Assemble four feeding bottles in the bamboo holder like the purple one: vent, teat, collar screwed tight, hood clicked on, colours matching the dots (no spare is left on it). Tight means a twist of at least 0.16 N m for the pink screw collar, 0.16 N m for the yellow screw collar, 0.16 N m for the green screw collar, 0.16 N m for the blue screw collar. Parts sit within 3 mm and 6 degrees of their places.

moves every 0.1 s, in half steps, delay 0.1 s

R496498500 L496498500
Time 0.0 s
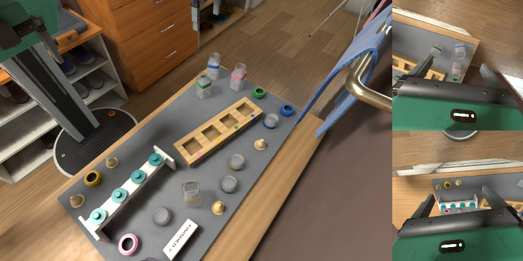C557 R417575336501600500558500582110e347538277 L511595421499600500557500582110e476552507

B503503499
B509510498
B518519496
B527528494
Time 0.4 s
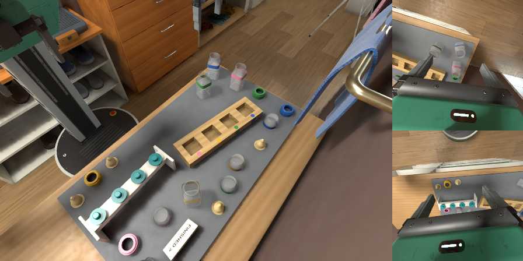C557 R419575336501600500558499581110e349538277 L513594421500600500558500582110e479552507

B535536493
B540542492
B543545491
B545547490
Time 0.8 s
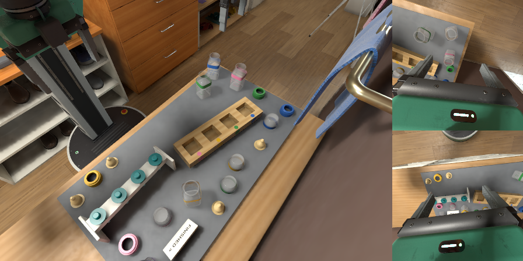C557 R437575338500600500560500580110e365538281 L532595421499600500559500581110e500552508

B544546490
B541543491
L496496500 B536538493
B529530494
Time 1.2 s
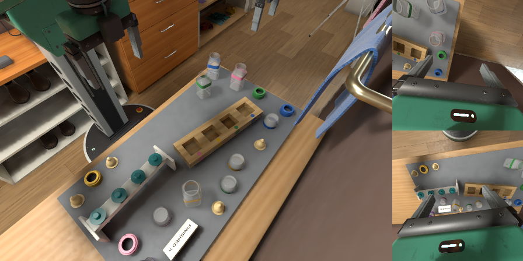C557 R463575340500600500562500578110e387538285 L561596421499600500562501579110e527552508

R492498499 B521521496
B511512498
hold
hold
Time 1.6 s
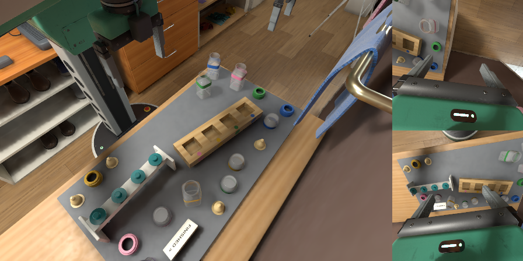C557 R473575341500600500563500578110e398538286 L572595420499600500562501578110e542552508

hold
hold
hold
hold
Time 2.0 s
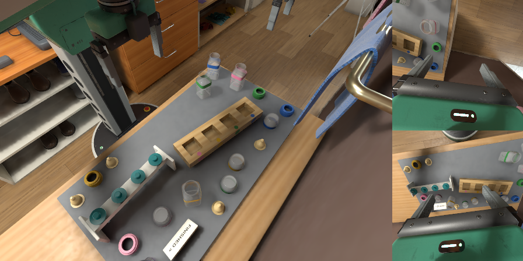C557 R472575341501600500563500578110e398538287 L571595420499600500562501578110e542552508

hold
hold
hold
hold
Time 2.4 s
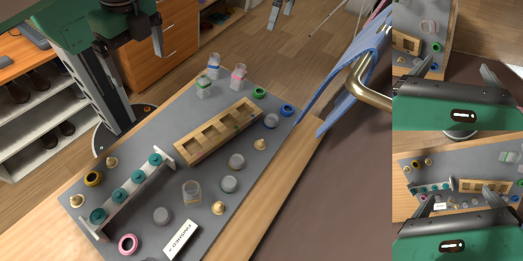C557 R472575341501600500563500578110e398538287 L571595421499600500562501578110e542552508

R508516479500508500460 L481514490500500500460
R520536458500518500460 L462530480500500500460
R531554437500526500460 L445544468500500500460
R536564425500530498475 L436554461500498500473
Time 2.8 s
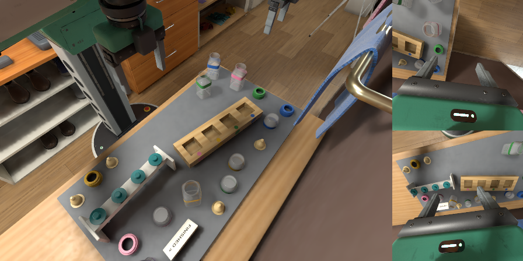C557 R475580335500600500569500572076e398541286 L566599418499600500562501578078e542553508

R538568422500532498500 L430560461
R538568420500532498500 L427562462
R538566422498532498500e508530499 L431562463498498498500
R538568422498532498500e512526501 L437562465
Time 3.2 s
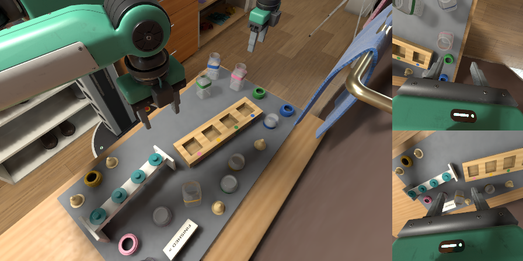C557 R484594319501600501584499555062e397549284 L552612409499600500562500579062e544557503

R540570422500532498500 L451554473e507514469
R540570424500532498500e512520503 L468542483e504512476
R538572426498532500500e527538507 L483522492
R535570429498532500500e531548507
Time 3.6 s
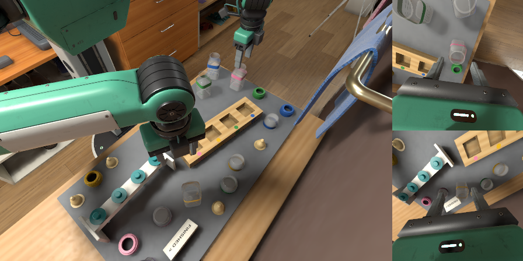C557 R492610302501600501594499534062e399553285 L543623404500600500561500579062e545560498

R528564445498528498500e527538507
R520552462498520498500
R510528483498510498500
hold
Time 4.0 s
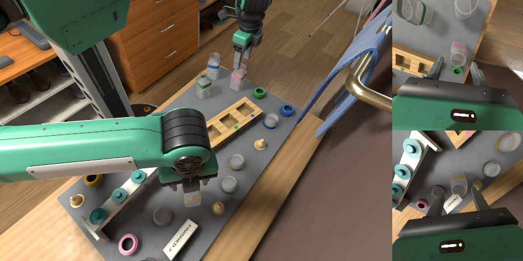C557 R498621292501600500598499518062e404561286 L543624404500600500561500579062e545561498

R498498502
hold
hold
R498498500
hold
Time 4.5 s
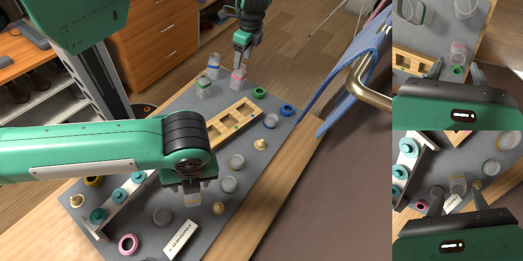C557 R498623292501600500599499516062e404562286 L543623404500600499561500579062e545561498

R496496500
hold
hold
hold
R498516502
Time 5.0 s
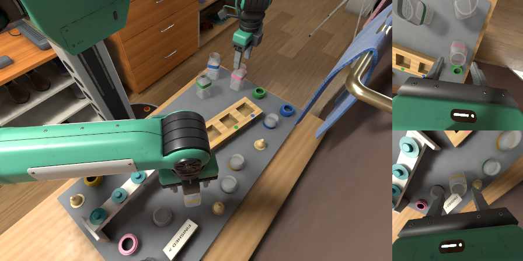C557 R498622291502600500599499516062e404562286 L543623404500600499561500579062e545561498

R500538502
R500560502
R498568500
R496560500
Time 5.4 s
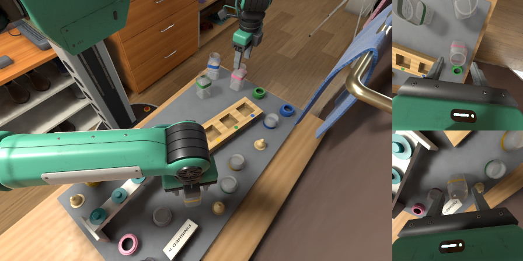C557 R498632292501600500599499516062e404565286 L543623404500600499561500579062e545561498

R496544502
R498522502
hold
hold
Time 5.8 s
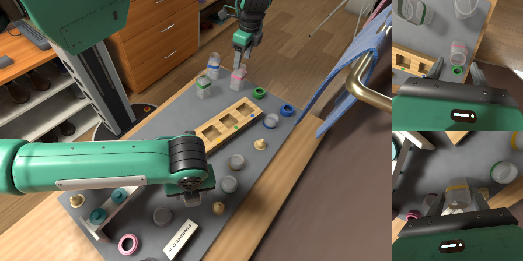C557 R498640291501600500599499516062e405570287 L543623404500600500561500579062e545561498

hold
hold
R498498502500500500481
hold
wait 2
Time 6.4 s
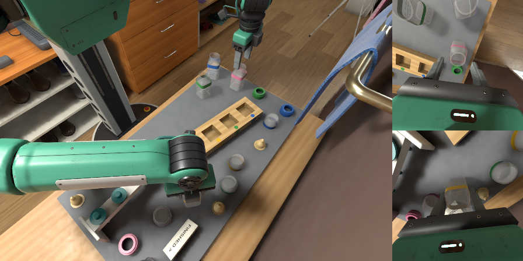C557 R498640292501600500599499516050e405570287 L543623404500600499561500579062e545561498

R498486502
R500464504500496500500
R506444521500490500500
R513436546500482500500
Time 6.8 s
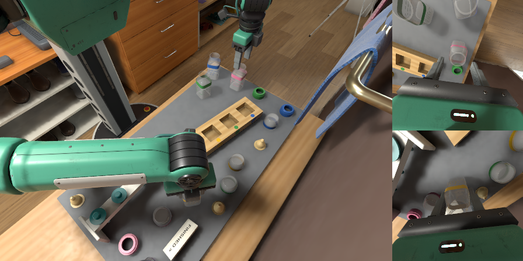C557 R498637292501600500599499517047e405568287 L543624404500600500561500579062e545561498

R519442568500478500500
R525454585500476500500
R527466591500476500500 L498498500
R528474595500476500500
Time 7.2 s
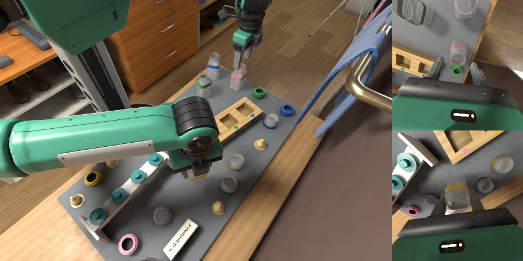C557 R502625305502600500595499531047e410563289 L543623404500600500561500579062e545561498

R528482595500476500500
R528486595500476500500
R528492595500476500500
R529498593500476500500e558494538
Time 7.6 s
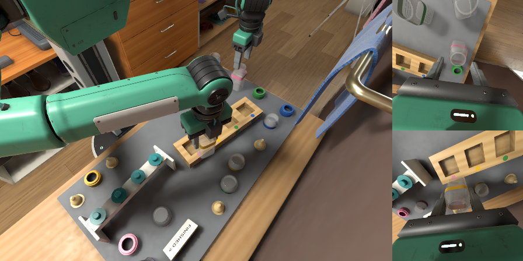C557 R509621324501600500588499548047e420562294 L543623404500600500561500579062e545561497

R522506579500480500500e551502535
R514512556500486498500e536506526
R507514533502490498500e522510516 L496498500
hold
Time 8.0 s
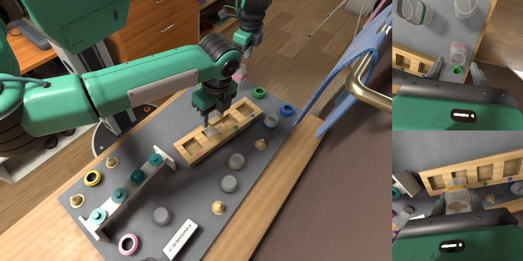C557 R514623341501600499580500560047e429562300 L543623404500600499561501579062e545561497

hold
hold
hold
hold
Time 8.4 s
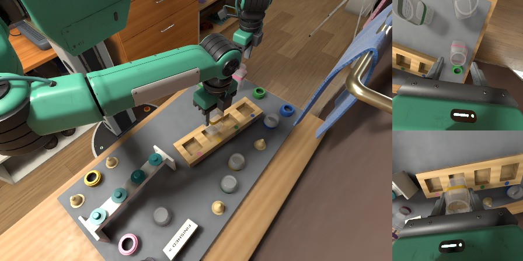C557 R515624343501600500579499562047e430562301 L543623404500600499561500579062e545561497

hold
R496500500
hold
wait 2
R496520502498500500500 L498518500
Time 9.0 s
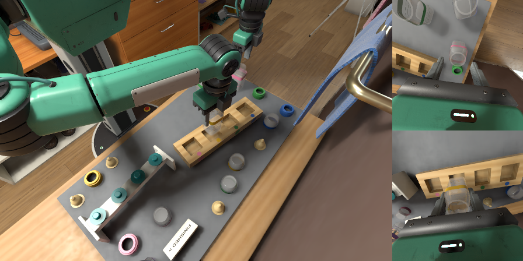C557 R515624343502600500579499562047e430562301 L543623404500600499561500579062e545561498

R496542502498500502500 L498540502
R498552502 L498560500
R498546500 L498566500
R496536500 L498560500
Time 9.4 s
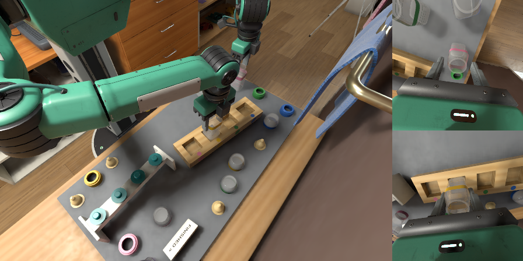C557 R515632343500600499579500562047e431566302 L543633404500600500561500579062e545565497

R496526500 L496544502
R496512500 L496522500
hold
hold
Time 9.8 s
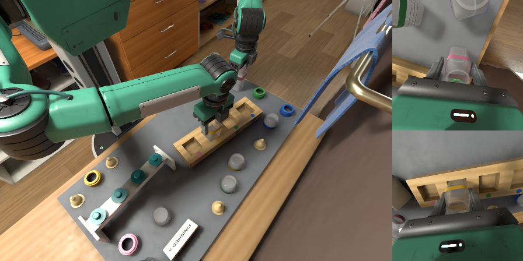C557 R515637343501600499579500561047e431569302 L543641404500600500561500579062e545569496

L498498500
R498502500500500500515 L498498500500500500481
hold
hold
hold
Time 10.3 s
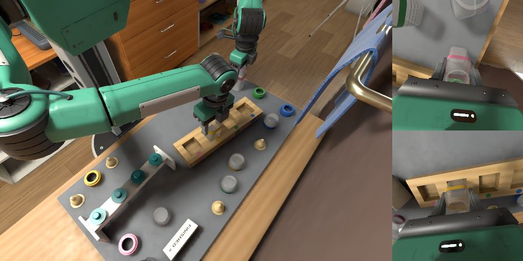C557 R515637343501600499579500561047e431569302 L543641405500600500561500579047e545569496

hold
L498498500500500500495
R496492500 L496494498
R496468500 L495470493
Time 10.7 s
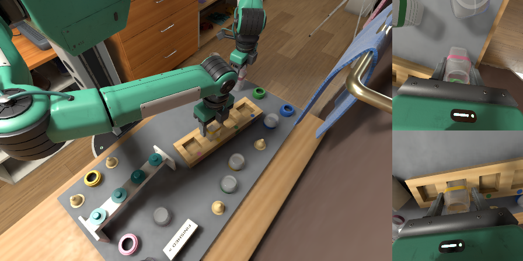C557 R515637343501600499579500561062e431569302 L543641404500600500561501579047e545569496

R498442500 L487444487500502500500
R498416500 L473426465500506500500
R496408498 L460424442500508500500e511468437
R491422493 L452428425500508498500
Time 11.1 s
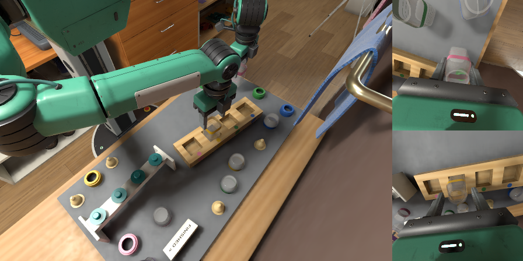C557 R515624343501600499579500561062e431564301 L540630399499600499563501578047e546566494

R480448484 L448436418500508498500
R457468465 L447444414500508500500
R435480445 L445446412500508500500
R421492431 L441450411500508500500
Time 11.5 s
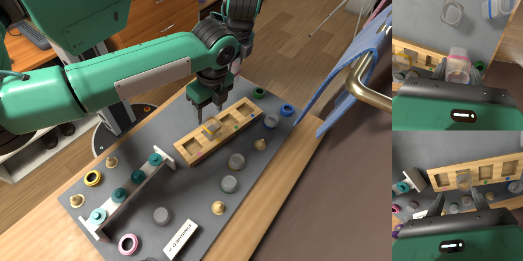C557 R509614338501600499579500561062e426558298 L530617382500600500567500574047e547560476

R415498427 L441454411500508500500e486472400
R413502427 L443458410500508500500e480478397
R413504427 L443460410498508500500e474482397
R415506427 L441466409498508500500e468482398
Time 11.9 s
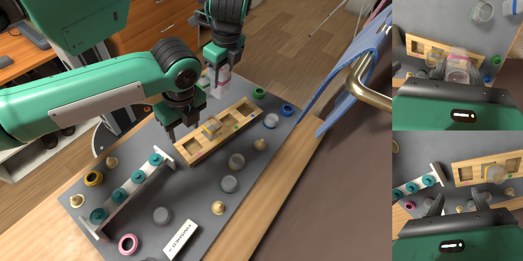C557 R492614322501600499579499562062e407557288 L518608363500600500572500570047e544554455

R415508427 L441472407500510500500e461484395
R417508427 L439480405500510500500
R417510427 L441492407498508500500
R417510427e407504488 L448512418498506498500
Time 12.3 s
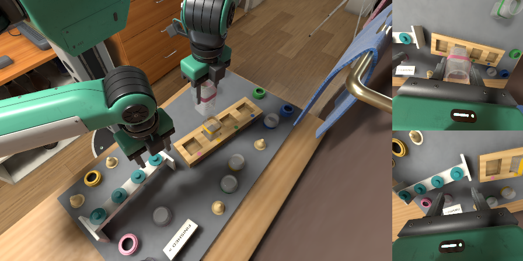C557 R474616306501600499579499562062e386559281 L506603343499600501576500565047e537551434

R417512429500502500500e406504492 L458536435498506498500
R419512431e412504499 L474566461498506500500
R419516431 L490586483
R421518431 L500588498498502500500
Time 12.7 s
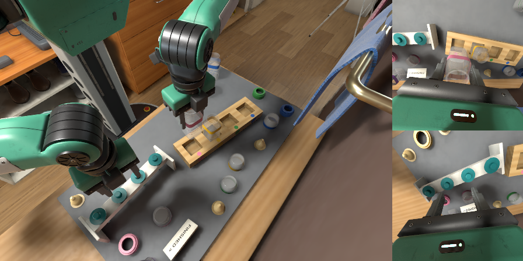C557 R457619290502600499579499561062e366559280 L498613330500600500579500562047e528554419

R424518434 L502564502
R439522449 L500536504
R457520465500500500500
R480512484
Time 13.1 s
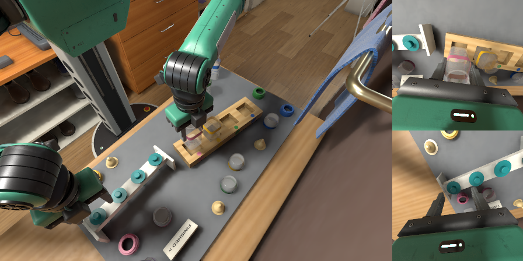C557 R444623279502600499579499561062e349562281 L498625330500600500579500561047e528563418

L502498504
hold
R500498504
hold
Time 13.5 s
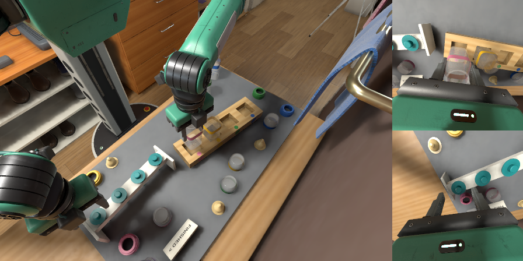C557 R441625276502600500579499561062e347562282 L498625330500600499579500561047e528563419

hold
R502496504 L500498504
R503496506 L499496506
hold
hold
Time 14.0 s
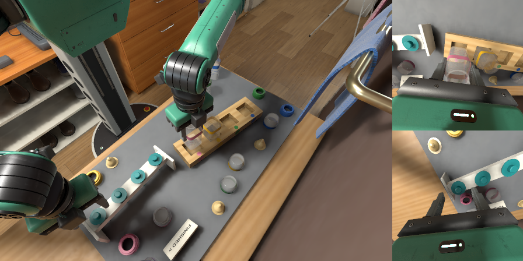C557 R441625276502600500579499561062e347562282 L498625330500600500579500561047e528563419

hold
R500512502500500500470e508496499 L500522504
R500524502 L499544506498500502500
R500530502 L499552506
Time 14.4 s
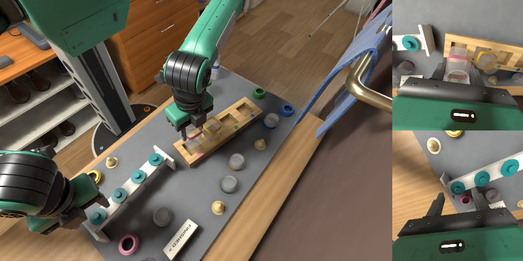C557 R441625277502600500579499561062e348562282 L498625330500600499579500561047e528563419

R500528502 L499546506
R500514502 L500534502
L498526504
L500512504
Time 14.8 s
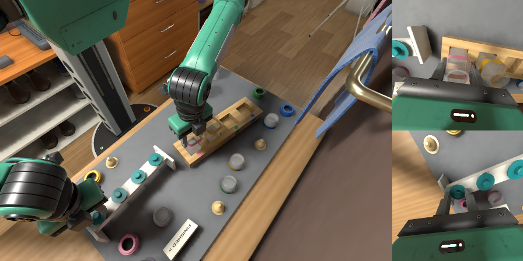C557 R441632276501600500579499561032e348563282 L498636331499600499579501561047e528568419

hold
hold
L500498502
R500498504500500500479 L500498502500500500515
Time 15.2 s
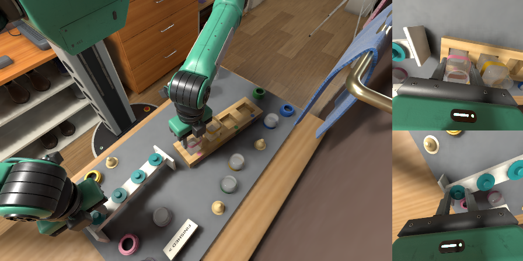C557 R441632276502600500579499561032e348563282 L498638331499600499579501561047e528569419

hold
hold
hold
R500492502 L498494502
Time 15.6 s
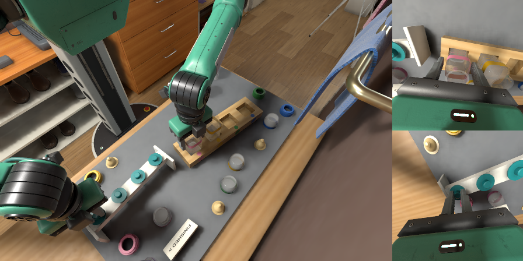C557 R441632276502600500579499561015e348563282 L498638331499600499579501561062e528569419

R500468502500500500496 L498472502
R500438502 L500448504
R500410502 L500430504
R502398502 L499430508
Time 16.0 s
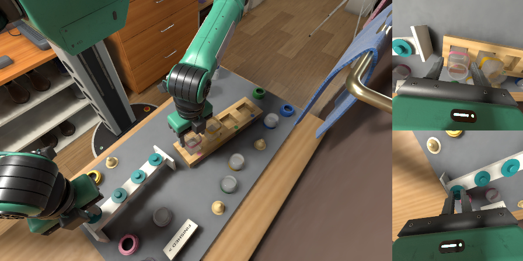C557 R441624276502600500579499561015e347562282 L498631331499600499579501561062e529566419

R504410504 L503440524
R509432511 L507458547500502500500
R531450531e539476494 L514472574
R555462554e563480490 L516480594500504500500
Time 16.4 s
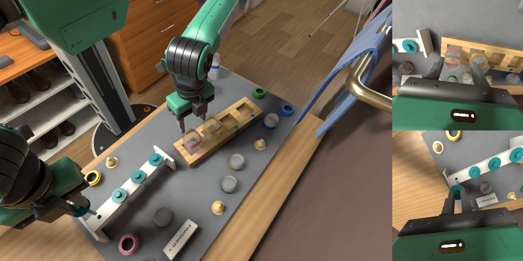C557 R443607278502600500579499561015e348557282 L499620337500600498580501561062e532560424

R573472570e581482490 L519488607
R581478577e589486493 L517494608502504500500
R583482577e595492496 L517498606
R583486577e599494500 L517498604502502500500
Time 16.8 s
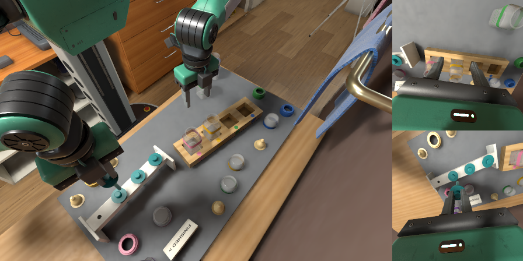C557 R458601292501600500579499561015e363553280 L503618358500600498581501558062e541558442

R582490579500500500500e604490507 L517502606502502500500
R584492579e605490513 L517508608502504502500
R584490579 L517510606
R584490579 L516512598500504500500
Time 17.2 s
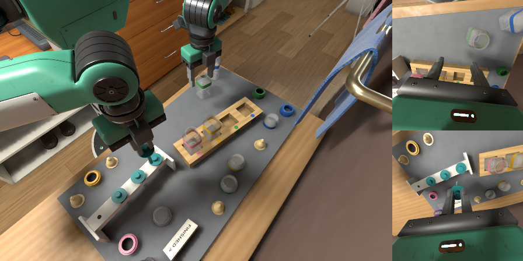C557 R476600308501600500579499561015e383551281 L506619380499600499582501557062e546558462

R582494579 L510518575
R582496579498500498500 L505520551
R583498577 L502514524502500500500
R583498575
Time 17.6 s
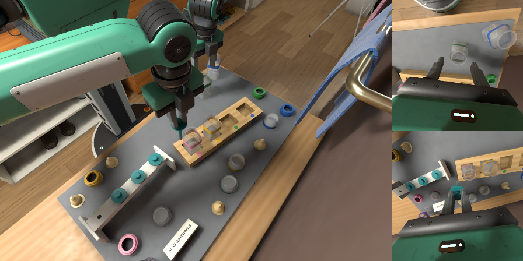C557 R494599324501600499579500561015e405550287 L509623394500600498583501556062e547560479

R581502575e593492552 L498500500
R575506572e585496553
R560510559
R540514540
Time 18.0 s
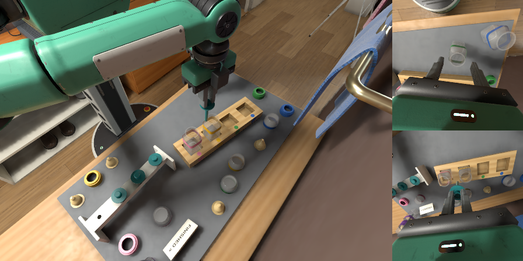C557 R511600340501600499579500561015e424548298 L509624394500600499583501556062e547561479

R518510518
hold
R496498500
hold
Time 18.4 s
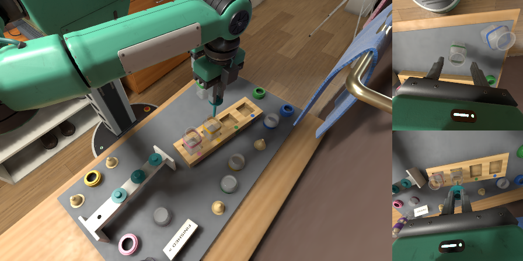C557 R515602343501600499579499561015e431550302 L509624394500600499583501556062e547561479

hold
hold
R496498498
L498498498
R496498498
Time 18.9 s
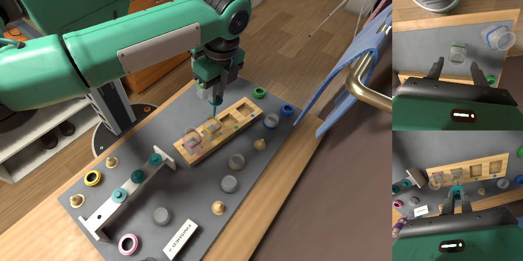C557 R515602343501600499579499561015e430550302 L509624394500600499583501556062e547561479

hold
hold
hold
R496512500 L496518500
R494530501500500502500 L496540502
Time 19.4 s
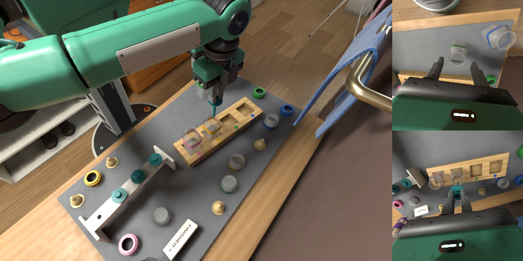C557 R515602343501600499579499561015e430550302 L509624394500600499583501556062e547561479

R494560501 L498560502
R498580502 L500568502
R498572500 L498560500
R496550500 L498546500e499520494
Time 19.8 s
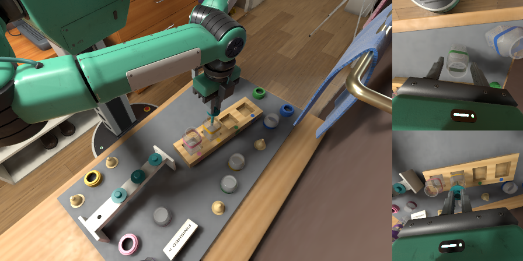C557 R514615343500600499579500561015e431556302 L509637394499600499583501556062e547567479

R496530502 L496524500e500506496
R496520502
hold
hold
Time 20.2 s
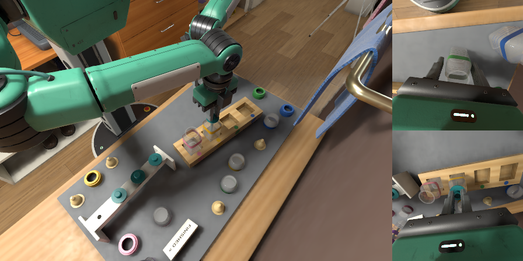C557 R514622343500600499579500561015e431560302 L509641394500600499583501556062e547569478

hold
R498500500500500500517 L500498500500500500481
hold
L498498500
hold
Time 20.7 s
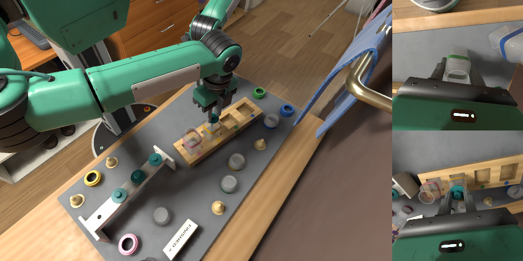C557 R514622343500600499579500561032e431560302 L509641394499600499583501556047e547569478

R494484499 L498484500
R490458497 L498460496500498500495
R476446483 L506440481
R449454465 L518434460500498500500
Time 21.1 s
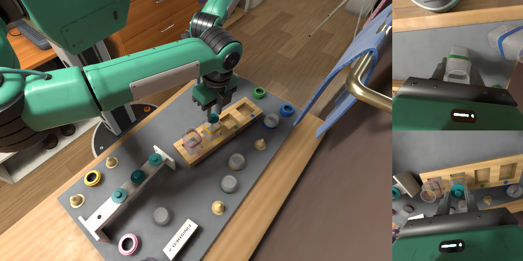C557 R514619343500600499579500561032e430558301 L509638394499600499583501556047e547567478

R423474448 L531438435500496500500
R408494438 L538452420
R404512436502500500500 L543466412500496498500
R404524436 L547476410
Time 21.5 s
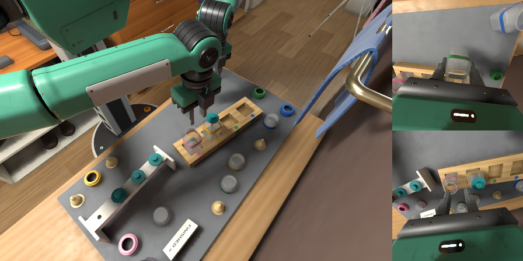C557 R503612335501600499579500561032e416556292 L514627384499600499582501558047e547562469

R406530438e398512459 L547484410498496500500
R408536440500500500500 L545494414498496500500
R421538450 L540504428498496498500
R439542464 L528514447
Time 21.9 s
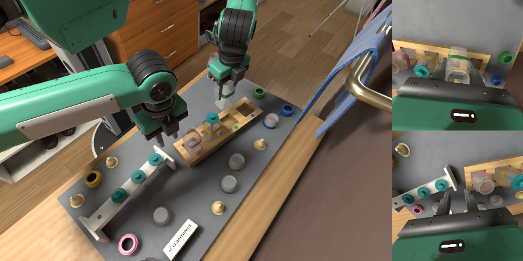C557 R481619320502600500579499561032e394558283 L525623363499600499580502560047e544560455

R466530480 L517514472
R487512493 L507510491
R498500502
hold
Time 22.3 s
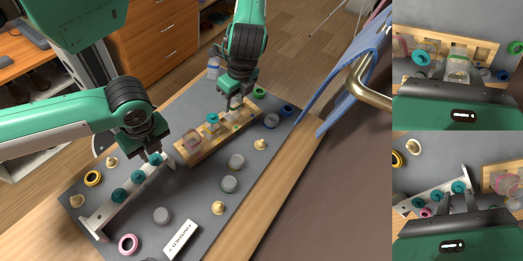C557 R472625314501600500579499561032e385561281 L530625355500600499579501561047e543562448

L500498504
hold
hold
L500498504
R500498504
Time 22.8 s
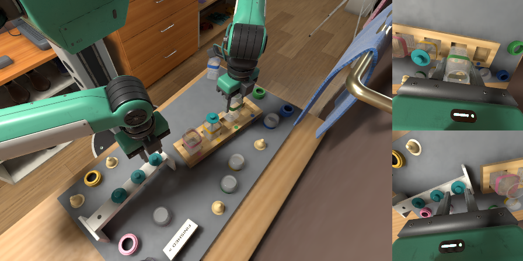C557 R472625314501600500579499561032e385561281 L530625355500600499579501561047e543562448

hold
hold
hold
R500512502 L500520502
R502524502 L500544502
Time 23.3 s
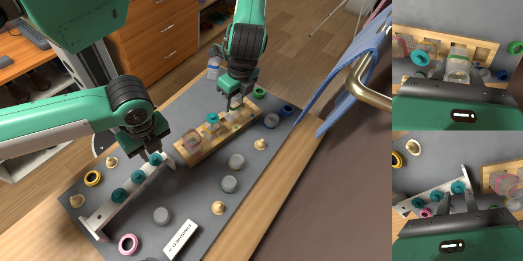C557 R473625314501600500579499561032e385561281 L530625355500600499579501561047e543562448

R502530502 L500552502
R500524502 L500544500
R498514502 L498534502
L498526504
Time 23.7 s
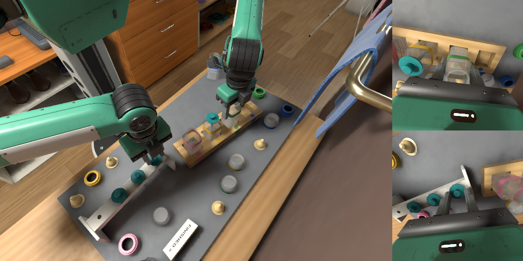C557 R473631314501600500579499561032e386564281 L530635355500600499579501561047e542567447

L498514504
L500504502
hold
hold
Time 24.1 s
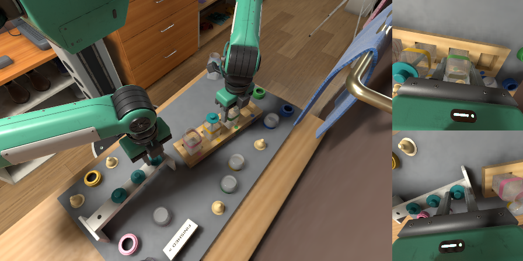C557 R473632314501600500579499561032e386564281 L530639355500600499579501561047e542569447

R500500502500500500479 L500500502500498500515
hold
hold
hold
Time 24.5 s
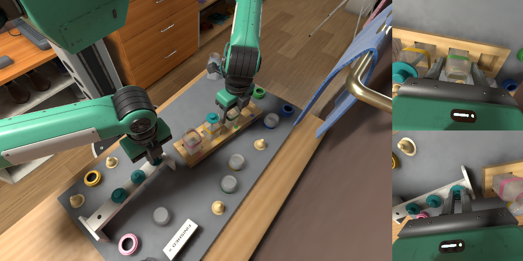C557 R473632314501600500579499561015e386565281 L530639355500600499579501562062e542569447

R498482502 L500482502
R500454502 L500458502
R500428502 L498436502
R500414502 L498426504
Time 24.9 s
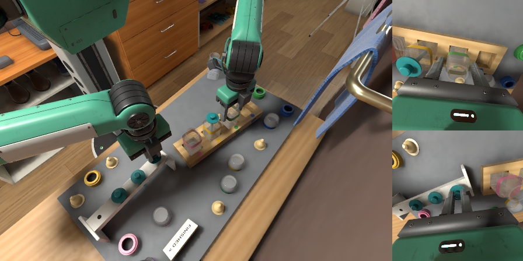C557 R473626314501600500579499561015e386563281 L530634355500600499579501562062e542567447

R507416507 L496432516500496500500
R522428516 L494448538500488500500
R547440531e561470514 L491464563500482500500
R570448545e584470523 L487478589500476500500
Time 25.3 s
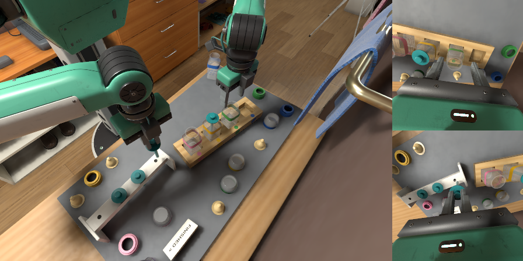C557 R476610316501600500579499561015e387556281 L529621360500600499575501566062e544561451

R583452557 L485486605500472502500
R584460559 L482492611500472502500
R573474550 L483496609500472502500
R555494536 L481498607502470500500e502498595
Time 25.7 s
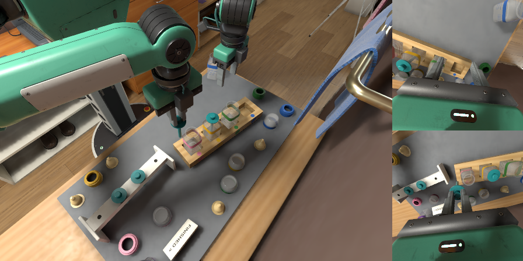C557 R493601327501600500579500561015e405550287 L526618381500600498561501579062e547559470

R532504521 L481502607502470500500e496496596
L479504606502472502500
L481508607502472502500
R496498500 L481510605502472502500
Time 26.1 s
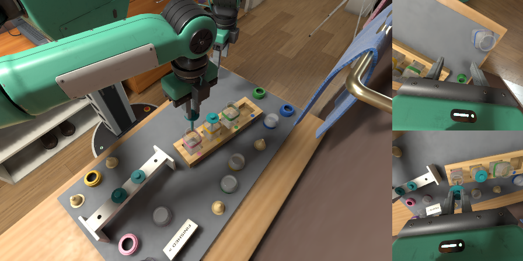C557 R499602331501600500579499561015e414550291 L523619403500600499543501590062e546559491

L485516589500476500500
L487520563500482500500
L492518537502488500500
hold
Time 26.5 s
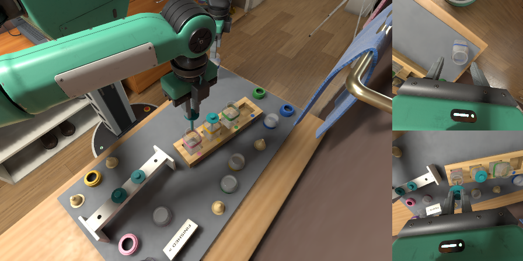C557 R499601331501600500579499561015e414550291 L520623420500600499529501596062e541561510

hold
L496498500
hold
hold
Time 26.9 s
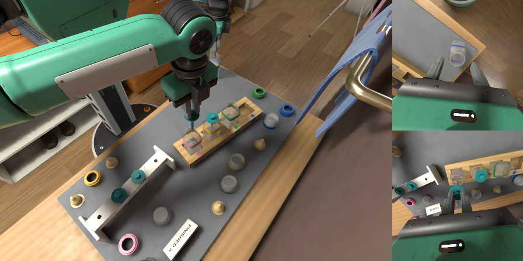C557 R499602331501600500579499561015e414550291 L520623421500600499527501596062e541561511

hold
R496498500 L496498498
hold
hold
hold
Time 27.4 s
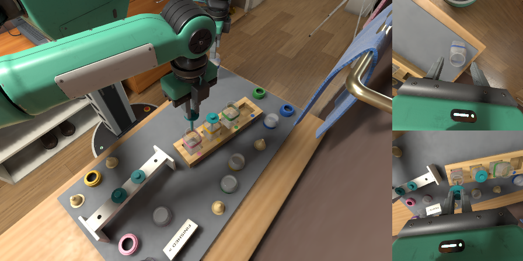C557 R499601331501600500579499561015e414550291 L520623421500600499527501596062e541561511

R496512502 L498518500
R494532501 L498540500
R494562501502500502500 L498560500
R498580500 L498566500e503522494
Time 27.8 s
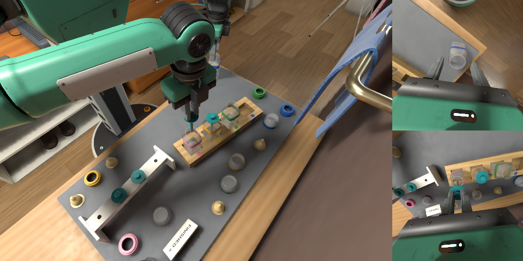C557 R499605331501600500579499561015e414552291 L520628421500600499527501596062e541563511

R498572500500500500500 L498560500e503518494
R498550500 L498544500e501518490
R496528502 L496522502e501508492
R496520502
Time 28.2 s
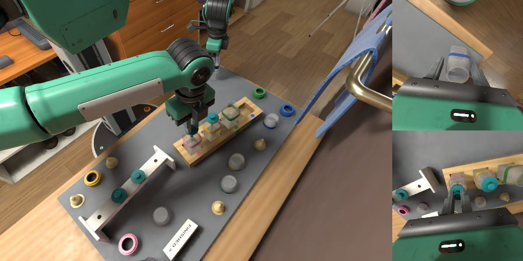C557 R499619331500600500579500561015e414559291 L520640420500600500527500596062e541567510

R496510500 L498498500
hold
hold
hold
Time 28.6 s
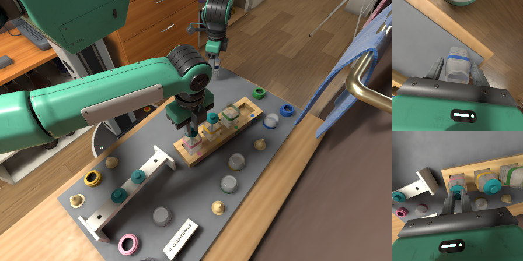C557 R499622331501600500579500561015e414561291 L520641421500600499527501596062e541567509

R498498502500500500529 L498498500500500500481
hold
hold
hold
hold
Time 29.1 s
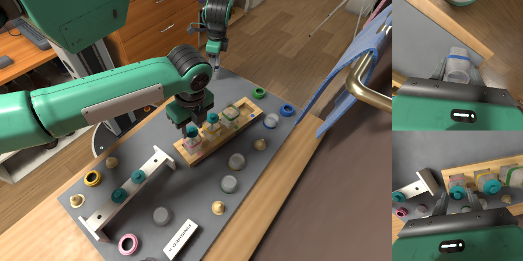C557 R499622331500600500579500561044e414561291 L520641421500600499527501596048e541567509

L498498502500500500495
R496486500 L498484498500496500500
R496462500 L501460494500490500500
R494446499 L508442477500480500500
R488450499 L519436452500468500500
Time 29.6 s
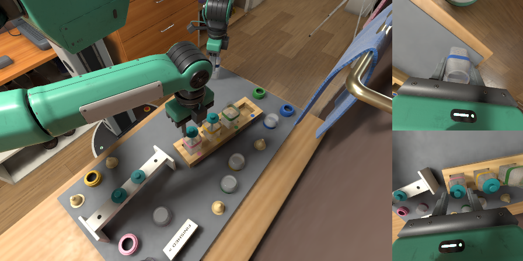C557 R499619331500600500579500561044e414559291 L520638420500600499524501597047e541566509

R468468495500504500500 L532444427500460500500
R441492488500508500500 L539456412500456500500
R415510485500510500500 L542468404500456500500
R399522486502510500500e415506469 L542474402498456500500e513488409
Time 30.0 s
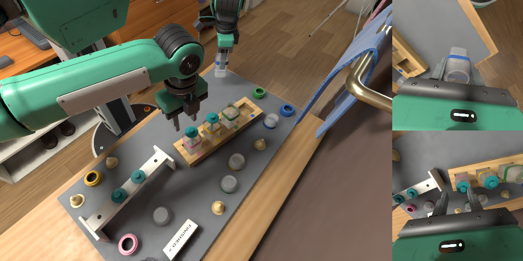C557 R493612330501600500581500559044e408556288 L527627407499600499497500600047e545563498

R397530485502510500500 L542480402498456498500
R397534485500510500500 L544486404498456498500
R399538486500510500500 L544494404498456500500
R401540486500512500500 L546498406498456500500
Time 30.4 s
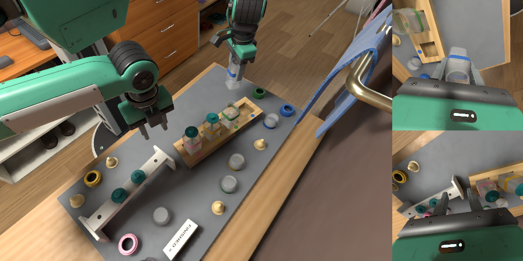C557 R472618327501600500585499553044e390558282 L536623386499600499466500594047e547561479

R401542486500512500500 L538506420500462498500
R403542486500510500500 L528514443500472498500
R403544488500510502500 L515514467498482498500
R409546489500512502500 L507508489
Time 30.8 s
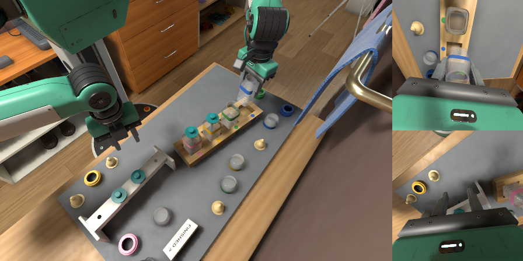C557 R451627323502600500589498546044e369562280 L544624369499600500442499581047e546563462

R422546492500510500500
R442542494500508500500
R466530496
hold
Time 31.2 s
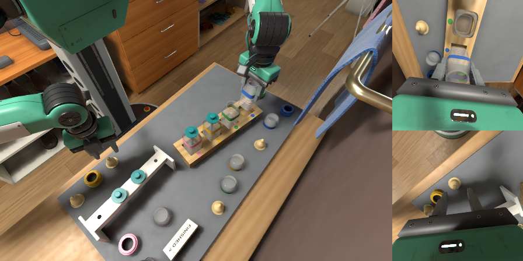C557 R435637320502600500592499539044e352566281 L545625367500600499439501579047e546563461

hold
R500498502
hold
hold
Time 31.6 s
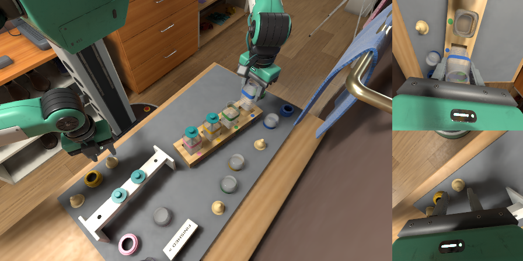C557 R434639320501600500592499539044e350566282 L545626367500600499439501579047e546564461

hold
R502498504 L500496504
hold
hold
hold
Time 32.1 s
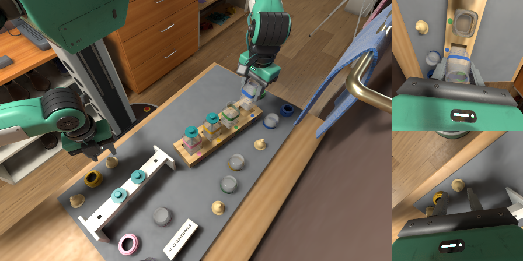C557 R434639320501600500592499539044e350567282 L545625367500600499439501579047e546563461

R500524500e512504499 L500522504
R502548500e512512497 L501544506
R502558500 L501552506
R500550502 L502544504
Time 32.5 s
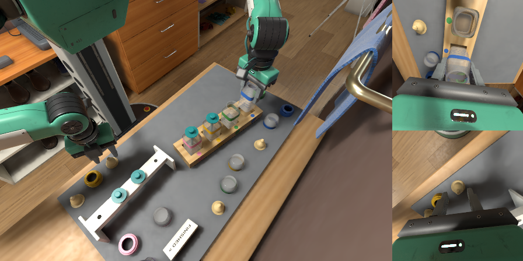C557 R434644320501600500592499539044e352568281 L545630368500600499439501579047e546566461

R498530504 L498536502
R498510504 L498526502
L498512502
hold
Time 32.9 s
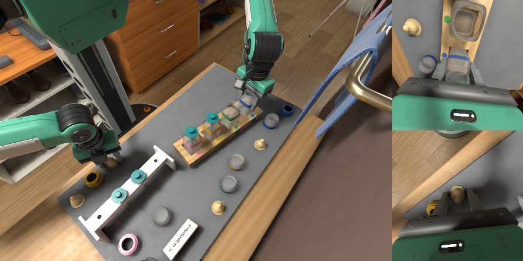C557 R434651320501600500592499539044e353571282 L546638368500600499439501579047e545570461

hold
R500498502500500500476 L500500502500500500515
hold
hold
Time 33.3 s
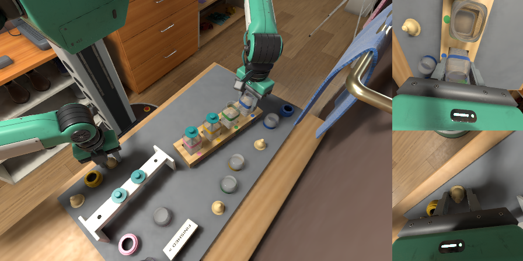C557 R434651320501600500592499539040e353571282 L546639368500600499439501579049e545570461

hold
R502484502 L500484504
R506458503 L500458504
R524434504 L500432502
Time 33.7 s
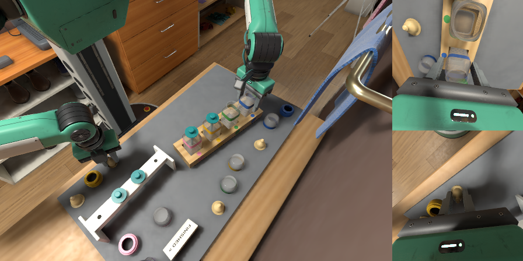C557 R434650320501600500592499539023e353570281 L546638368500600499439501579062e545570461

R549424509 L498414500e502456496
R573424514 L501418490
R585432517 L507438473
R591438515e599476498 L515468449
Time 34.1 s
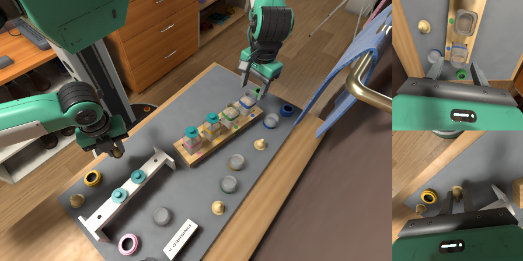C557 R446634322501600500592499539022e361566280 L546621366500600499439501579062e546562461

R593444516e598474502 L522498428
R597446516e602476509 L523522414
R597452518498500500500e599478512 L523542412
R599454518 L523556418
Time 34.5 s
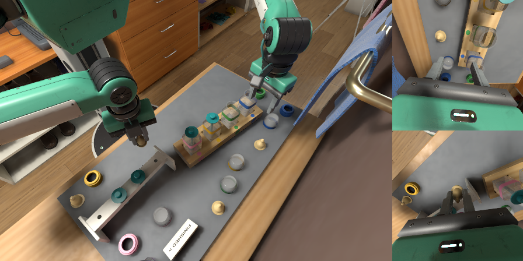C557 R463624325501600500592499539022e381561280 L550621353499600499439500579062e542561446

R599456518 L521570430
R599460518 L515572449
R598464520 L509566471
R585474519 L503546488
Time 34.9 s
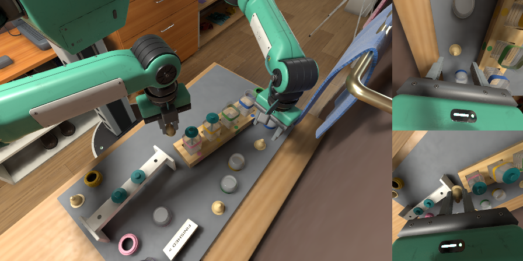C557 R484615328501600500592500539022e401557285 L554634338499600500439500579062e534568429

R563490515
R537500508 L498502502498498500500
R514502503
hold
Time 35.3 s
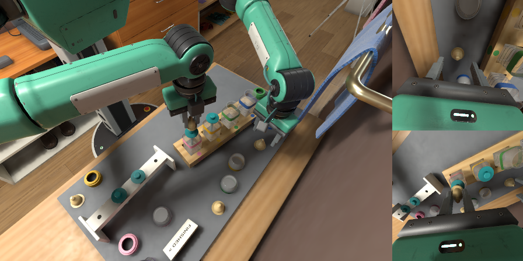C557 R499612331501600500592500539022e414556291 L555640336499600499438500579062e532571426

hold
hold
R498514502 L500524502500502500482
R498530502 L498548502
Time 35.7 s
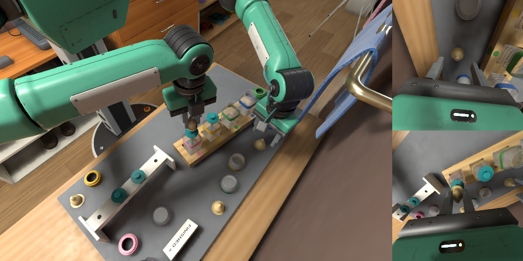C557 R499613331501600499592499539022e414556291 L555641336499600499438501579062e532571426

R498534500 L496558502
R498528500 L498550500
R498522502500500498500 L500530502
R496520504 L500508504
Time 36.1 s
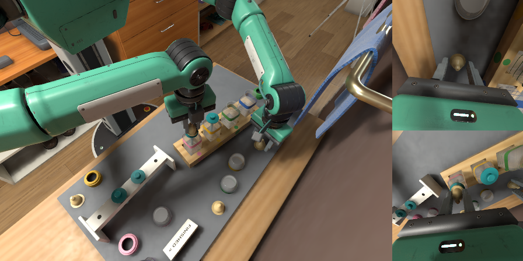C557 R499619330501600500592499539023e414559291 L555651335499600499439500579044e530577425

hold
R498516502500500502505
hold
hold
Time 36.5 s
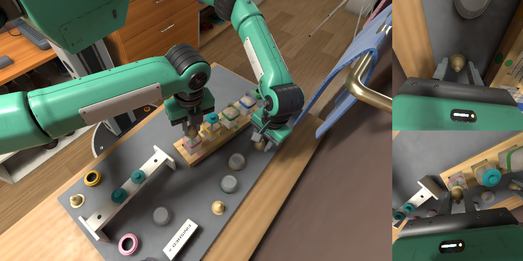C557 R499621331502600499592499539026e414561291 L555653336499600499439500579044e530578424

hold
hold
R498500502500500500504
hold
hold
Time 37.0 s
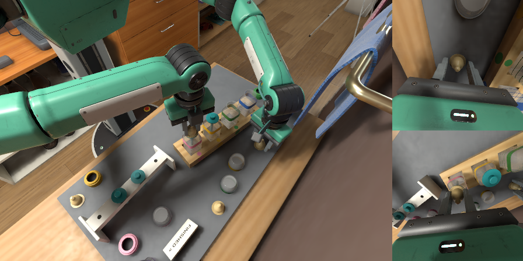C557 R499621331502600499592499539027e414560291 L555653336499600499439500579044e530578425

R498500502500500500536 L498498502500500500475
hold
hold
hold
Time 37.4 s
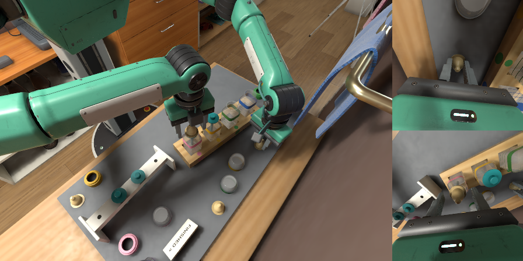C557 R499622331502600499592499539063e414561291 L555653336499600499439500579025e530578424

R500492502 L498494504
R500470502 L494468503
R498446500 L487438505
R493438493500498500500 L467416509
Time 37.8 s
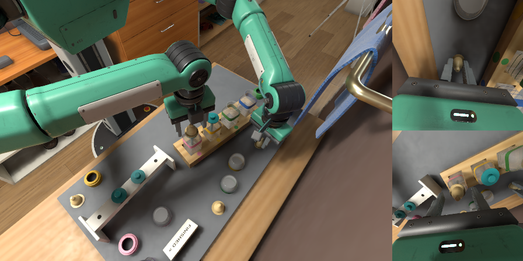C557 R499620331502600499592499539063e414560291 L554651336499600499439500579022e531576425

R486448482500494500500 L444408512
R470470457500490500500 L426410514
R457494431500486500500 L416416515
R447514414500482500500e430502473 L410424517
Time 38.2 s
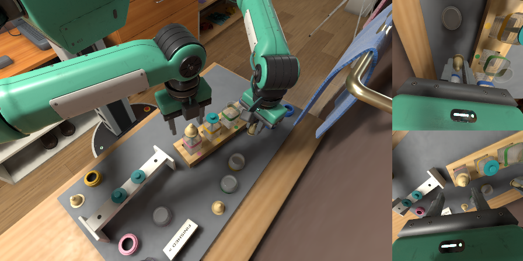C557 R495609324502600499590499544063e409555289 L543631338500600498439501579022e535567431

R445526410500482500500e428510474 L406428518
R445532412500482500500 L403436520
R446538416498482502500 L408446519
R446542416498482502500 L424468516
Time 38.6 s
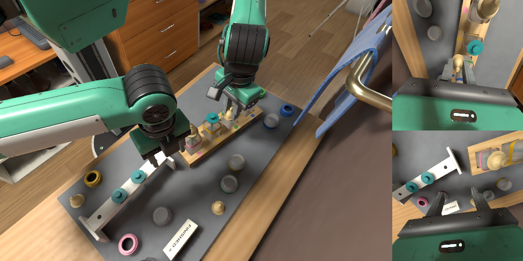C557 R485614307502600500584498554063e394557283 L526618341500600498439501579022e538559435

R448542416500482500500 L447486511
R448544416500482500500 L471498507
R448546416500482500500
R450548418498482500500
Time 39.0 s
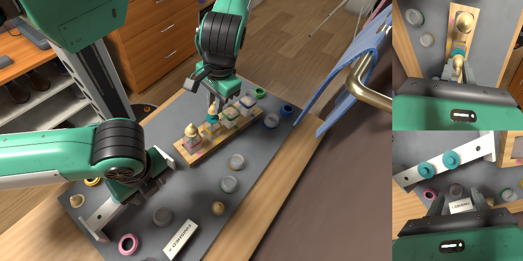C557 R473625287502600500575499566063e380561280 L514613343500600499439501579022e537557434

R450548420498482500500
R452550423498482500500
R453552427500482500500e476512500
R464546444500486500500
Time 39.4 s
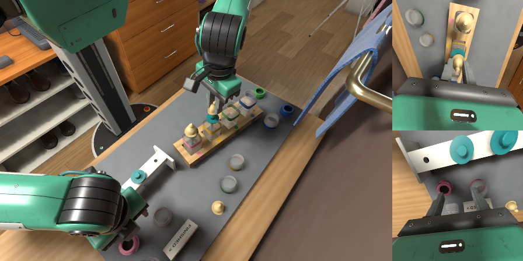C557 R462636270502600500566499575063e370565280 L514614343499600499439500579022e537557434

R476536463498490500500
R488520483
hold
hold
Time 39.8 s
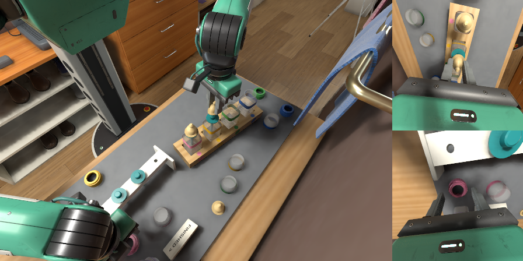C557 R458643262502600500561499580063e367567280 L514614343499600499439500579022e537558434

hold
hold
hold
R502496504
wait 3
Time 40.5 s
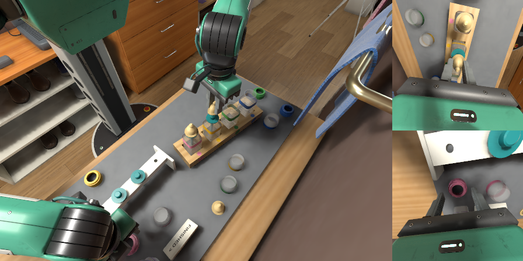C557 R458643262502600499561500579063e367567280 L514614343499600499439500579022e537558434

R500516504 L498512504
R502534504 L496528504
R502542504 L496534504
R502534502 L498528502
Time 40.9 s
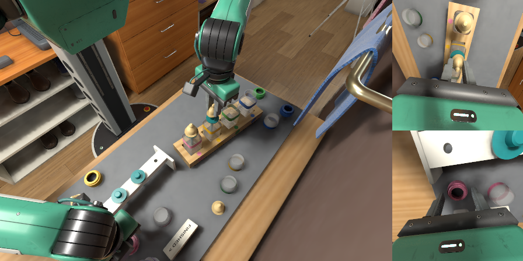C557 R458648262502600499561500579063e368569280 L513618343499600499439500579022e537560434

R498520502 L500522504
L500518504
L500516504
hold
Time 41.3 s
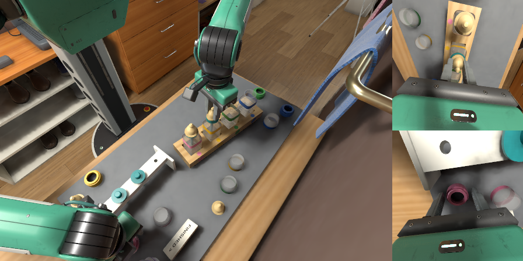C557 R458651262502600499561500579063e369571280 L513620343500600499439501579022e537562434

hold
hold
hold
hold
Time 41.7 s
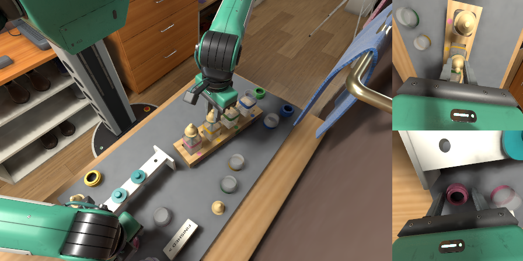C557 R458652262502600499561500579063e369571280 L513623343499600499439500579025e537563434

hold
L502498504
R500496504
R498496504
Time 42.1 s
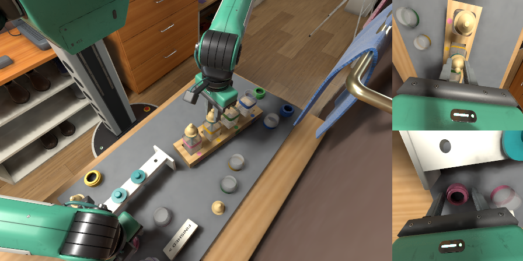C557 R458651262502600499561500579063e369571280 L513622343499600499439500579026e537563434

hold
hold
R500498502500500500483 L500498502498500500536
hold
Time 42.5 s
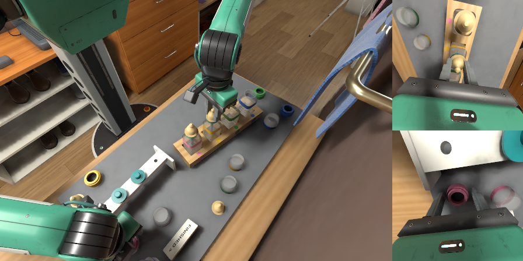C557 R458651262502600499561500579063e368571280 L513622343499600499439500579026e537562434

L500498504
hold
R500490504 L500490504
R500464504 L500468504
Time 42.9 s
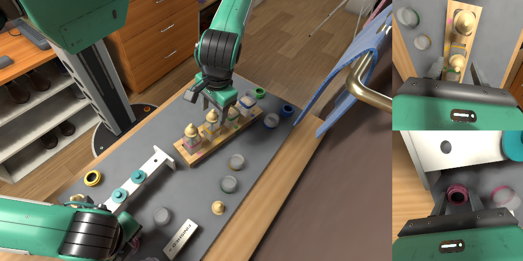C557 R458651262502600499561500579049e369571280 L513622343499600498439501579062e538563435

R501442506500498500500 L500450504500496500500
R509434515500492500500 L503448510500490500500
R517436530500486500500 L516460522500480500500
R531436553500480500500 L540476540500464500500
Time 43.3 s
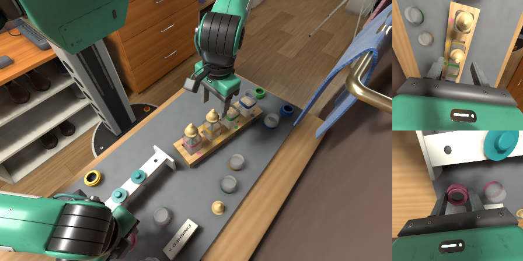C557 R459640264502600499558499581049e367567280 L514613344500600498435501576062e538558435

R543436573500476502500 L560490561500450502500
R550438584500474502500 L571502574500440502500
R551440586500472500500e552476501 L575512576500436500500e524500577
R549446588500472500500 L573518576500434500500
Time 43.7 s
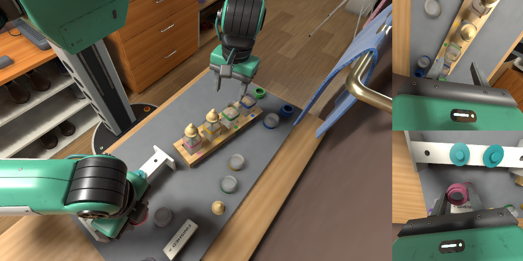C557 R468628279501600499543500590049e373563280 L527612357499600498412500547062e543558447

R549448588500472500500 L571520574500434500500
R549450588500472500500 L571526574500436500500
R553450588500472500500 L571530574500436500500
R553454590500472500500 L571536574500434502500
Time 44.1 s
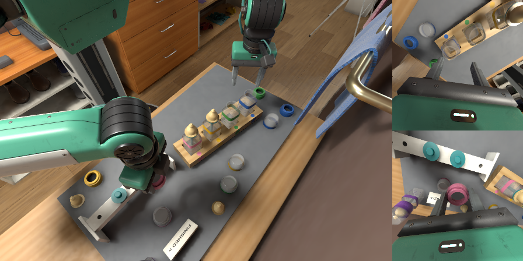C557 R477618295502600499526500597049e384559281 L540616370500600498400500507062e546559464

R553456592500472500500e578476520 L569540569500434502500
R551460592500474500500 L566548565500436500500
R553466592500474500500 L560558563502436500500
R551476588500474500500 L551570554502436500500
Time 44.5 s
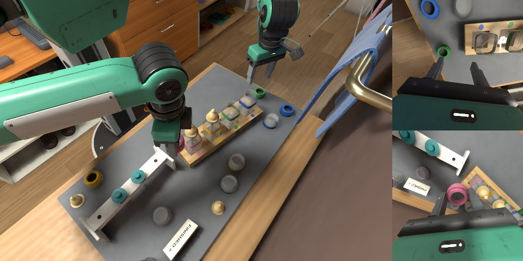C557 R490608316501600499504501600049e399554285 L557627386500600499411499455062e547563478

R544490577500476500500 L538574540500440500500
R531510553500482498500 L522568524500450500500
R515522530500488498500 L509550511500464498500
R503516510 L500524502500482498500
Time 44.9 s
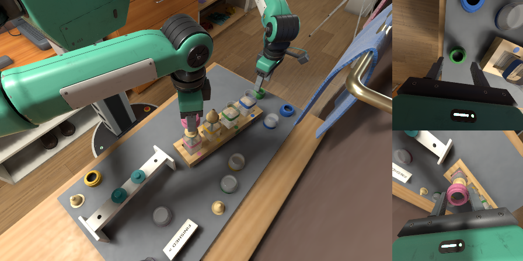C557 R499608330502600499488501599049e413553290 L564642393499600499436499423062e546570484

L496506500
hold
hold
hold
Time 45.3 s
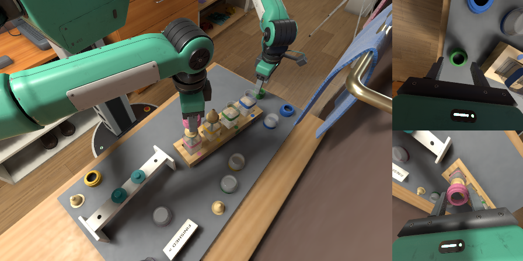C557 R499610331502600499487501599049e414554291 L564644394500600499440499420062e546571484

hold
R496500498 L496498498
L496498496
hold
hold
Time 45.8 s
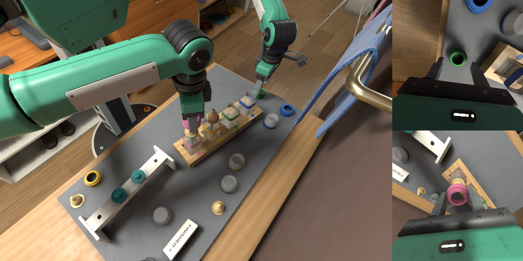C557 R499610330502600499487501599049e414555291 L564644393500600499440499420062e546571484

hold
R496512502
R494528501
R494550501502500502500
R496560500
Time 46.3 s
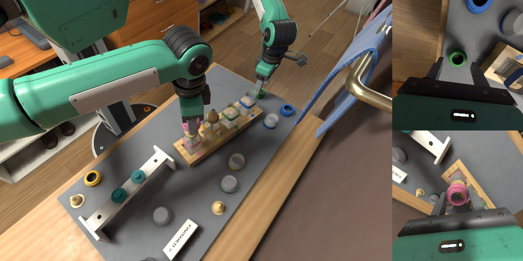C557 R499614331502600499487501599049e414556290 L564644393500600499440499420062e546572484

R498552500
R498532500
R498514502
R496504502
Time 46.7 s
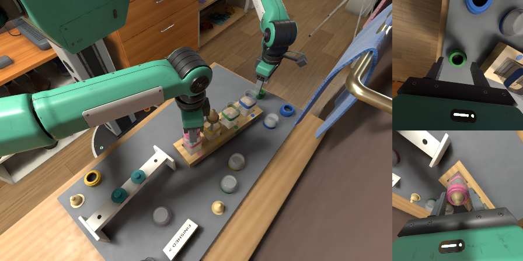C557 R499623331501600500487500599049e414561291 L564644393500600499440499420062e546572484

hold
hold
R498504500500548500500
R498506502500596500500e500502500
R498506502500620498500 Le501496494
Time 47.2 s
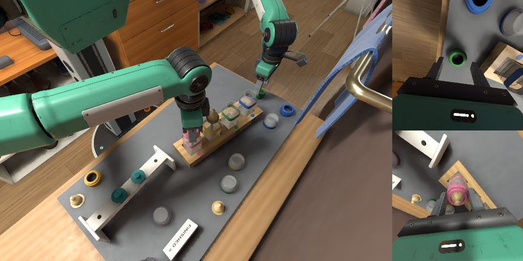C557 R499623331501600500499500600049e414562291 L564644393500600499440499420062e546572483

R496506502500622500500
R498506500502622500500
R498504500502622498500
R498504500502624498500
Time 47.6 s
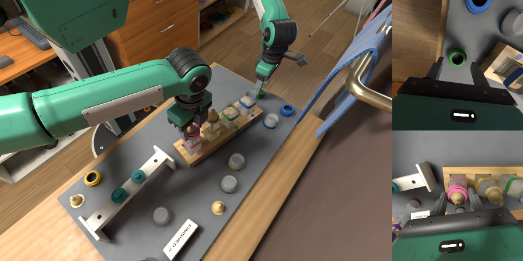C557 R499623331501600499568500574049e414561291 L564644393500600499440499420062e546571483

R498504502500624500500
R498504502500622500500
R498504500500622498500
R496502500502622498500
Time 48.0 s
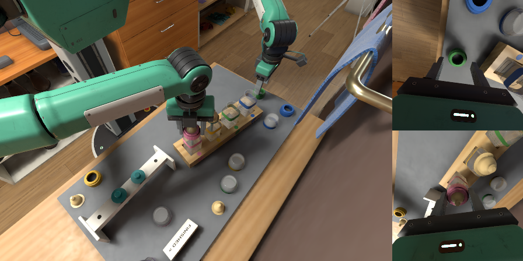C557 R499623331501600499600499495049e414563291 L564644393500600499440499420062e546571483

R496502500502622498500e500502500
R498502500502622498500
R498502500500622500500
R496502500500622500500
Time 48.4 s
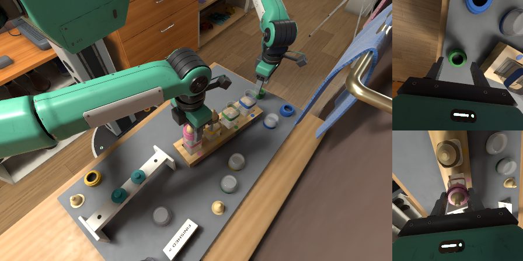C557 R499624331502600500551499414049e414563291 L564644393500600499440499420062e546571483

R496502500500622500500
R496502500502622498500
R496502500502624498500
R496502502500624500500
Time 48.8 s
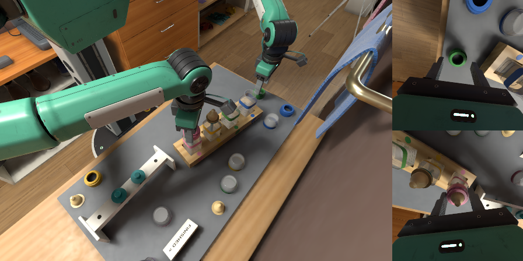C557 R499624330501600499477499403049e414565291 L564644393500600499440499420062e546571483

R498502502500622500500e504506502
R498502502502622500500
R496502500502622500500
R496502500502624500500
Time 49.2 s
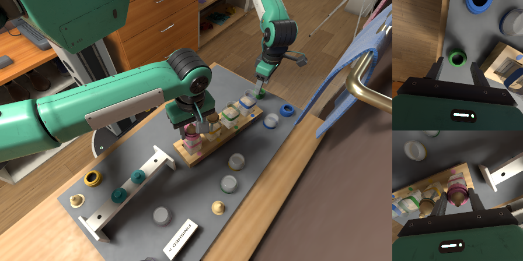C557 R499624330501600499411501455049e414566291 L564644393500600499440499420062e546571483

R496502502500624498500
R496502502500622498500e504506502
R496502502500614500500
R498502502502574500500
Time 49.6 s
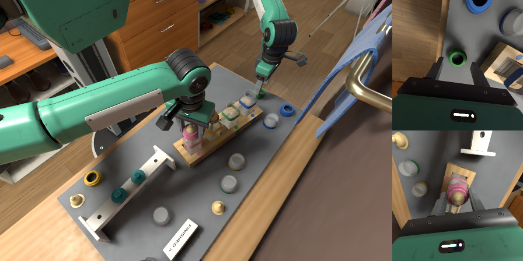C557 R499624330501600499409502540049e414567291 L564644393500600499440499420062e546571483

R498502502502530500500 L498498500
hold
hold
R496500502500500500510
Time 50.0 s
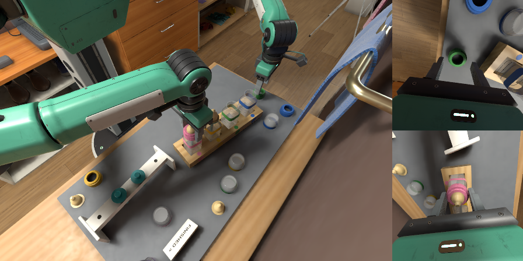C557 R499624331501600500434501575049e414568291 L564644393500600499440499420062e546571483

hold
hold
hold
R498498500500492500500
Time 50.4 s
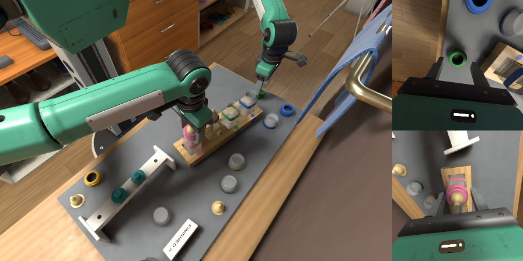C557 R499624331501600500434501575059e414568291 L564644393500600499440499420062e546571483

R498498500500452500500
R498498500500410500500
R498498500500388500500
R498498500498382500500
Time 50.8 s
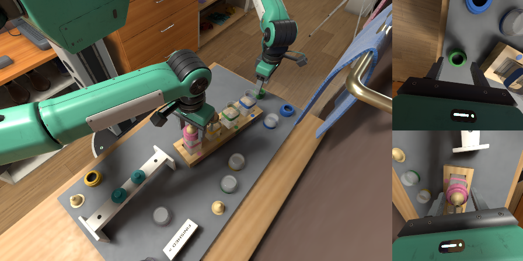C557 R499624331501600500413501550059e414567291 L564644393500600499440499420062e546571483

R498498502498380500500e502490500
R498498502500382500500
R498498500500382500500
R498498500500382500500
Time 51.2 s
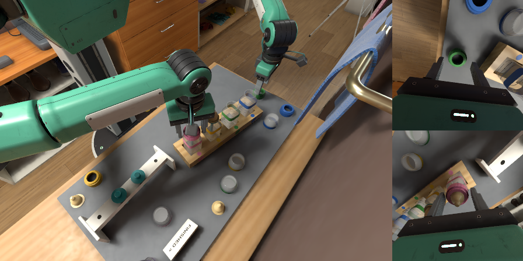C557 R499624331501600499403501478059e414566291 L564644393500600499440499420062e546571483

R496498500498382500500
R498498500498382500500
R498498500500382500500
R498498502500382500500e506492503
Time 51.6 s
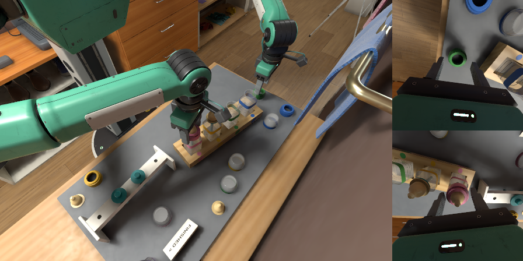C557 R499624331501600499453500412059e414565291 L564644393500600499440499420062e546571483

R498500502500382500500
R498498502500382500500
R496500500500380500500
R496498500500382500500
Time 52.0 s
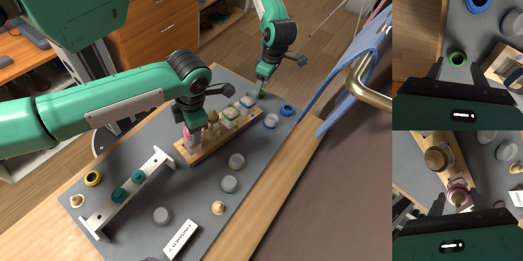C557 R499624331501600500546499411059e414564291 L564644393500600499440499420062e546571483

R496498500500382500500
R498498500498382500500
R498498500498382500500
R498498502500382502500
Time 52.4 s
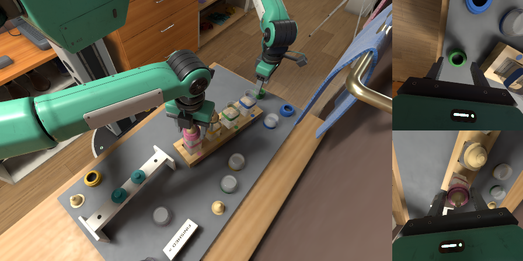C557 R499624331501600500597498477059e414563291 L564644393500600499440499420062e546571483

R498498502500382502500
R498498500500382500500e506494503
R498498500500382500500
R498498500500382500500
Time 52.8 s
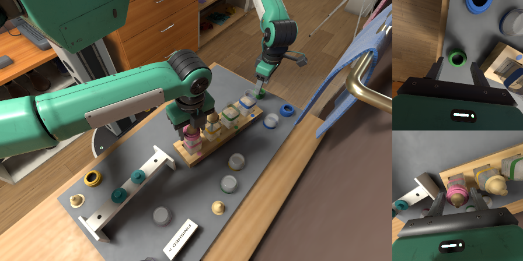C557 R499624331501600500587499549059e414562291 L564644393500600499440499420062e546571483

R496500500500380500500
R496498500498388500500
R498498500498430500500
R498498502500472500500
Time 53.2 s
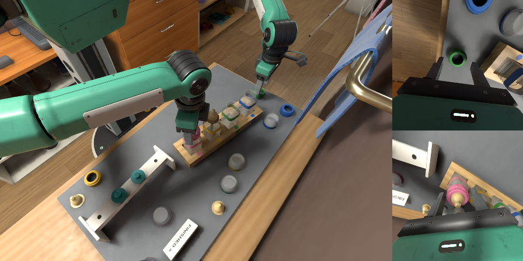C557 R499624331501600500510500599059e414562291 L564644393500600499440499420062e546571483

hold
hold
R498498500500502500487
hold
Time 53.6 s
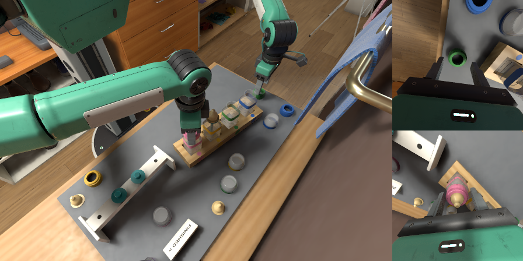C557 R499624331501600500498500600059e414562291 L564644393500600499440499420062e546571483

hold
hold
R498498500500508500500
R498498500500544500500
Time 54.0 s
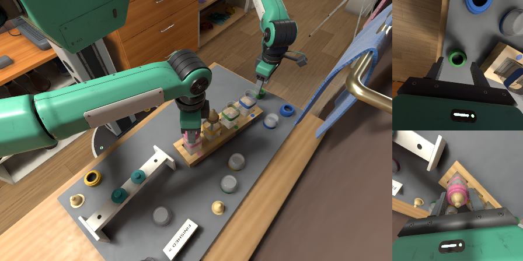C557 R499624331501600500499500600048e414562291 L564644393500600499440499420062e546571483

R498500502500586498500
R496500502500608498500e500500500
R496500500500612500500
R498500500500612500500
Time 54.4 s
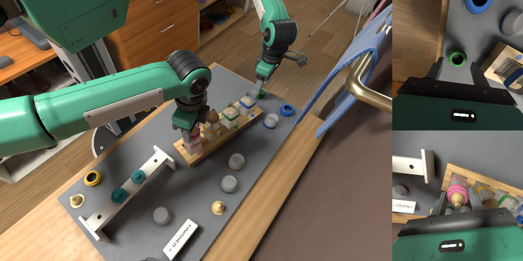C557 R499624331501600500548500588048e414562291 L564644393500600499440499420062e546571483

R498500500500612500500
R496500500500612500500
R496500500500614500500
R496500500500614500500
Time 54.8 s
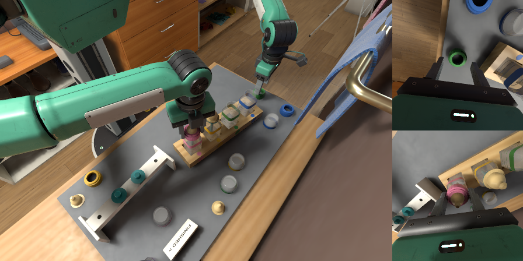C557 R499625331501600500597499525048e414563291 L564644393500600499440499420062e546571483

R496500500500612500500e500502500
R496500500500612500500
R496500500500612500500
R496500502500612500500
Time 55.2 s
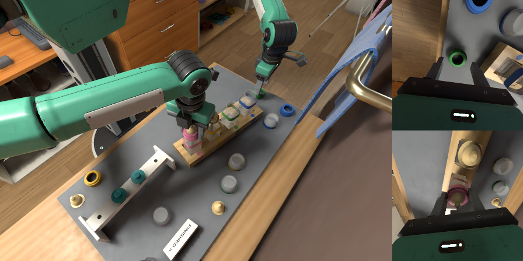C557 R499625331501600500584499446048e414563291 L564644393500600499440499420062e546571483

R496500502500614500500
R496500502502612500500
R496500502502612498500
R496500502500612500500e504504502
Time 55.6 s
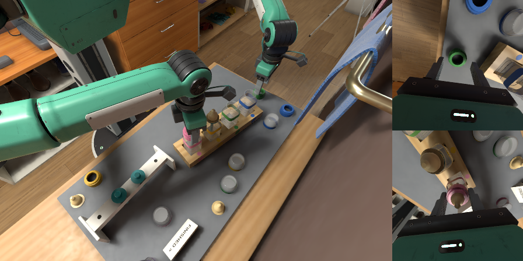C557 R499625331501600500519499402048e414565291 L564644393500600499440499420062e546571483

R498500502500612500500
R498500502500614500500
R498500500502614498500
R498500500502614498507e500504500
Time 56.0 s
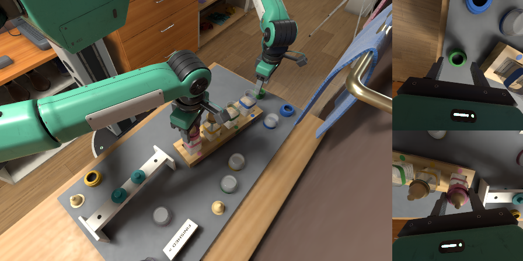C557 R499625331501600499441500419049e414566291 L564644393500600499440499420062e546571483

R498498500500612500500
R498498500500614500500
R498498500500614500500
R496498500500608500500
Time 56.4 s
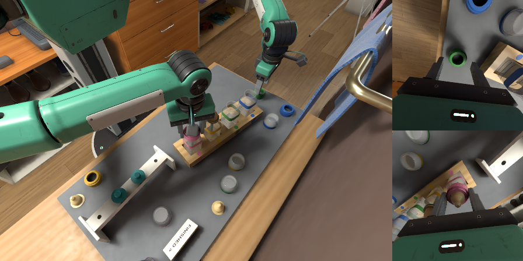C557 R499625331501600500401501487049e414566291 L564644393500600499440499420062e546571483

R496498500500600500500
R496498500500594498500
R498498502500580498500
hold
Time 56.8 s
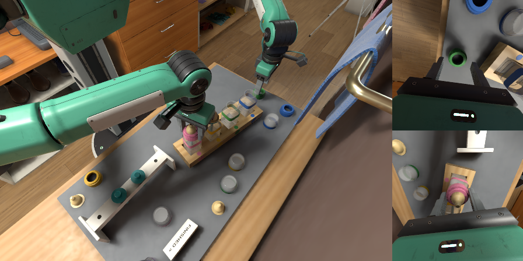C557 R499625331501600499417501556049e414568291 L564644393500600499440499420062e546571483

R498500500500508500500
R496500500500496500500
hold
R496500500500498500500
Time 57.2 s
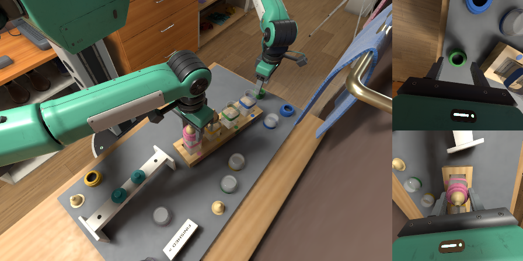C557 R499625331501600499428501569048e414568291 L564644393500600499440499420062e546571483

hold
hold
R498500500500500500514
hold
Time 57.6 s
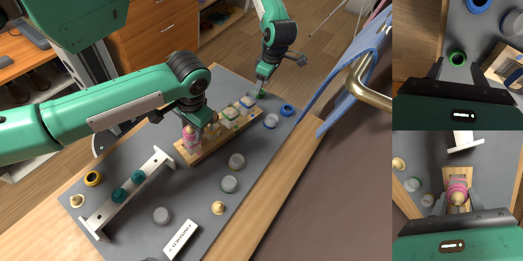C557 R499625331502600500428501569048e413568291 L564644393500600499440499420062e546571483

hold
hold
R498492502
R498468502
R498444500
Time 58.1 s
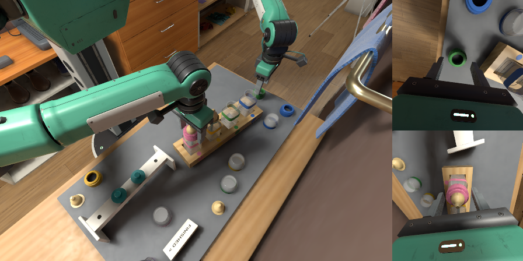C557 R499625331501600500428501569062e414568291 L564644393500600499440499420062e546571483

R494434499
R490440495500498500500e494466495
R470460479
R446480458500496500500
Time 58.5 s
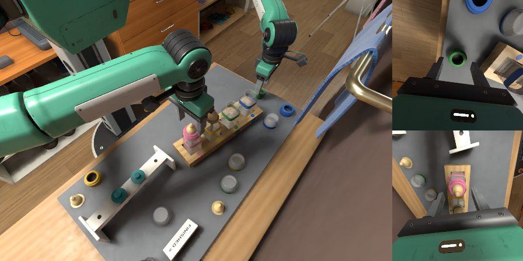C557 R498614331502600500428501569062e413562290 L564644393500600499440499420062e546571483

R426502442500494500500
R414516435500494500500
R412528433500494500500
R414532435500492500500
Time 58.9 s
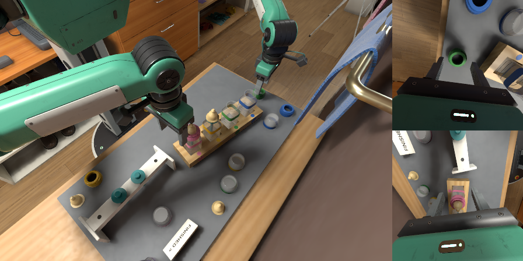C557 R487612321502600499425502566062e398562284 L564644393500600499440499420062e546571483

R416536437500492502500
R422542440500494502500
R438544453500496500500
R459538470500496500500
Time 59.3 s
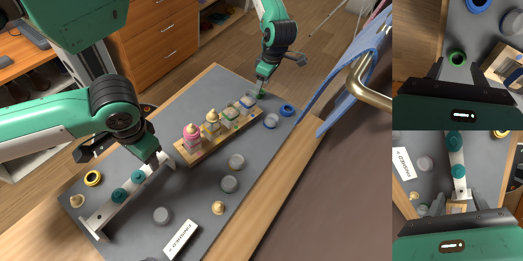C557 R468620306501600499421502562062e377565280 L564644393500600499440499420062e546571483

R479522486
hold
hold
hold
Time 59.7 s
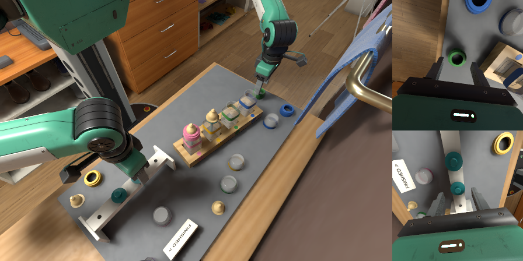C557 R462626301502600500420502560062e371568280 L564644393500600499440500420062e546571483

hold
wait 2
R500498504
hold
hold
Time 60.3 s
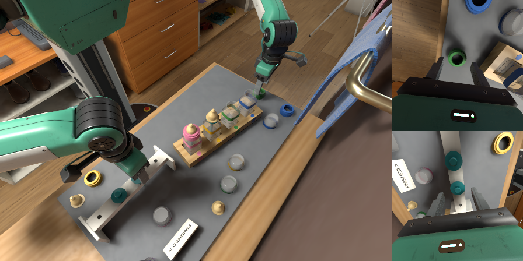C557 R462626302501600499420501561062e371568280 L564644393500600499440500420062e546571483

hold
R498510502500500500470e506498501
R498524502
R500530502
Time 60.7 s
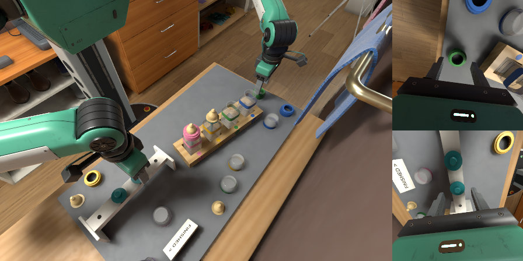C557 R462627302501600499420501561061e371567280 L564644393500600499440500420062e546571483

R498526502
R498512502
hold
hold
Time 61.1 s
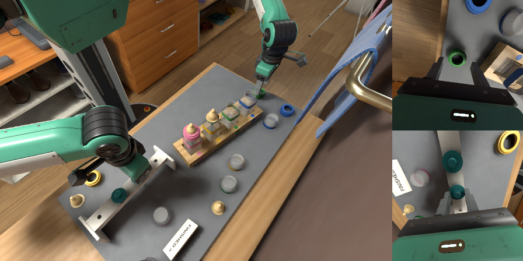C557 R462632302501600499420501560032e371569280 L564644393500600499440500420062e546571483

R500498500500500500479
hold
hold
hold
R498494502
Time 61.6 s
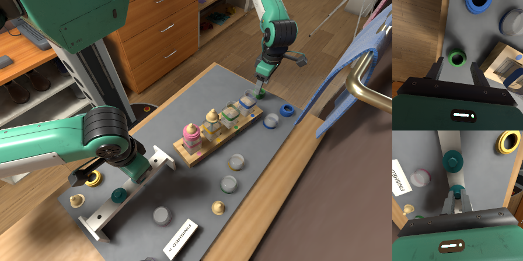C557 R463632302501600500420501560015e371569280 L564644393500600499440500420062e546571483

R498472502
R498442502
R500414502
R500402502
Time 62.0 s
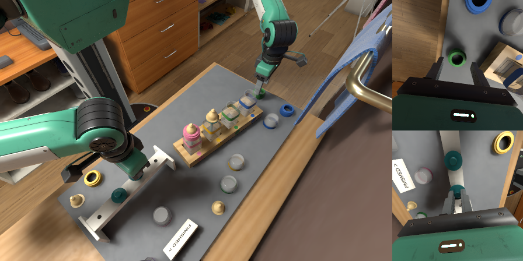C557 R462626302501600500420501561015e371567280 L564644393500600499440500420062e546571483

R500412502
R501432508
R509450533e528476501
R520462560e546480501
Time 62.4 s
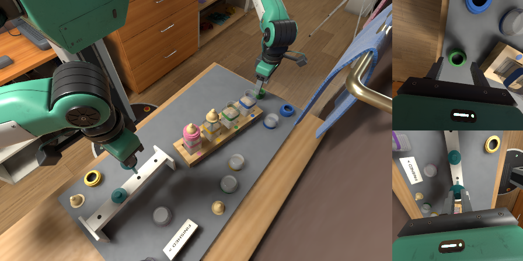C557 R463608303501600500420501561015e372561280 L564644393500600499440500420062e546571483

R534472582e566484507
R545478593
R553482594
R561484589
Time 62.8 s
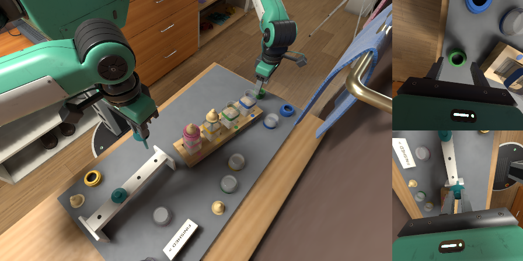C557 R471602320501600499420501560015e384557281 L564644393500600499440500420062e546571483

R566488583
R572490580
R579492573
R584492567
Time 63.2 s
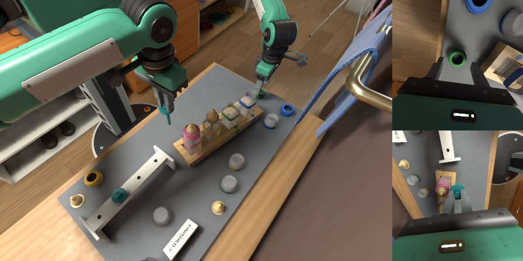C557 R483600335501600500420501561015e404555286 L564644393500600499440500420062e546571483

R588494559
R593494554
R596496544
R597498536
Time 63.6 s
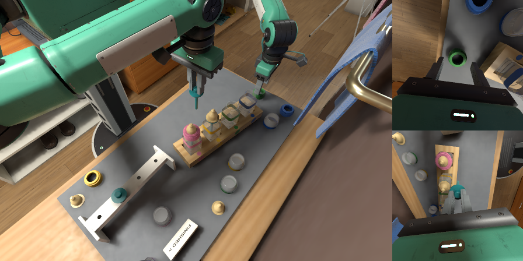C557 R505599350500600500420500560015e425554297 L564644393500600499440499420062e546571483

R600502526498500498500
R597506518
R577512510
R552514503
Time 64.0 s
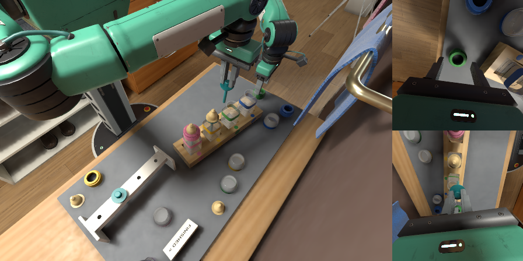C557 R526600355500600500420500561015e441554311 L564644393500600499440499420062e546571483

R524510497
hold
hold
hold
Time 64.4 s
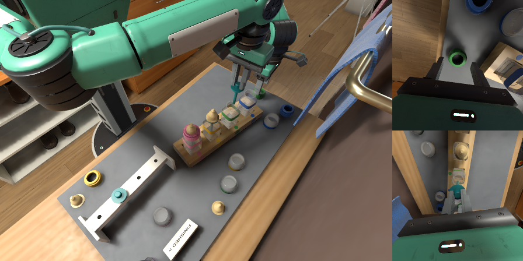C557 R531602355501600499420501561015e446555317 L564644393500600499440499420062e546571483

hold
hold
hold
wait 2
R494512501
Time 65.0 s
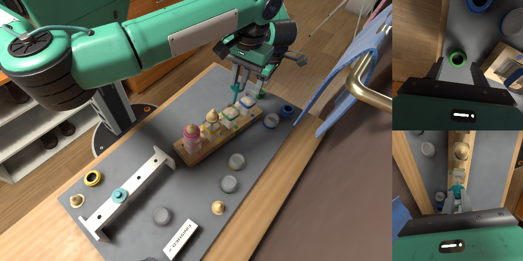C557 R531602355501600499420501560015e446555317 L564644393500600499440499420062e546571483

R492530503
R492560501
R494580499502500500500
R496572500
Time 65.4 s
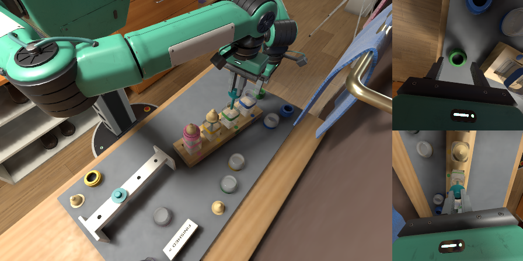C557 R530611356501600499420501561015e445558316 L564644393500600499440499420062e546571483

R498550500
R498530500
R496518502
hold
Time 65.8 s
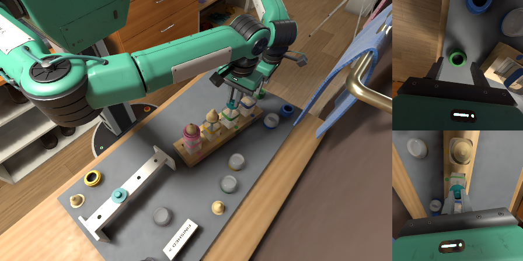C557 R531621356501600500420501560015e445565316 L564644393500600499440499420062e546571483

R496502500
hold
hold
R496500500500500500529
hold
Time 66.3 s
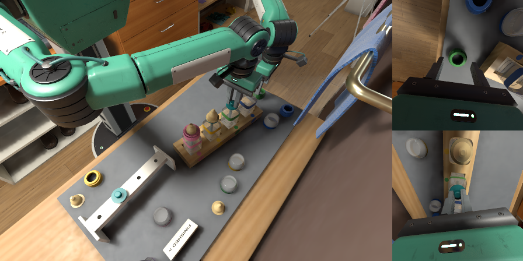C557 R530622356501600500420501560015e445565316 L564644393500600499440499420062e546571483

hold
R498498500
R498484500500502500500
R496460498500504500500
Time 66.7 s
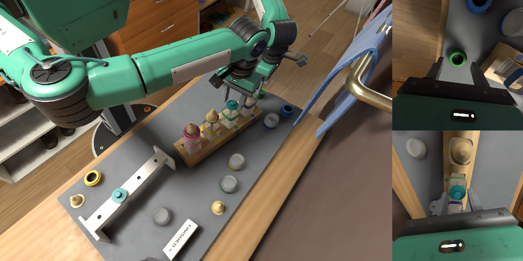C557 R530622355501600500420501561044e445565316 L564644393500600499440499420062e546571483

R493442485500508498500
R490440463500510498500
R485458436500514500500
R481482412500518500500
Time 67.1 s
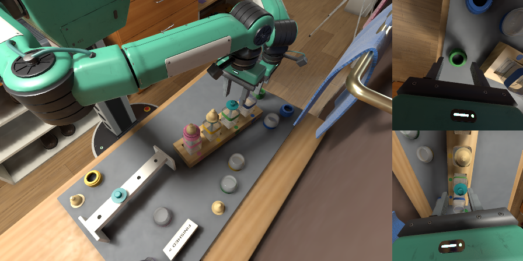C557 R529611351502600500424501565044e443560314 L564644393500600499440499420062e546571483

R478506399500520500500
R478520397500518500500
R478530399500518500500
R478534401500518500500
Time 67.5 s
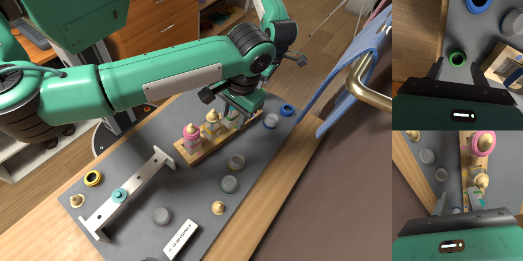C557 R526613332501600500433501574044e436560306 L564644393500600499440499420062e546571483

R478540403500520500500
R478544405498520500500
R478546405498518500500
R479546407500518500500
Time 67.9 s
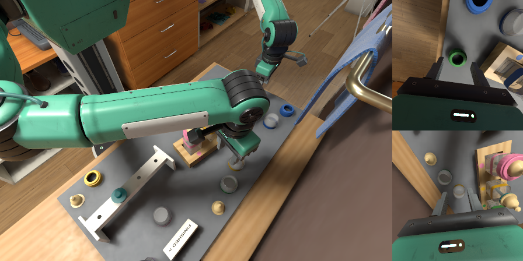C557 R522622309501600499445501584044e429565300 L564644393500600499440499420062e546571484

R479552407500520500500
R483552412498518498500
R484552426498516498500
R487544448500512500500
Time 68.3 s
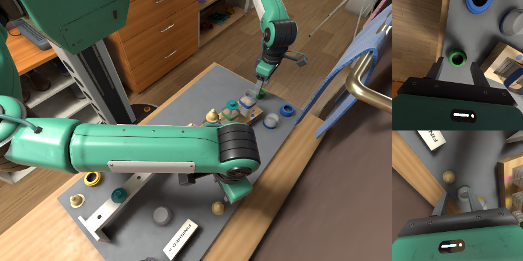C557 R519632292501600500455501589044e425570298 L564644393500600499440499420062e546571484

R491530471500508500500
R495512487
hold
hold
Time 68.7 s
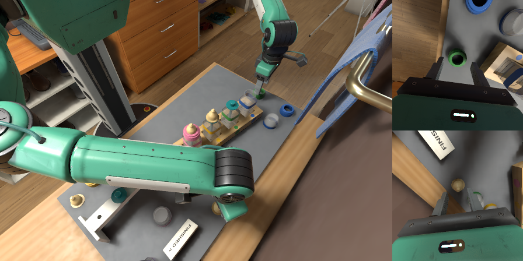C557 R517639284501600500461501592044e424573298 L564644393500600499440499420062e546571484

hold
hold
hold
R500498504
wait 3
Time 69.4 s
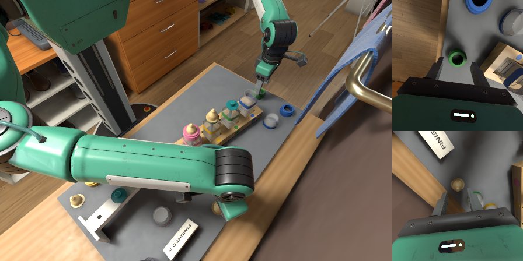C557 R517639285501600499461501592044e424573298 L564644393500600499440499420062e546571484

R496522502
R496546502
R496558502
R498550500
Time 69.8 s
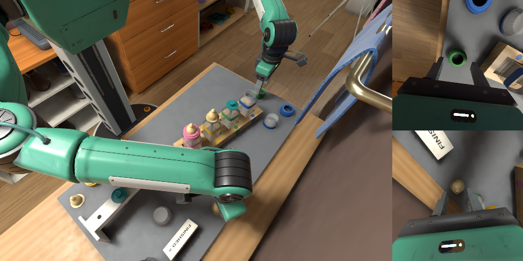C557 R517644285501600500461501592044e425576298 L564644393500600499440499420062e546571484

R496530502
R496510502
hold
hold
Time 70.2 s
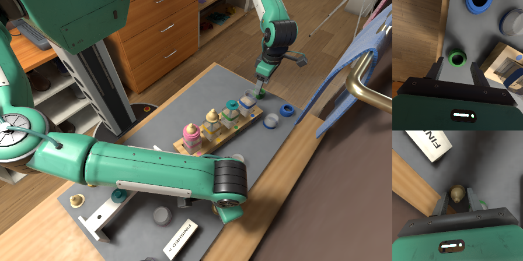C557 R517651285501600500461501592044e425579300 L564644393500600499440499420062e546571484

R498498500500500500476
hold
hold
hold
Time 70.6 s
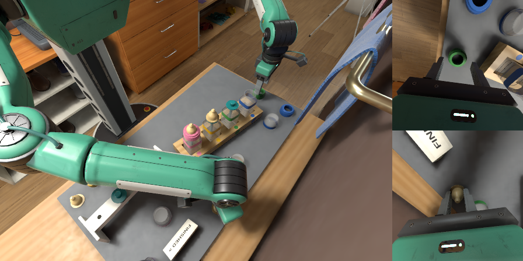C557 R517651285501600500461501592026e425579300 L564644393500600499440499420062e546571484

R498492502
R498470500
R498446502500500500497
R499436510500498500500
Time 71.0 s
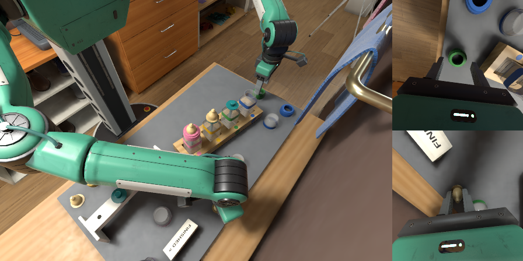C557 R517649285501600500461501592022e425578299 L564644393500600499440499420062e546571484

R501440526500492500500
R507440553500486500500
R512442580500482500500
R516444594500480500500e521470512
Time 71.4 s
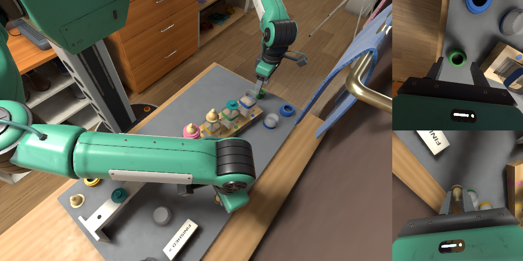C557 R518637291501600499456501590022e424572298 L564644393500600499440499420062e546571484

R516448600500480500500
R518450600500480500500
R516456600500478500500
R518456600500478500500
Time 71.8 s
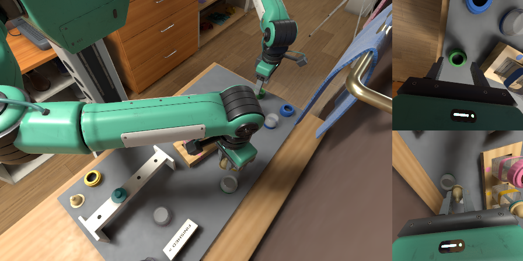C557 R522626311501600499444502583022e428566300 L564644393500600499440499420062e546571483

R518458602502480500500
R516460602502480502500
R516462602500480500500
R516466600500480500500
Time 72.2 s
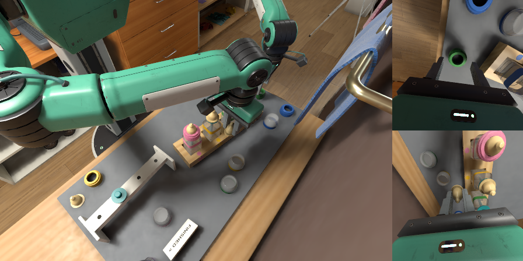C557 R526617332501600499432501573022e436562306 L564644393500600499440499420062e546571483

R516472596500480500500
R512484578500484500500
R506498555502488500500
R501502526
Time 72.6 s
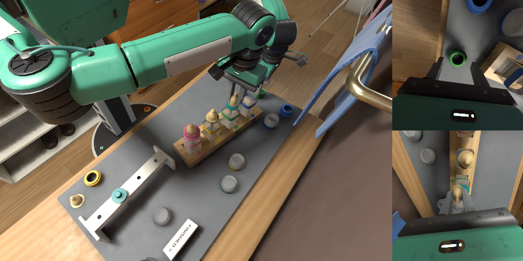C557 R530612352501600499422502563022e444559314 L564644393500600499440499420062e546571483

hold
hold
hold
hold
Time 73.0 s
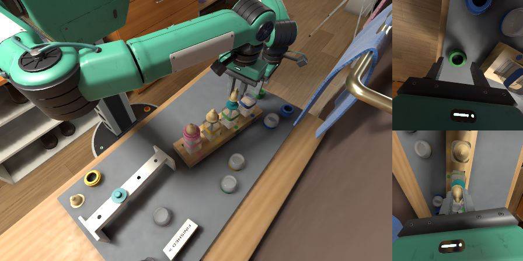C557 R531612355501600500421501561022e445560316 L564644393500600499440499420062e546571483

hold
R496514502500500498500 L498516500
R494528503 L498534500
R494534501500500498500 L496540500
R496528500 L496534500
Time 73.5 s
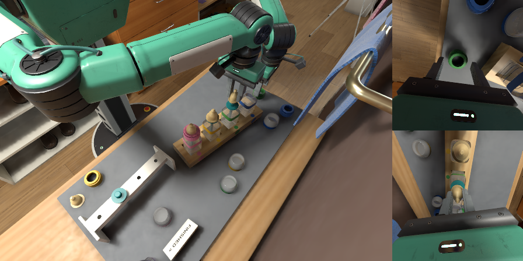C557 R530615356502600500421501561022e445561315 L564648393500600499440499420062e546573483

R496524500 L498520502
R496518500
R496518500 L498498500
hold
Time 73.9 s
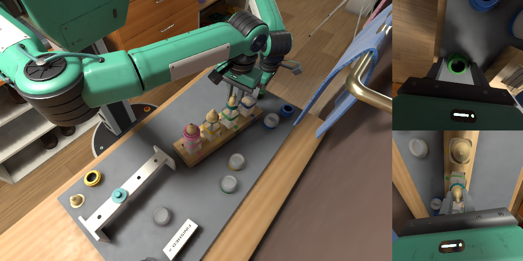C557 R530619356503600500421502561022e445564315 L564653393500600499440499420062e546575482

hold
R498500500
hold
hold
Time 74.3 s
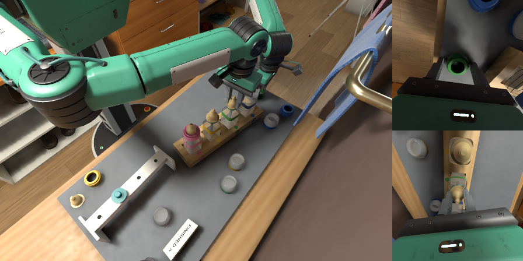C557 R531622355502600500421501561025e445565315 L564653393500600499440499420062e546575482

R496496500
R496496500 L496498502
hold
hold
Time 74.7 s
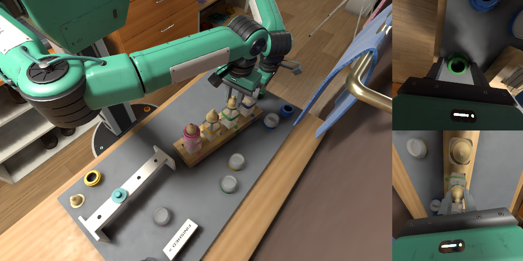C557 R530621356502600500421502561027e445565315 L564653393500600499440499420062e546575482

hold
R496500500
R496502500
R496502500
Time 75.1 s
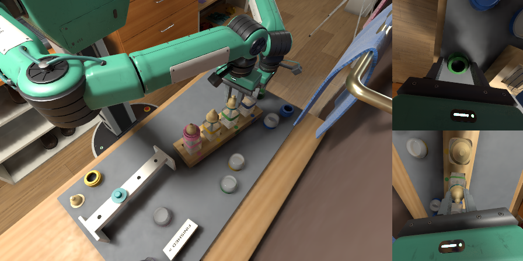C557 R530621356502600500421502561027e445564315 L564653393500600499440499420062e546575483

hold
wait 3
R498500500
R498502498
hold
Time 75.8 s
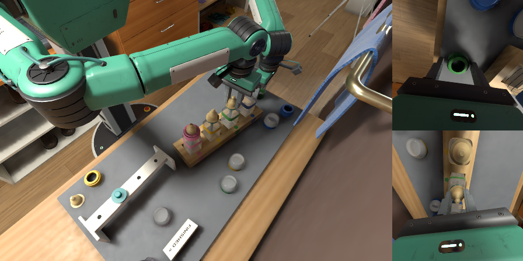C557 R530622356502600500421502561027e445565315 L564653393500600499440499420062e546575483

hold
R496502500500500500517 L498498500500500500483
hold
hold
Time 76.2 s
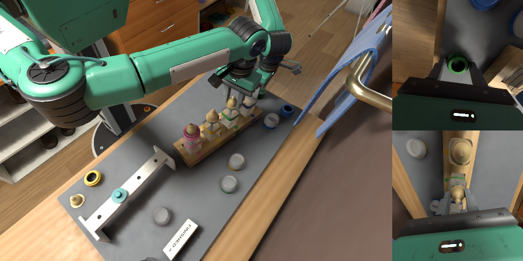C557 R530622355502600500421501561043e445565315 L564653393500600499440499420048e546575483

R498498500
R498480500 L498482500500496500500
R498452500 L496456500500486500500
R490434495 L492428495500470500500
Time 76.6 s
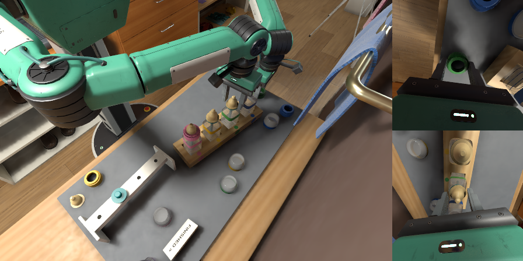C557 R530620355502600500421501561044e445565315 L564651393500600499442499419048e546574483

R481432488 L487408491500452500500
R461446470 L480400480500440500500e506458483
R435460447 L471400469500436500500
R415476429 L458408457500436500500
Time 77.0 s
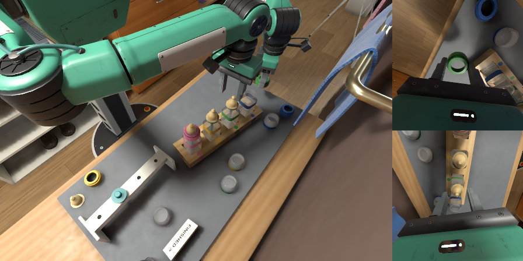C557 R525608351502600500421502561044e442558311 L561632391500600499474499403048e547567483

R410488422500500500500 L449418448500436500500
R409496424 L444430440500438502500
R407502426 L439442433500436502500
R407508426 L433454431500436502500
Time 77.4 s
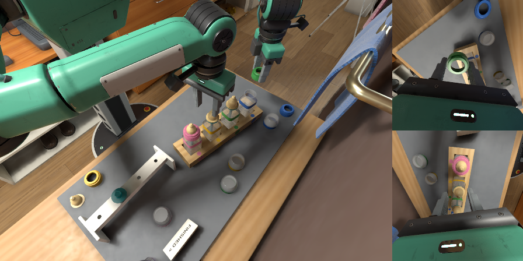C557 R507606335503600500421502561044e424557297 L551616379500600499520499402048e547561475

R407512424 L431462427500436500500
R409512426 L429472424500438500500
R409514426e401504464 L429482426500440500500
R409518426 L438494437500446502500
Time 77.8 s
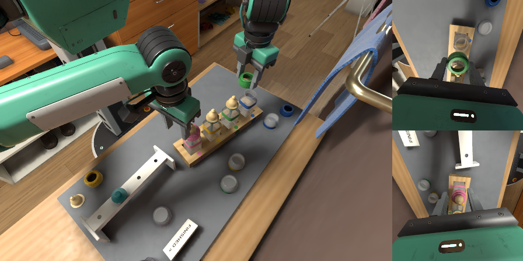C557 R490608322503600500421502561044e403559286 L539610365500600499557499418048e545558459

R411520426 L456508455500458502500
R411524428 L474512475500474500500
R413524431 L491506491
R414530433500500502500 L498500500498498500500
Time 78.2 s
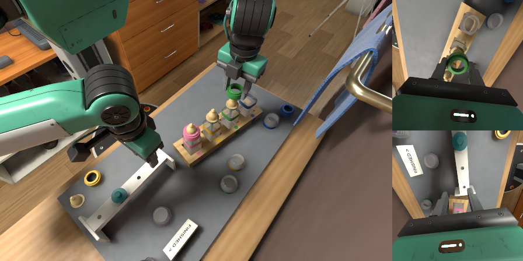C557 R472612306503600500421502561044e381561280 L529610355500600500579500439048e543558447

R418538433
R431544445
R450548461e455508503
R474536481
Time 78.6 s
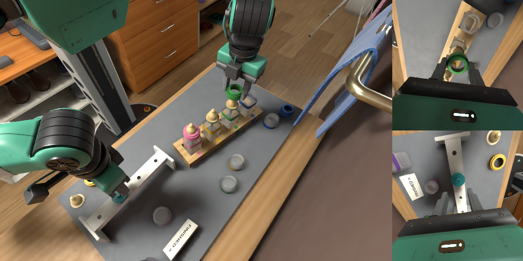C557 R454622290502600500421502561044e361564280 L529611354500600499580500439048e542558447

R490516495
hold
hold
R500498502
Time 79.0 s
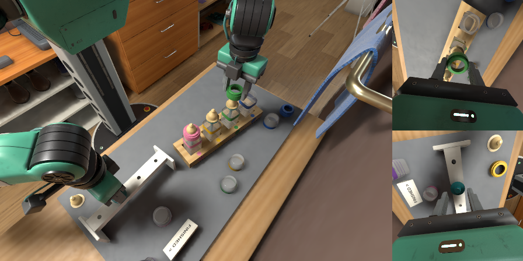C557 R452626289502600500421501561044e358565280 L529611354500600499580500439048e543558447

hold
L500498504
R502498504 L502500504
R504498504
L502500504
hold
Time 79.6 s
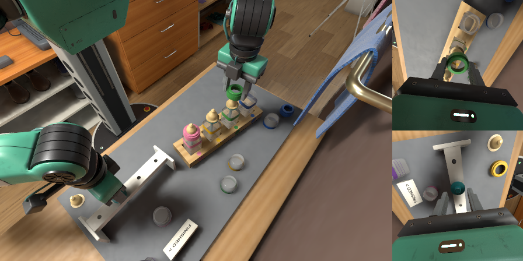C557 R452626289502600500421501561044e358565280 L529611355500600499580500439048e543558447

hold
L500512504500500498500
L499528506502500498500
L499552506
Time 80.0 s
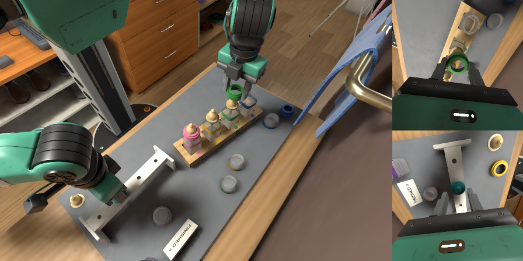C557 R452626289502600500421501561044e358565280 L529612355500600499580500439048e543558448

L500564504
L500554502
L500532502
L498512504
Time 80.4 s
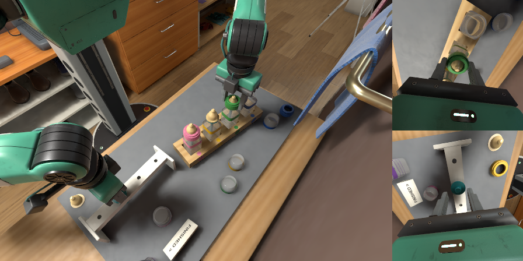C557 R452626289502600500421501561044e358565280 L529624355500600501580500439048e542564447

L498506504
hold
hold
L500506504500548500500
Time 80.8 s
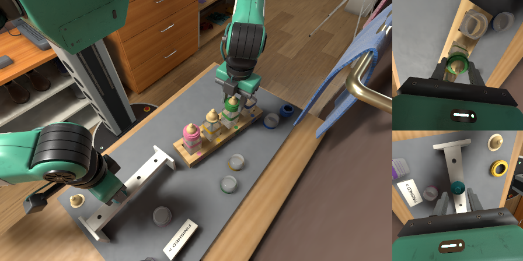C557 R452626289502600500421502561044e358565280 L529625355501600500580500439048e542565447

L497506506500596498500e500496500
L497506506500618498500
L497504506500620498500
R500498504 L499504506500622498500
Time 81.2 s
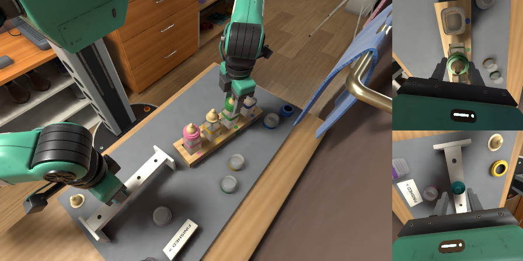C557 R452626289502600500421501561044e359564280 L529625355501600499527499404048e543564448

L499504506500622498500
L499504506502620498500
L501504506502620498500
L501504506500622500500
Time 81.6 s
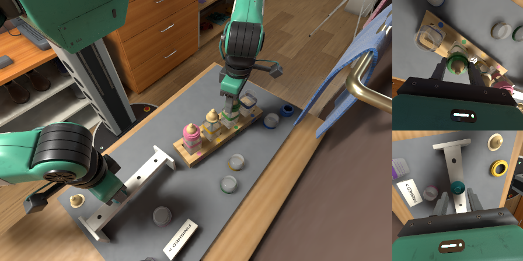C557 R452626289502600500421501561044e358564280 L529625356501600498453499412048e543563449

L501502506500622500500
L502502504500622498500
L502502504500620498500e500496498
L502502504500620498500
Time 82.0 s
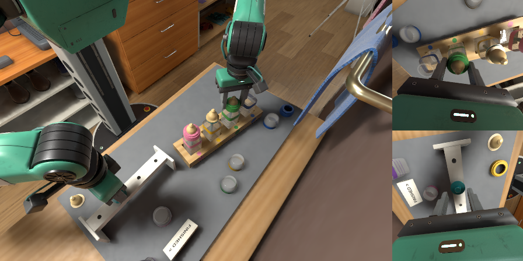C557 R452626289502600500421501561044e358564280 L530625356500600497402499479048e543563450

L502500504500620498500
L502500502502622498500
L502500502502622498500
L500500502500620498500
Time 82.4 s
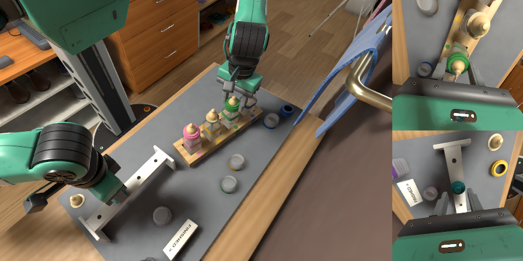C557 R452626289502600500421502561044e358565280 L530625356498600497421500561048e543563450

L500500502500618498500
L500500502500618498500e497494490
L500500502500620498500
L498502502500622498500
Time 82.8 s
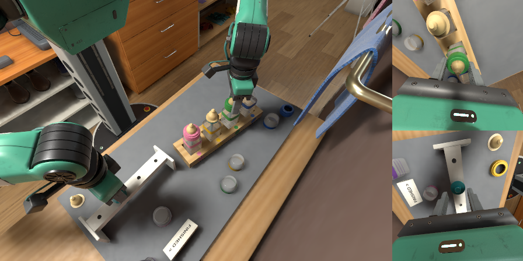C557 R452626289502600500421501561044e358565280 L530625355498600499506501600048e543562449

L498502502502620498500
L498502502502620498500
L498502502500620498500
L498502504500620500500
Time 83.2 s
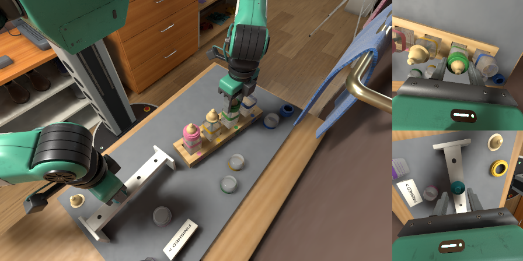C557 R452626289502600500421501561044e358565280 L530626355499600500573501568048e542562447

L498502504502612500500
L498500504500572498500
L500500504500528498500
L500500504500504500500
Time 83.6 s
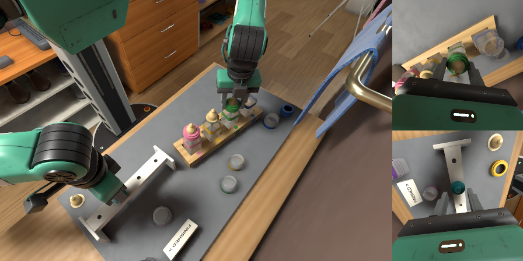C557 R452626289502600500421501561044e358565280 L530626355500600501600500500048e542562447

hold
L500500504500498500510
hold
L500500504500500500500
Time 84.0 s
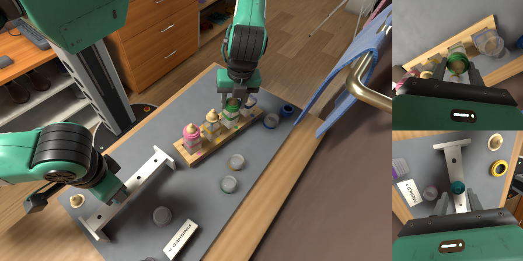C557 R452626289502600500421501561044e358565280 L530626355500600501600500500057e542562447

hold
L500498502500492500500
L500498502500452500500
L500498504498408502500
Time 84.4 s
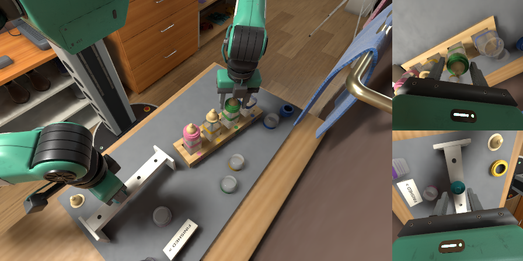C557 R452626289502600500421501561044e358565280 L530626355500600501600500505058e542562447

L500498504498384502500e500502500
L500498504498380502500
L498498504498380500500
L500500504500380500500
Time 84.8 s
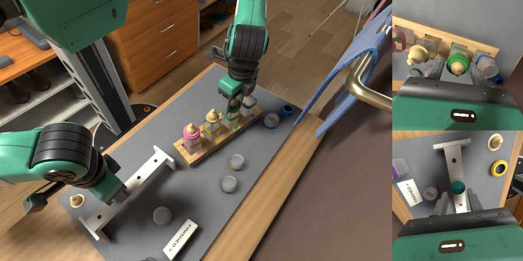C557 R452626289502600500421501561044e358564280 L530626355498600500572501569058e543562448

L500498502500380502500
L500498502498380502500e500496498
L500498504498380500500
L500496504500380500500
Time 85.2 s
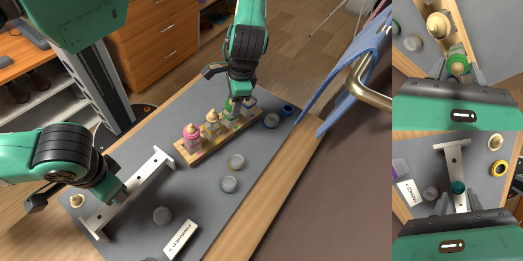C557 R452626289502600500421501561044e358564280 L530626355499600499483501598058e543562448

L500496504500380500500
L500500504500380500500
L500500504500380502500
L500500504500380502500
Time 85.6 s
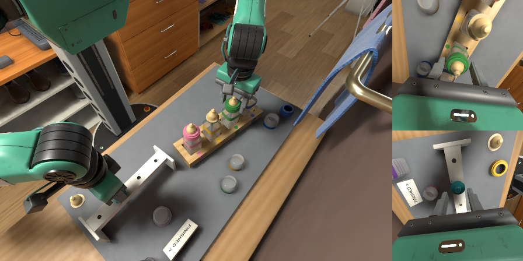C557 R452626289502600500421502561044e358565280 L530626356500600499414500550058e543562448

L500498502500380500500
L498498502500382500500
L498498502498380500500
L500498504498380500500
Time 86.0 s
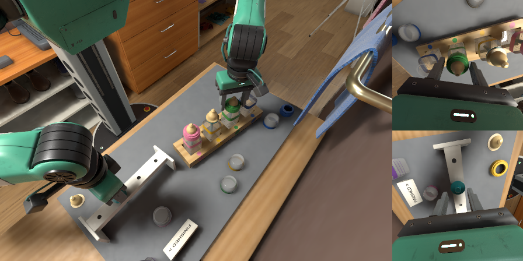C557 R452626289502600500421501561044e358565280 L530626355500600499406499466058e543563448

L500498504498382502500
L500498502500380502500e498498496
L500498502500380502500
L500498502500380502500
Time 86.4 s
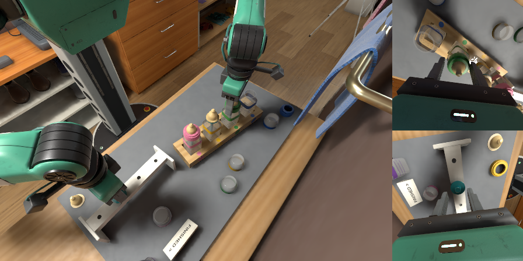C557 R452626289502600500421501561044e358565280 L530626356500600499465499406058e543564449

L500498504500380502500
L500498504500380500500
L500498504500380500500
L498500502500388502500
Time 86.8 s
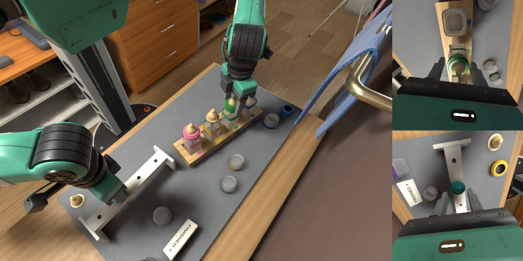C557 R452626289502600500421501561044e358565280 L530626356500600499549499413058e543564449

L500498502500428502500
L500498502
hold
hold
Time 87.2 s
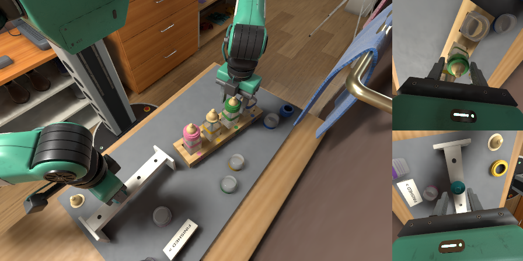C557 R452626289502600500421501561044e358565280 L530626356499600499581500441058e543565448

R500498502500500500488 L498498504500500500488
hold
L500498502
hold
R498504504 L500498502498524500500
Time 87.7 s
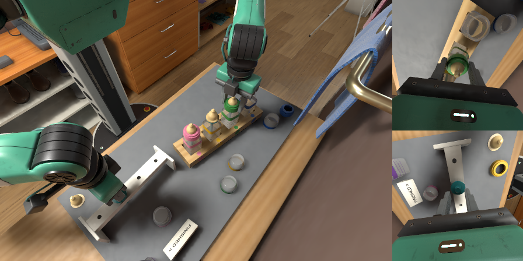C557 R452626289502600500421501561032e358565280 L530626356499600499581500441049e543565448

R498516502 L500498502498568498497
R500526502 L500498504500602498500
R500528502 L500500502500614498500
R498520504 L500500502500614498500
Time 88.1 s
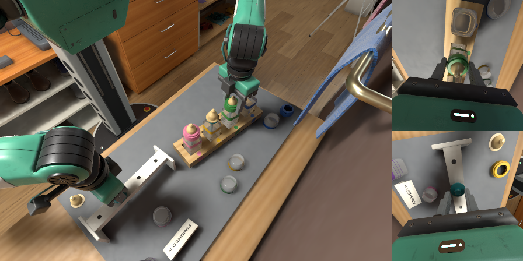C557 R452628289502600500421501561032e358566280 L530626356499600499559500419049e543565448

R498508504 L500500504500614498500e499494494
L500500504500614498500
L500500504500614500500
L500500504500614500500
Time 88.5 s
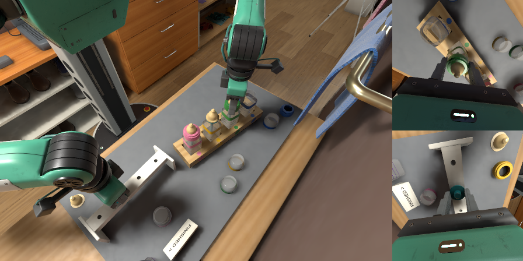C557 R452632289502600500421501561032e359567280 L530626355500600500480500402048e543564448

L500500504500614500500
L498500504500614498500
L498500504500614498500
L500500504500614500500
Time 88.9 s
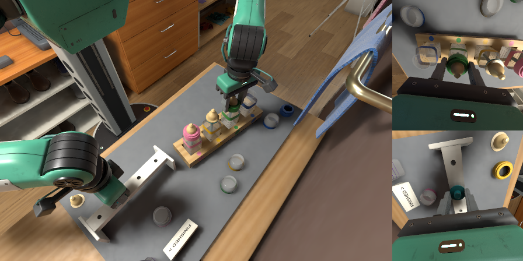C557 R452632289502600500421501561032e359567280 L530626355500600499414499448048e543564448

L500500504500614500500
L500500502500614500500e499496494
L500500502500614500500
L498500504500614500500
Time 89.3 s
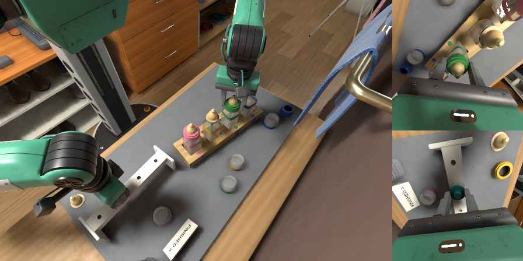C557 R452632289502600500421501561032e359567280 L530626355500600499408501538048e543563448

L498500504500614498500
L500500504502614498500
L500500504502614500500
L500498504502616500500
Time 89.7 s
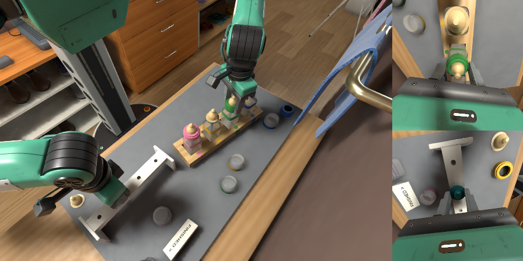C557 R452632289502600500421501561032e359567280 L530627355500600498465502594049e543563448

L500498504500616498500
L500498504500616498500
L500498504500616498500
L500498504500610498500
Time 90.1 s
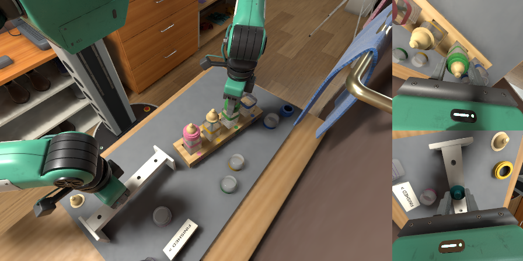C557 R452632289502600500421501561032e358567280 L530627355499600499546502589048e543563449

L500498504502604498507
L500498504502598498500e498496496
L500498502500590500500
L500498502500562500500
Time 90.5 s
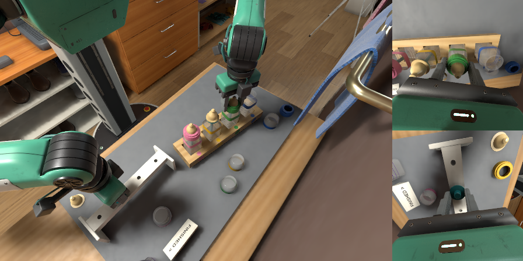C557 R452632289502600500421501561032e358567280 L530627356500600499594501533048e543562448

L500498502500524500500
L500498504500500500500
L500498504498494500500
hold
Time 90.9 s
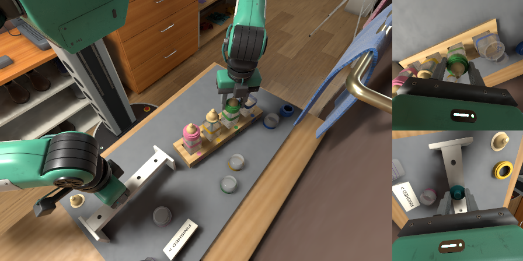C557 R452632289502600500421501561032e359567280 L530627356499600499600501509048e543562448

hold
hold
R500498502500500500479 L498500502500500500514
hold
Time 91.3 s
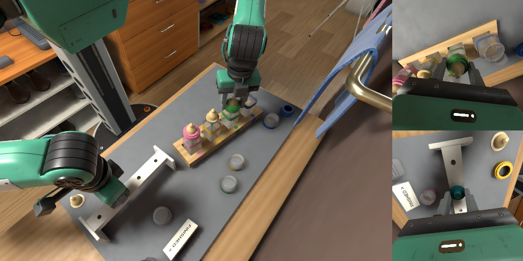C557 R452632289502600500421501561032e359567280 L530626356499600499599501510048e543562449

L500498502
hold
R500482504 L500484502
R500452502 L500460504
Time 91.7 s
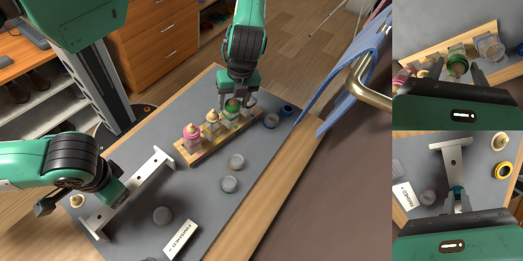C557 R452632289502600500421501561015e359567280 L530627356499600499599501510062e543562448

R500420502 L497440506500498500500
R500396504 L497432506500494500500
R503394506 L492434519500484500500
R511408509 L481444544500472500500
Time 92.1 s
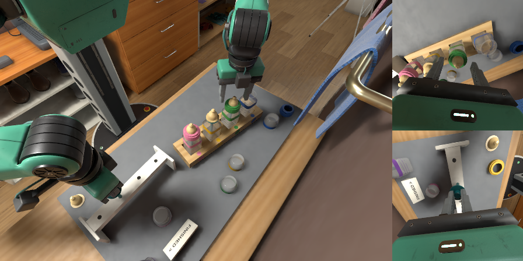C557 R452618289502600500421502561015e358562280 L530616356500600499599501512062e543557449

R530428525 L473454570500460500500e511472551
R555438550e571474497 L465464585500452502500e513474570
R574448566 L462472595500448502500
R585456571498500500500 L460478598500448502500
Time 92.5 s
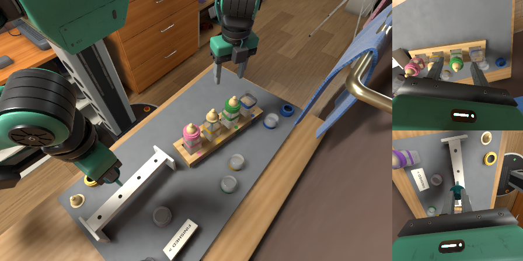C557 R458602294502600500421501561015e366557280 L524606368500600499593501537062e545551460

R585466573 L460486596500450502500
R587470575 L458492592502450502500
R587474575 L464500579502456502500
R587478575 L474512558500468500500
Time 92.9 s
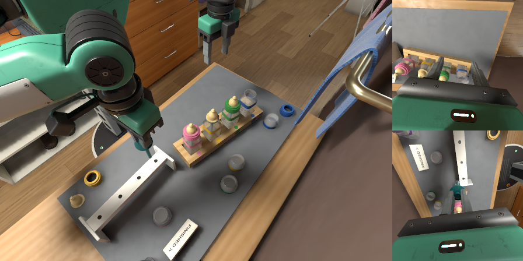C557 R476594309501600500421501561015e387553282 L516603387500600498573501568062e547549476

R587482573 L485514533500480500500
R587484573 L493508513
R587486575e602482549
R587486575
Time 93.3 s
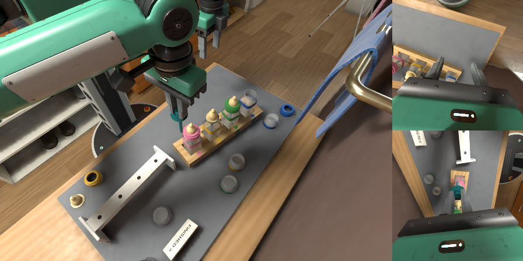C557 R495590324501600500421501561015e409550289 L513605395500600498561501580062e547551483

R587488575
R587492575
R587496575
R587500573
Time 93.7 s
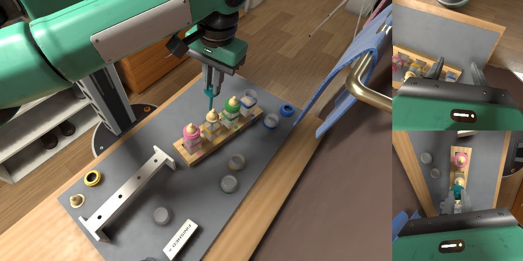C557 R511588338501600500421501561015e429547301 L513605395500600499561501579062e547551482

R587504573
R587510573
R583522571 L496498502
R576538566
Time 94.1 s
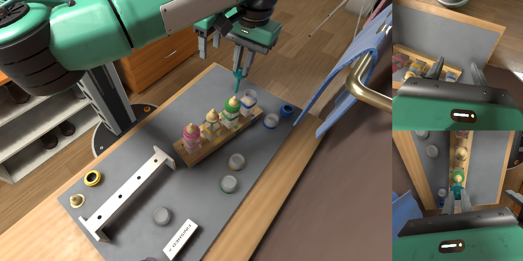C557 R533589356501600500421501561015e447546319 L513605395500600499561501579062e547551482

R559550550
R537554530
R515544512 L496498498
R502522502
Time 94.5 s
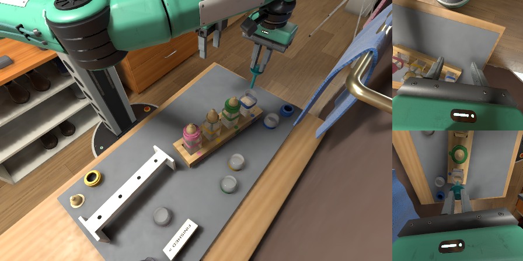C557 R545597367501600500421501561015e457550335 L513605396500600499561501579062e547550482

hold
hold
hold
hold
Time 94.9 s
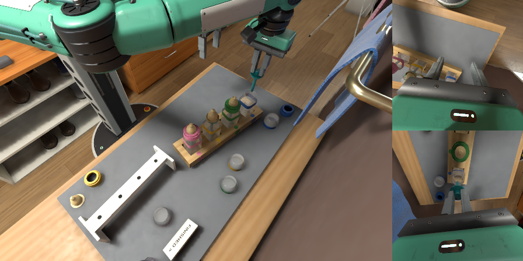C557 R547602368502600500421501561015e458552336 L513605395500600499561501579062e547551482

hold
R494498497 L496498498
R492498497
L496498498
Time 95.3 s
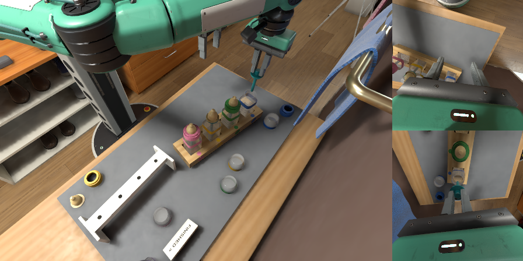C557 R547602368501600500421501561015e458552335 L513605395500600499561501579062e547551482

hold
hold
R496512500
R496532502
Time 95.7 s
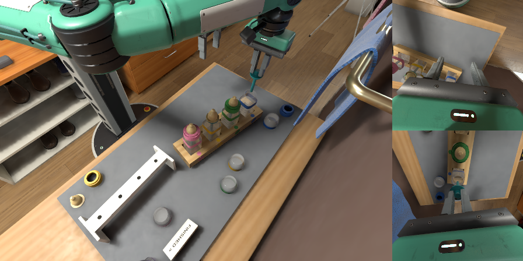C557 R546602367501600500421501561015e458552335 L513605395500600499561501579062e547551482

R496562502
R496580500
R496572500
R496548500
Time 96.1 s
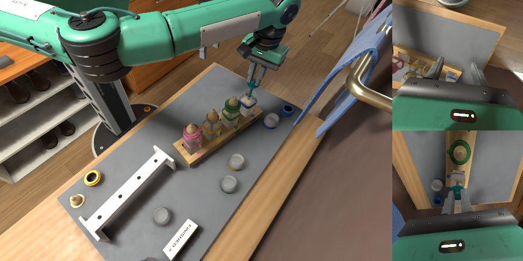C557 R546611368501600500421501561015e458558335 L513605395500600499561501579062e547551482

R496528500
R494518499
R496510500
hold
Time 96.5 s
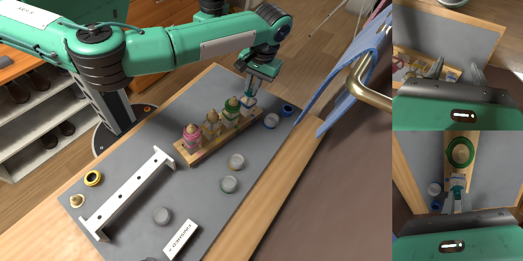C557 R546622367501600500421501561015e458563334 L513605395500600499561501579062e547551482

hold
R496500502500500500529
hold
hold
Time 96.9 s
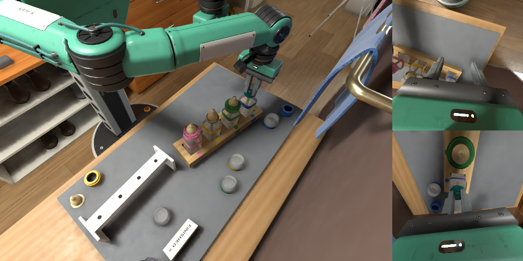C557 R546622367501600500421501561015e458563335 L513605395500600499561501579062e547551482

hold
R496492500
R492470497500496500500
R484448494500492500500
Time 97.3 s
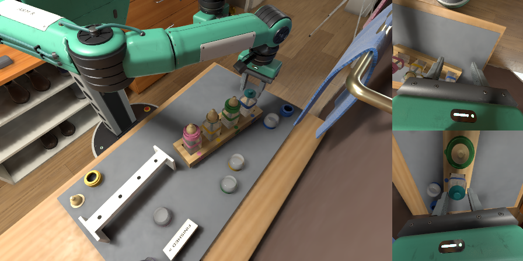C557 R546622368501600500421501561044e458563334 L513605395500600499561501579062e547551482

R457440486500486500500
R428448472500480500500
R405464462500476500500
R396478457500474502500
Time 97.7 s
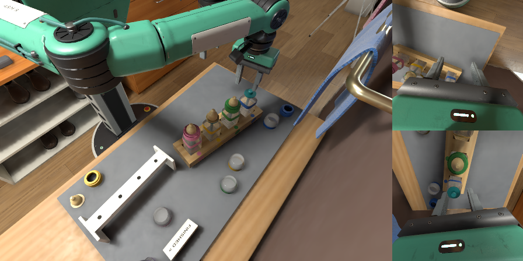C557 R540613366501600500416501555044e452557325 L513605395500600499561501579062e547551482

R392490455500474502500
R394496455500474502500 L498498496
R392502453500474502500 L501498472
R395506449502474502500 L504498440498500498500
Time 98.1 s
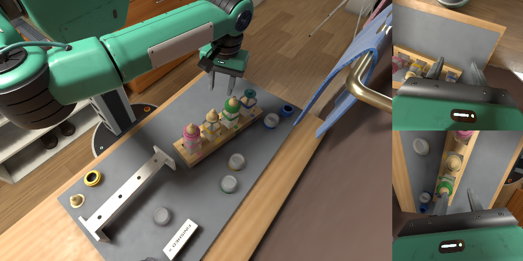C557 R517609356502600499407502536044e437556307 L513605395500600499561501579062e547551482

R395512447502474502500 L507500410498500496500e498496417
R395512445500474502500 L511500393498500496500e492490401
R397514447500472500500 L512500387496500496500
R399514447500472500500 L512502389494500495500
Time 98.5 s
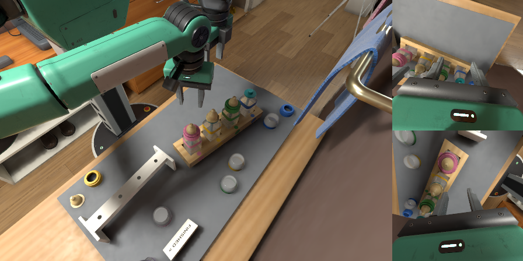C557 R496611345502600499402502518044e418557293 L515606378501600498561501579062e546549466

R399516447500474502500 L512504389494500495500
R401518446500474502500 L514506389496500496500
R401520444500474502500 L514508387497500494500
R403520442500474502500 L514512387495500493500
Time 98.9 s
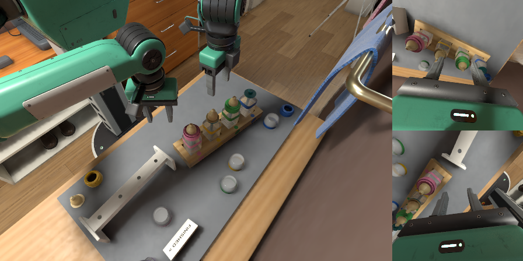C557 R478614335502600499400502501044e396559283 L517606357504600496561501579062e542550446

R405520444500474502500 L514516389
R407522444500474502500 L513522391494500495500
R407524442500474500500e382506498 L513530393495500493500
R409524442500476500500e383500504 L513538397495500493500
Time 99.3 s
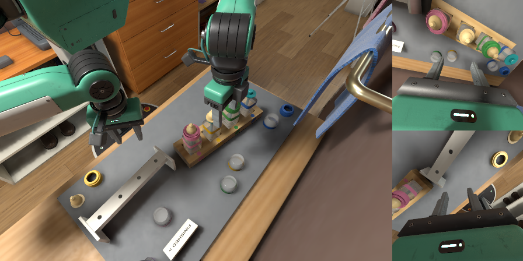C557 R455619321501600499402501479044e371562280 L521610330507600494561501579062e533552426

R410526440500476500500e386500512 L512550403494500495500
R412526441500474502500 L513562411494500495500
R414530439500474502500 L511578429494500495500
R416534439500474500500 L510588447495500493500
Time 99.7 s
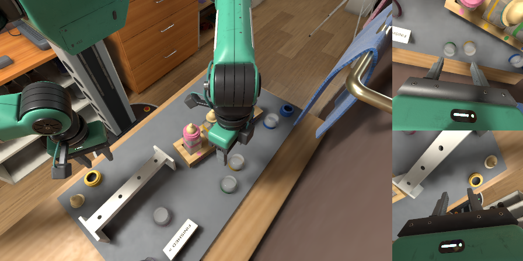C557 R439624309502600500407502464044e346562282 L523619312509599492561501579062e519560408

R420538439500474500500 L507582469
R428542442498476500500 L503566486496500496500
R446542458498480500500 L504536500
R464538474498484500500 L502512504
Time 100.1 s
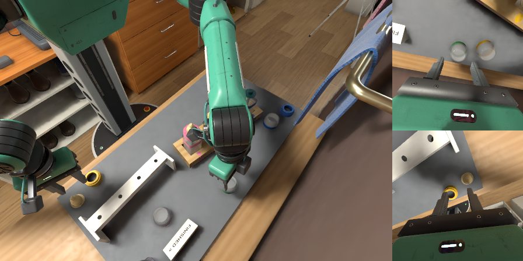C557 R420634294502600500417501445044e327563289 L524638301513599490561501579062e509569399

R483524488 L502500504
hold
hold
hold
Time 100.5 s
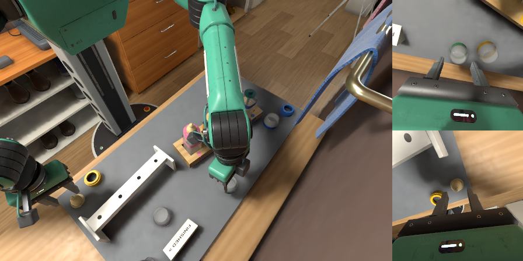C557 R415639290502600500421501439044e323564291 L525640301513599489561501579062e509570399

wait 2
R502496504 L501496506
R503496506 L501496508
hold
R502498504
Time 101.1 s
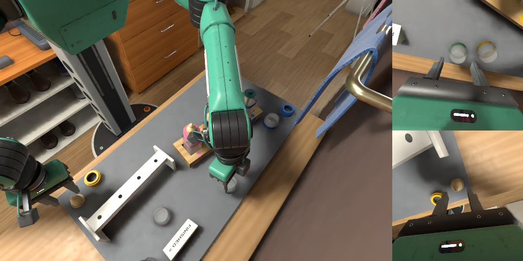C557 R415639290502600499421501439044e323564291 L525640301513598489561501580062e510570400

hold
R500498502
L500502504
L500526504
L500552502
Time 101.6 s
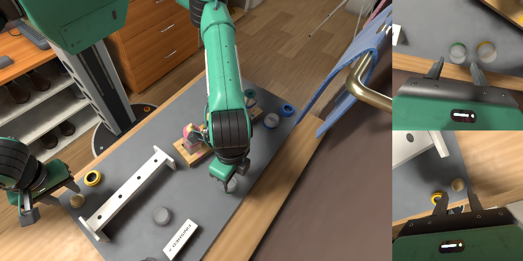C557 R415639290502600499421501439044e323564290 L525640301513599489561501579062e510570400

L500562502
L500556504
L500532504
L500510504
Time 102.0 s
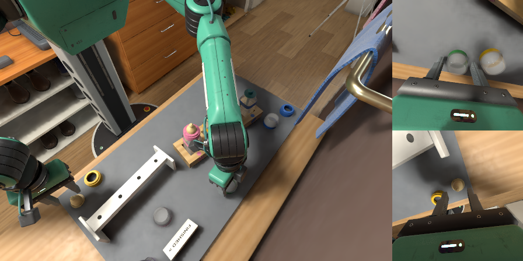C557 R416639290502600499421501439044e323564290 L525652301513599489561501580062e506577398

hold
hold
L500498504500500500476
hold
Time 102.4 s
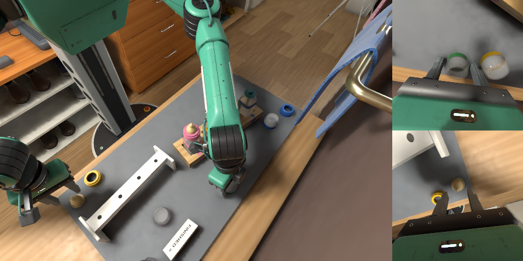C557 R416639290502600499421501439044e323564290 L525653301513599489561501579062e506578398

hold
hold
L497482506
L497454506
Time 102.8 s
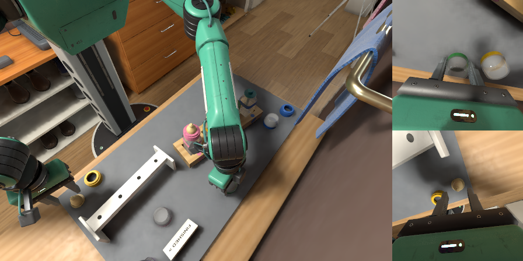C557 R415639290502600499421501439044e323564290 L525653301513599489561501579048e506578398

L501424512498496500500
L501406526500494500500
L503402547500490502500
L505408567500488502500
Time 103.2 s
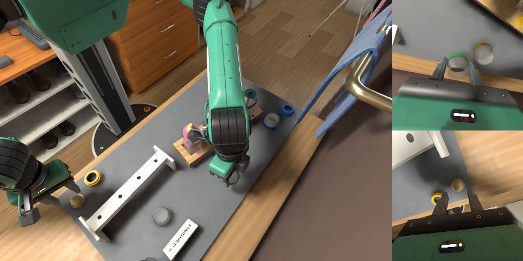C557 R415639290502600499421501439044e323564290 L525640303514598489559501581048e512570402

L508416581500488502500
L507422589502488500500
L506428593502488500500
L506432597502488502500
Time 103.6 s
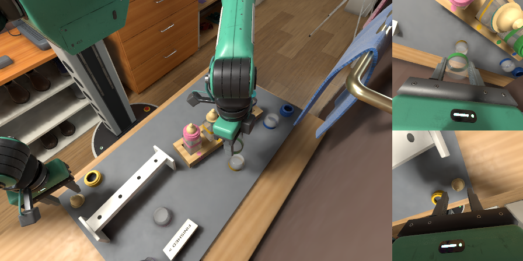C557 R416639290502600499421501439044e323564290 L527620321515598490551501586048e527558417

L508438601502488502500
L509442604502488502500
L508454601502488502500
L508466599502490500500
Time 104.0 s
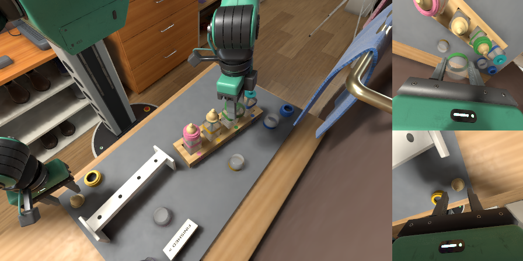C557 R416639290502600499421501439044e323564290 L528608341515598491544501590048e537551435

L506488581502492500500e522488563
L504512555502492502500e514498542
L501524528e506508517
L501516512500498500500e503514506
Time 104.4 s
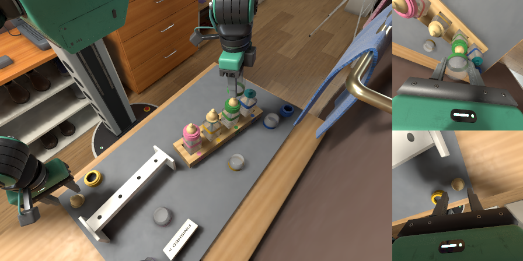C557 R415639291502600499421501439044e323563290 L529606354515599493539501592048e542547449

Le500506498
hold
hold
L502526502
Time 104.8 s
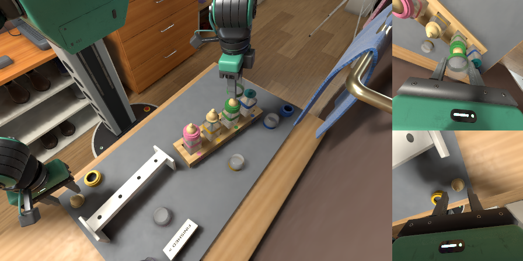C557 R416639290502600499421501439044e323563290 L530608356515599493538501593048e543549450

L504552500
L504560502
L502546502
L498542504
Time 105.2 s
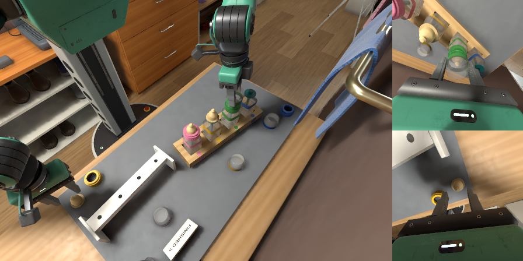C557 R416639290502600499421501439044e324563290 L530617355515599493538501593048e543553450

L498540504498500498500
L500528504
L502520504
L502504504502500502500
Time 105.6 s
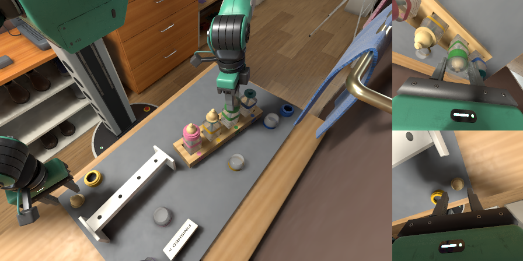C557 R415639291502600499421501439044e324563290 L530622355517598492538501593048e543556450

L502488504
L500486504
R498494504500500500500 L500486504
hold
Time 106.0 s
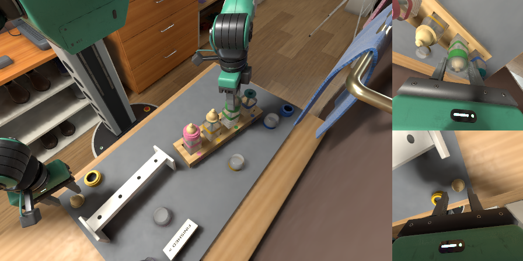C557 R416639290502600499421501439044e324563290 L530621355515599493538501593048e543555450

hold
hold
R502524502 L500504504
R500548502 L500508504
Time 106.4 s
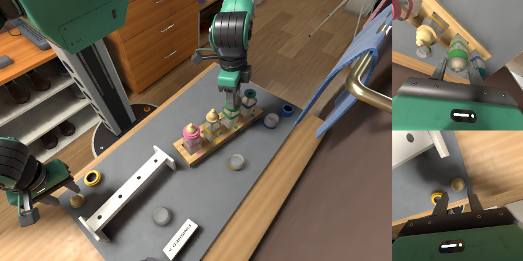C557 R415639290502600500421501439044e323563290 L530620355516598492538501593048e543555450

R500558504 L500508504
R500550504
R500530504
hold
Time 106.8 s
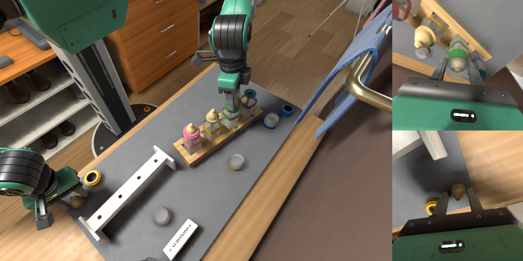C557 R416650290501600500421501439044e326566289 L530622355516598492538501593048e543556450

hold
hold
R500498502500500500476 L500498504500500500514
hold
L500498502
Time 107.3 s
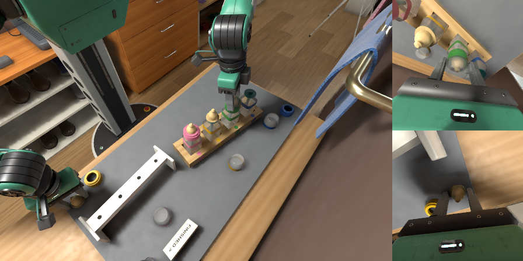C557 R416651290502600500421501439032e326566289 L530622355516598492538501593062e543556450

hold
R502482504 L500484502
R507454507 L500460504
R524430517 L502446504500498500500
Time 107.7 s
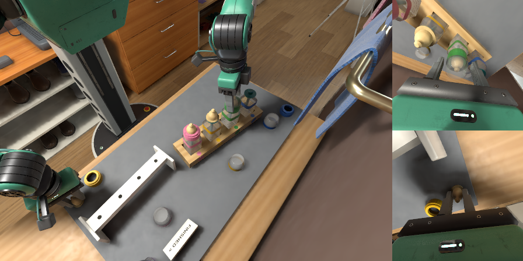C557 R416650290502600500421501439023e326566289 L530621355516598492538501593062e543555450

R547420531500500500497e540488482 L508448503500494500500
R568422543e567488473 L526466499502482502500
R581432549 L557488498502468504500
R587444553 L581510498501458506500
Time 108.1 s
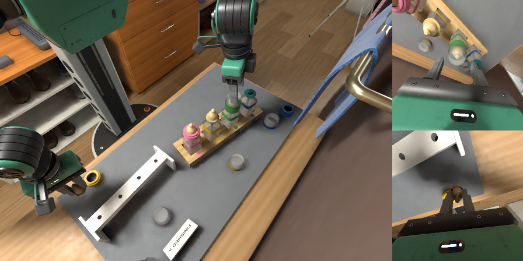C557 R425635296502600500421501439022e333563286 L532611355516599494532501595062e543551450

R591448556 L594524506499450508500
R591452558 L597532514499446508500
R591456558 L596538520499446506500
R593460558e620486490 L592542526497446506500e501518494
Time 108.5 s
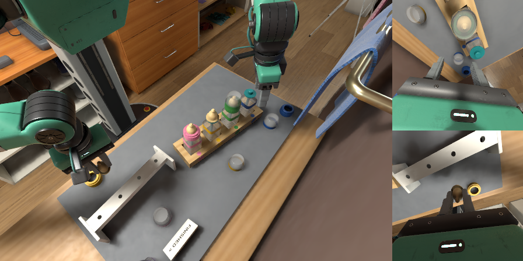C557 R443624307501600500421501439022e353563281 L551615355511599499498501600062e543554449

R595462558 L589546531497444506500e502526502
R595462558498500500500 L587548537495444506500
R595464558 L580554542495446508500
R595470558 L574558544495448506500
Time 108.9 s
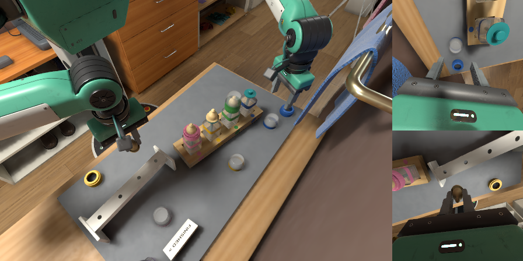C557 R463616318501600500421501439022e378559280 L570625361506600502458501591062e543560450

R597470558 L566562543495446506500
R595472558 L550562537496452504500
R595472558 L531558527496462504500
R597474558 L512540515498476502500
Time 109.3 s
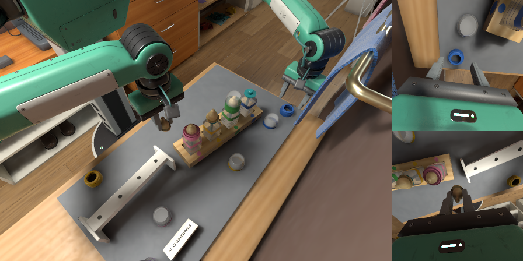C557 R484610331501600500421500439022e402557285 L584639370500600500428500569062e544567453

R597476558 L503516506498488500500
R594478560
R594480560
R597484558
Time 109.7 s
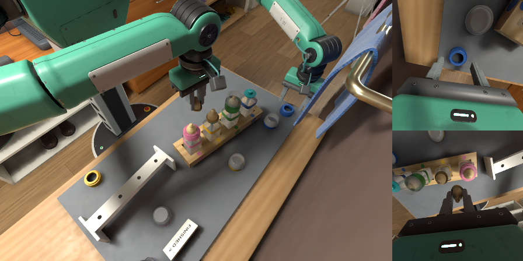C557 R504605343501600500421500439022e423554296 L587644372499600499420500560062e544571454

R599486558
R597492558
R597496558
R593508554
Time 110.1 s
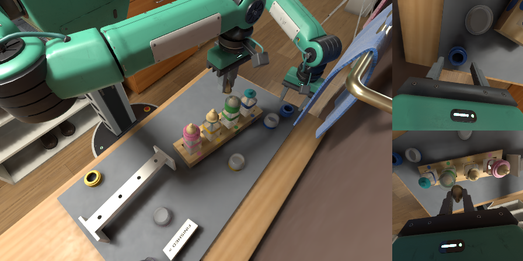C557 R525603356500600500421500439022e442553312 L587644372500600499420500560062e544570454

R589520551
R570534541
R543546527
R519540510
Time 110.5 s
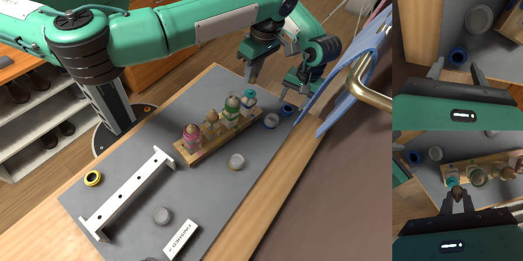C557 R544607367500600500421500439022e456555332 L587644372500600499420500560062e544570454

R504520498
R498502496
hold
hold
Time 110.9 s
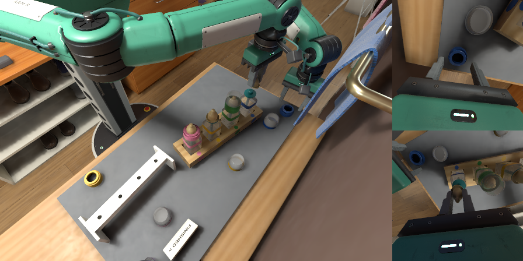C557 R547612368501600500421501439022e458558336 L586644372500600499420500560062e544570454

hold
L496498500
R492498497 L494498497
R490500495 L494498495
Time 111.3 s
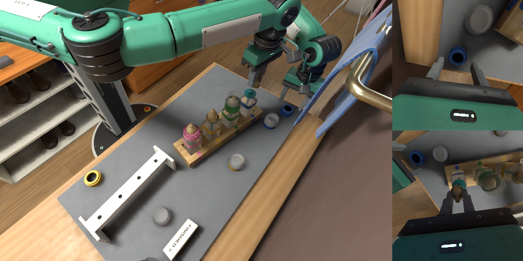C557 R547612368501600500421501439022e458558335 L587644372500600499420500560062e544570454

hold
R496498500
hold
hold
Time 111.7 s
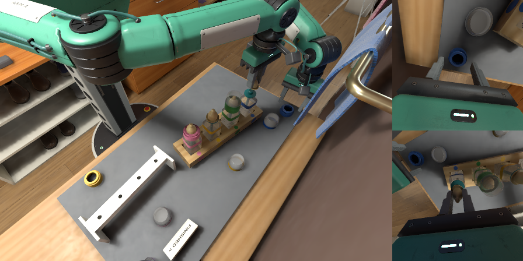C557 R546613367501600500421501439022e458558334 L586644371500600499420500560062e543571453

R496512502
R494528499
R494534499
R496528500
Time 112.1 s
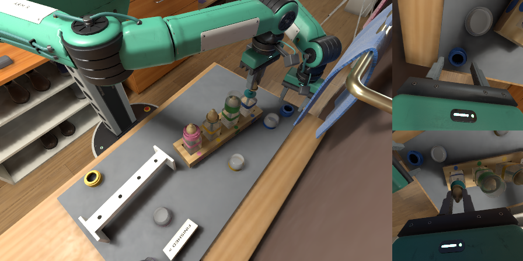C557 R546616368501600500421501439022e458559334 L586644371500600499420500560062e543571453

R498522502
R496520500
hold
hold
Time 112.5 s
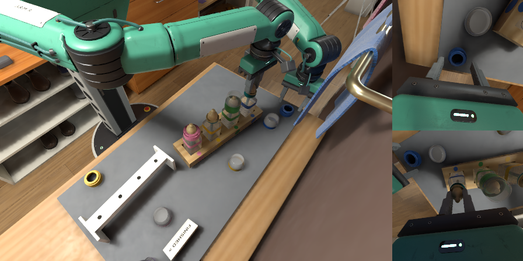C557 R546620368501600500421501439023e458562335 L586644371500600499420501560062e543570453

hold
R496500500500500500500
hold
hold
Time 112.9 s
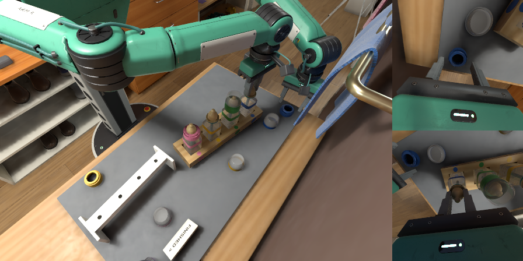C557 R546621368501600500421501439026e458562335 L586644371500600499420500560062e543571453

R496500500500500500536
hold
hold
hold
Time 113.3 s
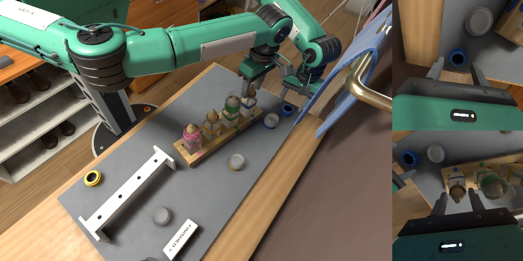C557 R546622368501600500421501439049e458563334 L586644371500600499420500560062e543571453

R496490500
R496468500
R498442500
R496424500
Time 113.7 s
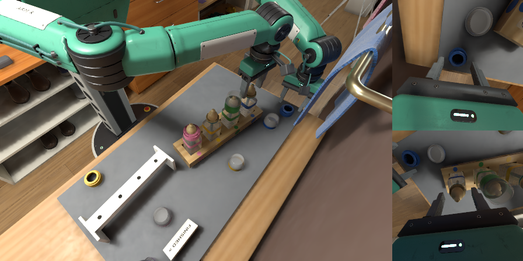C557 R546619367501600500421501439062e458561334 L586644371500600499420500560062e543571453

R494422497
R480438480
R464460458
R447486432
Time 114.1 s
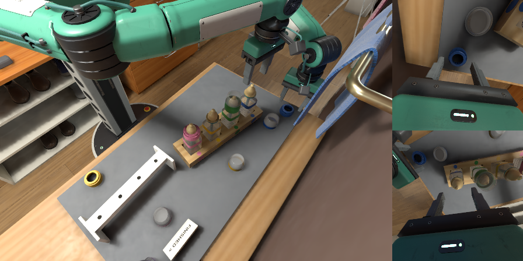C557 R546606367501600500421501439062e456554333 L586644371500600499420500560062e543570453

R434502417
R429516410
R429522412
R430526414
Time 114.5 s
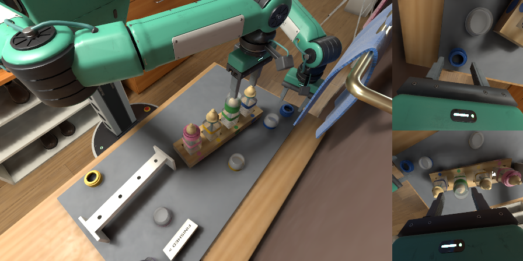C557 R533604350502600500421501439062e445554315 L586644371500600499420500560062e543571453

R430528416
R430530414
R432532415
R432532415
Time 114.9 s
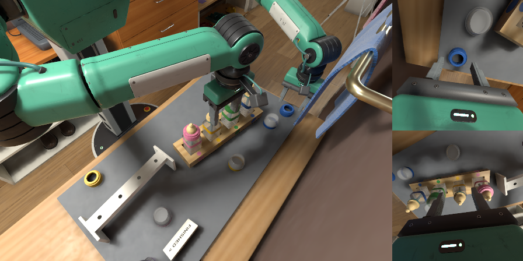C557 R521610335501600500421501439062e430557301 L586644371500600499420500560062e543571453

R432534417
R432536417
R434536417
R434538417
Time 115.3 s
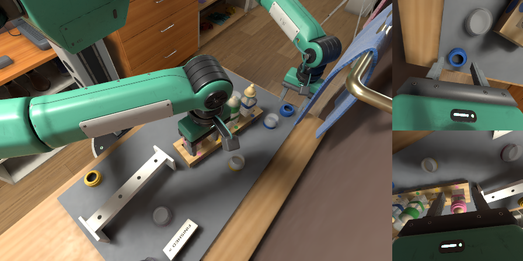C557 R505618314501600500421501439062e414561291 L586644371500600499420500560062e543571453

R434540419e434512475
R434540419
R434540421
R436544421
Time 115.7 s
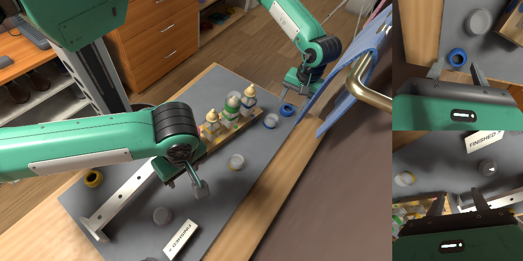C557 R492626297501600500421501439062e398564284 L586644371500600499420500560062e543569453

R441542426
R454540441
R468534462498500500500
R484518482
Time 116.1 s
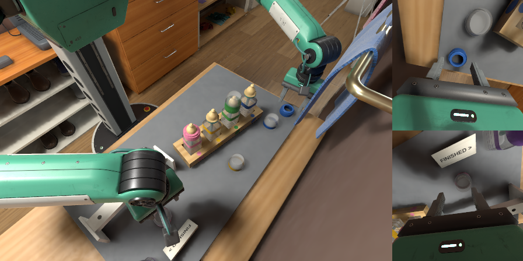C557 R481635282501600500421501439062e386568282 L586644371500600499420500560062e543570453

hold
hold
hold
hold
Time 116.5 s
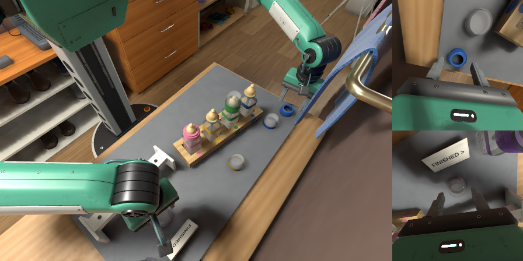C557 R478638279501600499421501439062e385568282 L586644371500600499420500560062e543570453

hold
R500498504
R501498506
hold
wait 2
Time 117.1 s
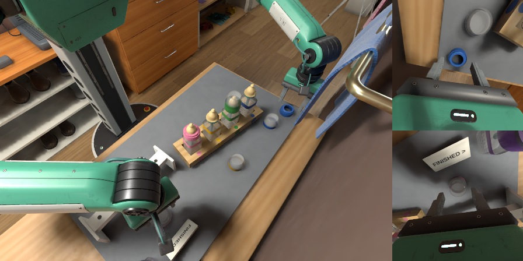C557 R478638279501600499421501439062e385568282 L586644371500600499420500560062e543570453

R498524502e508524503 Le499512494
R498550504e508536505
R498564504e514534505
R500552500
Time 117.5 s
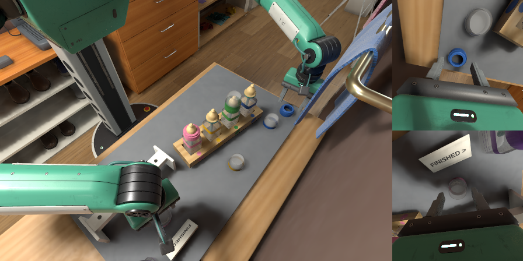C557 R478644279501600499421500439062e385572282 L586645371500600499420500560062e543571453

R498534502
hold
hold
hold
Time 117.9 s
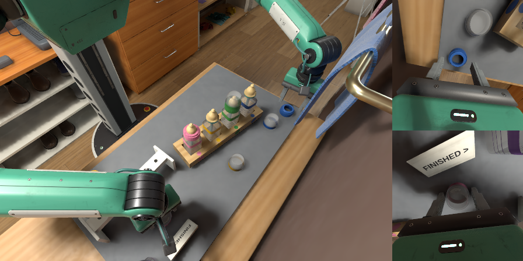C557 R478652279501600499421501439062e386575283 L586644371500600499420501560062e544571453

R500498502500500500476
hold
hold
R498498502
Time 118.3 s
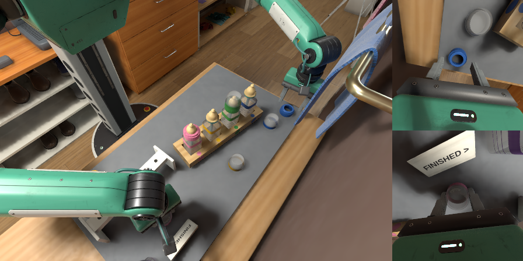C557 R478652279501600499421501439048e386575283 L586644371500600499420500560062e543571453

R498482504
R499456506
R508430519
R516414540
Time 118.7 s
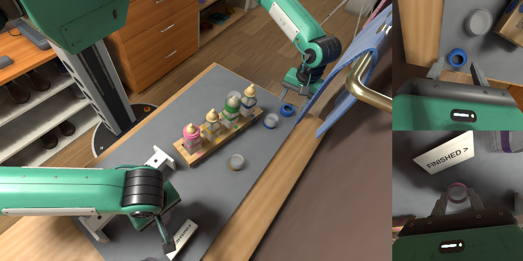C557 R479646280501600499421501439048e386574282 L586644371500600499420500560062e544571453

R522410559
R525414569
R528420575
R530424578
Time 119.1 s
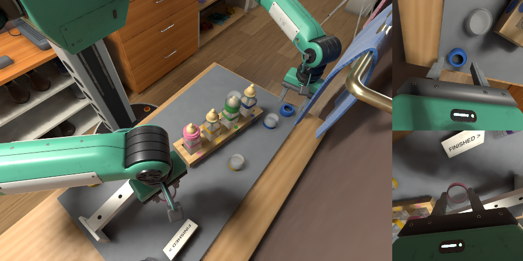C557 R483628292501600499421501439048e389567282 L586644371500600499420500560062e543571453

R530428581
R529432585
R533434586e559468516
R533440588
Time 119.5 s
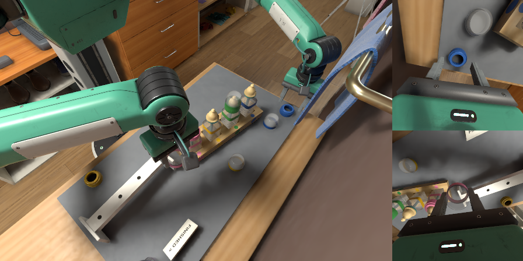C557 R490614309501600499421501439048e398561284 L586644371500600499420500560062e543571453

R533448588
R530466583
R525484565
R516510544
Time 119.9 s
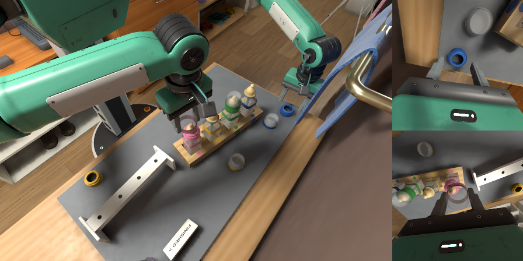C557 R496605325501600499421500439048e410556289 L586644371500600499420500560062e543571453

R506520523
R499512508
hold
hold
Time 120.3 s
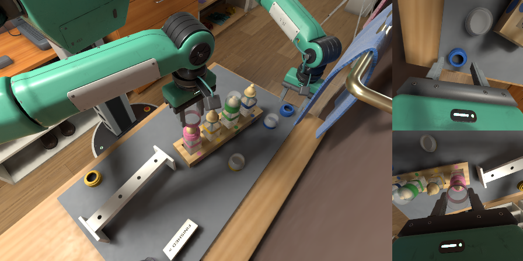C557 R499607331501600500421500439048e414557291 L586644371500600499420500560062e543571453

hold
R498526502
R496552502
R496558502500500498500
R496546500
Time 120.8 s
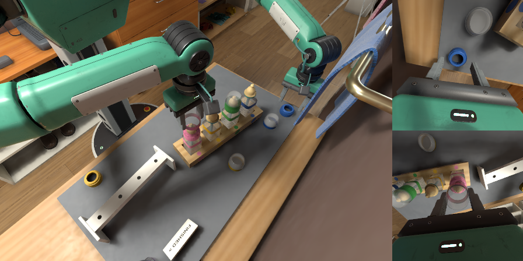C557 R499613331501600500421501439048e414560291 L586644371500600499420501560062e543571453

R496544502
R498542502
R498526502
R498522500
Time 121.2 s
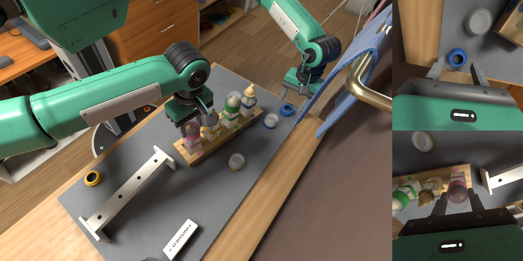C557 R499620331502600499421501439048e414564291 L586644371500600499420501560062e543570453

R498506500
R498490500
R498486500
hold
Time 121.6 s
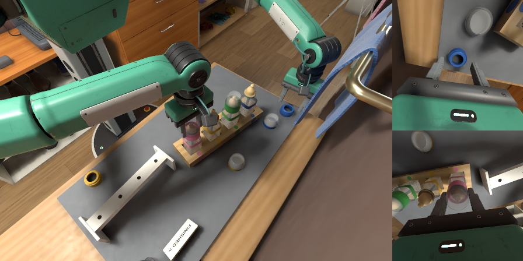C557 R499620331502600499421501439048e414564291 L586645371500600499420500560062e543571453

hold
hold
hold
hold
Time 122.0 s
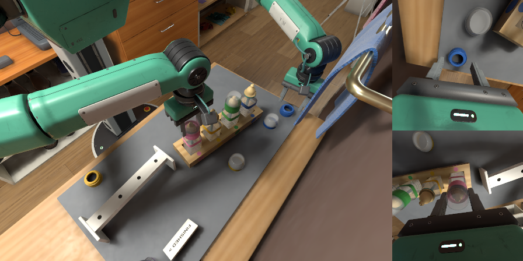C557 R499619331502600500421501439048e413563290 L586644371500600499420501560062e543570453

hold
hold
hold
R498504500 L496516502
R498508500 L496534500
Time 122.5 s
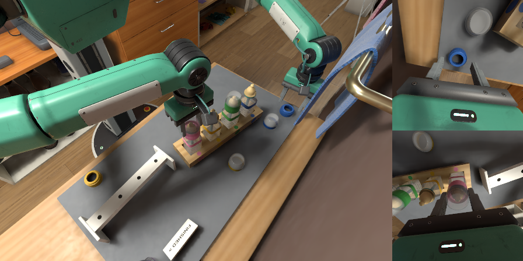C557 R499619331502600500421501439048e413563290 L586644371500600499420500560062e543570453

L498542500
L498536500
L496522502
hold
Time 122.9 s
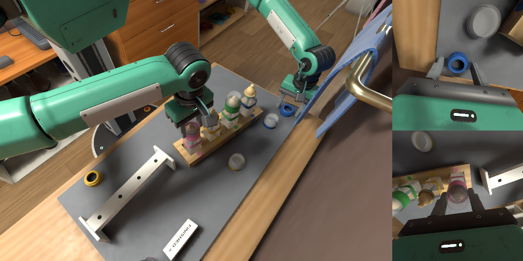C557 R499620331502600500421501439048e413564290 L586651371500600499420500560062e542575452

hold
hold
hold
R498500500500500500514 L498498502500500500484
hold
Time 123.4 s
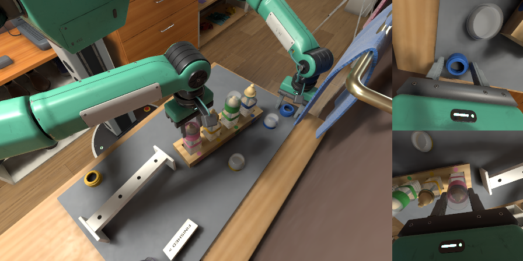C557 R499620331502600500421501439048e413564290 L586653371500600499420500560061e542575451

hold
R498498502
R498482502 L496484502500492500500
R498456502 L491462505500478500500
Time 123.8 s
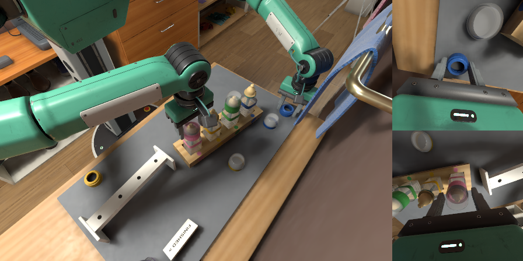C557 R499620331502600500421501439062e413564290 L586653371500600499420500560048e542575452

R492438501498494500500 L485440509500456500500
R484438502498482500500 L474430513500432500500
R462456502500466500500 L466428517500416500500
R430480497500450500500 L460428516500412502500
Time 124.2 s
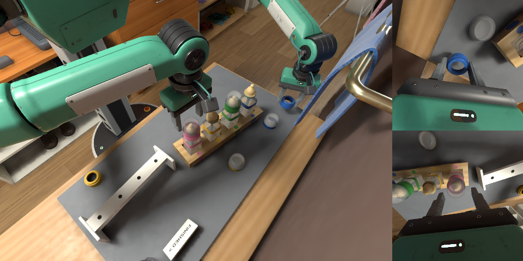C557 R497609331502600499426501432062e413559290 L582641373500600499404500526048e544570457

R404504494500438500500 L459428512500412502500
R393520489502430500500 L457430510500412502500
R391532485502426502500 L455430507500412500500
R393540481500426502500 L455432507500412500500
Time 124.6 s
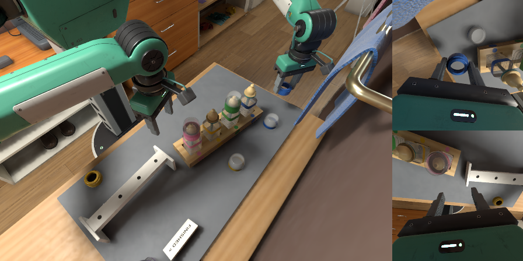C557 R477610329503600500464501407062e398559284 L574627375500600499407500463048e546563464

R396544477500426502500 L455430505500412502500
R398546473500426500500e397512487 L456432501500412502500e502468504
R403548468500426500500 L452432497500412502500e498462498
R403550466500426500500 L450434495500412502500
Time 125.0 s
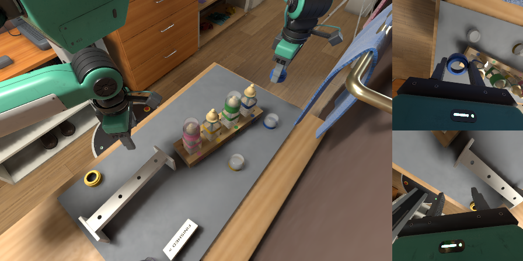C557 R456620324502600500517500402062e376563280 L565613376500600499447499415048e547556468

R405550462500426502500 L449438491500412502500
R410550458500426502500 L447440486500412502500
R412552455498426500500e398500518 L444456480500414502500
R416556453498426500500 L446478474500420500500
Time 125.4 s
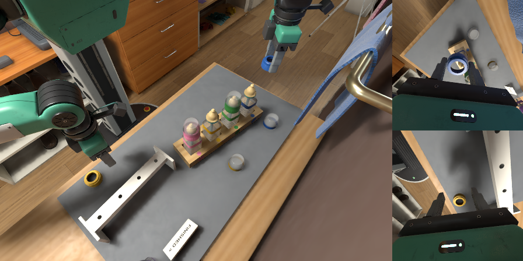C557 R437631315501600501565500424062e353566281 L555600373500600499508499400048e546549467

R430552459498434500500 L454512475500422500500
R449548469500448500500 L468546481500420502500
R472530481500466500500 L483562490500424502500
R491512493 L494556497498436502500
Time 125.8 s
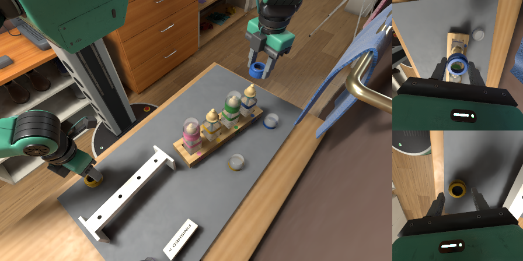C557 R424642307502600500591499459062e335566285 L546605368500600500561500421048e545549462

L498536502498456500500
L498514502500480500500
L498502502
hold
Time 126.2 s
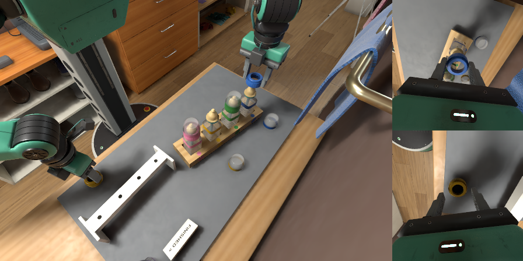C557 R423643306501600500592499462062e334566286 L546611367500600499580500439048e546552461

hold
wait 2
R502498504 L501498506
hold
R500498504 L502498504
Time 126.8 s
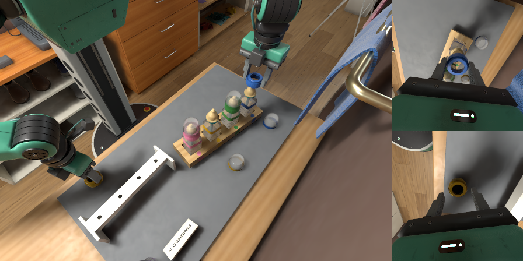C557 R423643306501600500592499462062e334566286 L545611367500600500579500439048e546552461

hold
hold
Re504508498 L498512504
L498528504502500500500
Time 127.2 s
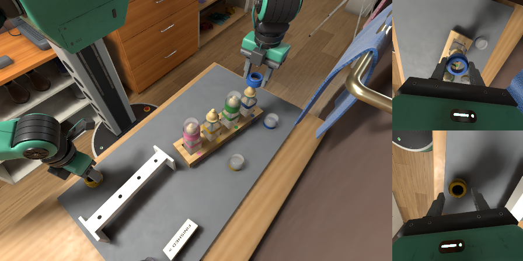C557 R423643306501600500592499462062e334566286 L546611368500600500579500439048e546552461

L500550504
L500558502
L498554504
L498534502
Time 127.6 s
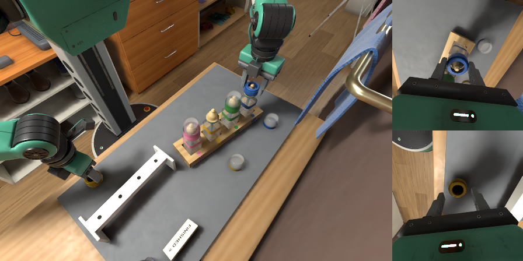C557 R423643306501600500592499462062e334567286 L546622368500600501579501439048e546558461

L500514502
hold
L500504504
hold
L500504504500508498500
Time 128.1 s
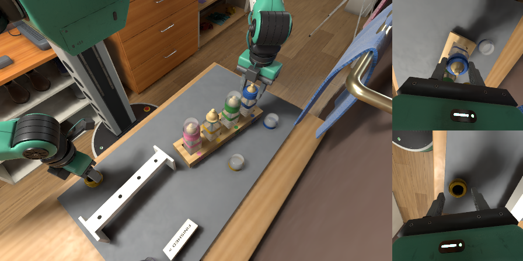C557 R423643306502600500592499462062e334567286 L546625368500600501579500439048e546560460

L500504504500546498500
L500504504500590498500
L500504504500612500500e500498498
L500504502500618498500
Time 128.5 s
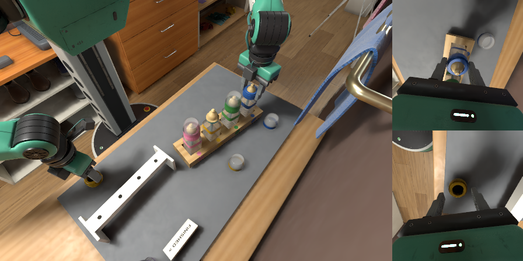C557 R423643306502600500592499462062e334567286 L546625368501600500565500424048e546560461

L500504502500618498500
L500504504500618498500
L500504504500618498500
L500504504500618498500
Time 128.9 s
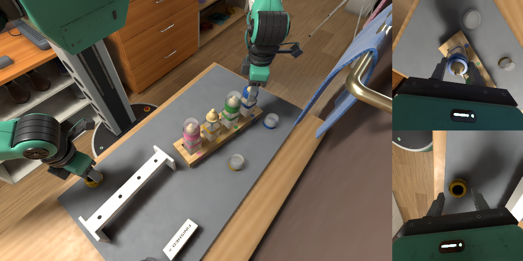C557 R423643306501600500592499462062e334566286 L546625368501600499487499401048e546560461

L500502504502618498500
L500502504502618498500
L500502504500618498500e502498498
L500502504500618498500
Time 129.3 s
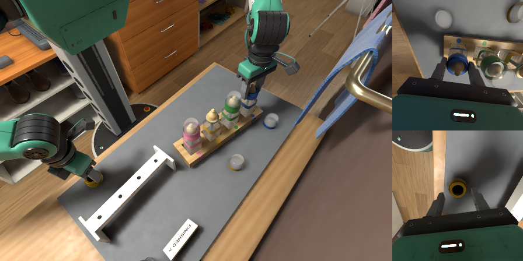C557 R423643306501600500592499462062e334566286 L546625367501600498411500454048e546561462

L500500504500616498500
L500500504502618498500
L500500504502618498500
L500500504500616498500
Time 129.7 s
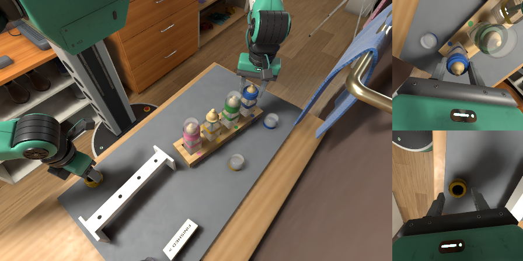C557 R423643306501600500592499462062e334567286 L545625367500600497407501536048e546560462

L500500504500616498500
L500500504500616498500e501496494
L500500504500616498500
L500500504500616498500
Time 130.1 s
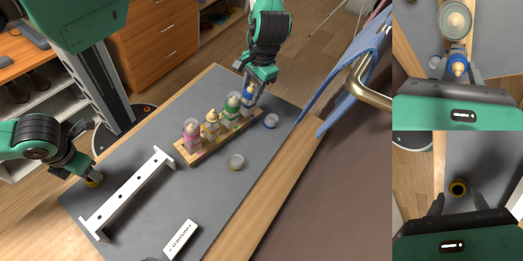C557 R423643306501600500592499462062e334567286 L545625368499600498465502594048e546561462

L500500504502616498500
L500500504502616498500
L500500504500616498500
L500500504500618498500
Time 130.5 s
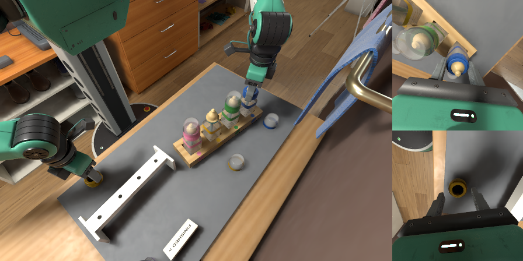C557 R423643306501600500592499462062e334567286 L545626368498600499537502593048e546561461

L500500504502618498500
L500500502502608498500e499494492
L500500502500570500500
hold
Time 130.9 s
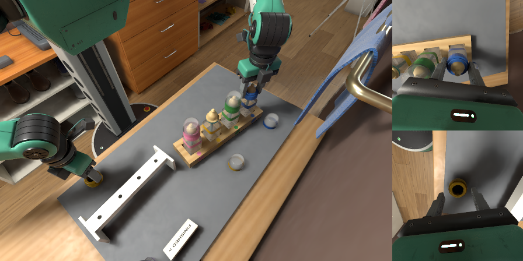C557 R423643306501600500592499462062e334567286 L545626368499600500597501526048e546561461

L500500504500504500500
hold
L500500502500500500510
hold
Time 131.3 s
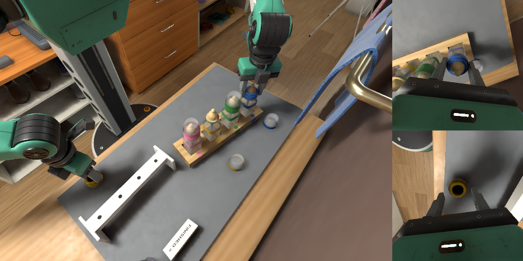C557 R423643306501600500592499462062e334567286 L546626368499600500599501514048e546560461

hold
hold
L498498504500492500500
L498498504500454500500
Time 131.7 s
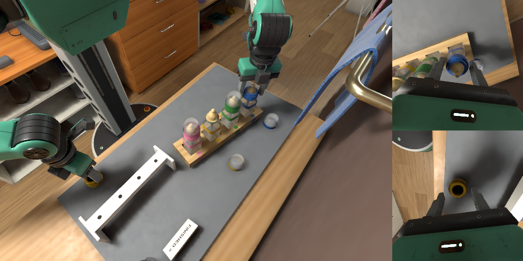C557 R423643306501600500592499462062e334567286 L546626368499600500599501515058e546560461

L500498502500412500500
L500498502498390500500
L500498502498386500500
L500498504498386502500
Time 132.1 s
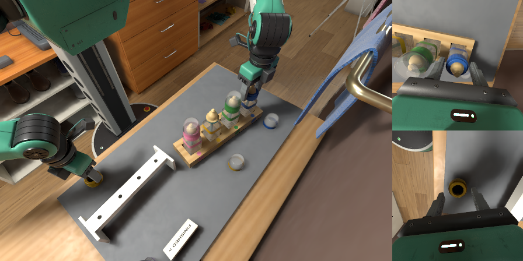C557 R423643306501600500592499462062e334567286 L546626368499600500572501570058e546561461

L500498502498386502500
L500498502500386500500e500494496
L500498502500386500500
L498496502500384500500
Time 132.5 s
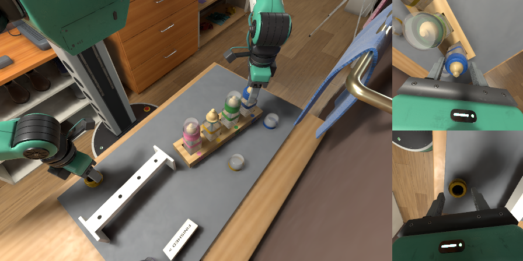C557 R423643306501600500592499462062e334567286 L546626368499600499508501600058e546561461

L498498502498386502500
L500498502498386500500
L500500504500386500500
L500498502500386502500e501494494
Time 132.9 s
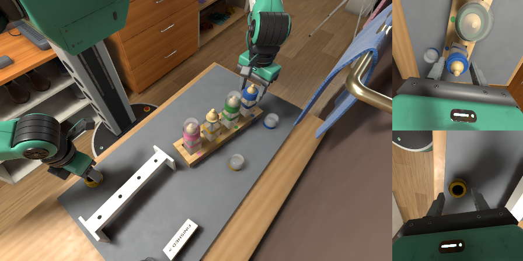C557 R423643306501600500592499462062e334567286 L546626368500600499424501565058e546561462

L500498502500386502500
L500498502500384502500
L498500504500386500500
L500498502500386500500
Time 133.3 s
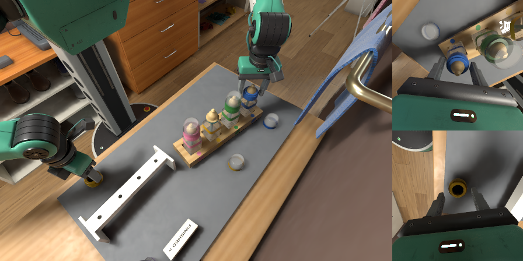C557 R423643306501600500592499462062e334566286 L546626368499600499400499498058e546560461

L500498502500386502500
L500498502498386502500
L500498504498386500500
L498498504500386500500e500496496
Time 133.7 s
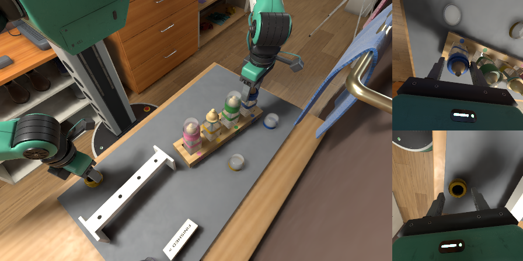C557 R423643306501600500592499462062e334566286 L546626368499600499442499419058e546561461

L498498502500386502500
L500498502500386502500
L500498502500386502500
L500498502500386502500
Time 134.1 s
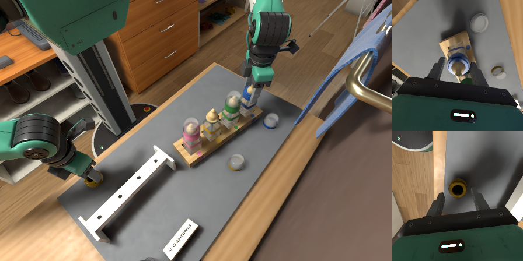C557 R423643306501600500592499462062e334567286 L545626368499600499511499401058e546560461

L500498502500386500500
L500500504500386500500e500496496
L498498504500394502500
L500498502498432502500
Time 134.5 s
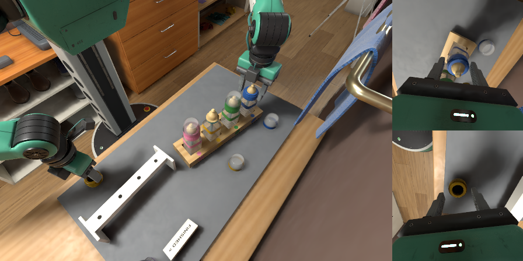C557 R423643306501600500592499462062e334567286 L546626368500600499586500449058e546560461

L500498502500474500500
L500498502500496500500
L498498502
L498498504500500500487
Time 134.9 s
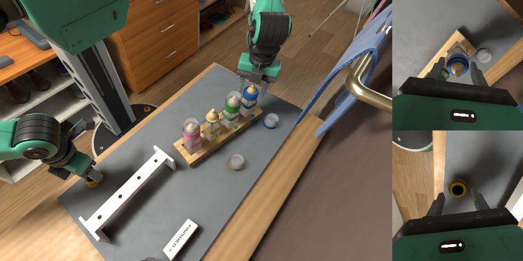C557 R423643306501600500592499462062e334567286 L546626368499600499595500467058e546560461

hold
L500498502
hold
R500500502 L500500502500508500500
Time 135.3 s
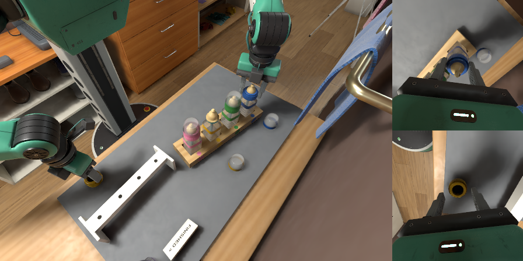C557 R423643306501600500592499462062e334567286 L546626368499600499595500467048e546560461

R500516502 L500500502500548500500
R502532502 L500500504500590498500
R500540502 L500500504500612498500
R500536502 L500500502500618498500
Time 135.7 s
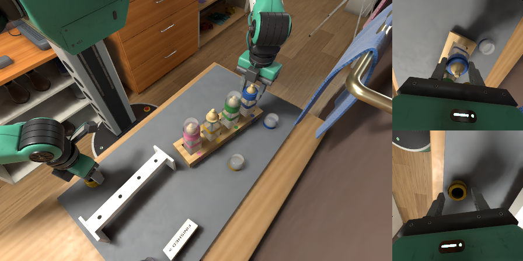C557 R424648306501600500592499462062e335568286 L546626368500600499572500431048e546560461

R498520504 L500500502500618498500e500496496
R500504502 L498500504500618498500
R500498502 L498500504500618498500
L498500504500618500500
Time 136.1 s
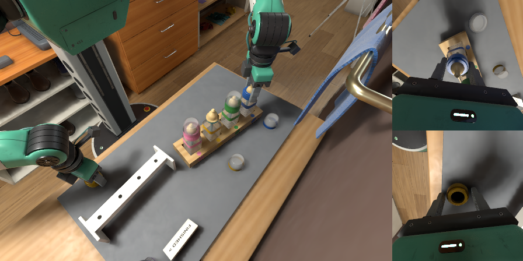C557 R424652306501600500592499462062e336569285 L546626368500600499506499400048e546560461

L500500504500616500500
L500500504500618500500
L500500504500618498500
L500500504500618498500
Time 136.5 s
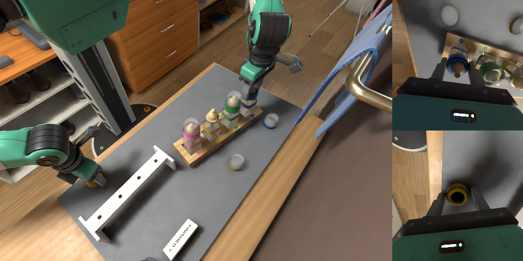C557 R424652306501600500592499462062e336569285 L546626368500600499421499438048e546561461

L500500504500618498500e501494494
L500500502502618498500
L500500502502616498500
L500500504500616500500
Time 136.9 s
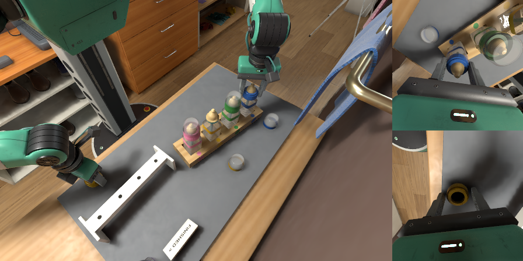C557 R424652306501600500592499462062e336569285 L546626368500600499402500519048e546560461

L500500504500618500500
L500500504500618498500
L500500504502618498500
L500500504502618498500
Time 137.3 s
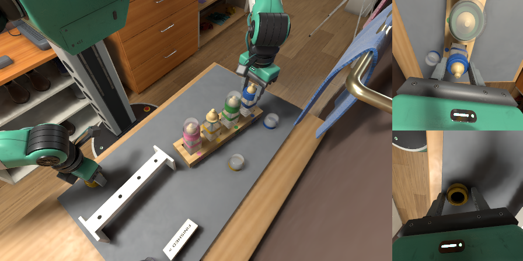C557 R424652306501600500592499462062e336569285 L546626368500600498449501586049e546561461

L500500502500618498500
L498500502500618500500e500494496
L498498504502620500500
L500498504500618498507
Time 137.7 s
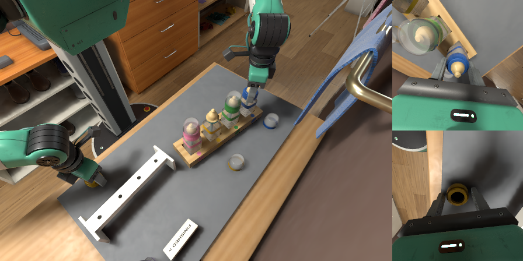C557 R424652306501600500592499462062e336569285 L546627368500600499530501595048e546561461

L500498504500612498500
L500498504500602498500
L500498504500594498500
L500498504500580498500
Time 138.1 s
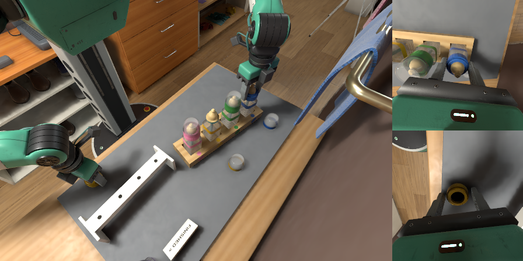C557 R424652306501600500592499462062e336569285 L546626368500600498588501547048e546561461

hold
L500498502500508500500
hold
hold
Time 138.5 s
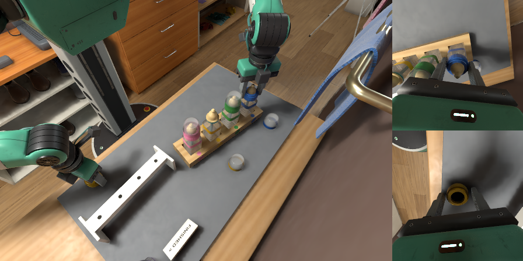C557 R424652306501600500592499462062e336569285 L546626368500600498597501523048e546561462

L500500502500498500500
hold
R500498502500500500484 L500500502500500500514
hold
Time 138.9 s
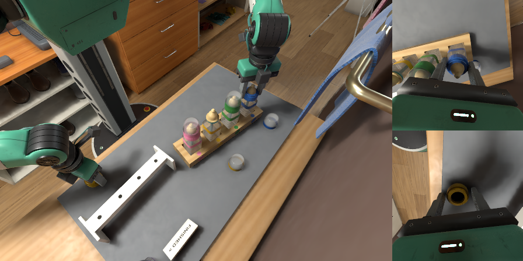C557 R424652306501600500592499462062e336569285 L546626368500600499597501524048e546561461

hold
hold
R500482502 L498480504
R500452502 L498452504
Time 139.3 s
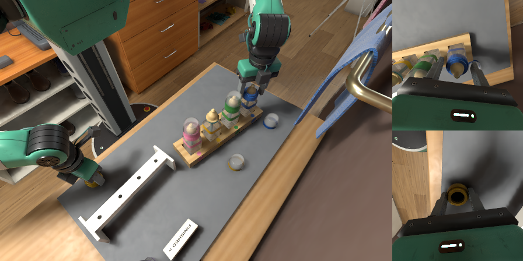C557 R424651306501600500592499462048e336570285 L546627368499600499597501524062e546561461

R508424505498488500500 L500428502500492500500
R519406512500466500500 L504422502500478500500
R542402518500448502500 L514442497500462500500
R566412527500440502500 L531482489500452500500e496486479
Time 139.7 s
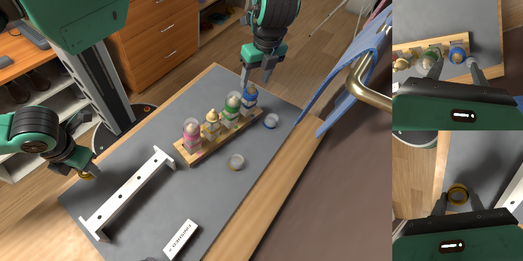C557 R426638307502600500596498472048e336566285 L546614368500600499595501531062e546556462

R585428535500438500500 L544520482500440502500
R593440538500438500500 L552548481500426502500
R594448540498440500500 L552564483500418500500
R598452542498440500500 L548568483498414500500
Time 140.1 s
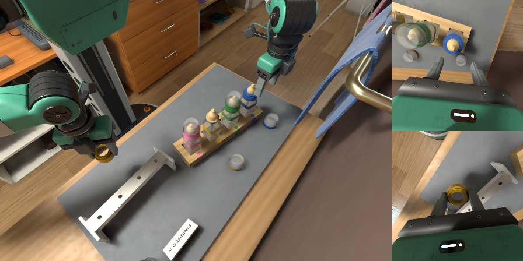C557 R442622313501600500599499516048e354563281 L554616364499600499573501568062e545556458

R600456545500438500500e625482497 L546572483498414500500
R600462545500440500500e620480506 L544572484498414500500
R602466543500440500500e621484515 L538568486500422498500
R602470543500438500500e618486522 L525556491500438498500
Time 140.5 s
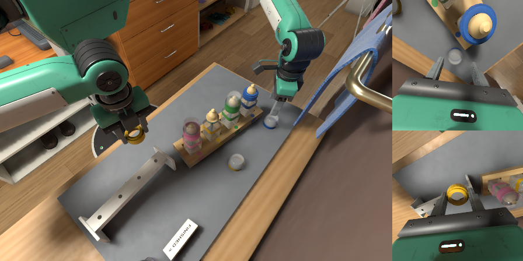C557 R465612323501600500579500561048e379559280 L565634360499600499512501599062e544564451

R602470543500438498500 L515534493498458498500
R602474543498438498500 L504516500
R604476543498440498500 L500498502498496500500
R606482545498440500500
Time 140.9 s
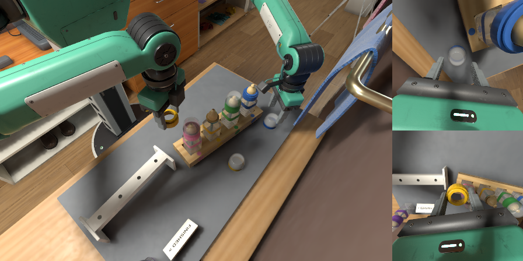C557 R485607331500600500549500587048e403556286 L568640358500600499487501599062e542568447

R604490543500440500500
R600500541500440498500
R583512535500448498500
R556524524498460498500
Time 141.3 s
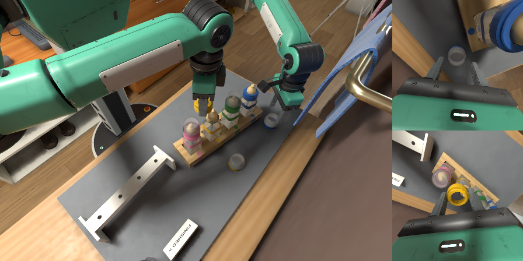C557 R509606341500600500502500600048e424556297 L568640359500600499487501599062e542568448

R527526511498476498500
R508516503500490498500
hold
hold
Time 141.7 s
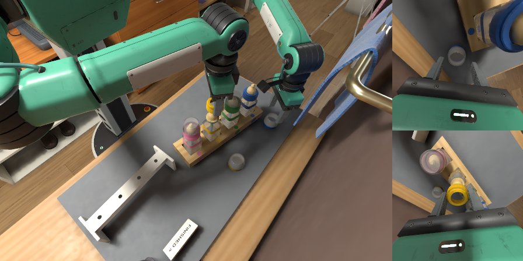C557 R515610343500600500487500599048e431558302 L568640359500600499487501599062e542568448

hold
hold
L498498500
R494498497 L496498498
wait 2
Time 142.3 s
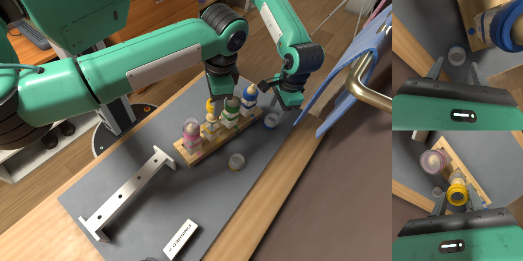C557 R515610343501600500487500599048e431558301 L568640358500600499487501599062e542568447

hold
R494512503
R492528503500500502500
R494550501
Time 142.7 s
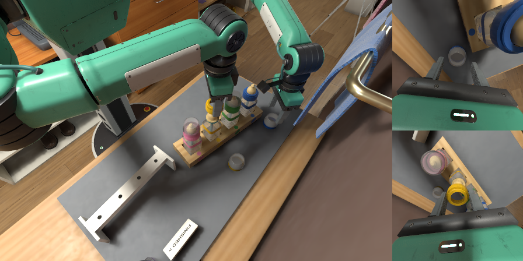C557 R515610343501600500487500599048e430558301 L568640358500600499487501599062e542568447

R498560502
R498552502
R496532500
R496514500
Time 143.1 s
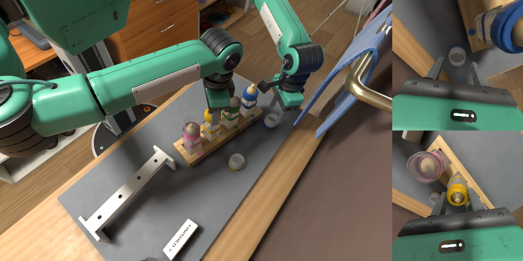C557 R514622343500600500487500599048e431564301 L568640358500600499487501599062e542568447

hold
hold
hold
R498504502500548500500
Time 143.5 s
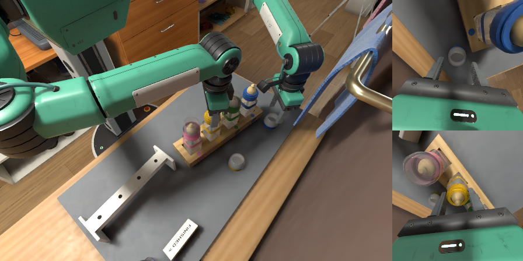C557 R514623343500600500487500599048e430565301 L568640358500600499487501599062e542568447

R498504502502596500500
R496504502502620498500
R496504502502622498500
R498504502502622500500e498506500
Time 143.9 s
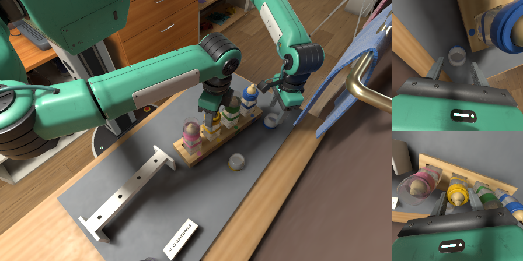C557 R514623343501600501550499586048e430566301 L568640358500600499487501599062e542568447

R498504502502622500500
R498502502502620500500
R498502502502620500500
R498502500502622500500
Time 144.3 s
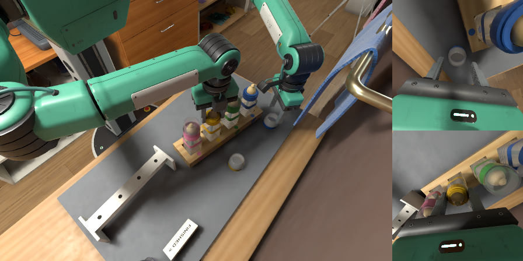C557 R514623343502600501598498517048e430566301 L568640358500600499487501599062e542568447

R498502502502622498500
R496500502502622498500
R496500500502622498500
R498500500502622500500
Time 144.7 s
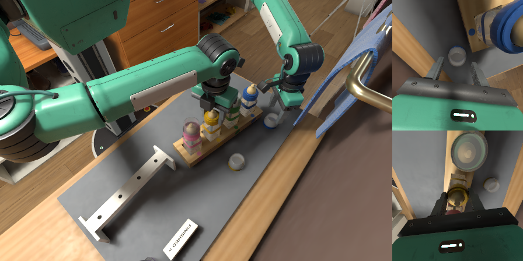C557 R514624343503600501576498435048e429568301 L568640358500600499487501599062e542568447

R498500500502622500500
R496500500502622500500
R496500500502620500500
R496500502502620500500e506504505
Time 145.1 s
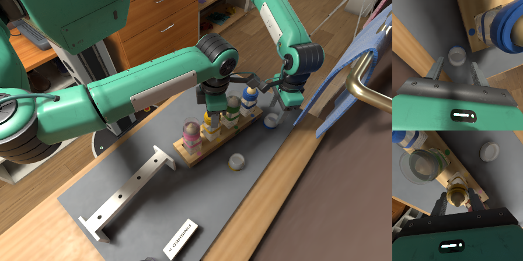C557 R514624343504600500510500400048e429569301 L568640358500600499487501599062e542568447

R496500502500620500500
R496500502500620500500
R496500502502620500500
R498500500502620500500
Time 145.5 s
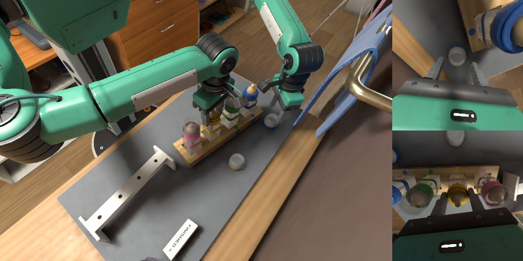C557 R514624343503600498423501437048e429570301 L568640358500600499487501599062e542568447

R498500500502620500500
R496500502502620500500
R496500502502622500500
R496500502502622500500
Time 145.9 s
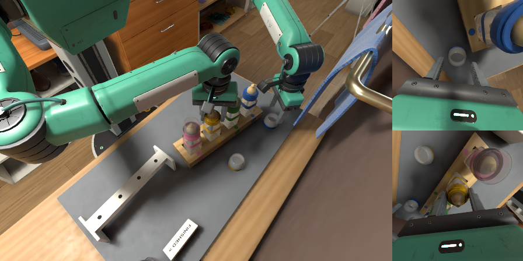C557 R514624343502600498402502518048e430572302 L568640358500600499487501599062e542568447

R496500502502612500500
R496500502500572500500
R496500500500528500500
hold
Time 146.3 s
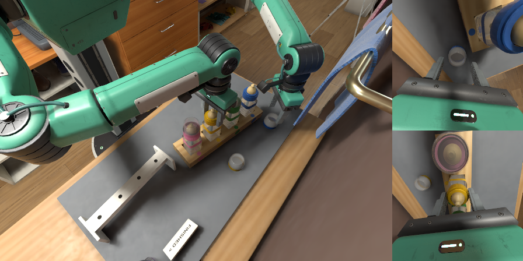C557 R514624343501600499432502573048e430575302 L568640358500600499487501599062e542568447

hold
R498500500500500502510
hold
hold
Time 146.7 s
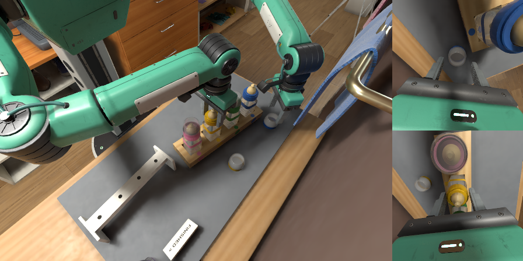C557 R514624343500600499433501575058e430575302 L568640358500600499487501599062e542568447

hold
R496496502500490500500
R498496502500452500500
R498498500500408498500
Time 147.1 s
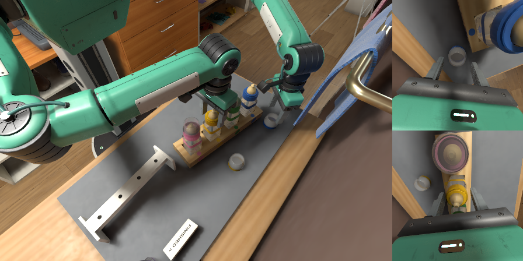C557 R514624343500600499429501570058e430575302 L568640358500600499487501599062e542568447

R498500500500386498500
R498498500500382500500
R498496502498382500500
R498498502498382500500
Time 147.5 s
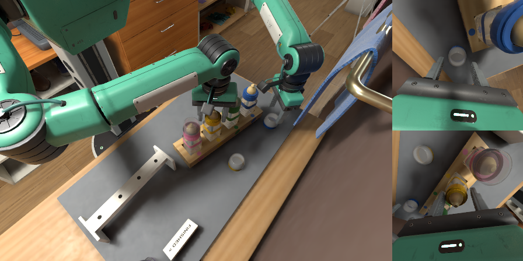C557 R514624343501600499400501497058e430573302 L568640358500600499487501599062e542568447

R498498502500382500500
R498498500500380500500
R498498500500380500500
R498498502498382500500
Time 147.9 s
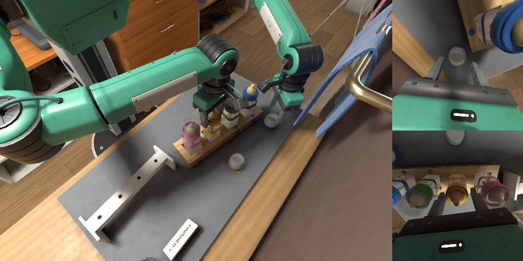C557 R514624343502600499430501429058e429571301 L568640358500600499487501599062e542568447

R498498502498380500500
R498498502498380502500
R498498500500382502500
R498498500500382500500
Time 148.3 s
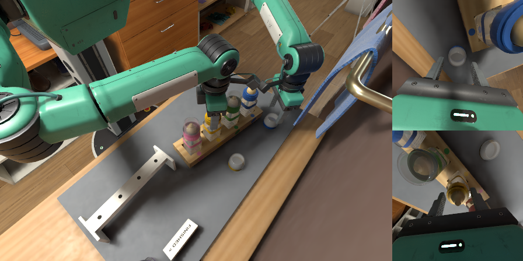C557 R514624343502600500519499402058e430569301 L568640358500600499487501599062e542568447

R496498500500380500500
R496498502498380500500
R498498502498380500500
R500498502498382500500
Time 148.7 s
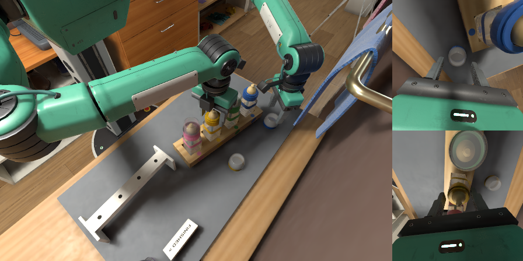C557 R514624343502600500587498451058e430568301 L568640358500600499487501599062e542568447

R498498500498382500500
R498498500498382500500
R498498500500382500500
R498498500500380502500
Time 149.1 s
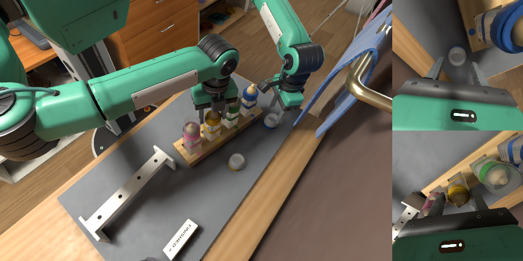C557 R514624343502600499597498524058e430566301 L568640358500600499487501599062e542568447

R496498500498380502500
R498498502498380500500
R498498502498382500500
R498498500498390500500
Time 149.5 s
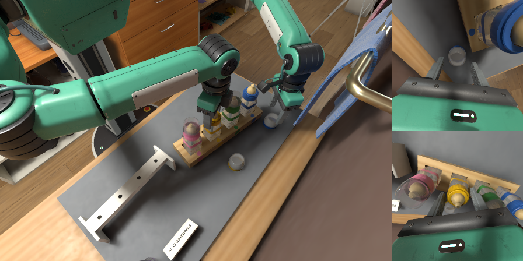C557 R514624343502600500535500594058e430565301 L568640358500600499487501599062e542568447

R498498502500428500500
hold
R498498500500496500500
hold
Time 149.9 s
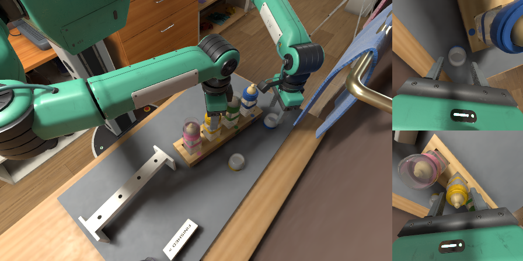C557 R514624343502600500493500600058e430565301 L568640358500600499487501599062e542568447

R498498500500500500488
hold
hold
R496498502
R496498502500508500500 L496502502
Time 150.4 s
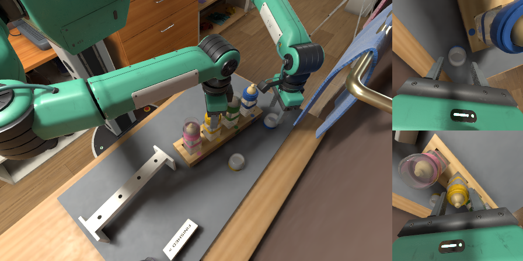C557 R514624343502600500493500600048e430565301 L568640358500600499487501599062e542568447

R498498502500546500497 L498524500
R498500502500588500500 L498550500
R498500500502608500500 L498562500
R498500500502612498500 L498556500
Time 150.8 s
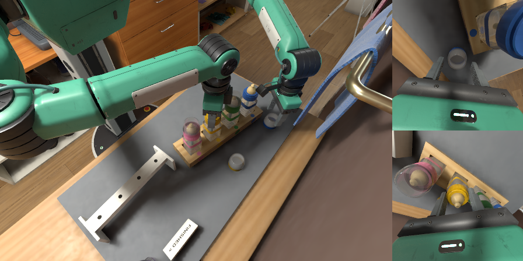C557 R514624343502600499525500597048e430565301 L568646358500600499487501599062e542571446

R496500500502614498500 L498534500
R496500500500614500500
R496500500500614500500
R496500500500612500500e504500502
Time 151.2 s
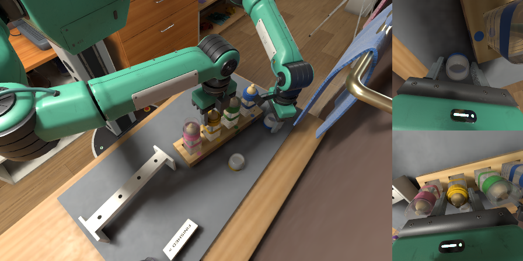C557 R514624343502600500588498548048e430567301 L568654358500600499487501599062e541575445

R496500500502612500500
R496500500502612500500
R496500500502612500500
R496500500500614500500
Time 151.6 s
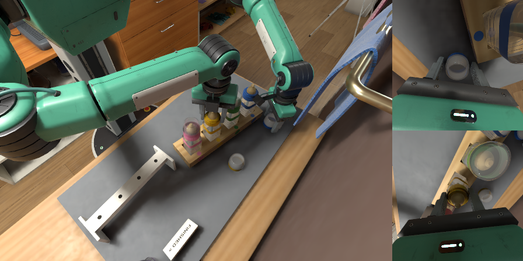C557 R514624343502600500598498479048e430567301 L568654358500600499487501599062e541575445

R496500500500614500500
R496500502502614500500
R496500500502614500500
R496500502502614500500
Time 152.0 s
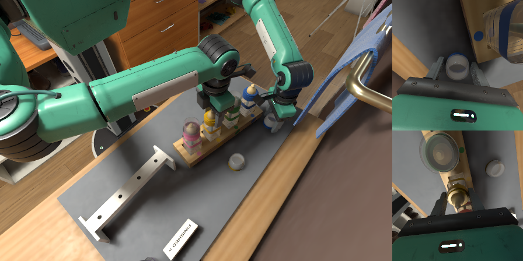C557 R514624343502600500542499409048e430568301 L568654358500600499487501599062e541575445

R496502502502612500500
R496502502502612500500
R496500502502612502500
R498500502502614500500 L498498502
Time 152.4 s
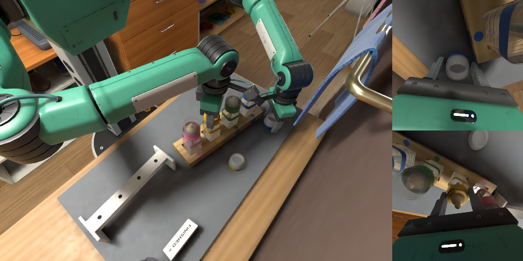C557 R514625343502600500462501407048e429570301 L568654358500600499487501599062e541575445

R498500500500616500500
R498498500500616500500
R496498500502614500500
R496498500502614500500
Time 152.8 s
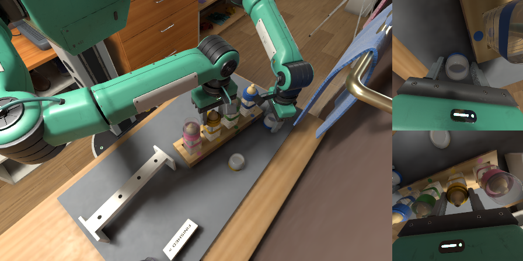C557 R514625343502600500407502464049e430572301 L568654358500600499487501599062e541575445

R496498500502608500500
R496498500500600500500
R496498498500594500500
R496498500500580500500
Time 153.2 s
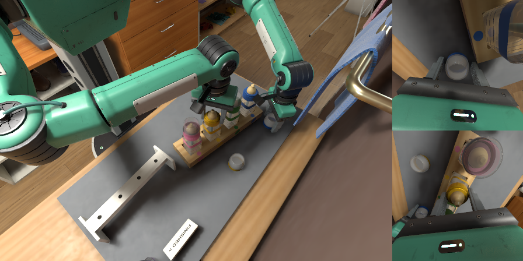C557 R514625343502600500408502540049e429574301 L568654358500600499487501599062e541575445

hold
R498500502500508500500
hold
hold
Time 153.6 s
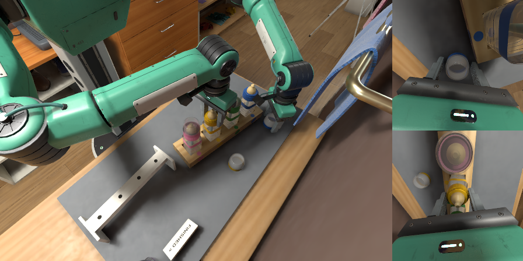C557 R514625343502600499427502568048e429575302 L568654358500600499487501599062e541575445

R496498502500498500514 L498498502500500500476
hold
hold
R498498500
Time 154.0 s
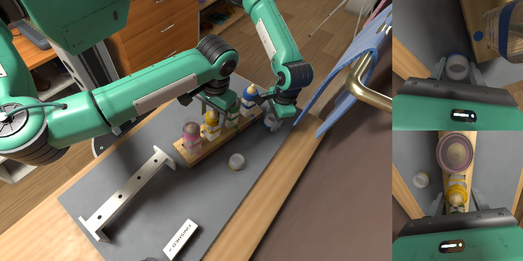C557 R514625343502600499426502567062e429575302 L568654358500600499487501599048e541575445

R498494500 L498494500
R498470500 L498472500
R500442500 L496446500
R500420498 L496418502
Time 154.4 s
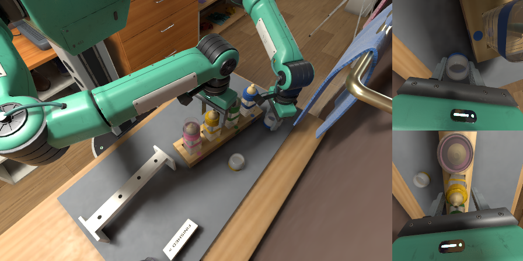C557 R514624343502600499426502567062e429574301 L568653358500600499487501599048e541574446

R505416492500498500500 L496402502
R519440474 L498394502e504444500
R535474453500498502500 L498394502e502444496
R549512435500496502500 L490396503
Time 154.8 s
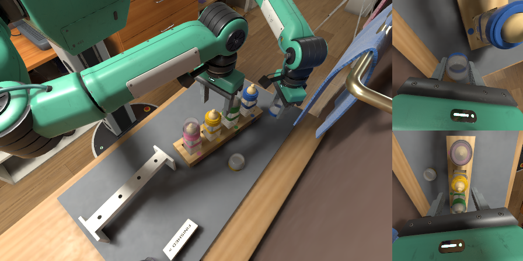C557 R516608341502600499425502566062e431566302 L568633358500600498487501599048e543564448

R556542429500494500500 L479400508
R551564433 L460412518
R544578440498496498500 L439426526
R533592453498496498500 L420454534
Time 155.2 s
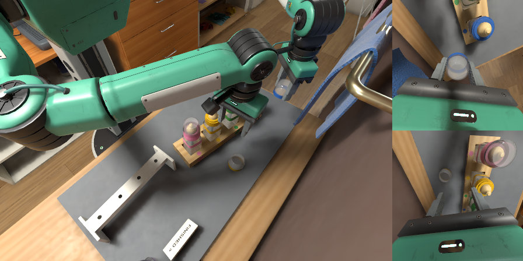C557 R527615327501600500423501564062e436567306 L564613360500600499487501599048e544554452

R524598466498494498500 L414478537
R514586481 L428504531
R505568492 L450514519
R500538498500498500500 L473514509
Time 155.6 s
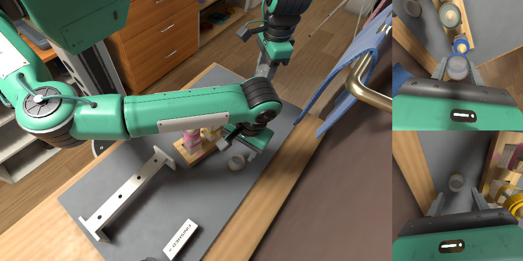C557 R533634319501600500421501561062e439575311 L549607366500600498487502599048e545551461

hold
hold
R496498502
hold
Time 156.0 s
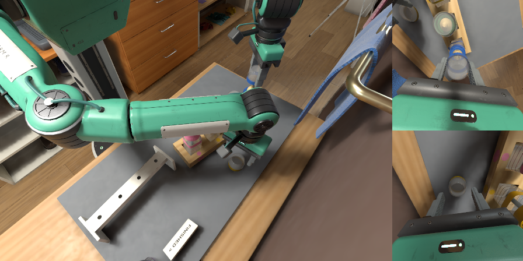C557 R534639319501600500421501561062e440578312 L546609368500600499487501599048e545552462

hold
L498526500
L498552500
L498558500
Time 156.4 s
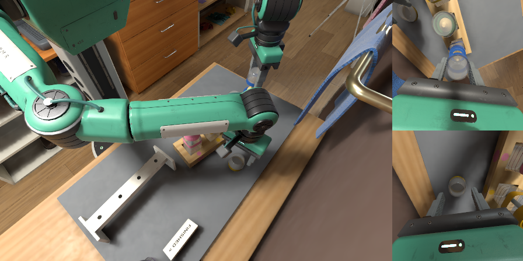C557 R534639319501600500421501561062e440578312 L546613368500600499487501599048e546553462

L498544500
L498542502
L498540502
L498528502
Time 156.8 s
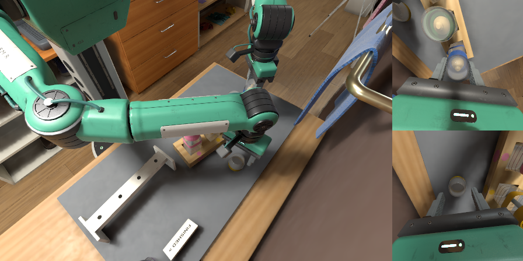C557 R534639319501600500421501561062e440578312 L546622367500600499487501599048e546558461

L498522502500500500500
L500506502
L500490502
L498486502
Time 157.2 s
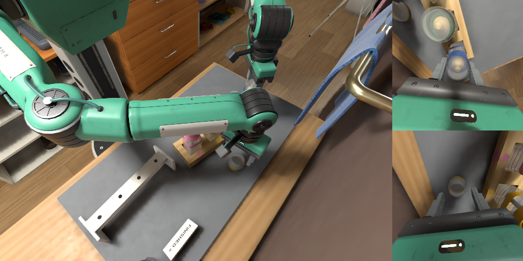C557 R533639319501600500421501561062e440578312 L546622367500600498487502599048e546558461

hold
hold
hold
hold
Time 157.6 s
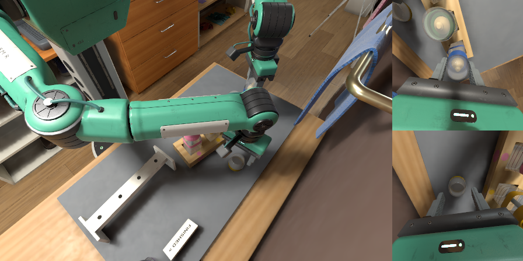C557 R534639319501600500421501561062e440578312 L546621368500600498487502599048e546558462

R498526500 L498504500
R498552500 L498506500
R496564500 L498504500
R498554500
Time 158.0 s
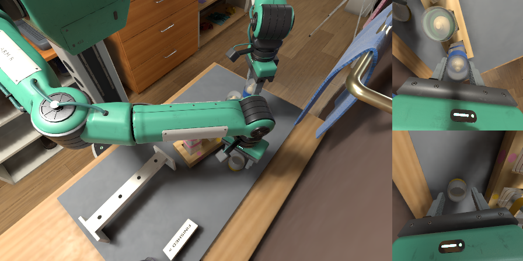C557 R534646318501600500421501561062e440581313 L546622367500600498487502599048e546558461

R496532502 L496498502
hold
R496498500
hold
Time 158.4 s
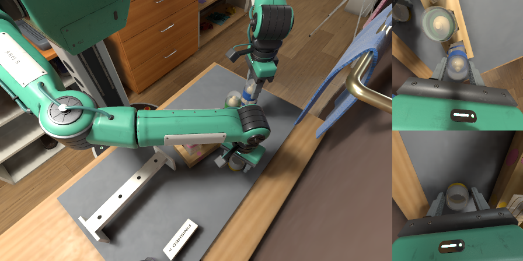C557 R534652319501600500421501561062e440584314 L546622368500600498487502599048e546558462

R498498500500500500476 L498498500500500500514
hold
hold
R496498500
R496494500 L498492502
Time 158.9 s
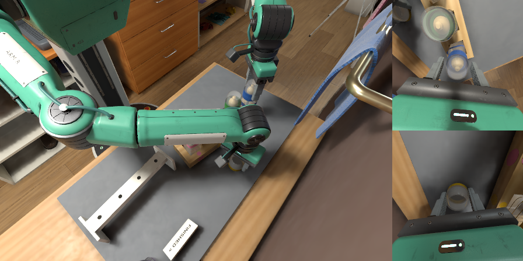C557 R534652318501600500421501561048e440584314 L546622367500600498487502599062e546558462

R496472500 L496468502e499480494
R498446502 L496438502
R496418502 L495416514
R493402505 L491414531
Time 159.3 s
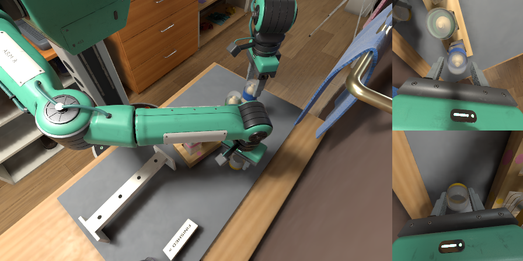C557 R534647318501600500421501561048e440582313 L546616368500600498487502599062e546554462

R491396509 L487432563
R486396517 L483458591
R479400526 L481484609502500500500
R470406539 L479500608
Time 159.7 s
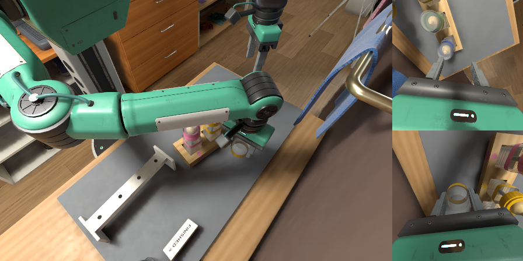C557 R532626320501600500421501561048e438572309 L544602379500600498487502599062e546549474

R459420550 L483516587
R449436561 L488522559
R443456568 L491518529
R443476568 L495506508
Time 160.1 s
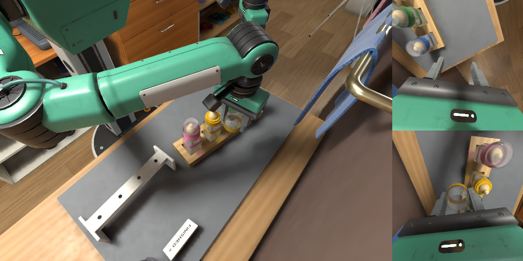C557 R525609330502600499421502561048e434565305 L541604398500600498487502599062e546551491

R452494557
R466508541
R482510522
hold
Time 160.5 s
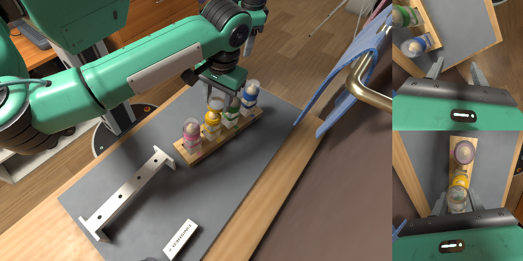C557 R516606341502600499421502561048e431565302 L541605399500600499487501599062e545551492

hold
hold
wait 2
R496526500498500500500
R496552500
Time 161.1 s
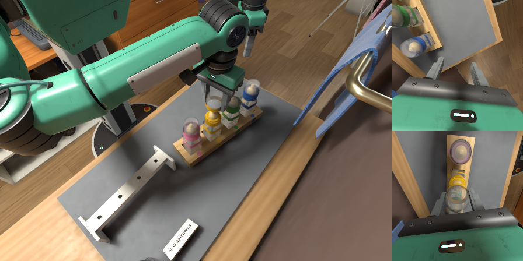C557 R515608343501600500421501561048e431565302 L541605399500600499487501599062e545551492

R496558500498500500500
R496548498
R496544500
R496540500
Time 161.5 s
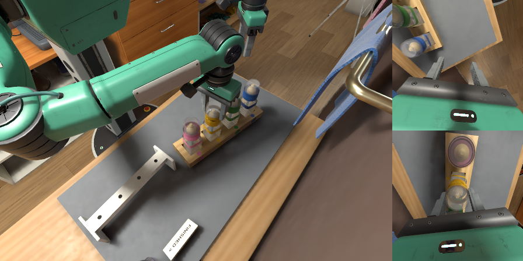C557 R515618343501600498421502561048e431571302 L541605399500600499487501599062e545551492

R496528500
R496524500
R496508500
R496490500
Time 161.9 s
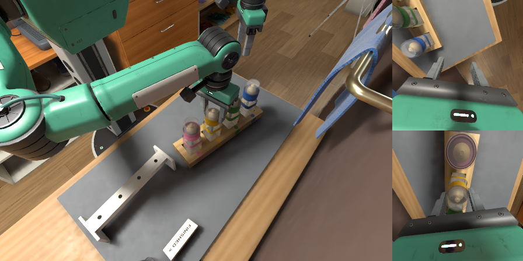C557 R515621343502600498421503561048e431572302 L540605399500600499487501599062e545551492

R496486500
hold
hold
R496496500
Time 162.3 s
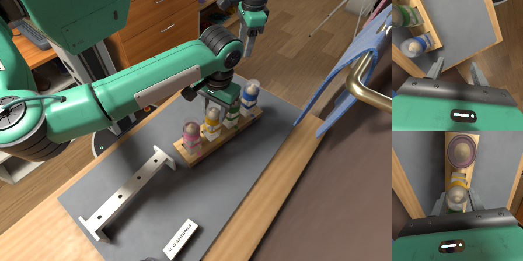C557 R515620343501600499421502561048e431571302 L541605399500600499487501599062e545551492

hold
hold
R496504500
R496510500
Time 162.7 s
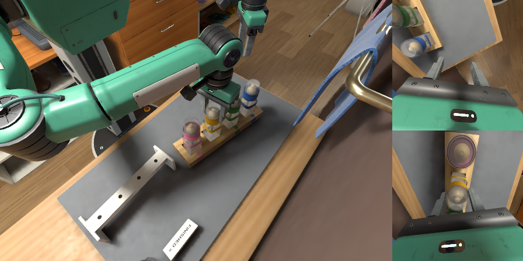C557 R515619343501600498421502561048e431571302 L541605399500600499487501599062e545551492

hold
hold
hold
R498500500500500500514
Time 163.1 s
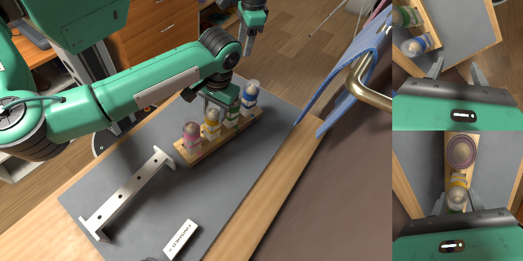C557 R515621343501600499421502561048e430572302 L541605399500600499487501599062e545551492

hold
hold
hold
R496482500
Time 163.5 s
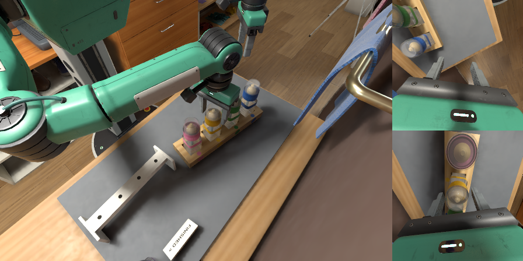C557 R515621343501600499421502561062e431572302 L541605399500600499487501599062e545551492

R496456500
R492438497
R486436495
R468440483
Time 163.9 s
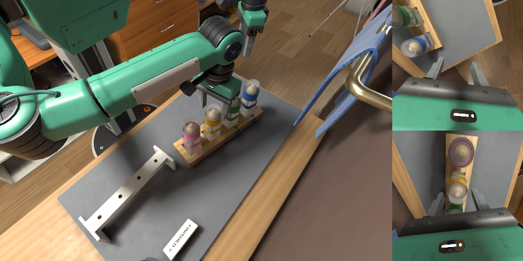C557 R514614343501600498420502561062e431569302 L541605399500600499487501599062e545551492

R439446468
R416454457
R407462450
R403468450502500500500
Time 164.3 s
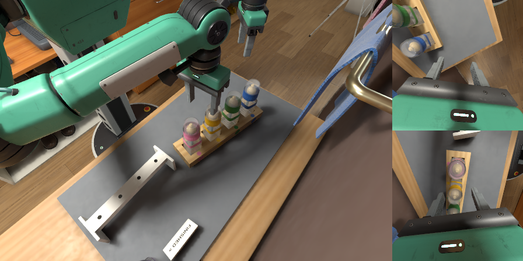C557 R506604338502600498421502561062e421564295 L541605399500600499487501599062e545551492

R403472448e404476454
R403478448e398464459
R405482450e403476468 Le500496496
R416494457e412498475
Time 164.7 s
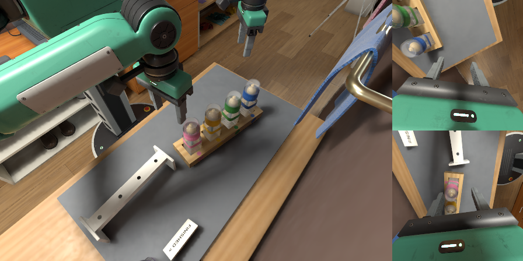C557 R484597326502600499421502561062e401559285 L541605399500600499487501599062e545552492

R439506470
R464512482502500502500
R484506494
hold
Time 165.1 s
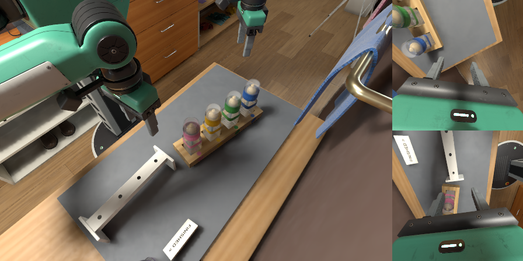C557 R471597319502600499421502561062e387559281 L540605399500600499487501599062e545551492

hold
hold
R498498500
hold
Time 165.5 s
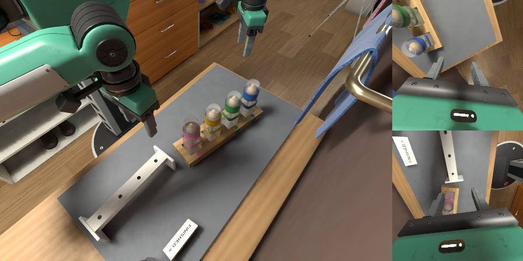C557 R470598319501600500421501561062e386559281 L541605399500600499487501599062e545551492

hold
hold
hold
hold
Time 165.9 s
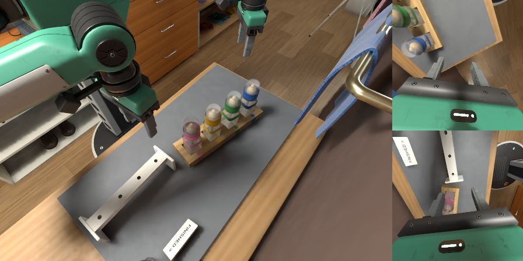C557 R470598319501600500421501561062e386559281 L541605399500600499487501599062e545551492

hold
hold
hold
hold
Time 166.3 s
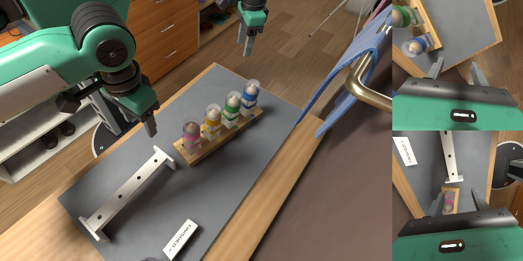C557 R470598319501600500421501561062e386559281 L541605399500600499487501599062e545551492

done
